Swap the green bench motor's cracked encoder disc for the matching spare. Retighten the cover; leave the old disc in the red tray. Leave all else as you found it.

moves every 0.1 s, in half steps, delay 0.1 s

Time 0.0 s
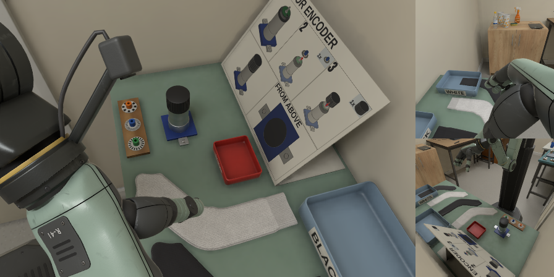C556 R507580265561579510517500401115t519487648i527625649m505626650r484626645e404599277

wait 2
Ri501500500m501500500r500488501
Ri502500500m502500500r500451492
Ri503500500m502500500r502430465
Rm502500500r503440438
Rr504472445
hold
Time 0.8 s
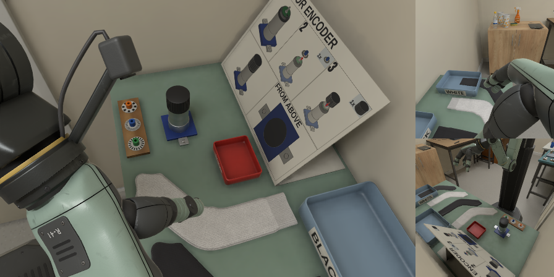C556 R507580265561579510516500401115t519487647i530625649m508626650r487549598e404599277

Rr500500491
Ri500499500
R498504512500498500500t500504501i500494501m500496500
R494508530502496502500t500507501i500491501m500493500
R491516557499492506500t500510501i500489500m500490500
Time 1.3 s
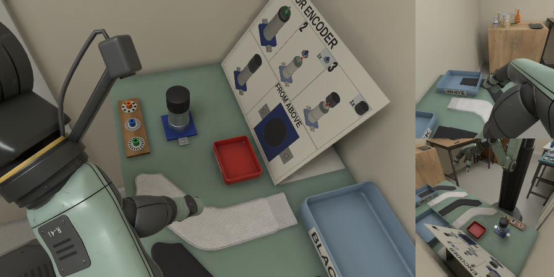C556 R506581267561579511517500402114t520489648i530621650m508624650r487548580e403599278

R489524589495488509500t500510500i500489500m500489500
R486528607491486511500t500510500i500490500m500489500
R486530613488484513500t500510500i500495500m500489500
R486532613488480513500t500505500i500496500m500495500
R484532613491476509500t500505500m500496500
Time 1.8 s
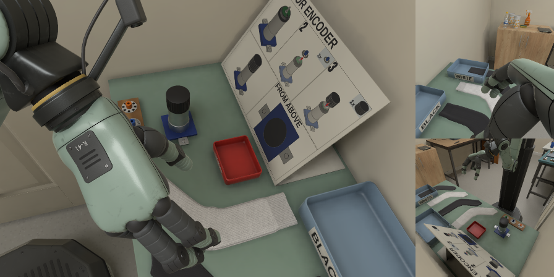C556 R503588293552585511529495404082t520505649i530606650m508607650r487548580e403599284

R482532613495474505500t500504500i500497500r500500499
R482532611500472502500t500513500i500494500m500494499r500500497
R484532611502472500500t499500500i501500500m500499500r500501500
R484534611502472502500t500498500r500500501
R484534613499472510500
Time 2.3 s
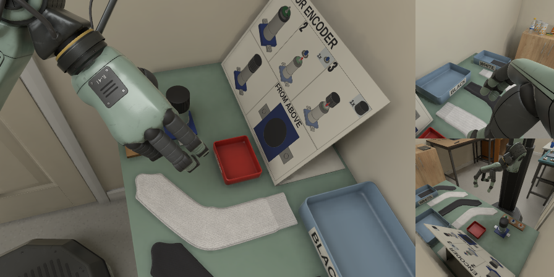C556 R498597324545587519551492415071t519512649i531602650m508602650r487549579e400599288

R487530615492474519500i500501500
R490528612484476530500t500499500
R493526604477480537500
R494526598473482539500
R492532592475484535500
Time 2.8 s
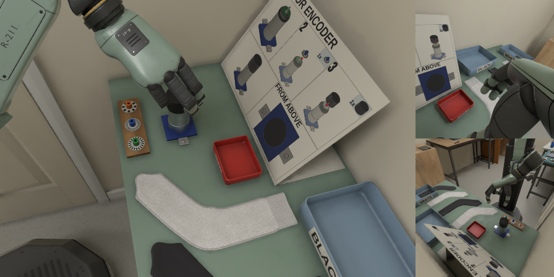C556 R494606354519597512569496428076t520509649i531604650m508604650r487548580e413591309

R492536582480486528500
R493534556490490517500
R496530528497494508500
R499520510
hold
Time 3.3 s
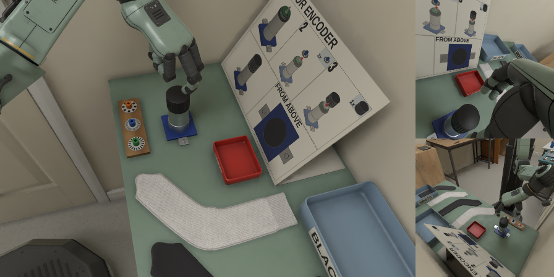C556 R491615369500600500576500435076t519509649i531604650m508604650r487548580e418584319

hold
R506520497500508500500t500501500i500499500m500499500
R513542496500514500500t500504500i500496500m500495500
R511550495500518500500i500495500
R506550497500520500500t500504500i500495500m500495500
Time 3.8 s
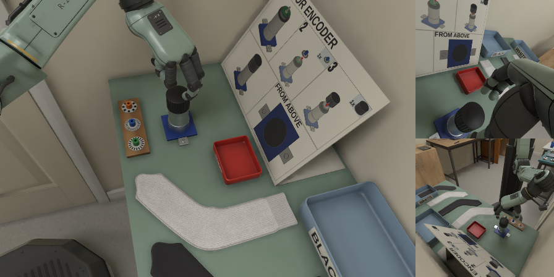C556 R493622369500600500572500430071t520511649i531602650m508601650r487548580e419583320

R502542498500516498500t500504500i500495500m500496500
R500530498500512498500t500505500i500495500m500495500
R498518500500508500500t500508500i500493500m500493500
R500510500t500510500i500491500m500491500
Rt500509500i500495500m500495500
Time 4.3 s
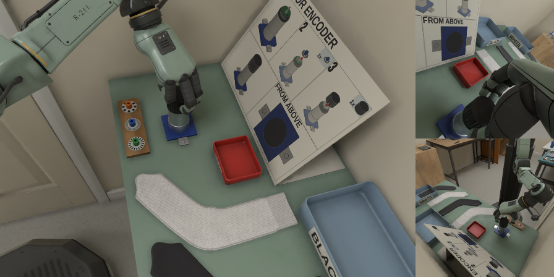C556 R493630369500600500562500422055t520519649i531593650m508593650r487548580e420582321

Rt500503500i499500500m500501500
Rt500505499i499496499m500497499r500500499
Rt501519496i499489498m500489497r500500497
Rt502531492i499482497m500482495r500500496
Rt503534490i498480496m500481494r500500496
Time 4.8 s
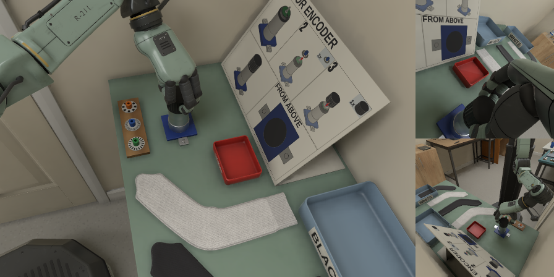C556 R493631369500600500562500422047t520524649i531590650m508591650r487548578e420582321

Rt503535490i498480496m500480494r500500496
Rt502534491i498481496m499481495r500500497
Rt502531491i498482496m499483495r500500497
R500502500500488500500t501528493i498484497m499484496r500501497
R500504498500470500500t501525494i498486497m500486496r500501497
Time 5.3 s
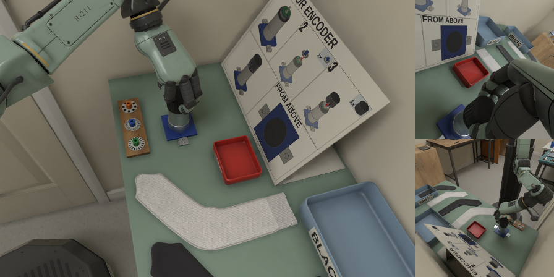C556 R494631368500600500563500423046t520524649i531589650m507590650r487548572e420583320

R500506498502446500500t500523495i499487498m501487497r500501497
R502506500502426500500t497522495m501489497r500501497
R500504500500418500500t496521495i499488498
R500506500500420500500t497520495m501490497r499502499
R500506500500422498500i499489498r499502499
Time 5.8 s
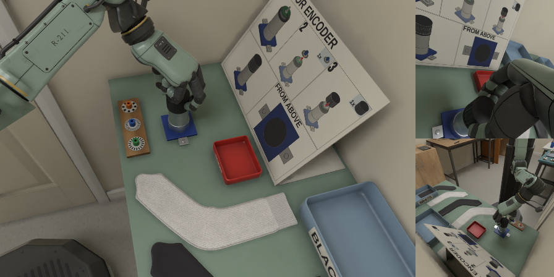C556 R493631368499600500596500471046t520523649i531588650m508589650r487550568e411592305

R498504498500426498500t500513498i499494499m500494499r500501500
R498504498500430500500t502503500i500500501m500499500r501499500
R500504498502434500500t502501500i500501500m499500500
R500504498502436500500
R500504498500436500500
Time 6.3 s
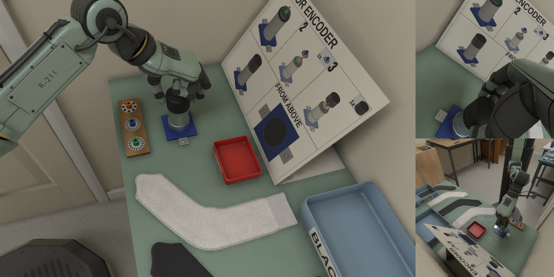C556 R493631368500600500593500537049t520521649i531589650m507590650r487551568e408596294

R500504498500436500500t499504500i499497500m501499500r500498512
R502504496502436500500t499510499i499494499m501495499r500498510
R502502496502436502500t499517497i499491498m501492498r499500504
R502502498500436502500t500519497i499490499m500491498r500500497
R502502498500434500500t500517497i499491499m500492498
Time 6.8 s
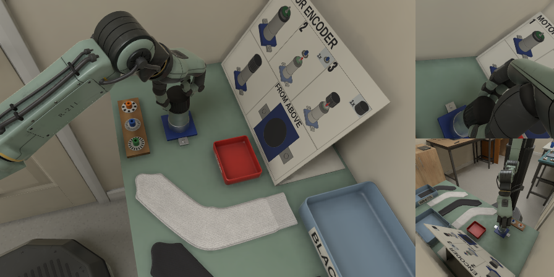C556 R493631368500600500554500584047t521522649i531588650m508589650r487549576e414595293

R502502498502432500500t500516497i499493499m500493498r500500497
R504502499500430502500t499513498i499494499m500495499r500501497
R504502499500426502500t499511498i499495499r500501497
R504502499500422500500t499510499m500496499r500501497
R504502499500420500500t499510499i499496499r500501497
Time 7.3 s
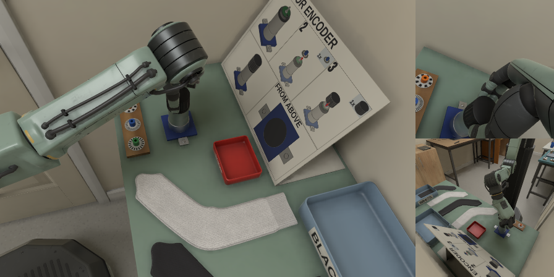C556 R493631368500600500489500599047t521522649i531588650m508589650r487550571e429588298

R504502499500416502500
R504502501500424502500t499505500i500497500m500498500
R504502501500446502500t500501500i500499500m500499500r500499501
R502502500500474500500t500499500i500500501m500501500r500499502
R502502502498504500500i499500500
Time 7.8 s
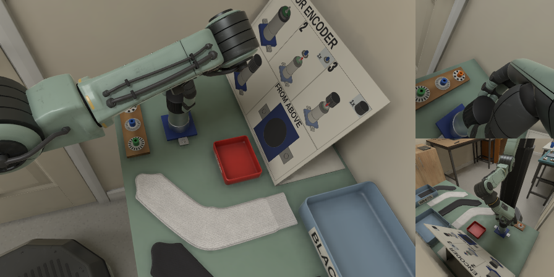C556 R493631368500600500433500574049t522521649i532589650m508590650r487550569e443576306

R502502502498536500500t499499500i500501500m500501500
R502502500500564500500t499499500m500501500
R500500498502580500500t499496500i500504500m500504500
R498500498502582500500t499496500i500506500m500505500r500499504
R498500500500578500500t499497500i499505500r500499507
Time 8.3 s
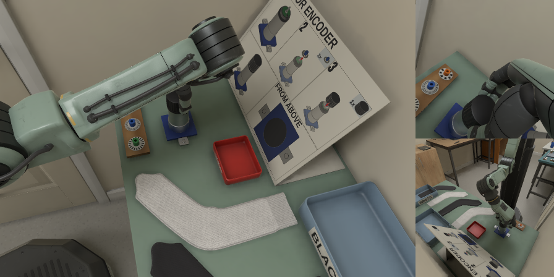C556 R494631368500600500476500597056t521518649i531592650m508593650r487549570e430587298

R500500500500576498500r500499507
R500500500500574498500t499500500i499500500r500500505
R498502500500568498500r500500503
R498500500500566498500
R500500500500564498500
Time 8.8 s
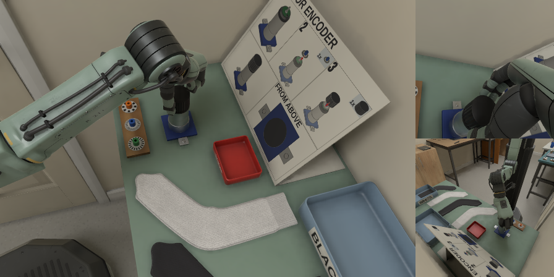C556 R494631368499600500545500590060t520516649i530596650m508596650r487548579e414595293

R500500500500564498500
R500500500500564498500
R500502500498564500500
R500500502498562500500
R500500502498562498500
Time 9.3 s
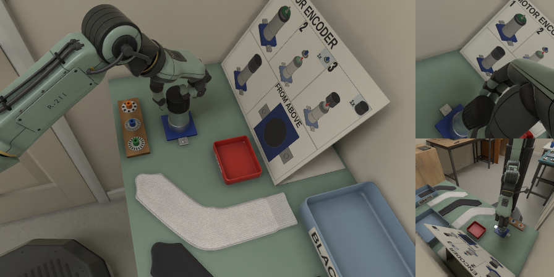C556 R494631368499600501588500547060t520516649i530596650m508596650r487548579e408596294

R500500500498564498500
R500500500498566500500
R500502502498570500500
R500500502498574500500
R500500500498576502500
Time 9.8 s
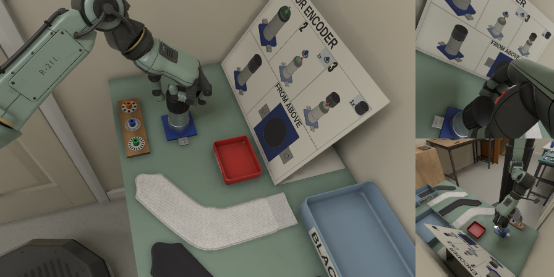C556 R494631368500600501599500484060t520516649i530596650m508596650r487548579e410593305

R500500500498580502500
R500500502498580500500t500501500i500498500m500499500
R500498500498564500500t500505500i500495500m500496500
R498498500498544502500i500495500m500495500
R498498500498524502500t500505500i500494500m500495500
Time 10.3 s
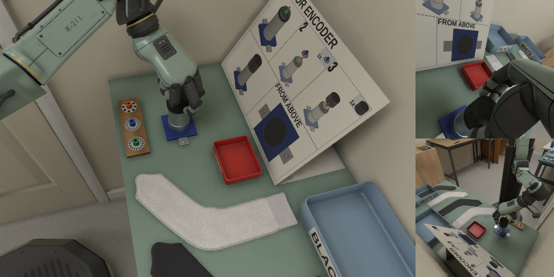C556 R494631368501600501567500426055t520519649i530593650m508593650r487548579e419583319

Rt500505500m500496500
Rt500506499i500496499m500498499
Rt501517497i499492498m500494498r500500497
Rt502523495i499489497m500491497r500500496
R502500498500490500500t501520496i499490498m500492498
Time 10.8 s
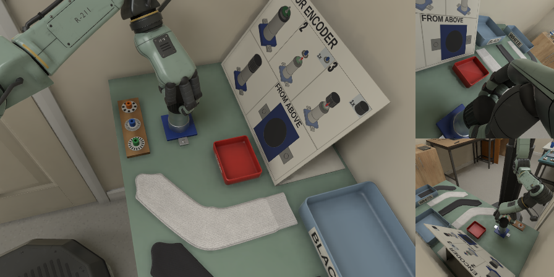C556 R494631368500600500562500422048t520523649i530589650m508590649r487548577e420582321

R502500498500474500500t501520496i499488498m500490498r500500497
R502498498500452500500t501518497i499489499m500491499r500500497
R502500498500430500500i499490499m500492499r500500497
R500500498500420500500t501516497i499492498m500493498r500501497
R500500500502420500500t501514498i500494499m500496499r500501497
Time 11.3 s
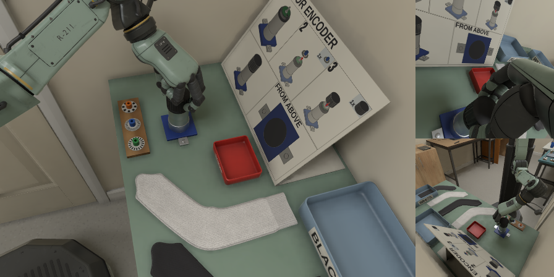C556 R494631368500600499592500462047t520522649i531588650m508589650r487549572e413590309

R500500500502424500500t501510498i500495499m500497499r500501497
R500500498502426498500t500509499i500496500r500501497
R502500498502430498500
R502500500500434500500r499501498
R502500500500436500500t500511498i499495499r499502499
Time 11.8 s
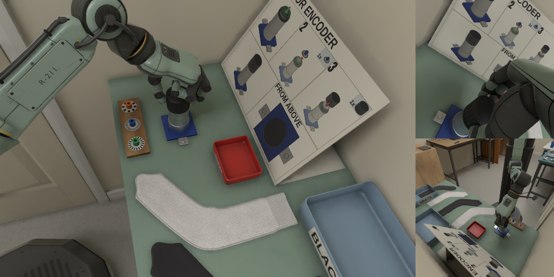C556 R494631368500600499595500530049t520521649i531588650m508589649r487550568e408596296

R500500498502438500500
R500500498502438500500
R502500498502436500500
R502500500502436502500t500513498i499494499m500496499
R502500500500436502500t500514498i499493499m500495499
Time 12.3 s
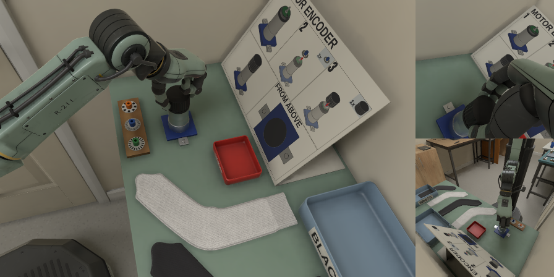C556 R493631368500600500561500579048t521521648i531589650m508589649r486552567e412596292

R502500498500434502500
R502500498500434502500
R502500500500430502500t499514498
R502500500500426502500t499513498
R502500500500424502500
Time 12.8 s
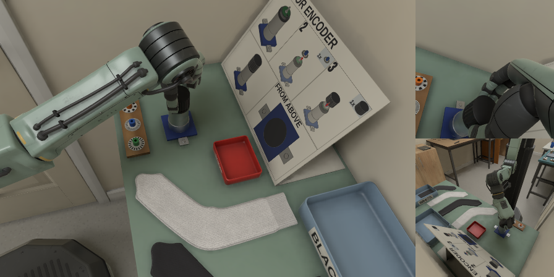C556 R493631368501600500500500600048t521521649i531589650m508589649r486552567e425590296

R502500500500420502500
R502500500500416502500
R502500500500420502500t499508499i500496499m500497499
R502500500500440502500t500502500i500499500m500499500
R502500500498468502500t500499500i500501500m500501500
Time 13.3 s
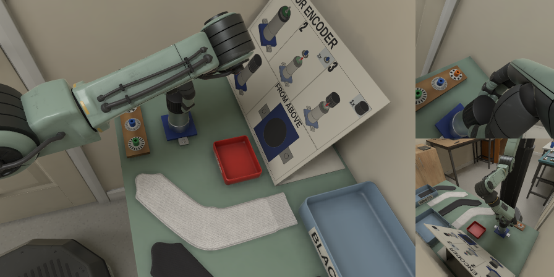C556 R494631368500600501435500576049t521521649i531589650m508589649r486552567e443577306

R502500500498500500500
R500500500500530500500t499499500i500501500m500501500
R500500498500558500500t499499500m500501500
R500500498500578502500t500496500i500503500m500504500
R498500498500582500500i500505500m500505500r500498504
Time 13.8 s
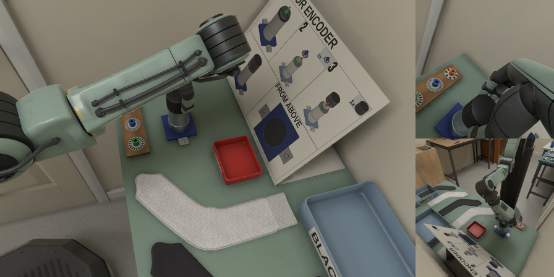C556 R494631368500600500466500594054t521519649i531592650m508592650r486552567e435584300

R498500500500580498500t499498500i499505500r501497507
R498500502500578498500i500503500r501497508
R500500500502572500500r500499507
R500500500502568500500i500499500r500500505
R498502500500566498500r500500503
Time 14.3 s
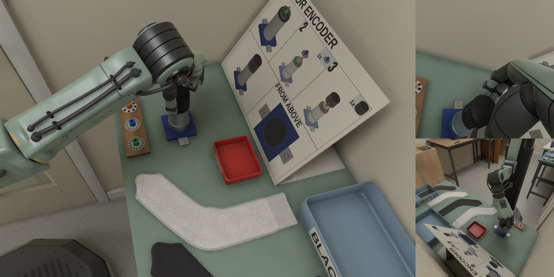C556 R494631368499600501537500593060t520517649i531596650m508595650r486549578e417594293

R498502502498564498500
R500500502498564498500r500500501
R500500502500564498500r500500501
R498502500500564500500
R500500500498562500500
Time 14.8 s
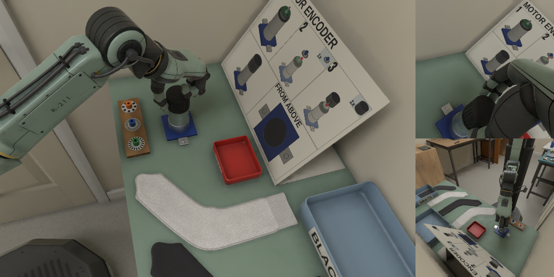C556 R494631368499600501584500554060t520517649i531595650m508595650r487549580e408596293

R500500500498562500500
R500502502498564500500
R500502502498566500500
R500500502498568500500
R500500502498572500500
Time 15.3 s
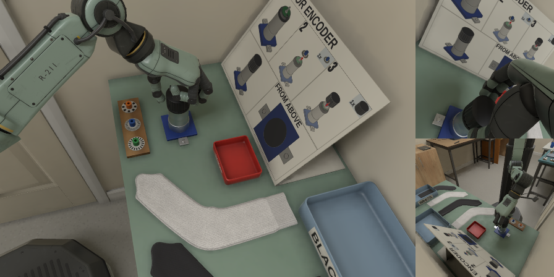C556 R494631368500600501600500494060t520517649i531595650m508595650r487549580e409594301

R500500500498576500500
R500500502498578502500
R498500502498582502500
R500500500496570501500t500504500i500496500m500496500
R500498500498548502500t500505500i500495500m500495500
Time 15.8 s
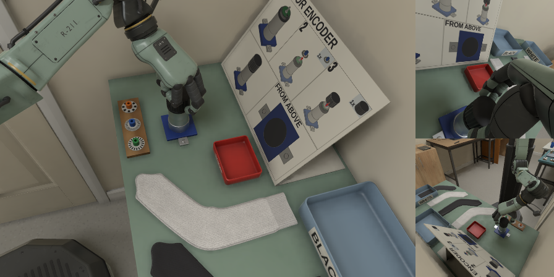C556 R494631368501600501571500430058t520517649i531595650m508595650r487549580e418585317

R498498500498526502500i500495500m500495500
R498498500t499500500i500499500m500501500
Rt500509499i500496499m500497499r500500498
R500500500500500500500t501521496i499491498m499492498r500500496
Rt503532492i499485497m499486496
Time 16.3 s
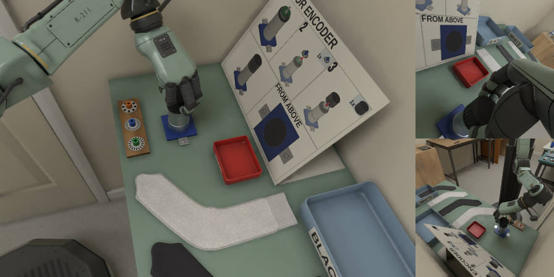C556 R494631368500600500562500422048t519522649i530589650m508590649r487549578e420583321

Rt502529494i499487498m500488497r500500496
R500500498500492500500t502527494i499486498m500487497r500500497
R502500498500478500500t502524495i499488498m500489498r500500497
R502500498500456500500t501521496i499490498m500491498r500501497
R502500500500434500500t501517497i499492498m500493498r500501497
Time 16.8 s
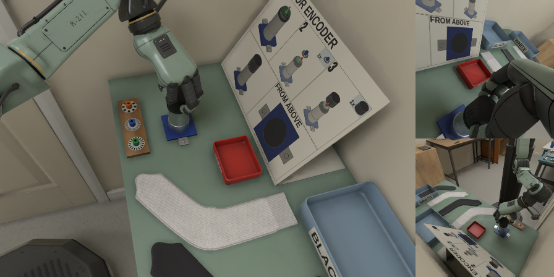C556 R494631368500600500575500434047t519522649i531588650m508589649r487549573e417586316

R500500500500422500500t501512498i499495499m500495499r500501497
R500500498500420500500t501511498m500496499r500501497
R502500498502422500500r500501497
R500500500502426500500r500501498
R500500500502430498500t500514498i500494499m500495499r500501499
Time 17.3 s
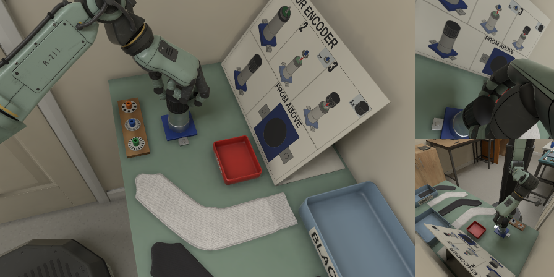C556 R494631368499600500600501501048t520521648i530589650m508589649r487551568e409594300

R500500500502434498500t500516498i500493499m500494499
R500500498502436500500
R502500500500436500500i499493499
R502500500500436500500
R502500500502436500500t500514498i499494499m500495499
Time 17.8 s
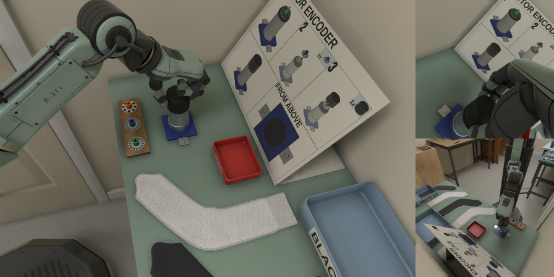C556 R493631368500600499580500560048t520522649i531588650m508589650r487551568e409596293

R502500498502436502500t500513498
R502500498502436502500t500512498i499495499
R502502500500434500500
R500500500500434500500m500496499
R500500500500432502500
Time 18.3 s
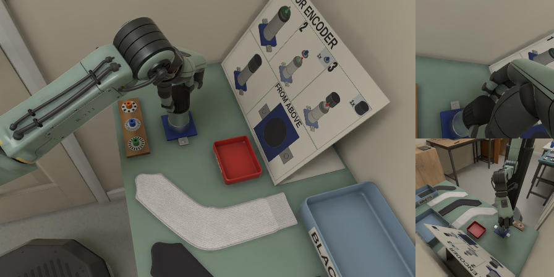C556 R493631368501600500530500595048t520522649i530589650m508589650r487551568e418594294

R502502500500428502500t499513498i500494500m500495499
R502500498500424502500t499514498
R502500498500420502500m500494499
R502502500500416502500i499493499
R502502500498418502500t500510499i499495499m500496499
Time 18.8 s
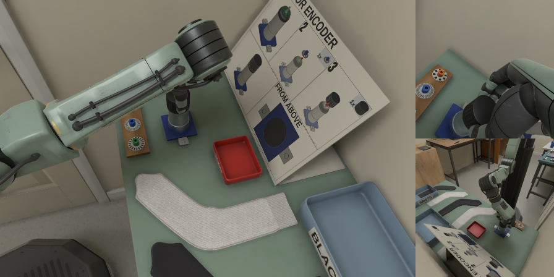C556 R493631368501600501458500591048t520522649i531589650m509589650r487551568e436583301

R500500500498436502500t500503500i500498500m500499500
R500500500500462502500t500499500i500501500m500501500
R502500500500494502500
R502502500498522502500t499500500i500501500m500501500
R502500500498552500500t499499500i500501500m500501500
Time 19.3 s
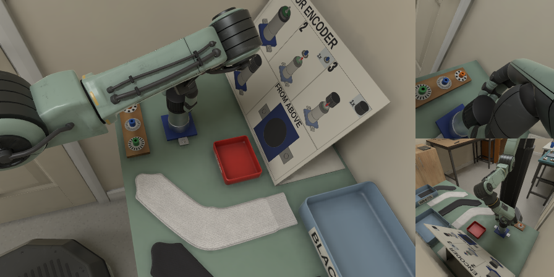C556 R494631368500600500438500578051t520520649i531591650m509591650r487551568e442578305

R500500500500576500500t500497500i500503500m500503500
R498500498502584500500t500496500i500507500m500505500r500499503
R498500498500580498500i499505500r500498507
R498500500500578498500r500497508
R500500502500574500500i500499500r500498508
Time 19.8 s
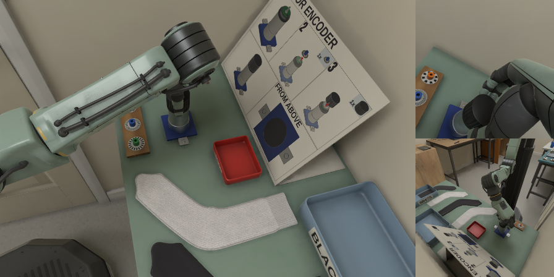C556 R494631368500600500508500600060t520516649i531597650m509596650r487549574e424591295

R500500502500570500500
R500500502500566498500r500500503
R498500500500566498500
R498500500500564498500r500500501
R498500500500564498500
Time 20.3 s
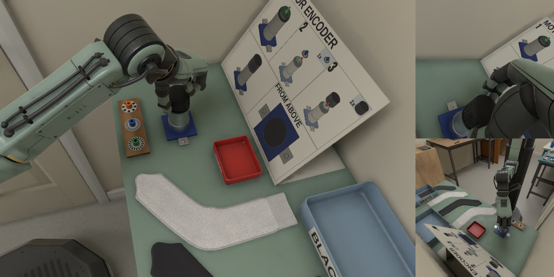C556 R494631368499600500566500575060t520516649i531596650m509596650r487548579e411596292

R500500502500564498500
R500500502498564498500
R500500502498564500500
R500500502500562500500
R500500500498564500500
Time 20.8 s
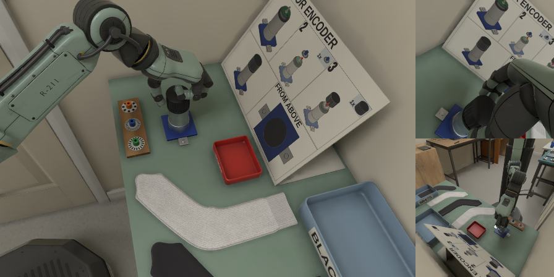C556 R494631368500600501597500523060t520516649i531596650m509596650r487548580e408596296

R500500500498568500500
R500500502498572500500
R500500502498576500500
R500500502498578500500
R500500502498582502500
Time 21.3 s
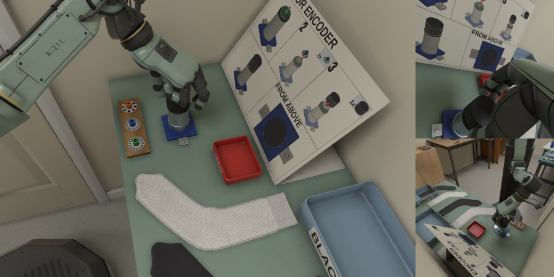C556 R494631368501600501589500455060t520516649i531596650m509596650r487548580e413590310

R500498502498574502500t500503500i500496500m500497500
R500498500498552502500t500505500i500494500m500495500
R498498500498530502500m500495500
R498498500t500505500i500496500m500495500
R500498500500502500500t500503500m500499500
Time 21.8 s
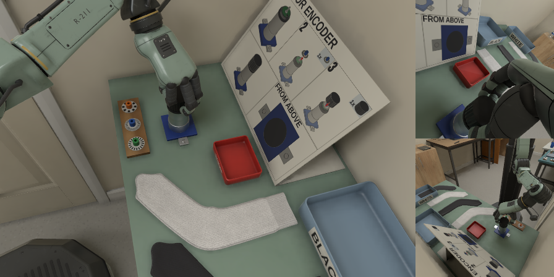C556 R494631368500600500562500422051t520520649i531590650m509591650r487548580e420583320

Rt500512498i499494499m499496499r500501498
Rt501521496i499490498m499491497r500500496
R500500500498494500500t501521496i499490498
R500500498498482500500i499489498m500490498r500500497
R502500498500462500500t501517497i499490498m500491498r500500497
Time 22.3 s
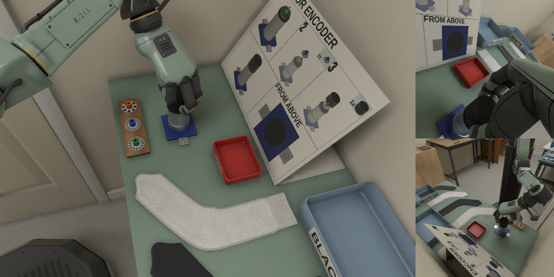C556 R494631368500600500567500426047t520522649i531588650m508589649r487548576e419584319

R502500498500438500500t501515498i499491499m500492499r500500497
R500500498500422500500t501513498i499493499m500494499r500500497
R500500500500420500500t501511498i499495499m500496499r500501497
R500500500502424500500t500509499m500497499r500501497
R500500500502426500500t499508499i500496499m500498499r500501497
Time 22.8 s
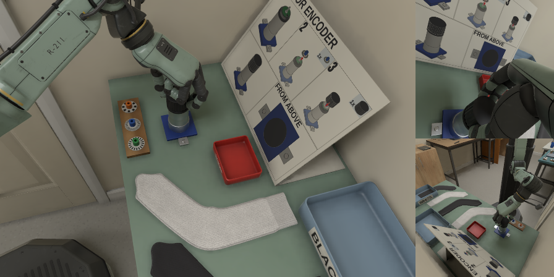C556 R494631368499600500599501485048t520521649i531588650m508589650r487549571e410593304

R500500498502428498500r500501498
R500500498502434498500t499510498m500497499r500501498
R500500500500436500500t500512498i499495499m500496499r500502499
R502500500500436500500t500513498i499494499m500495499
R502500498502436500500t500513498i499493499m500494499
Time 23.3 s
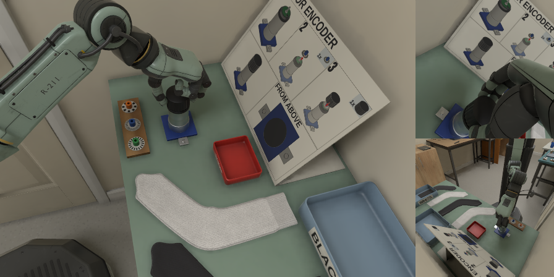C556 R494631368500600499588501548048t520521649i531588650m508589649r487552568e408596294

R502500498502436500500t500514498r500500499
R502500500502436500500t499513498
R502500500502436502500m500495499
R502500498500434502500
R502500500500432500500t499512498i499494499
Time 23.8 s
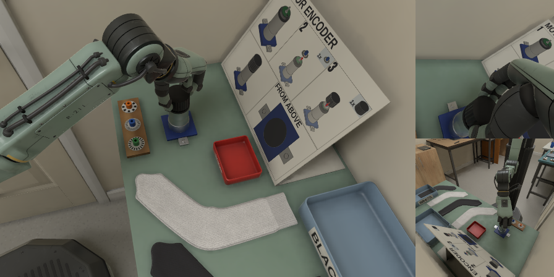C556 R493631368500600499544500590048t520521649i531588650m508589650r487552567e415594293

R502500500502430502500t499511499m500496499
R502500498500428502500i499495499
R502500498500424502500
R502500500500420502500
R502500500500416502500
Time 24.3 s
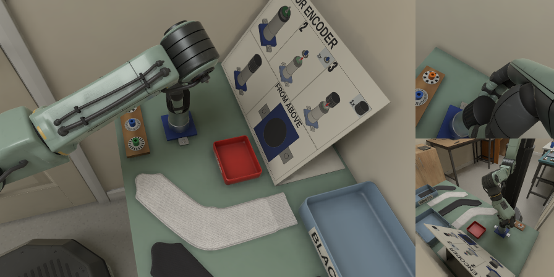C556 R493631368501600500474500597048t520521649i531588650m508589650r487551567e431586299

R502500500500416502500t499508499i500496500m500497499
R502500500500436502500t500503500i500498500m500499500
R502500500500460502500t500499500i499500500m500500501
R502500500498490502500i499500500m500501500
R502500500498520502500t499499500i500501500
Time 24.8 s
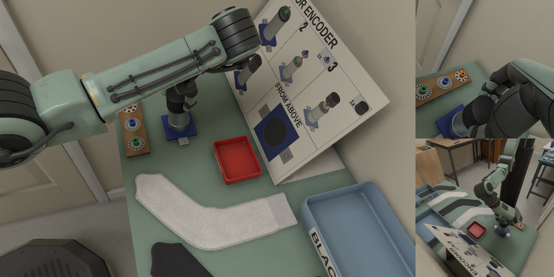C556 R493631368500600500433500574050t521520649i530589650m508590650r487551567e443576306

R502500498500550500500t499499500m500501500
R500500498500574500500t500497500i500503500m500503500
R498500498500584500500t500496500i500506500m500505500r500499503
R500500500500582498500r500497507
R500500502502578498500t499499500i500503500r500497508
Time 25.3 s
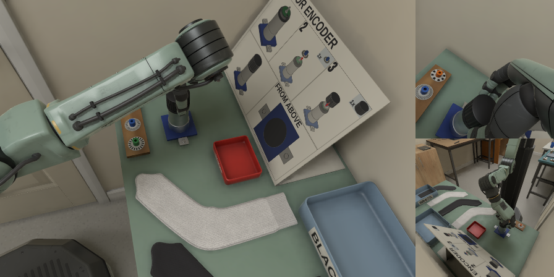C556 R494631368500600499492501600059t520516649i531595650m508595650r487550570e428589297

R498500502502574500500r500498508
R498502500500570500500r500500506
R500500500500568498500
R500500500500568498500
R498500500500566498500r500500501
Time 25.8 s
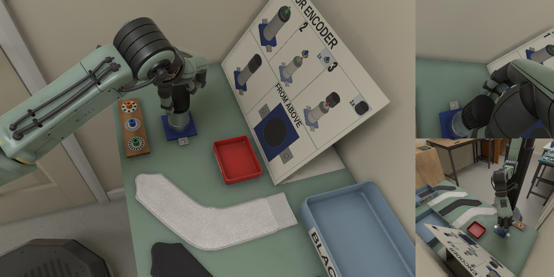C556 R494631368499600500557500582060t519516649i531596650m508596650r487549579e413595292

R498502502500564498500
R498502502498562500500
R500500502498562500500
R500500502498564500500
R500500502498564500500
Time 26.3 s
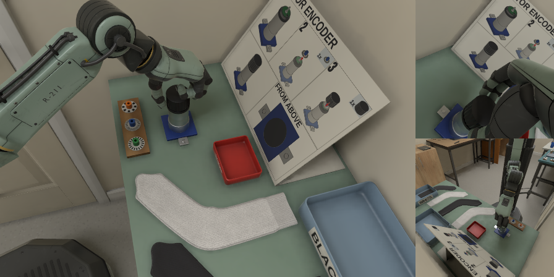C556 R494631368499600501594500535060t519516649i531596650m508596650r487548580e408596295

R500500502498564500500
R500500500498568500500
R500502500498572500500
R500502502498574500500
R500500502498578500500
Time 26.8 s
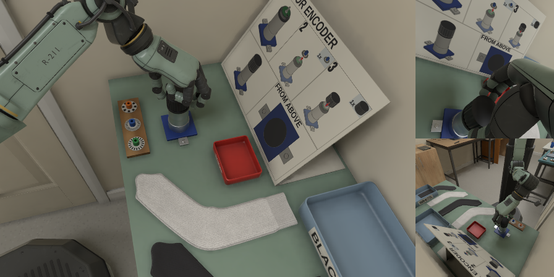C556 R494631368500600501595500469060t519516649i531596650m508596650r487548580e411592306

R500500502498582502500
R498498502498574502500t500503500i500497500m500497500
R498498500498552502500t500505500i500495500m500495500
R500498500498530502500t500505500i500495500m500495500
R500498500498514500500t500505500i500495500m500495500
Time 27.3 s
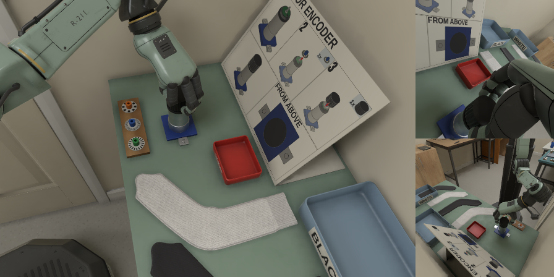C556 R494631368500600500563500423052t519520649i531592650m508591650r487548580e420583320

Rt500503500i500498500m500499500
Rt501514498i499494499m500494498r500500498
Rt502524495i499490498m499489497r500500496
R500500498500494502500
R500500498500480502500i499490498m499488497r500500496
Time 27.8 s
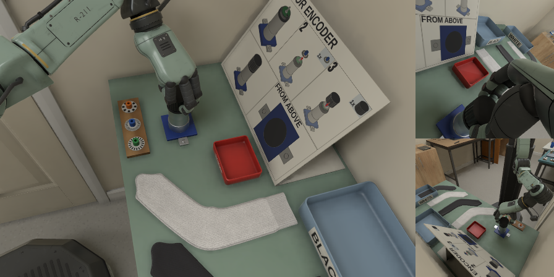C556 R494631368500600500563500423047t520523649i531588650m508589650r487548576e420583320

R500500498500462500500t501518497i499491499m500490498r500500497
R500500498500438500500t500515497i499493499m500492498r500500497
R500500498500422500500t500512498i500494499m500494499r500501497
R500500498502420500500t499511498i500496499m500495499r500501497
R500500498502422500500t499509498r500501497
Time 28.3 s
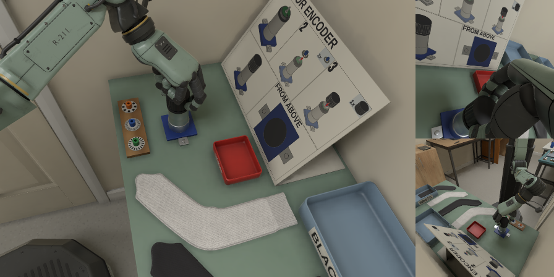C556 R494631368499600500596501470048t520522649i531588650m508589650r487549571e412592307

R500500498500424498500t499509499i500497500m500496499r500501497
R500500498502428498500
R500500498502434500500t499512499i499496500m500495499r500501498
R500500498502436500500r500502499
R500500498502436500500t499510498m500495499
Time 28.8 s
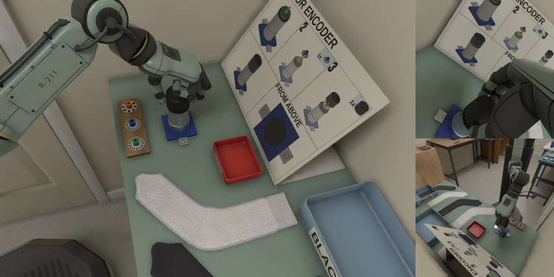C556 R494631368500600500593500536048t520522649i531588650m508589650r487551568e408596295

R500500498500436500500t498508498i500497499m500496499
R502500498500436500500t498507499
R502500498502436500500r500499501
R502500498502436502500t499510499i500496500m500495499
R502500498500434502500t499513498i499495500m500494499
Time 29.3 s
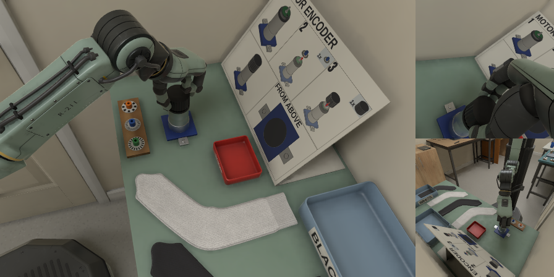C556 R493631368500600500555500583048t520521649i531588650m508589650r487551568e413595292

R502500498500432500500r500500499
R502500498500430500500t498512498i499495499
R502500498500426502500t498510499i500496499m500495499
R504500499500424502500t498508499
R504500499500420502500
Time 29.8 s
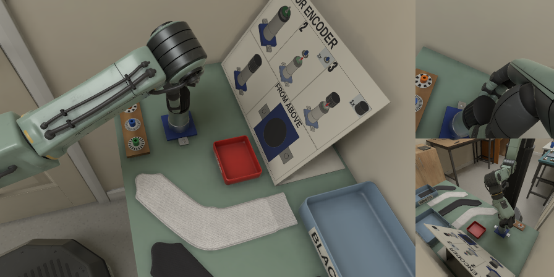C556 R493631368501600500490500599048t519522649i531588650m508589650r487551567e428589297

R502500500500416502500i499497500m500496499
R502500500500416502500t499506499m500497499
R502500500498434502500t500502500i500499500m500499500
R502500500498458502500t500499500i501500500m500500501
R502500500500490500500i500501500m500501500
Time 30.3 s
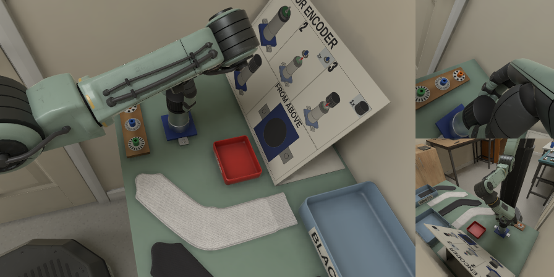C556 R493631368500600500432500573050t520521649i531589650m508590650r487551567e444576306

R502500500500520500500t499499500
R502500498500552500500t499499500i500501500m500501500
R500500498500574500500t500497500i500503500m500503500
R498500500500582500500t500496500i500506500m500505500r500499503
R498500500500582500500r500499506
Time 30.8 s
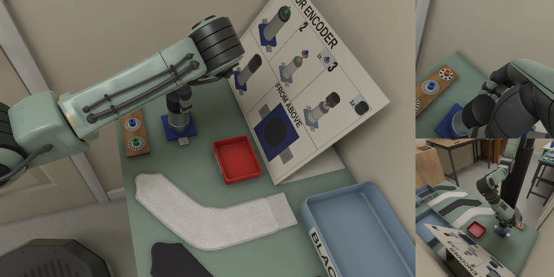C556 R494631368500600499476500597056t519518649i531593650m508594650r487551568e432586299

R498500500502578500500i499503500r500499506
R500500500502576498500i499500500r500499507
R500502500500572498500r500499506
R498500502500568498500r500499505
R500500502500566498500
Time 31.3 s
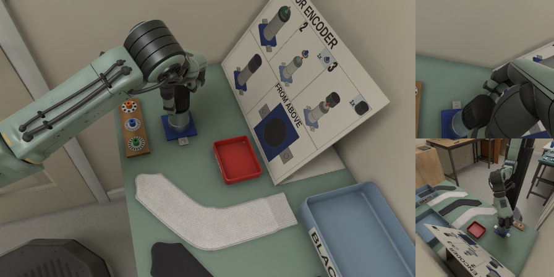C556 R494631368499600500546500589061t519516649i530596650m508596650r487549578e415595293

R500500500500564500500
R498500500498564500500t500501500
R498502502498564498500
R500502502498562498500
R500500502500562500500
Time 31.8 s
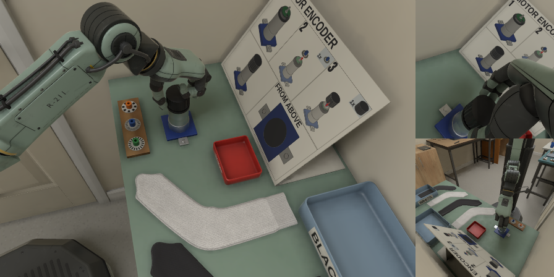C556 R494631368500600500589500546060t519517649i530596650m508596650r487549579e408596294

R500500502500564500500
R500500500498566500500
R500500500498568500500
R500500502498572500500
R498502502498574500500
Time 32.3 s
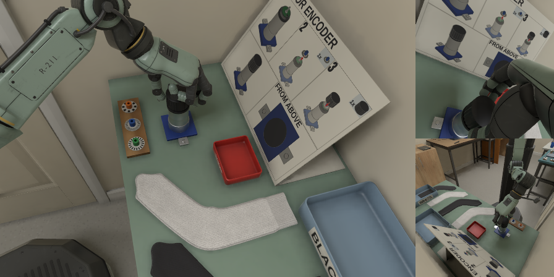C556 R494631368500600501598500482060t519517649i530596650m508596650r487549579e410593303

R498500502498578502500
R500500502498582502500
R500498500498572502500t500503500i500497500m500496500
R500498500498552502500t500505500i500493500m500494500
R500498500498530502500i500495500
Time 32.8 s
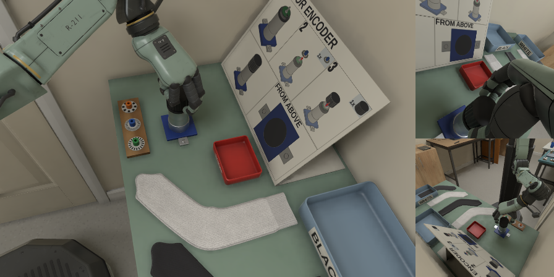C556 R494631368501600501566500425054t519519649i530593650m508593650r487549579e419584319

R498500500498512502500t500504500i500494500m500494500
Rt501505499i500497499m500497499
Rt502519496i499491498m499491497r500500498
Rt503532492i499485497m499486495r500500496
R500498500500494500500t503536490i499483496m499483494
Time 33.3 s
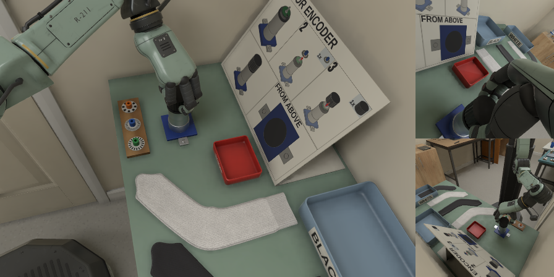C556 R494631368500600500562500422046t520523648i530588650m508589649r487549577e420583320

R502498498500482500500t503536490i498481496m500482495r500500497
R502498498500462500500t503534491i498482496r500500497
R502498498500438500500t502532491i498484496m500484495r500500497
R502498500500422500500t502529493i499486497m500486496r500500497
R500498500500420498500t502525495i499489498m500489497r500501497
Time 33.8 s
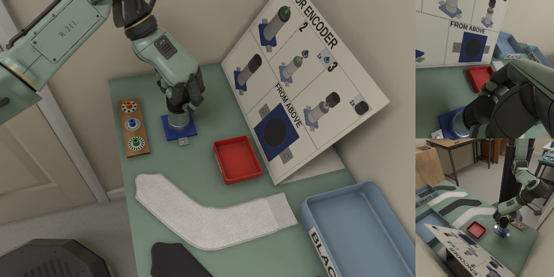C556 R494631368499600500590500457046t519522649i531587650m508588650r487549572e414590310

R500498498502424498500t502523495i499490498m500490497r500501497
R502500500502426500500t501520496i499491498m500491497r500501497
R502500500500428500500t501519497
R500498500502432498500i499492499m500492498r500501498
R500500500502434500500t501521496i498491499m500491498r499502499
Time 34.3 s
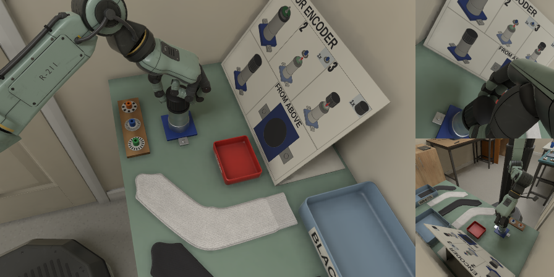C556 R494631368500600499597500525047t520522649i531587650m508588650r487550568e408596296

R500500500502436500500t501522496
R502500500502436500500
R502500500502436500500t500520496
R502500500502436500500
R502500500500436502500
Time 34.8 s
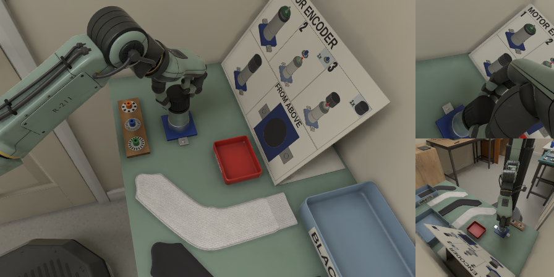C556 R494631368501600500564500577046t520522649i530587650m508588650r486552568e411596292

R502500500500434502500
R502500500500432502500t500519496i499491498m500492497
R502500500500430502500
R502500500500426502500
R502498500500424502500t500522496i499490498m500491498
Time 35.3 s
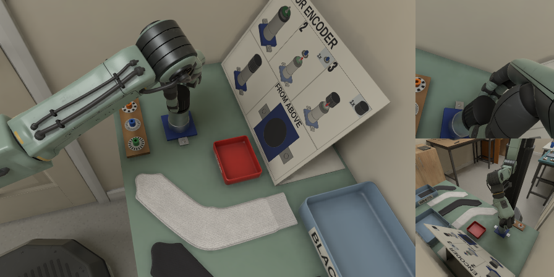C556 R493631368501600500503500600047t520522649i531587650m508588650r486552568e424590296

R502496500500422502500t500524495i499489498m499489497
R502494500500418502500t500525495i499488498
R502494500500418502500
R502492500500436502500t500524495m500489497
R500490500498460502500t500523495
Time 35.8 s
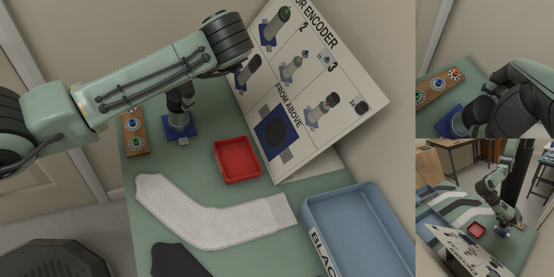C556 R494630368501600501436500577046t520523649i531588650m508588650r486552568e442578305

R500494500498480502500
Rt502522496i498489498m500489497
Rt502521496i498490498
Rm500490497
R500498500t502520496
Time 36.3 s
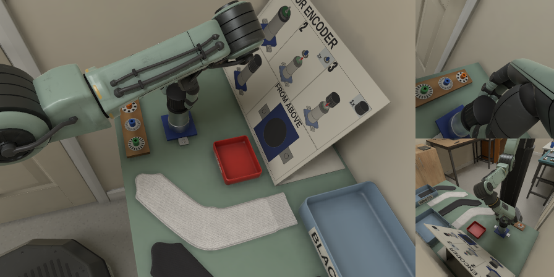C556 R494629368500600500430500571046t518522649i531587650m508588650r486552568e444575307

R500490500500504500500
R498478500500510500500
R498468500500514500500
R500466502502516498500
R494472513511520491500
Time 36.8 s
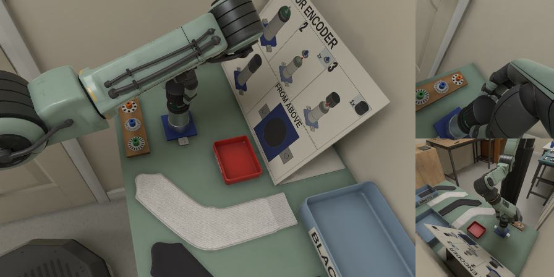C556 R493623368501600500437500578046t519522649i531587650m508588650r486552568e442577306

R485482526521524480500
R478496529532526474500
R478510527540528473500
R481516526541528475500
R483520526543530479500
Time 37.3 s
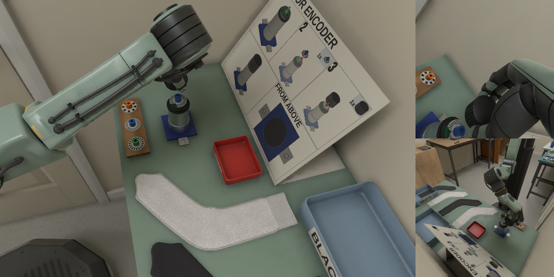C556 R490622377525593526457487590046t519522649i531587650m508588650r486552568e421592294

R482522530542532487500
R481528536536540501500
R480534544532548514500
R480542544529552524500
R485546540524552529500
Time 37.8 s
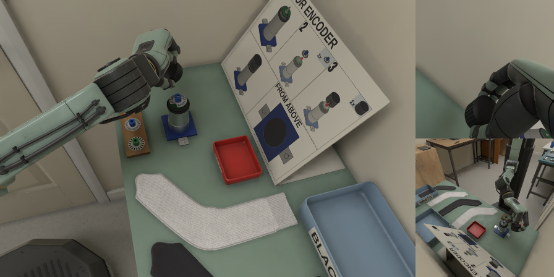C556 R486630388535584541498457590046t519522649i531587650m508588650r486552568e402599286

R488542531513544528500
R493532523499532526500
R496526518489524527500
R498526516482522528500
R500530516474524531500
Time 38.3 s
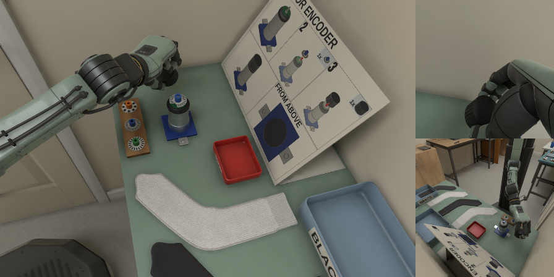C556 R483640394522593529537465586046t519522649i531587650m508588650r486552568e402598289

R504532517467528534500
R504538513468530532500t503521496
R503542508471528524500
R501540504482518514500
R500532502493506505500
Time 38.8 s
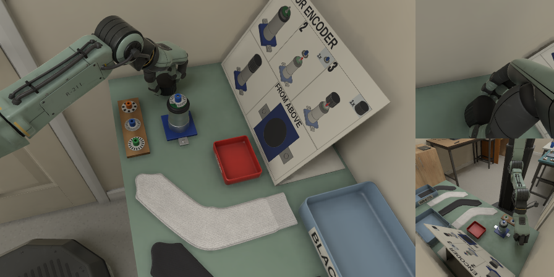C556 R483651396500600501562499578046t520522649i531588650m508588650r486552568e412593303

R500524500
R500514500t501519497m500491498
R498508500t501509499i499496499m500496499
Rt500499500i500501500m500501500
R500500500
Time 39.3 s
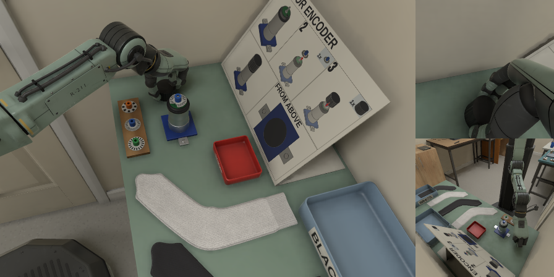C556 R483655396500600500562500578049t519521649i531589650m508589650r486552568e412592304

Ri500501500m500501500
Rt500499500i500501500m500501500
Ri500502500m500502500
Rt500495500i500507500m500506500r500499502
Rt500494500i500508500m500507500r500498506
Rt500496500i500505500r500499506
Rr500499507
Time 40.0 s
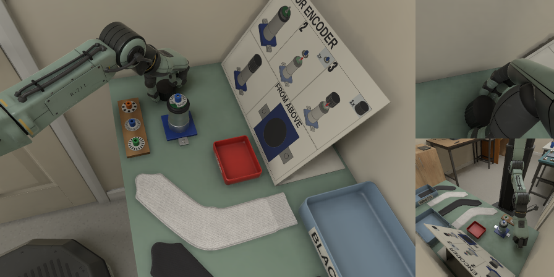C556 R483655396500600500562500578063t519515649i531597650m508597650r486550573e412593304

Rr501499506
Rr501498505
hold
hold
R500488500
R500476498
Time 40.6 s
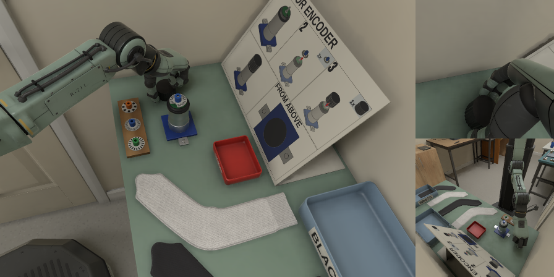C556 R483655396500600500562500578063t519515649i531597650m508598650r487548579e412593304

R500466498
R500460498502500498500t500502500i500498500m500498500
R502452486516500488500t500505500i500495500m500494500
R504448472531500476500t500509500i500491500m500491500
R504448456539500467500t500511500i500490500m500490500
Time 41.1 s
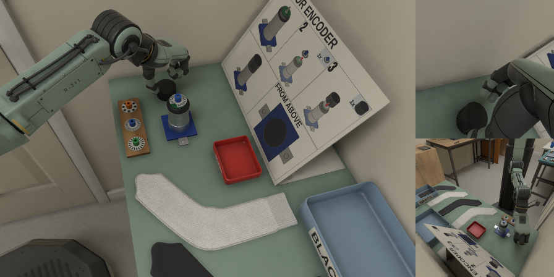C556 R484643394507599509562489578057t519518649i531594650m508594650r487548579e406596296

R507448448541500465500t500511500i500494500m500495500
R516442436525500475500t500503500i500494500m500494500
R528432425504502488500t500503500m500495500
R528442439487502506500t500501499m500498499
R521462460475500519500t501511498i499495499m500496498r500500498
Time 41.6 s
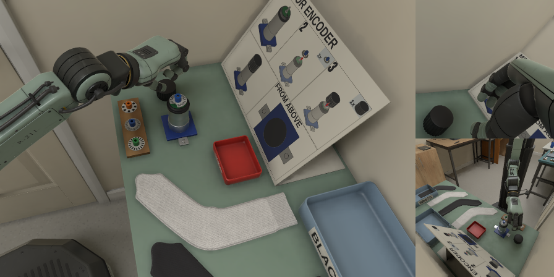C556 R489626378527592528557461573036t519528649i531583650m508583650r487548579e396600282

R520472472470500526500t500502500i500499500m500499500r500500501
R520476472468502530500t500503500i500497499m500498500r499500500
R518484472470502528500t499496501i500502500m500501501r500500501
R513500477479500522500
R508508485488500513500
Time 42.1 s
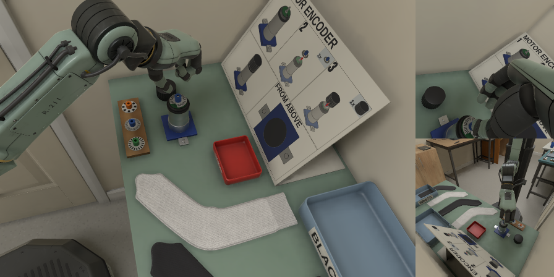C556 R492621369504600504562495578030t519532648i530581650m508581650r486548579e412596293

R503506492t500499500
hold
hold
R502510502t500502500m500499500
R503522504t500505500i500496500m500495500
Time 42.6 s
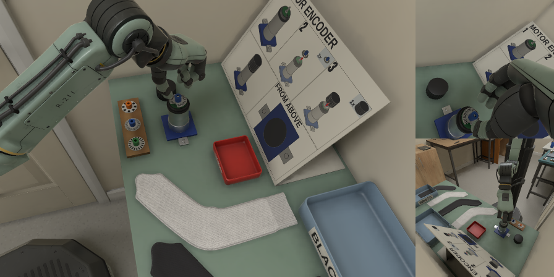C556 R493622367500600500563499578033t519530649i530582650m508582650r487548579e413595293

R503528504
R502526502t500504500i500496500m500495500
R500522502t500501500i500501500m500499500
R500516500500500500500t500504499i500499500m500498499r500500499
R500512500t500501500m500499500r500500501
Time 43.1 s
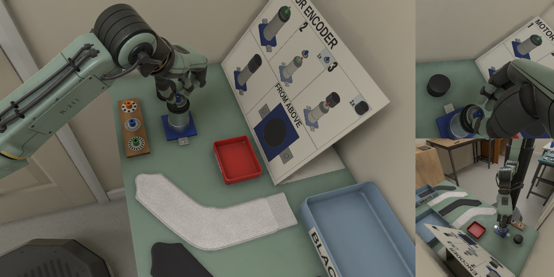C556 R494629368500600500562500578023t520535649i530579650m508576650r487548579e412595293

R500506500t500503500i500495500m500496500
R500502500t500503500i500493500r500500501
Ri500496500m500495500
Rt500503500i500495500m500495500
Rt500503500i500496500
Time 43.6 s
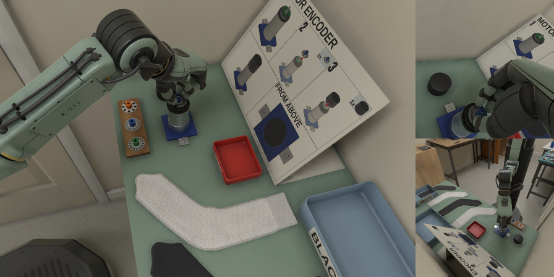C556 R494630368500600500562500578013t520539648i530572650m508571650r487548580e412596292

R500500500t500500501
Rt500503499i500500499m500499499r500500499
Rt501507498i500499499m500497499r500500496
Rt500506498i500500499m500498499
Ri500499500m500498499r500500496
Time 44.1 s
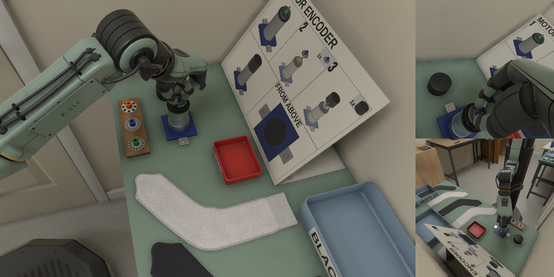C556 R493630368500600500562500578008t520541648i530569649m508568649r487548578e412596292

Rm500498499r500500497
Rt500506499i500498500m500497499r500500497
R500492500t500507498i499497499r500500497
R500484500r500501497
R500476500t501508497i499497499m500496498r500501497
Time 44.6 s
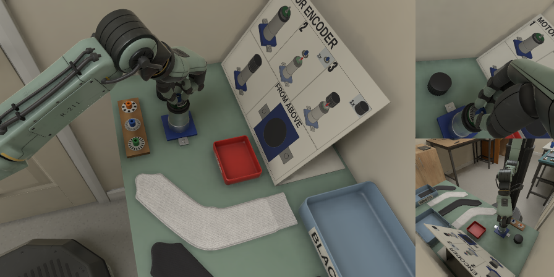C556 R493629368500600500562500578007t520542648i530568649m508568649r487548573e412596293

R502472498500498498500t501510497i500497499m499495498r500501497
R516474486510494487500i500496499r500501497
R528480473519490474500t500508498
R529496465527486465500t500509498i499495499r499501498
R527510465530486457500t500509497i498494498r499502499
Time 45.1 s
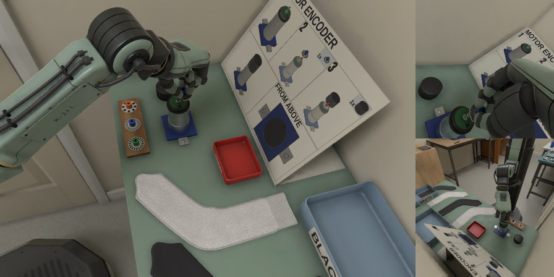C556 R498622365513599510557484581004t520544648i531568649m507566649r487550568e407598286

R526518467526488457500t500510497m500496499
R526522471519488460500i499493498r500501500
R534526468508486467500
R547532460495482473500
R562538454484476484500
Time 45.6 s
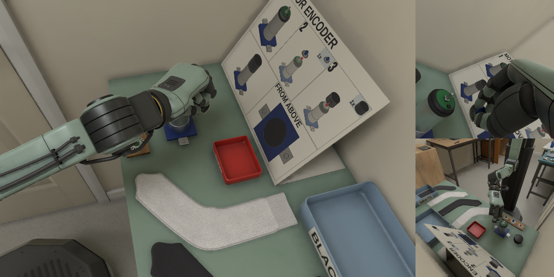C556 R508627356543585529533455583004t520544648i531568650m507566649r486552567e399600279

R575540449472470494500t501508498i498495498m500497499
R570534455466472510500
R552526468468480528500t501507498i499496498m500498499
R539520481469486538500t501506498
R532516484471490537500m501499499
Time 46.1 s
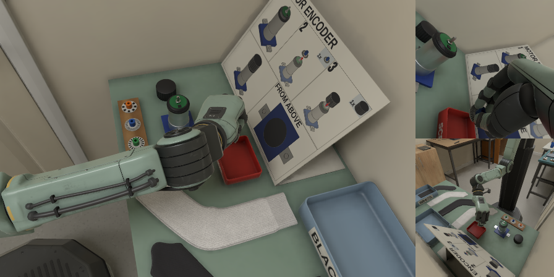C556 R524637345530594517514478597004t520543648i531568649m507566649r486552567e428591284

R528516485478492531500t500506498i499496499
R524520487482492530500t500508498i499495499m500497499
R519520490487494525500t501510497i499494498
R513520494492494515500
R506516497495496507500t501509498
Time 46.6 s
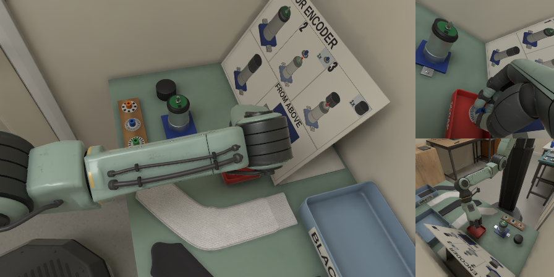C556 R529643340502600501509499600004t520543648i531567650m508566649r486552567e449578289

R502508500t500508498
Rt500506498i498496498m500498499
Rt500504499i499497499m500499500
Rt500503499r500499502
R500506500t501504499
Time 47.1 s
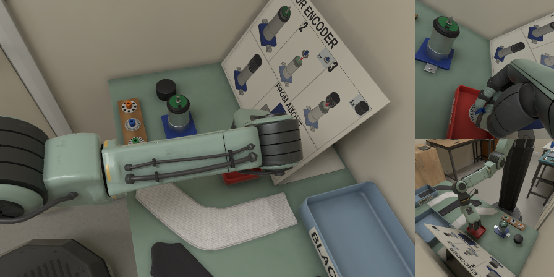C556 R530645340500600499508501600005t519543648i531568649m508566650r486552567e450576289

R498520502r500499502
R498532502
R498536502t500503499i499497499r500499502
R500530500
R500522500t500504499
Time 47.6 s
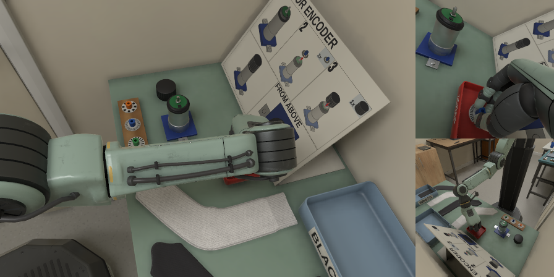C556 R529652340499600499508501600005t520542648i531568649m508566650r486550571e451575290

R500514500t500503500i500498500
R498508500t500501500i500499500m500501500r500500499
Rt500499500i500501500
R500502500
Rt500499500i500502500m500502500
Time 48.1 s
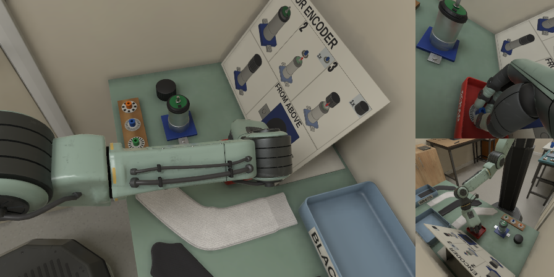C556 R529654340500600500508500600007t519541649i531569650m508567650r486550570e452575290

Rt500498500
Rt500496500i500505500m500506501
Ri500505500
Rt500498500i500505500m500505500
Ri500502500m500504500
Ri500499500
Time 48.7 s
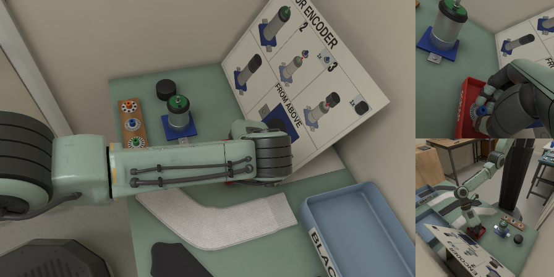C556 R529655340500600500508500600017t519537649i531575650m508573650r486550570e452575290

hold
hold
R500500500i500499500m500499500
hold
Rm500498500
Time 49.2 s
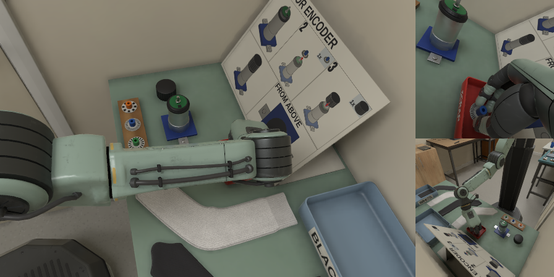C556 R529655340500600500508500600017t519537649i531573650m508574650r486550570e452575290

R500498500t500499500i500502500m500502500r500499503
R500492500r500499506
R500484500i500502500r500499507
R500478500r500500506
R498472500
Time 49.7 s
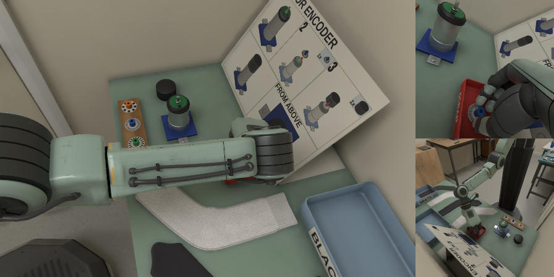C556 R530651340500600500508500600020t519536649i531575650m508576650r486549578e451576290

R500464500
R500456502502500498500t500497500i500504500m500503500
R494448501505504493500t500494500i500507500m500506500
R488448500508506487500t500494500
R479452503510508481500
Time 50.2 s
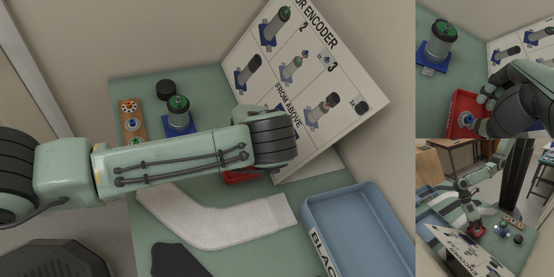C556 R529639341506600503510496599030t519532649i531581650m508581650r486549579e444582288

R473456507513508477500
R463466509517508474500
R452476512522510471500
R444480515522510469500
R433484518524512473500
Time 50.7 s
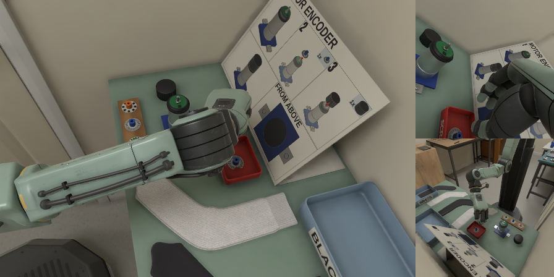C556 R519629344532593517516477596032t519530649i531582650m508582650r486549579e418595282

R418494524527514481500
R408502529528516489500
R399504534526520501500
R394502537523520511500
R396500537518520514500
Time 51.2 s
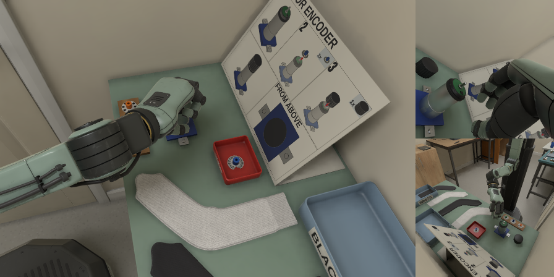C556 R493628353541586531530455584032t519530649i531582650m508582650r486549579e387601274

R407500535512518518500
R424502529501512524500
R440504527492510529500
R446512527482510534500
R448522528475512537500
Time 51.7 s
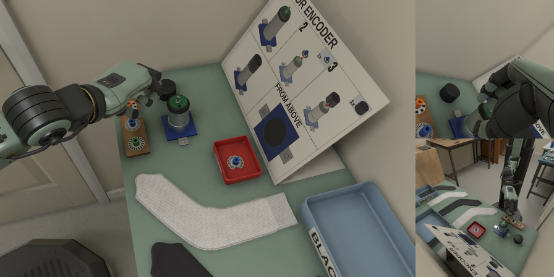C556 R472630362524594523551467579032t519530649i531582650m508582650r486549579e380600269

R454546526469514538500
R461568521467514536500
R478560513477510523500
R493542505489506509500
R498520500
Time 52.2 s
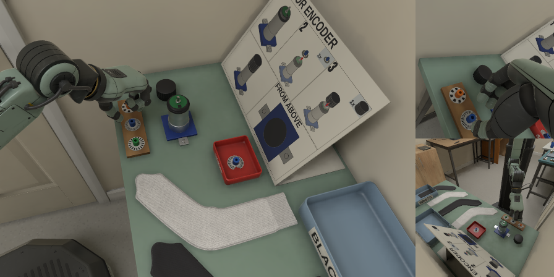C556 R463644365500600500564500576032t519530649i531582650m508582650r486549579e389601277

hold
hold
hold
R506512503500500502500t500503500i500499500m500498500
R507524505t500505500i500496500m500495500
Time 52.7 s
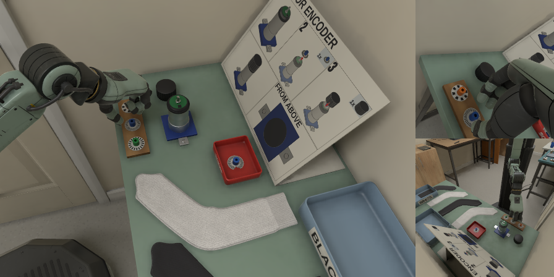C556 R463646365500600500564500576032t519531649i531582650m508581650r486549579e389601277

R505528505t500505500
R504528502t500504500i500496500m500496500
R500524500t500501500i499500500m500499500
R500516500t501505499i499498500m500497499r500500499
R500510500t500502500i500498500m501497500r500499501
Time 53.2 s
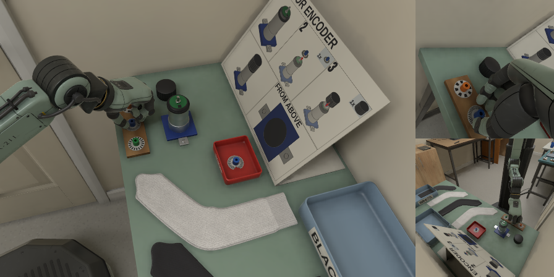C556 R464652366500600500564501576021t520536649i530578650m508576650r486549579e390601278

R500506500t500504500i500494500m501495500
Ri500496500m500496500
Rt500504500i500496500m500495500
Rt500504500
Rt500502500i500499500m500499500
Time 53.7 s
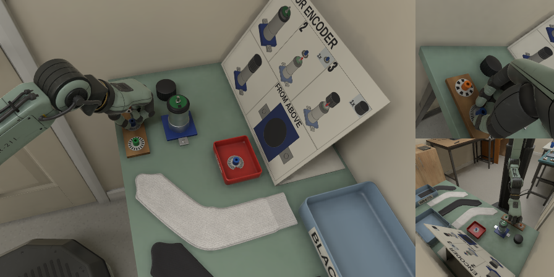C556 R464653366500600500564500576010t520541649i531572650m508570650r486548580e389601277

Rt500506498i500498499m500498498r500501498
Rt500508497i499497499m499497498r501500496
Rt501510497i499495499m499495498
Rt501510497m500495498r500500496
Rt501510497i500496499m500495498r500500497
Rt500509498i500497499m500496499r500500497
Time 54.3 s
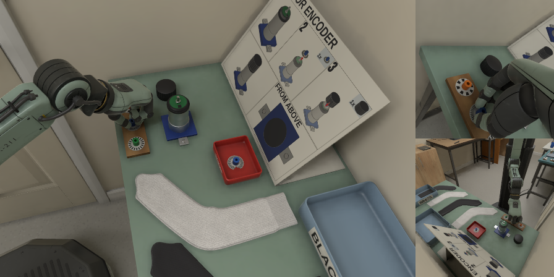C556 R464653366500600500564500576006t520543648i530569649m508568649r487548574e389601277

Rt500508498m500497499r500501497
R500494502t500510497m500497499r500501497
R500488500t501511496m500496498r500501497
R502480500t500510497r500501497
R502474500502500498500t500510497i499496499r500501497
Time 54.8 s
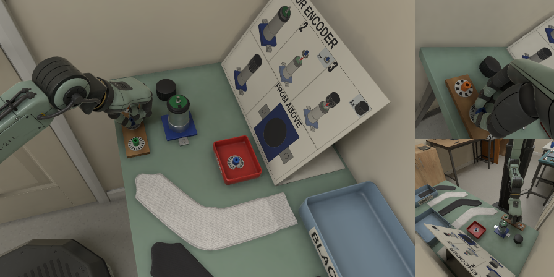C556 R464651366500600500564500576005t520544648i531569649m508568649r487550570e389601277

R506466499513498490500t500508498i499497499m500497499
R511460495525498479500t500506498r500502498
R513464494532500472500
R515470494536500468500t500508497m500496498
R525468495535498466500t500510497i499496498
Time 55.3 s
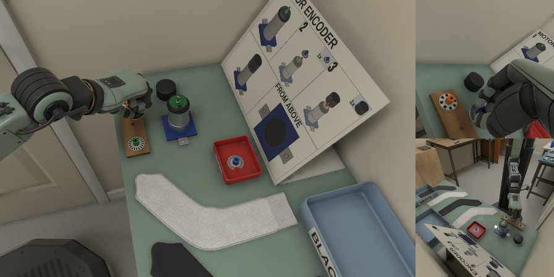C556 R468641366520595523561470574006t520544648i530569649m508568649r487552567e380600268

R541458497531500466500
R558448501517500480500i499495498m499495498
R572440505497500496500
R565448508483500510500
R545466508475500523500
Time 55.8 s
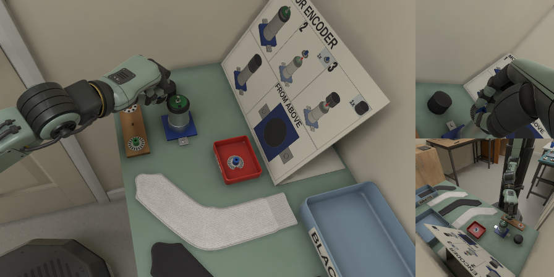C556 R484627367531590530555458572005t520544648i530569649m508568649r487552567e386601274

R533476506470500528500
R531480506468500528500
R531484506470500528500
R531496506474500527500
R528508506481500520500
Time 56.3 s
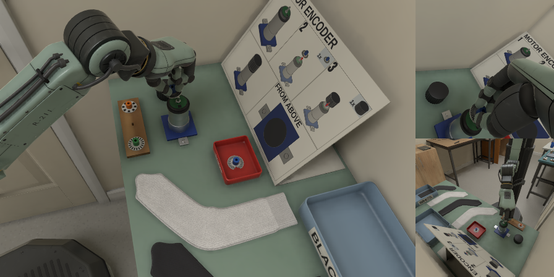C556 R491623368504600504562494578005t520544648i530569649m508567649r487552567e409597291

R516512502491500511500t500508498i500496499m500497499
R504510501t500507498i500497499
R498504500t500506498m500498499
hold
hold
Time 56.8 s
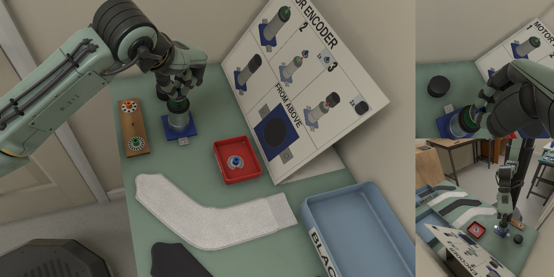C556 R493625368499600500562500579005t520544648i531569649m508568649r487552567e413595293

hold
R500502500500506498500
R498504500500514498500
R498506500500514500500
R498508500
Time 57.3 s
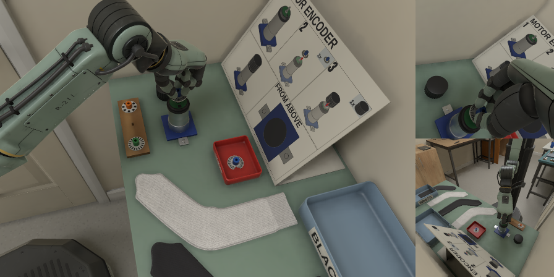C556 R493626368500600500568500574005t520544648i531569649m508568649r487552567e411596293

R500510500
R500510498
R500510498
R500510500
R500510500
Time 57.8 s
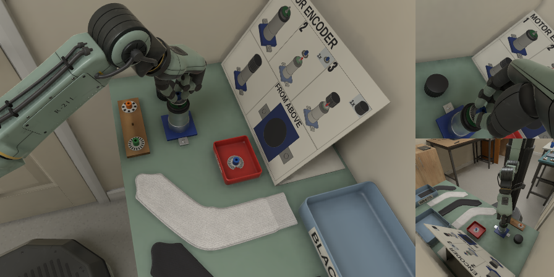C556 R493629368500600500568500573005t520544648i531569649m508568649r487552567e411596292

R500512500
R500510500
R500508500
R500510500
Rt500508498i499496499m500497499
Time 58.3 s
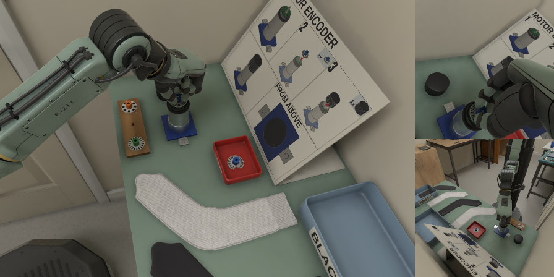C556 R493630368500600500568499573005t520544648i531568649m508568649r487552567e410596292

R502502500t500510497i499495499m500496499
R500502500
hold
R500502500t500511497i499495498
hold
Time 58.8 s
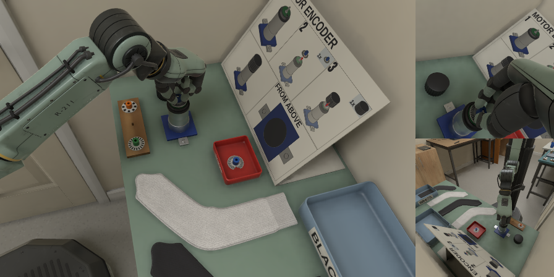C556 R493630368500600500568500573004t519544648i531568649m508567649r487552567e410596292

hold
Rt500508498i499496499
R500500500t500503499i500498500m500499500
Rt500499500i500501500m500501500
hold
Rt500499500m500501500
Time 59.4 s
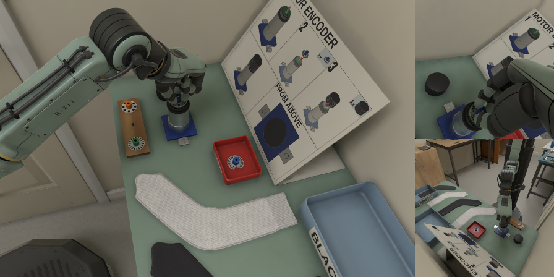C556 R493630368500600500568500573007t519542648i531569649m508569650r487552567e410596292

Ri500501500m500501500
Rt500497500i500503500m500503500
Ri500504500m500504500
Ri500504500m500504500
Ri500502500m500503500r500499501
Rt500499500r500498506
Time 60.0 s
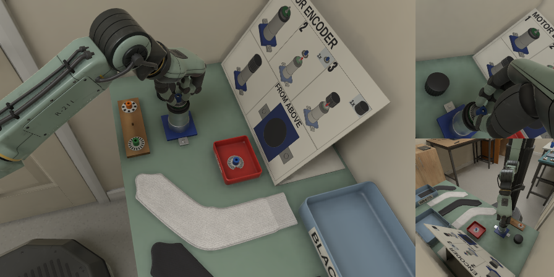C556 R493630368500600500568500573014t519540648i531574649m508573649r487552567e410596292

Rt500498500r500496508
R500498500t500497500i500502500m500502500r500497508
R500496500t500494500i500506501m501506500r500499506
R500492500t500494500i500506501m501506500r500500504
R500488500r500500503
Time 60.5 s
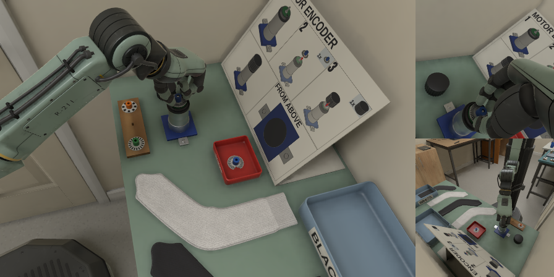C556 R493630368500600500568500573023t519535648i531578650m508578649r487548577e410596292

R500482500i500502500r500500502
R500472500
R498468502502500498500t501498500i500501500m500501500
R492474513509500489500t501495500i500505500m500505500
R485486524519498480500t500492500i500508500m500508500
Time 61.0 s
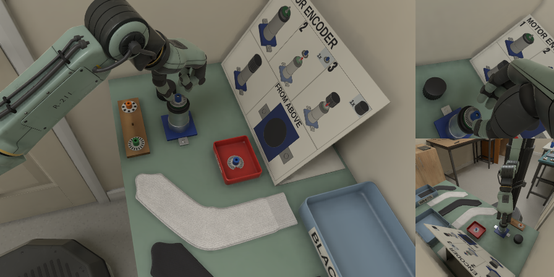C556 R493623368502600502568497573030t519531648i531581650m509581650r487548580e410596292

R480500528526498473500t500490500i500510500m500510500
R479512526530498470500t500489500i500511500m500511500
R477526535530496474500t500489500i500511500m500511500
R476538549527496479500t500489500i500510500m500510500
R474548563509494495500
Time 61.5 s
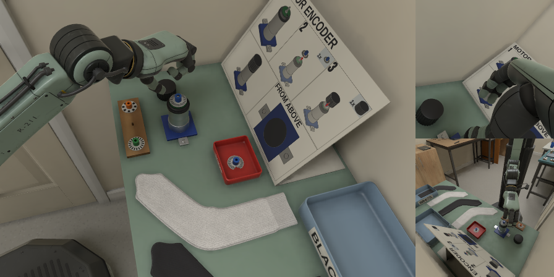C556 R489625378525593525562464570062t519516648i531597650m509597650r487548580e396600283

R473556571488494513500
R481550566473494525500
R492542549463496534500
R496530530466498530500
R496528518477498519500
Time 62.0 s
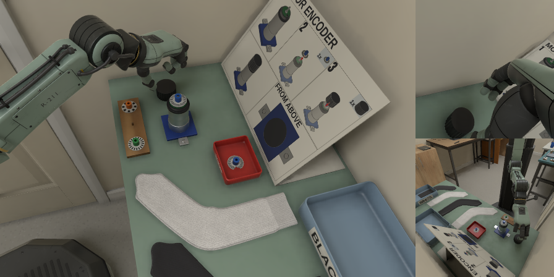C556 R483639394507599508563490577072t519511648i531601650m509601650r487548580e409594300

R497520508489500509500
R498506502496500503500
hold
R502498498
R502500498t500502500i500499500
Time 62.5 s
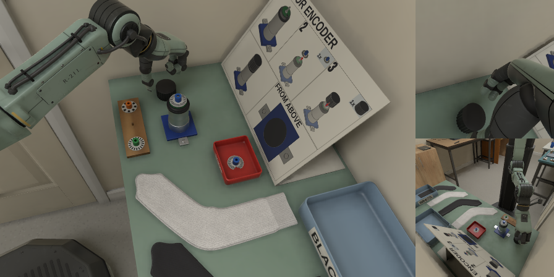C556 R482642395500600499563501578072t519511648i531601650m509601650r487548580e411593303

R502512502i500498500m499498500
R503528504t500503500i500499500m499499500
R506538503t500503500i500497500m500497500
R504542502t500505500m500498500r500500499
R502538500t500500501i500499500m501500500r500501500
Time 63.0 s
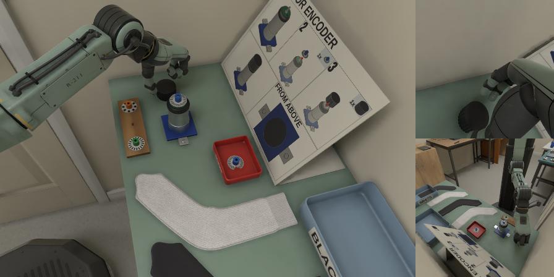C556 R483649395500600499563501578066t519514648i531599650m508599650r487548580e412592304

R500528500t500502500i500498500m500497500r500500501
R498518500t500505500i500494500m500494500r500500501
R498510500t500509500i500491500m500491500
R500506498t500510500i500489500m500490500
Rt500508499i499496499m500496499r500500498
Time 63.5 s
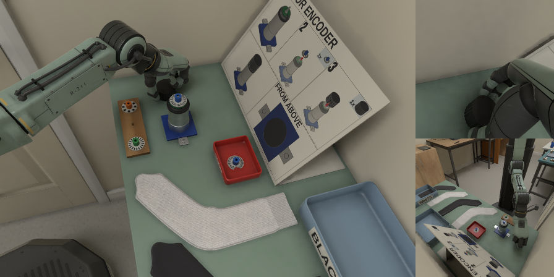C556 R483655396500600500563501578051t519521649i531591650m508592650r487548580e412592304

R500500500t501519496i499492498m499492498r500500496
Rt503533491i498486497m499486496
Rt503534490i498483497m499484495r500500496
Rt503535490i498481496m500482495r500500497
Rt503534490i498480496r500500497
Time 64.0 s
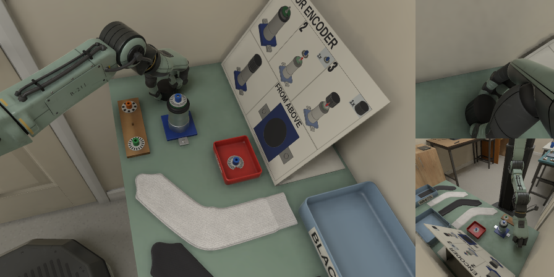C556 R483655395500600500563500578045t520525648i531590650m507590649r487548575e412592304

Rt503532491i498481496r500500497
Rt502530492i499483497m500484496r500501497
R500492500t502527493i499485497m500486496r500501497
R500480500t502525494i499487497m500487496r500501497
R498464498509490493500t502522495i498488498m500488497r500501497
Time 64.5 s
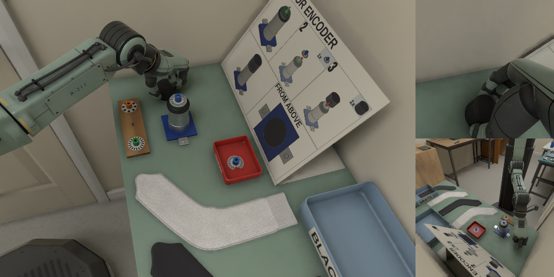C556 R483653396500600500563500578046t519524648i532589650m508590650r487549571e412592304

R497452496520478482500t501521495i498489498m500489497
R497452492528472473500r500502498
R495458489530470468500
R495466489530472468500t502524495i498487498m500488497
R497472490526474469500t502526494m500487496
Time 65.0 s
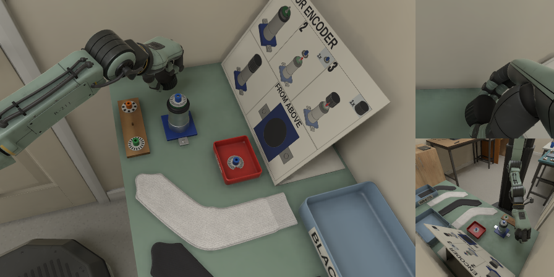C556 R483641395519595523541471587046t519524648i531589650m508590650r487552567e403598291

R502472488520474470500
R504470484514472472500
R506466481506468470500
R510460471492458471500
R514454466479450471500
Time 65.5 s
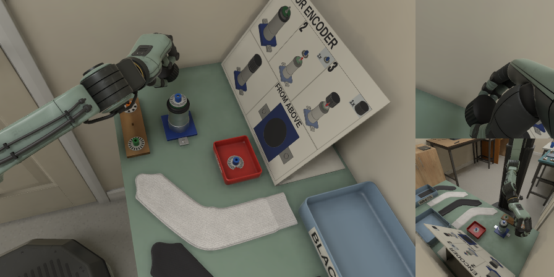C556 R484632391535584542504454589046t519524648i531589650m508589649r487552567e401599286

R519460460473448474500t502525495
R520466456469448478500
R519474458465454489500
R521478464461462505500
R522482469456468517500t502524495m500488497
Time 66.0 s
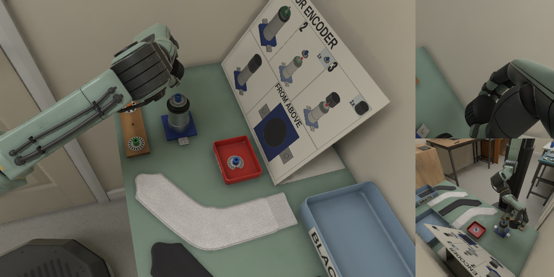C556 R489623380533588535455482587046t519524649i531589650m508589649r487552567e418593293

R522486471455470524500
R522488471456470531500
R522496471460472529500
R518508472469474524500
R511520479480482516500
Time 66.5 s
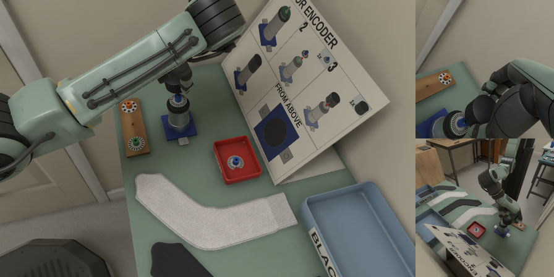C556 R493621370506600506433499574046t519524649i531589650m508589650r487552567e443577306

R505528491491492507500
R500526498
hold
hold
hold
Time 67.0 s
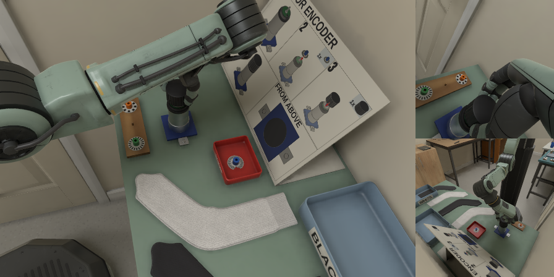C556 R494627368500600500428500570046t519524649i531589650m508589650r487552567e445574308

hold
R500504498
R498506498
R498510500
R500512500t502523495i499489498m499489497
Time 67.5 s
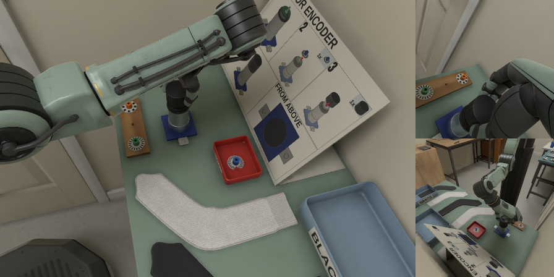C556 R494628368500600500428500570046t519524649i531589650m508589650r487552567e445575307

R500512500
R500512500
R498510500
R498508498
R500504500
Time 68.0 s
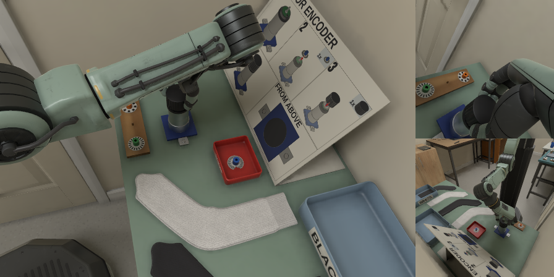C556 R494631368500600500428500570046t519524649i531589650m507589649r487552567e445575307

R500504500
hold
hold
R500504500500514500500
R500504500500530500500
R500504500500554500500
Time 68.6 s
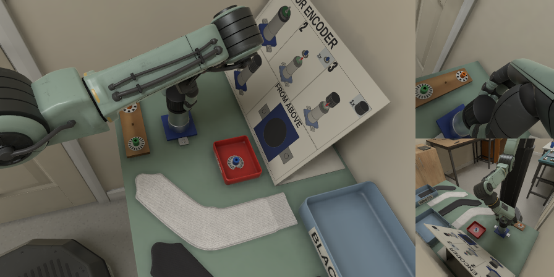C556 R494631368500600500437500577046t519524649i531589650m507589649r487552567e442577305

R498504500500574500500
R498504500500584500500
R498504500500582500500
R498504500500580498500
R500504500500576498500t501513498i499493499m500494499
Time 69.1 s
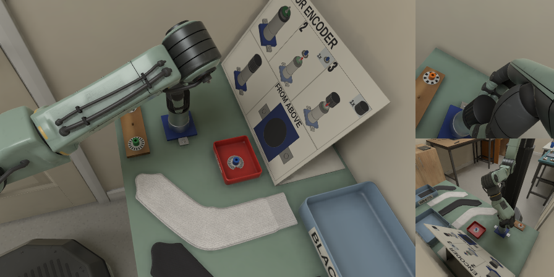C556 R493631368500600500506500600046t519524649i531589650m507589649r487552567e424591295

R500504500502572500500t500501500i500499500m500499500
R498504500500568500500t500501500i500499500
R498504500500568498500t500501500m500499500
R500504500500566498500i500499500
R498504500500564500500t501505500i499498500m501499500r500497512
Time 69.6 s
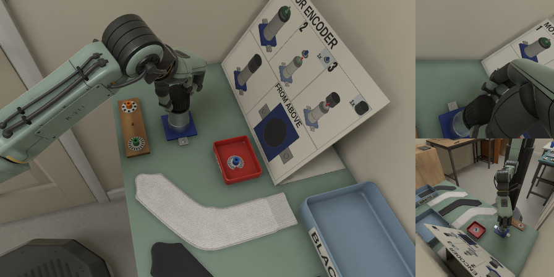C556 R493631368500600500565500576049t518522649i531590650m507590650r487552567e411596292

R498504500498564500500t501509499i499496499m501497499r500497510
R498502500498564500500t502513498i499494499m500495499r500499504
R500502500500564498500t502512498m500494499r500500497
R500502500500564498500t502510498i499493499
R500502500498566500500i499494499m500495499r500501497
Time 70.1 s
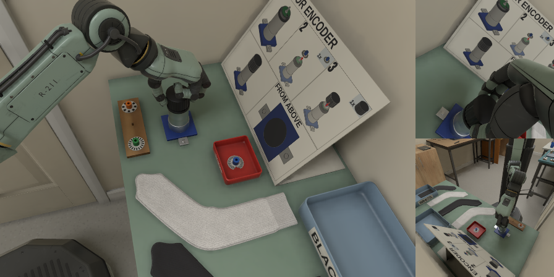C556 R493631368500600501597500524047t519524649i531590650m508590650r487549573e407596296

R500502500498568500500t501510499r500501497
R500502502498570500500r500501497
R500502502500574502500t500511498r500501497
R500502500500578502500
R500500500498580500500t501510498r499501498
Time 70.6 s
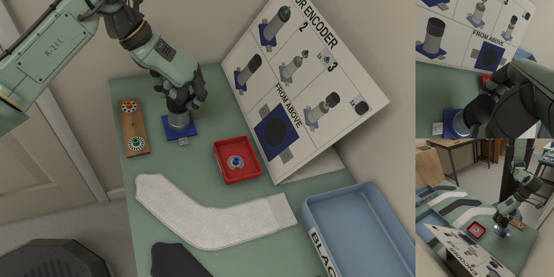C556 R493631368500600501590500456047t519523649i531589650m508590650r487551569e413590310

R500498500498576502500t500507499i499496499m500497499r500501499
R500498500498558502500t500502500i500499500m500499500r500500501
R500498500500534500500t500500501i500501500m500501500
R500498500500504500500t500499500r500499501
R500498498500474502500i500501500m500501500
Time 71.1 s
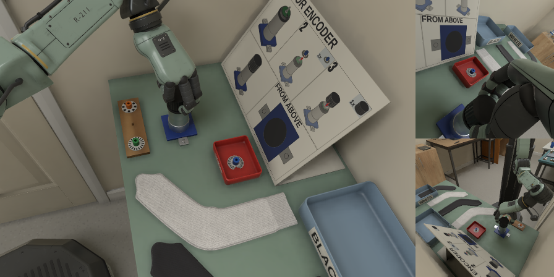C556 R493631368500600500563500423050t519522649i532591650m508591650r487551569e420583320

R500500498500444502500t500499500i500501500m500501500
R500500500500424500500t500497500i500503500m500504500
R500500498500418498500t500495500i500505500m500505500r500499503
R500498498502422498500i499504500m500503500r500499506
R500500500502426500500t500498500r500499507
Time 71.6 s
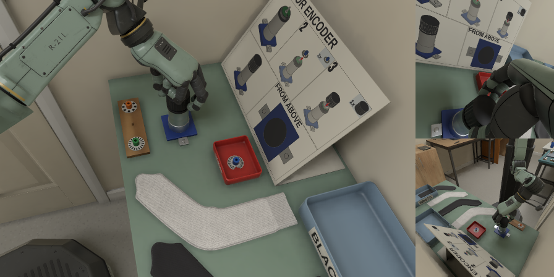C556 R493631368499600499597500478059t519517649i531595650m508596650r487550572e411592305

R500500500502428498500r500499506
R500500500502430498500r500499505
R500498500502434498500
R502498500502436500500
R502500500502436500500
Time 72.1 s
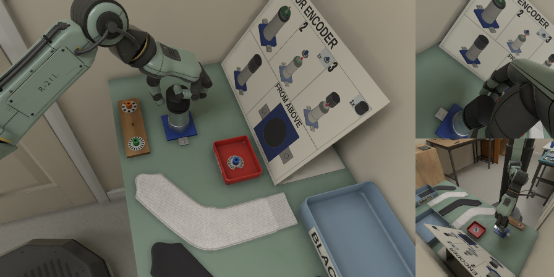C556 R493631368500600499591501542060t519516649i531596650m508596650r487548579e408596294

R502500500502436500500
R500500500502438500500
R500498500502438500500
R502498498500434500500
R502500498500434500500
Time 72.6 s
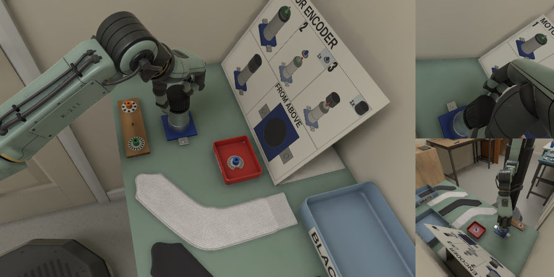C556 R493631368501600499550500587060t519516649i531596650m508596650r487548579e414595293

R502500500502434502500
R502500500502430502500
R502498500500424502500
R500498500500422502500
R500498500500420502500
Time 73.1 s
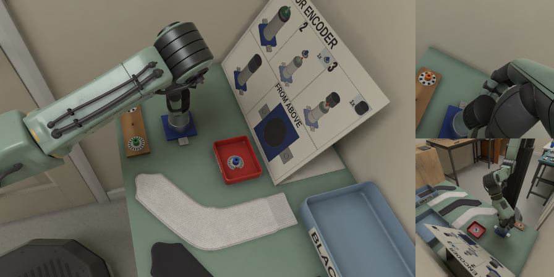C556 R493631368500600500483500598060t519516649i531596650m508596650r487548579e429588298

R502498500500418502500
R502498500500424502500t500503500i500498500m500497500
R500498500500442502500t500505500i500495500m500495500
R500498502500464500500t500505500m500495500
R500498500500484500500t500504500i500495500m500495500
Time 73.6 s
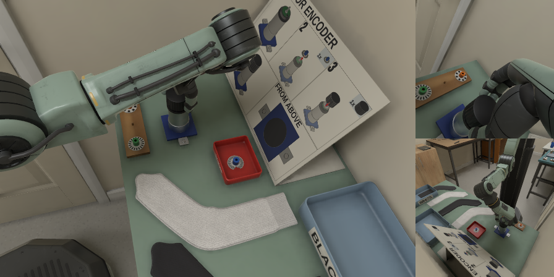C556 R493631368500600501430500571052t519520649i530592650m508591650r487548579e444576307

Rt500502500i500499500m500499500
Rt501512498i500496499m500495498r500500498
Rt502524495i499490498m500490497r500500496
R498498500498504500500t502527494i499488498m500488496
R498498500500516500500i499488498m500487497r500500496
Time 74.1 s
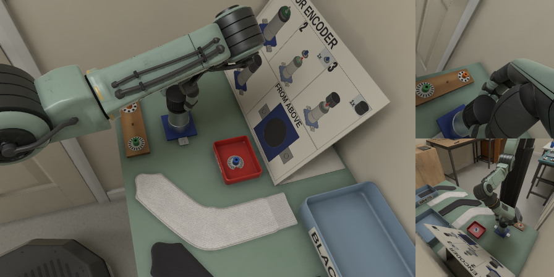C556 R494631368500600500429500571047t519523649i531589649m508590649r487548576e444575307

R498498502500534500500t502522495i499489498m500488497r500500497
R500498500500558500500t502519496i499491499m500490498r500500497
R500498500500578500500t502517497i499493499m500492498r500501497
R498498500500582498500t501514498i499494500m500493499r500501497
R498500500500580498500t501512498i499495499m500494498r500501497
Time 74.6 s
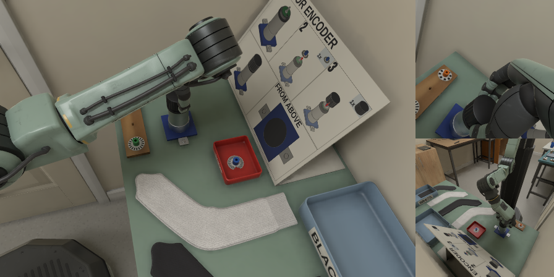C556 R493631368500600500479500598047t519523649i531589650m508589650r487549571e431587298

R500500500500578500500t501511499m500494499r500501497
R500500500500574498500t502509499i499496499m500495499
R500498500500570498500t502508499i499497500r500501498
R500498500500568498500r500502499
R498500500500566498500t501508499
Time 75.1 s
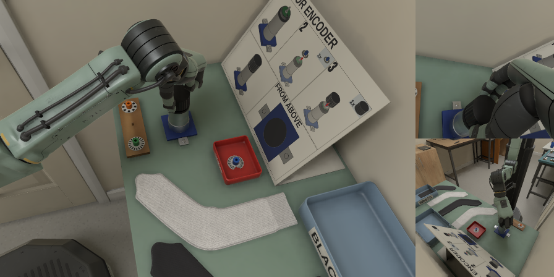C556 R493631368499600500547500588048t520522649i530589650m508590650r487551568e415595293

R498500500500564498500
R500500500498564500500m500495499
R500498500498562500500
R500500500498562498500t501507499
R500500500498564498500i500497499m500496499r500499500
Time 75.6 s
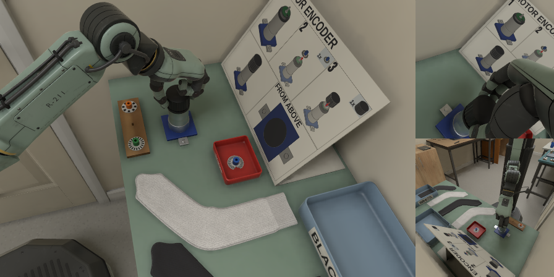C556 R493631368500600501589500545048t520522649i530589650m508590650r487552567e408596294

R500498500498564500500
R500500500498566500500
R500500500500568500500t500509499i499496500m500495499
R500498500500570500500t500511498i499495499m500494498
R500498500498574500500t501512498
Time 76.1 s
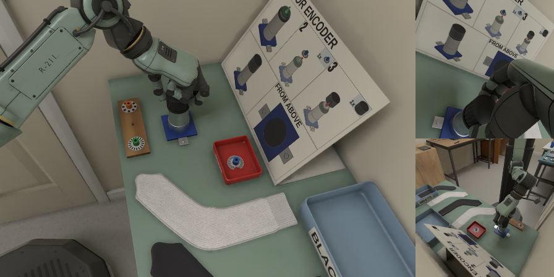C556 R493631368500600501598500482048t520522649i531589650m508590650r487551567e410593303

R500500500498578502500r500501500
R500498500500582502500
R500498500500574500500t500507499i500497500m500496499
R500498500498554500500t500501500i500499500m500499500r500499500
R500498500498528502500t500499500i500501500m500501500
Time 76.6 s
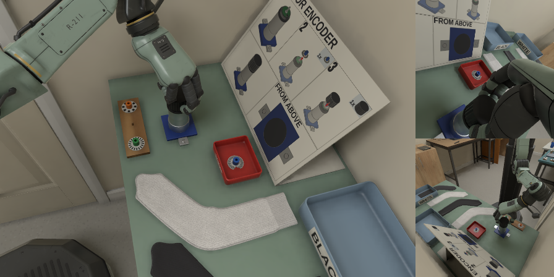C556 R493631368501600500564500424048t519522649i531589650m508590650r487552567e419583319

R500498500500496502500
R498498500500466502500t501499500i500501500m500501500
R498500500500440500500t500499500i500501500m500501500
R500500500500422500500t500496500i500505500m500504500
R500500498500420500500i500506500m500505500r500499505
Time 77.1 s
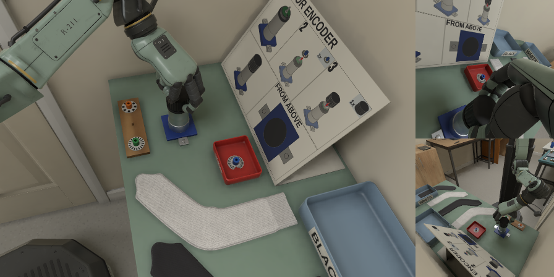C556 R493631368499600499588500453054t520519649i531592650m508592650r487551567e414589311

R500500498502424498500i500504500r500497507
R500500500502426498500t500499500i500501500m500501500r500498509
R500500500502428500500r500499507
R500500498502432500500
R500500498502434498500r500500503
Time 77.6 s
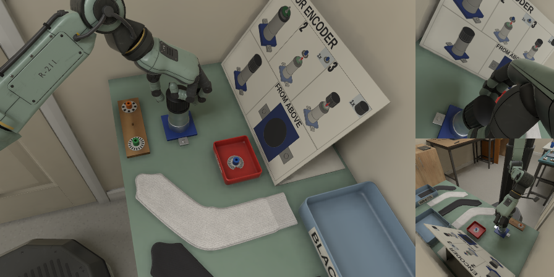C556 R493631368499600499598501520060t520516649i531596650m508596650r487548578e408595297

R500500500502434498500
R500500500502436500500
R502500498502438500500
R502500498500438500500
R500500500500436502500
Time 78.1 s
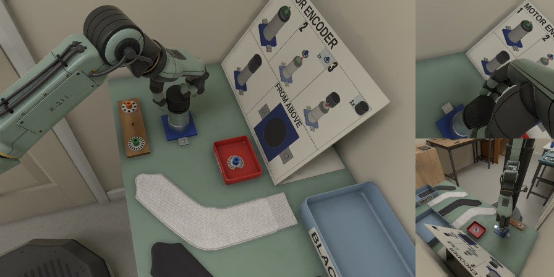C556 R493631368501600499568500573060t520516649i531596650m508596650r487548580e410596292

R500500500502434502500
R502500500502434502500
R502500500502434500500
R502500498500430502500
R500500498500426502500
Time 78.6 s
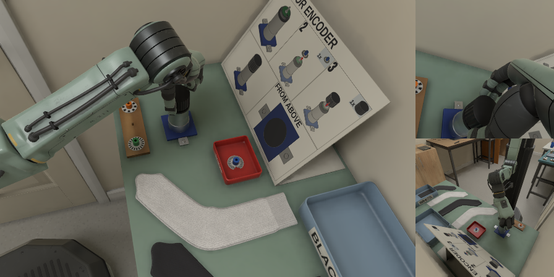C556 R493631368501600500509500600060t520516649i531596650m508596650r487548580e423591295

R500498500500422502500
R500500500500418502500
R502498500500418502500
R502498500500428502500t500503500i500497500m500497500
R500498502500448502500t500505500i500495500m500495500
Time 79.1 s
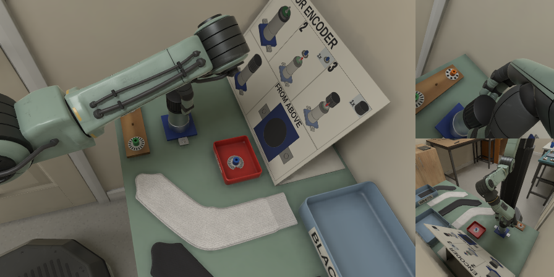C556 R494631368501600501439500579059t520517649i531595650m508595650r487548580e441579304

R498498500498468502500m500495500
Rt499504500i500495500m500495500
R500498500500498500500t500503500i500499500m500499500
Rt501515497i499494499m500494498r500500498
Rt502528494i499489498m500488496r500500496
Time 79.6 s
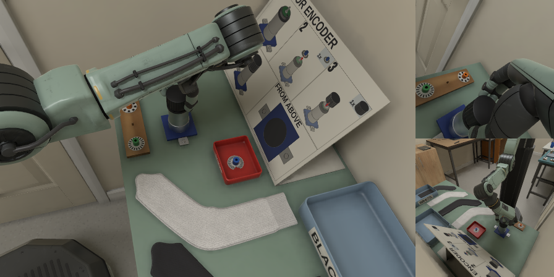C556 R493631368500600500428500570049t520521649i531590650m508590650r487548579e445575307

R500500500500506500500t502529493i499488498m499487496
R498498502500518500500t501527494i499487498m499486497r500500496
R498498502500540500500t501523495i499489498m499487497r500500497
R500500500500564500500t501521496i499491499m500489498r500500497
R500500500500578500500t501517497i499493499m500492498r500501497
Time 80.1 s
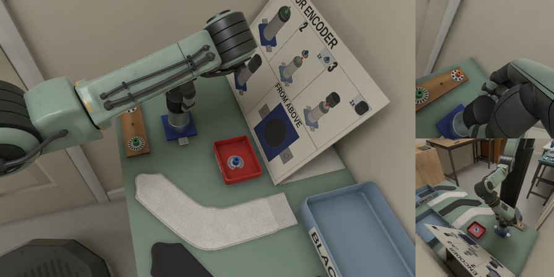C556 R493631368500600500452500588047t520523649i531588650m508589650r487548573e438582302

R500500500500582500500t501513498i499495499m500494498r500501497
R500500500500580498500t501511498i499496499r500501497
R500500500500578498500t500510499m500495499r500501497
R500500500500574498500
R500500500500568498500t500512499i499495500m500494499r500501498
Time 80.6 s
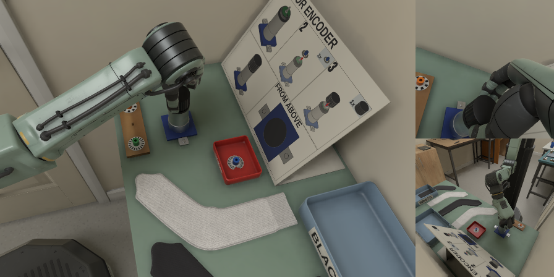C556 R493631368500600500526500597048t520522649i531589650m508590650r487550569e419593294

R500500500500566500500t501512498m500493498r500502499
R500500500500566500500
R500500500500564498500t501510498m500494498
R500500500500562498500m500494499
R500500500500562500500t500510499i500496499
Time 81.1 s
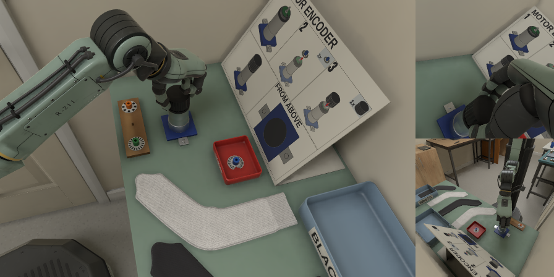C556 R493631368500600500578500563048t520522649i531589650m508590650r487552568e409596292

R500500500498562500500
R500500500498564500500
R500500500500564500500
R500500500500566500500
R500500500498570500500
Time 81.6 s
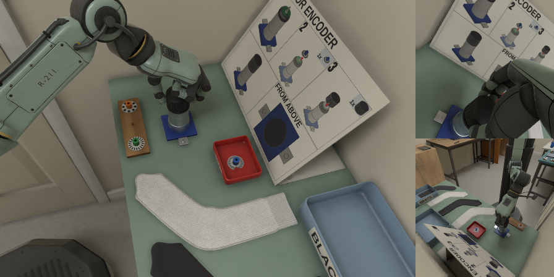C556 R493631368500600501600500506048t520522649i531589650m509590650r487552568e408595299

R500500500498572500500
R500500500500572500500
R500500500500576500500
R500500500500582502500
R500500500498572502500t500505500i500498500m500497500
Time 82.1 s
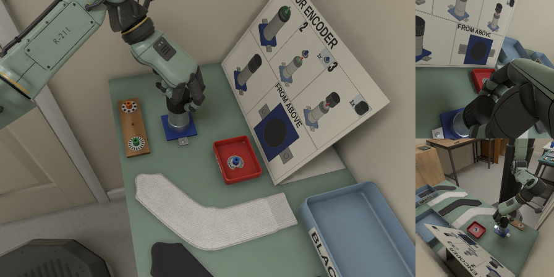C556 R493631368500600501578500437048t520522649i531589650m509590650r487552568e416587315

R498498500498550502500t500501500i500501500m500500501
Rt500499500m500501500
R500500498500490500500
R500500498500460500500t500499500i500501500m500501499
R500500500500434500500t500499500
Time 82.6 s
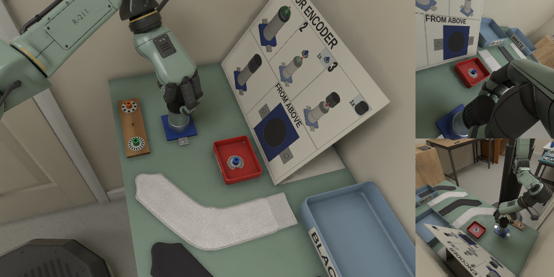C556 R493631368500600500572500431052t520520649i531591650m509591650r487552568e418585317

R500500500500420500500t500495500i500505500m500505500r500500501
R500500500500420500500t500496500r500498505
R500498500502424498500r500497508
R500498500502426498500r500497508
R500500498502428500500r500499506
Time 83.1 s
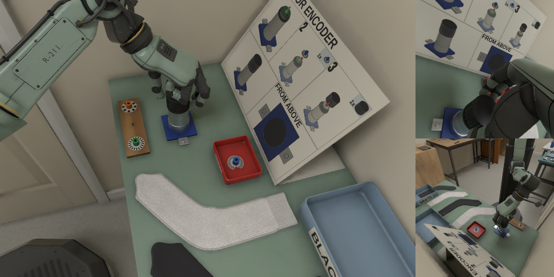C556 R493631368500600499600500497060t520516649i531595650m509596650r487549575e409594301

R500500498502432500500t499500500r500499504
R500500500502436498500
R502498500502436498500
R502498500502436500500
R502498500502436500500
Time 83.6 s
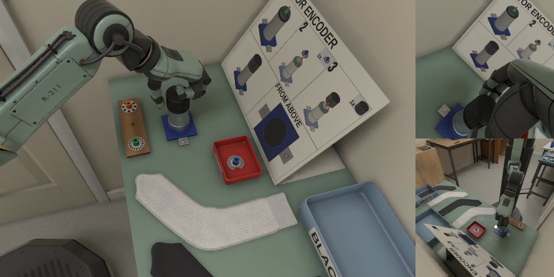C556 R493631368500600499582501557060t519516649i531596650m509596650r487548579e408596293

R502500500502438500500
R502500500502436500500
R500498500502434500500
R500498498500434502500
R502498500500432502500
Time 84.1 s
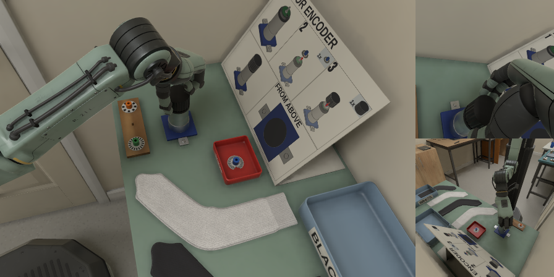C556 R493631368500600499533501594060t519516649i531596650m509596650r487548579e417594293

R502500500502428502500
R502500500502424502500
R502498500500422500500
R502498500500420500500
R502498500500416502500m499499500
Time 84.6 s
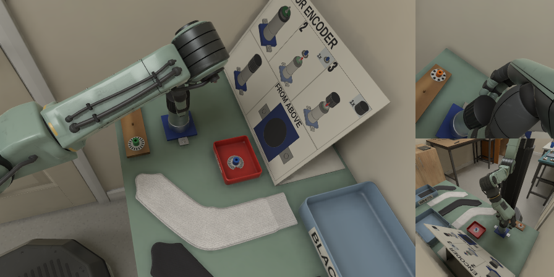C556 R493631368501600500462500592060t519516649i531596650m509596650r487548579e434584300

R502496500500430502500t500504500i499496500m499496500
R500496500500452502500t500505500i499495500m500495500
R498498500500474502500t500505500i500495500m500495500
R500498500498490500500t500505500i500496500m500496500
R500498500498498500500t500504499i500499500m500498499
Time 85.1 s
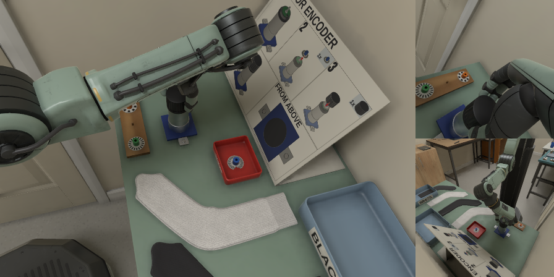C556 R493631368500600500429500570051t519520649i531590650m508590650r487548579e444575307

Rt501514497i499495499m500494498r500501498
Rt502524495i499490498m500490497r500500496
R500498500500508500500i499490498
R500498500500522500500i499489498m500488497r500500497
R500498500500544500500t501520496m500489497r500500497
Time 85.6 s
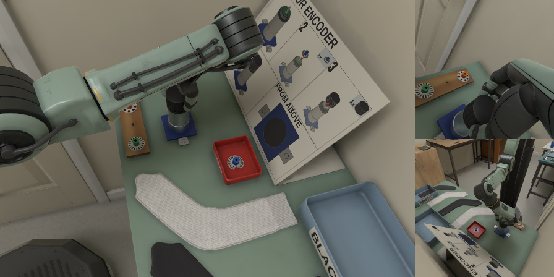C556 R493631368500600500434500575047t520523649i531589649m508589649r487548575e443577306

R500498500500568500500t501518497i499491499m500490498r500500497
R500498500500580498500t501515497i499493499m499492498r500501497
R498500500502580498500t500514498m499493499r500501497
R498500500502580498500t500512498i499494499m500494499r500501497
R500500500500578500500t500511498r500501497
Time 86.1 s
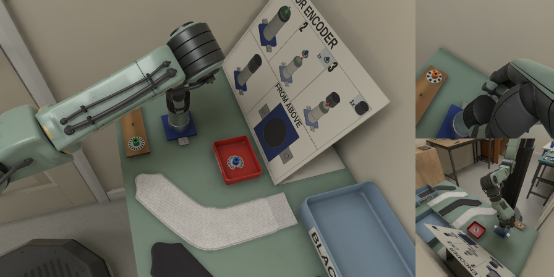C556 R493631368500600500500500600047t519522649i531589650m508589650r487549570e425590296

R500500500500572500500i500495499
R500500500500568498500t501510499m500494499r500501498
R500498500500566498500r500502499
R500498500500564500500
R500500500500564500500i499496500
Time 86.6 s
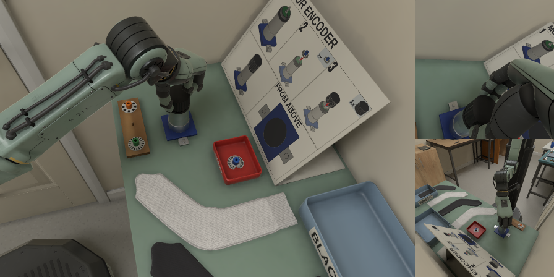C556 R493631368499600500562500579048t520522649i531589650m508589650r487552568e411596292

R498500500498562498500t500509499m499495499
R498498500498562500500
R500500500500564500500t500508499m500496499
R500500500500564500500t500506499i499496499
R500500500500564500500i499497499r500499501
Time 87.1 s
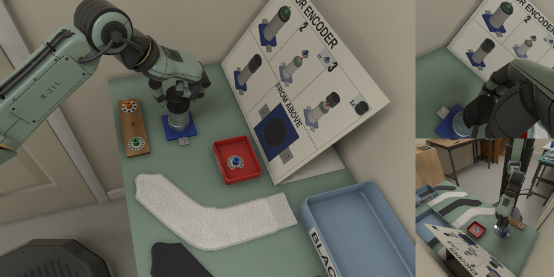C556 R493631368500600501596500529048t520522649i531589650m508589650r487552568e407596295

R500500500498566500500t500505499
R498500500498570500500t500507499
R498500500500572500500t500510498i500495499m500495498
R500498500500574500500t500513498i499494499m500493498
R500498500500578502500i499493499r500501499
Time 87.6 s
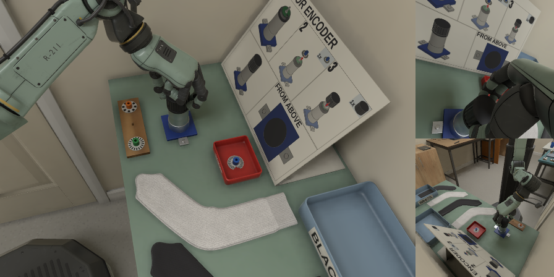C556 R493631368501600501592500462048t520522649i531589650m508589650r487551569e412591308

R500498500498582502500i499494499
R500498500498568502500t500505500i500497500m500497500r500500499
R500498500500544500500t500499500i500501500m500501500r500499501
R498498500500514500500
R498498500500484502500i500501500m500501500
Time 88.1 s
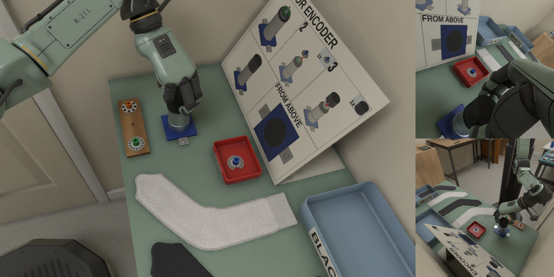C556 R493631368500600500562500422051t519520649i531590650m509590650r487551568e420583320

R500500500500456502500t500499500i500501500m500501500
R500500500500430500500t500498500i500502500m500502500
R498500498500420498500t500496500i500504500m500505500
R498500498500420498500
R500500500500424500500r500499503
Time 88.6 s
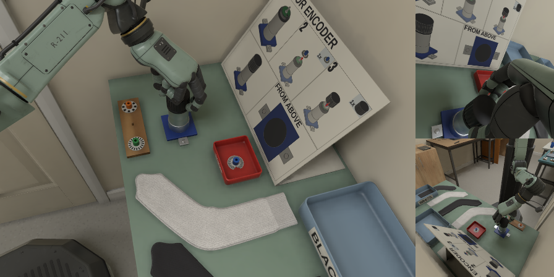C556 R493631368500600499596500472058t520517649i531594650m509595650r487551569e411592306

R502500500502428500500r500499506
R502500500502430500500i500501500r500499507
R500500498502432498500r500499506
R500500498502436498500r500499505
R500500500502436500500
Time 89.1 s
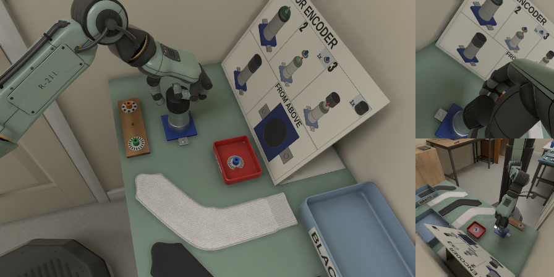C556 R493631368500600499593500537060t520517649i531595650m509596650r487549578e407596295

R500500500502436500500
R502500500502438500500r500500501
R502500500502438502500
R502498500502436502500
R500498498502434500500
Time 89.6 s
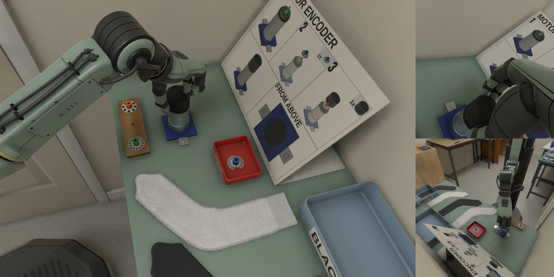C556 R493631368500600500554500584060t520517649i531595650m509596650r487549580e413595292

R500500500500434500500
R502500500500432502500
R502500500500426502500
R502500500500422502500
R500500500500420502500
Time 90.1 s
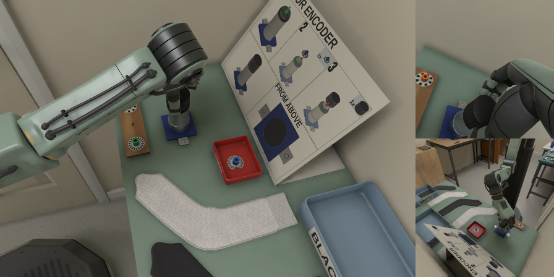C556 R493632368501600500488500599060t520517649i531595650m509596650r487549580e428589297

R500498500500418502500
R500498500500420502500t500501500i500499500m500498500
R500498500500436502500t500505500i500496500m500495500
R500498500500456502500i500495500m500494500
R500498500498476502500t500505500i500495500m500494500
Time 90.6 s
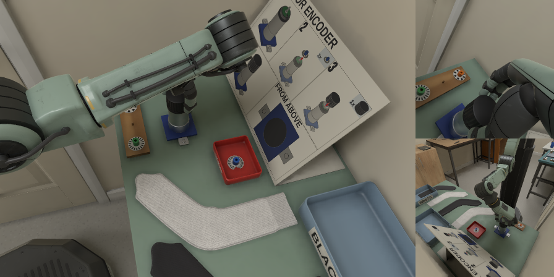C556 R493632368501600501431500572053t520520649i531592650m508592650r487549580e443576306

Rt500499500i499500500m500499500
R500498500t500506499i499498500m500497499r500500499
Rt501518497i499493499m499492497r500500497
Rt502529494i499487498m499487496r500500496
R500498500500512500500t502525494i499489498
R498498500500526500500t501524495i499489498m500487497r500500497
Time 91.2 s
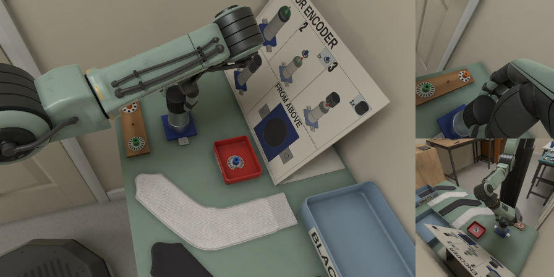C556 R494631368500600500429500571046t520523648i531589650m508589649r487549576e444576307

R498498500500548500500t501520496i499490498m500489497r500500497
R500500500500570500500t501517497i499491499m500490498r500500497
R500500500502582498500t501514498i499493499m500492498r500501497
R498500500502582498500t501512498i499495499m500493498r500501497
R498500500500578500500t500510499m500494499r500501497
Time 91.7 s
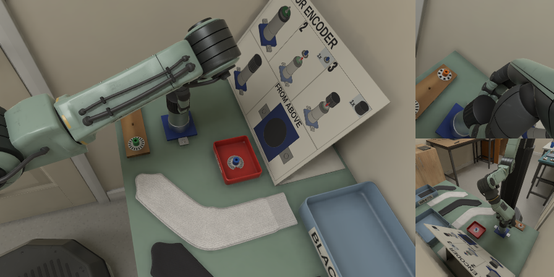C556 R493631368500600500481500598047t520523649i531589650m508589650r487549572e428588297

R500500500500576500500t501509499i500496500m500495499r500501497
R500500500500572498500
R498500500500568498500t501509499r500501498
R500500500500566498500t501508499i499497499r500501499
R500500500500564500500t501507499m500496499
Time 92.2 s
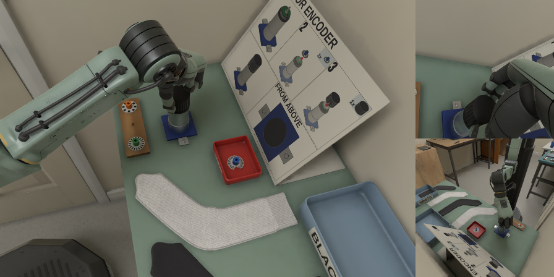C556 R493631368500600500549500587048t519522649i531589650m508589650r487551568e413595292

R500500500500562500500t500506499
R498500500498562498500t500507499m500495499r500500501
R498498500498564498500t500509499i500495500m500494499
R500500500500564500500t501511498m500493498r499500500
R500500500500564500500i499494499r500500499
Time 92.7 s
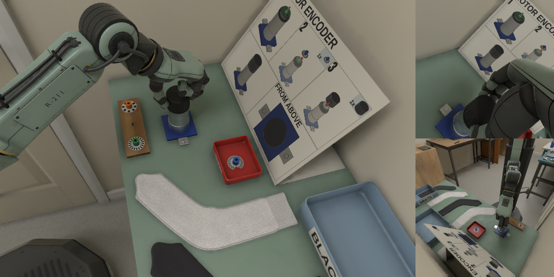C556 R493631368500600500590500543048t520522649i531589650m508589650r487551568e407596294

R500500500498564500500t501510499i499495499m500494498
R500500500498566500500t500508499i499496499
R498498500500570500500
R498500500500572500500m500495499
R500500500498574502500t500509499
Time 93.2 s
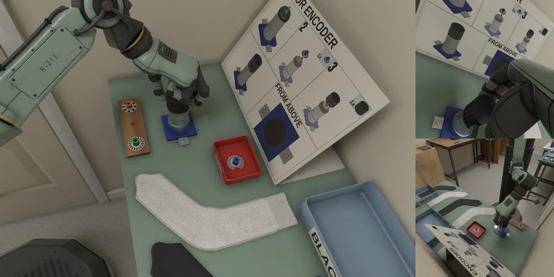C556 R493632368500600501598500480048t520522649i531589650m509589650r487551567e411592305

R500498500498580502500
R500500500500582500500t500508499
R500498500500564500500t500503500i500499500m500498500
R498498500498538502500t501500500i500501500m500501500
R498498500498508502500t500499500
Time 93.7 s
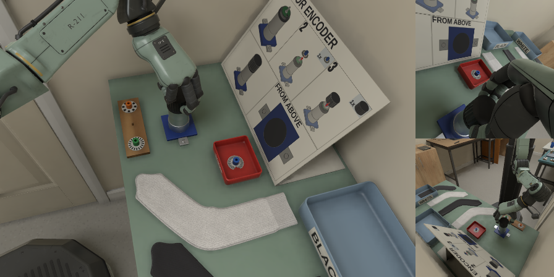C556 R493632368500600500564500423049t520521649i531589650m509589650r487551567e420583320

R500500500500480500500i500501500m500501500
R500500500500450500500t500499500i500501500m500501500
R500500500500426500500t500497500i500503500m500503500
R500500498500418500500t500495500i500505500m500506500r500499503
R498500498502422500500t500496500m500504500r500499506
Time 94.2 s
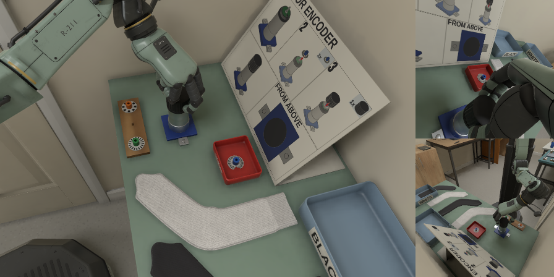C556 R493632368500600499589500454054t520519649i531592650m509593650r487551567e413590309

R500500500502424500500t500498500r500499506
R500500500502426498500r500499507
R500498500502432498500r500499506
R500498500502434498500r500499505
R502500500502434500500r500499503
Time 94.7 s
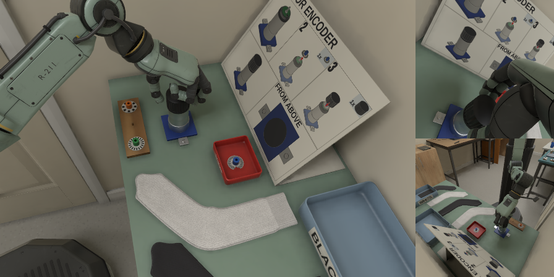C556 R493631368500600499598500522061t520516649i531596650m509596650r487549578e407596296

R500502498502436500500
R502500498502438500500
R502500500502438500500
R500498500502438500500
R500498500500436500500
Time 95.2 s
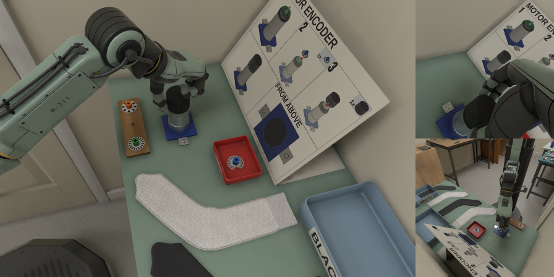C556 R493632368500600500567500574061t520516649i531596650m509596650r487548580e411596292

R502500500500434502500
R502500500502434502500
R502500500502430502500
R500500500500426502500
R502498500500424502500
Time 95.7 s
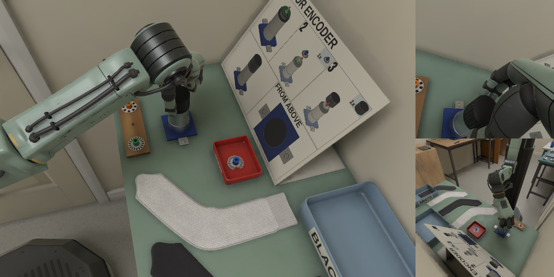C556 R493632368501600500508500600061t520516649i531596650m509596650r487548580e424590296

R502498500500420502500
R502498498500418502500
R500498500500420502500t500502500i500498500m500497499
R500498500500438502500t500506500i500495500m500494499
R500498500500460502500t500509500i500495500
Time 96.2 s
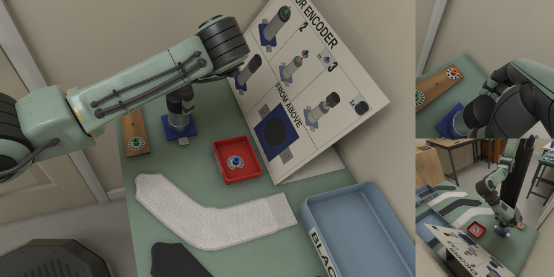C556 R493632368501600501438500578058t520517649i531595650m509594650r487548580e442577306

R498498500498482502500t499505500i500495500m500495500
Rt499499500i500495500m500496500
R500498500500500500500t499501500i500499500m499500500
Rt501515497i499495499m499495498r500500498
R500500498500502500500t502530493i499489497m499489496r500500496
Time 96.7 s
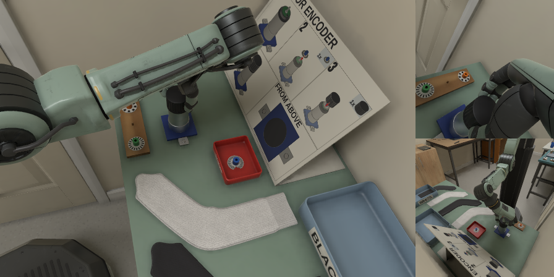C556 R493631368500600500429500570050t520520649i531589650m508590650r487548580e444575307

R500500500500512500500t503538489i498483496m500483495
R500498502500530500500t503535490r500500496
R498498502500554500500t503536490i498482496m500482495r500500497
R498498500500576500500t503534491i498483497m500483496r500500497
R500498500500584500500t503532492i498485497m500485496r500501497
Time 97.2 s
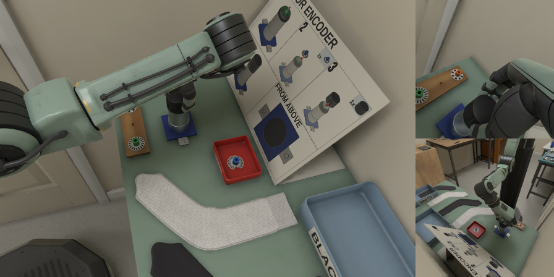C556 R493632368500600500454500589046t519523649i531588649m508589649r487548574e435584301

R500500500500584498500t503528493i498487497m500487496r500501497
R500500500500580498500t503524495i498489498m499488497r500501497
R500500500500574498500t503521495i498490498m499490497r500501497
R500500500500570498500t503520496i498491498
R500498500500568498500t502519496r500501498
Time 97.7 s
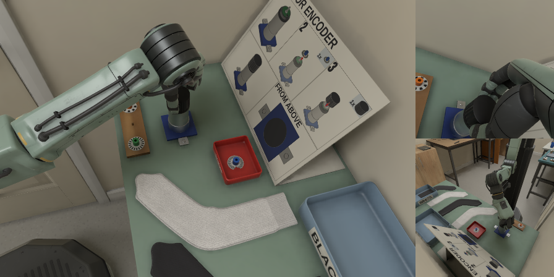C556 R493632368500600500528500596046t520523649i531588650m507589650r487550569e417594293

R500498500500566500500t502522495i499489498r500502499
R500498500500564500500t502525495i499487498m500488497
R500498500500562498500t502526495
R500498500500562498500t502526494
R500498500500562500500t502525494
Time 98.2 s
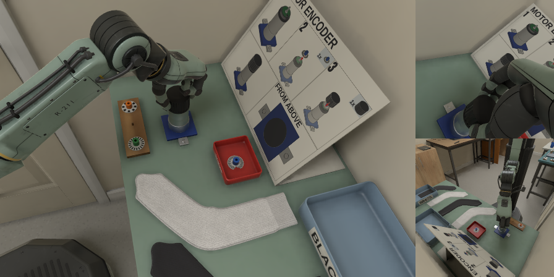C556 R493632368500600500579500561046t520523649i531588650m507589650r487552568e408596293

R500500500498564500500t501524495
R500498500498564500500t501523495i498488498m500489497
R500498500500548500500t501522495
R500498500500528500500i498489498
R500498498500516500500
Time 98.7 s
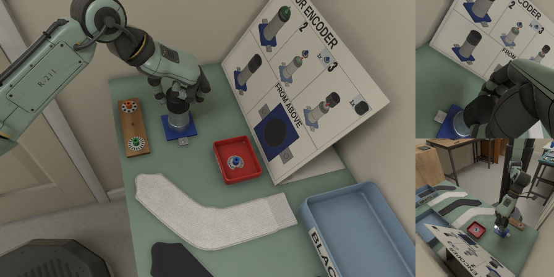C556 R493632368500600500599500513046t519523649i531588650m507589650r487552568e408595298

R500498498500514500500t502521496
R500498500498514500500m501490497
R500498500498512500500
R500498498500512500500
R500498498500514500500
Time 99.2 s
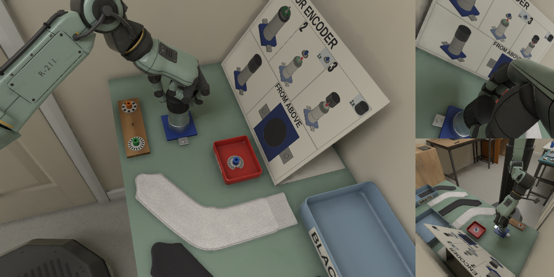C556 R493632368500600500600500500046t519523649i531588650m509589650r487552568e408595300

R500498498500514500500
R500498498500514500500
R500498498500514500500
R500498498500514500500
R498498498500514502500t504521496i498490498m499490497
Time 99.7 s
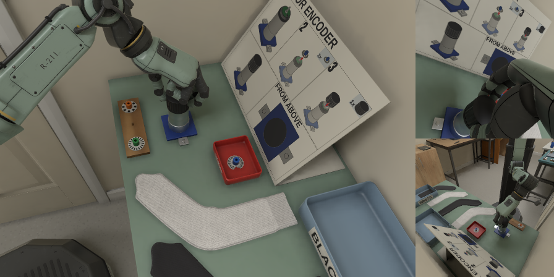C556 R493632368501600500599500487046t518523649i531588650m509589650r487552568e409594303

R498498498500516502500
R500500500500496500500
hold
hold
hold
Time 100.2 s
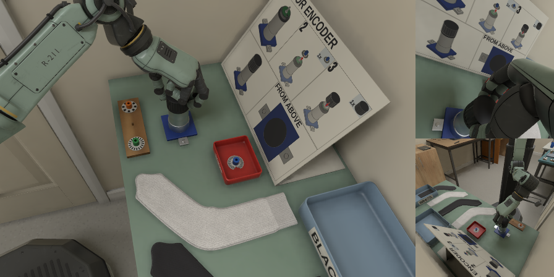C556 R493632368500600500599500485046t520523649i531588650m508589649r487552568e410593303

hold
R500498500500510500500t504523495i499489498m500489497
R500498500500520500500
R500500500498524500500
R500498500498522500500
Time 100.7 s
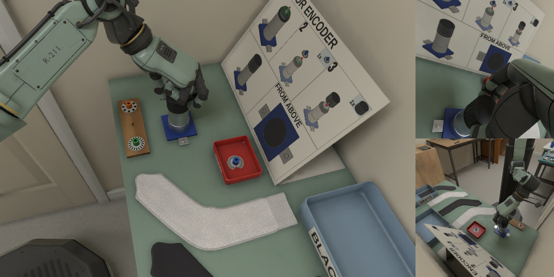C556 R493632368500600500597500476046t518523649i531588650m508589649r487552568e411592306

R500498498500514500500
hold
hold
R500498498500516500500t507522496
R500498498500530500500
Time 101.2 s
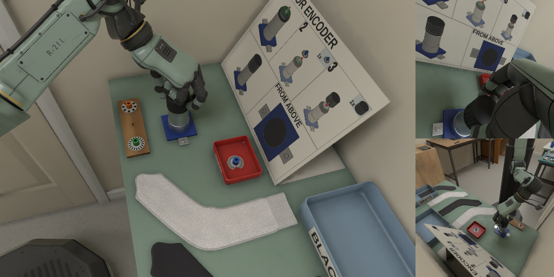C556 R493632368500600500595500468046t518523649i532588650m508589650r487552568e412591308

R500498500500536500500
R500498500500540500500
R498498498498542500500t511521496i497490498m499489497
R498498498500544500500t514520496i497491498
R498498498500546502500t516519497i496491498m499490498
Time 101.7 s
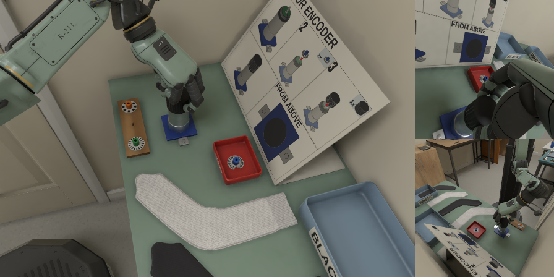C556 R494632368501600500578499438046t512523648i533587650m509590650r487552568e417586316

R500498500500492500500t517519497
Rm500492498
hold
hold
hold
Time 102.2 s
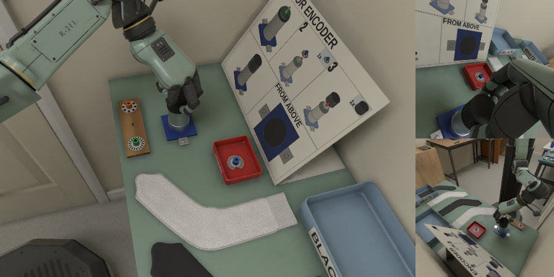C556 R493632367501600500578500437046t518523649i530589650m508587649r487552568e416587315

R507498511502498500500t509515498i498492499m500496499
R508498513502494500500t503505500i499497500m500498500
R508498513502492498500t500499500i501500500m501500500
R506498513500492498500i501501500m501501500
R505490511500490500500t502500500
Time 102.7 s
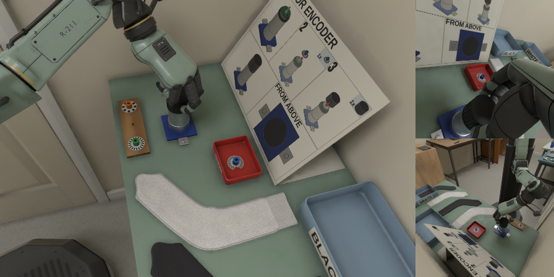C556 R494632368501600500580500441049t516520649i530590650m507588650r487552568e416587314

R503478506500482500500t502500500i500502500m500500499
R501462504502470500500t501498500i500503500m500501499
R498448500502464498500i500502500r500500501
R493440493507462491500t500496500i500504500m500504500r500499503
R489438491512464481500t501494500i500507500m500508501r500497507
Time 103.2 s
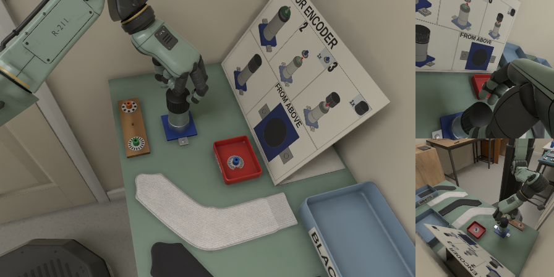C556 R494622369502600502592499462054t518518649i531593650m508591649r487552568e412591309

R480440483515462476500t501492500i500510500m500510501r500497508
R475442477518460472500t501490500i500511500m500511500r500498507
R470446468516458470500i500507500r500499505
R464450465514458468500
R462454467512462467500
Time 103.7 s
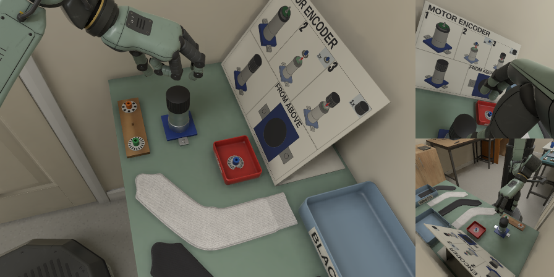C556 R488606364522595520597478498079t519507649i531606650m508605650r487548578e396599287

R462460467510466469500r500500501
R469470472507474475500
R476480479504482482500
R487490490503490490500
hold
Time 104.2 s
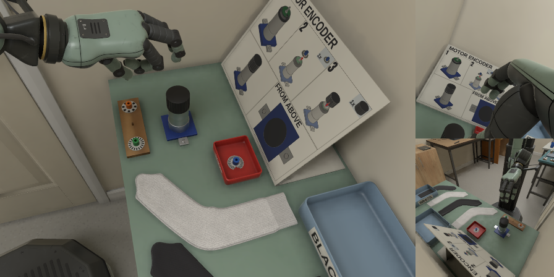C556 R481596357537587533587455519081t519506649i531606650m508606650r487548580e383601271

R502502500500500500500
hold
hold
R498500500
hold
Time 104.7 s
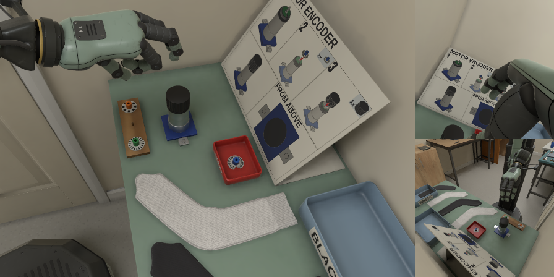C556 R481596357538586534587455519081t519506649i531606650m508606650r487548580e383601271

hold
hold
hold
hold
hold
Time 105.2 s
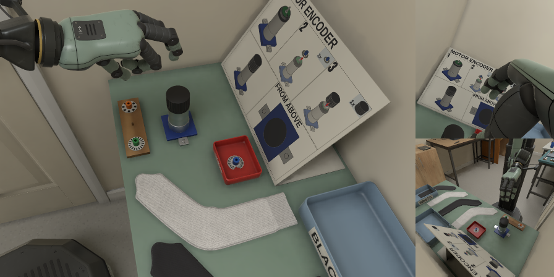C556 R481596357538586534587455519081t519506649i531606650m508606650r487548580e383601271

hold
hold
hold
hold
hold
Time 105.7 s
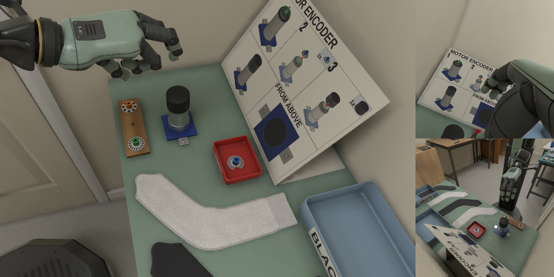C556 R481596357538586534587455519081t519506649i531606650m508606650r487548580e383601271

done
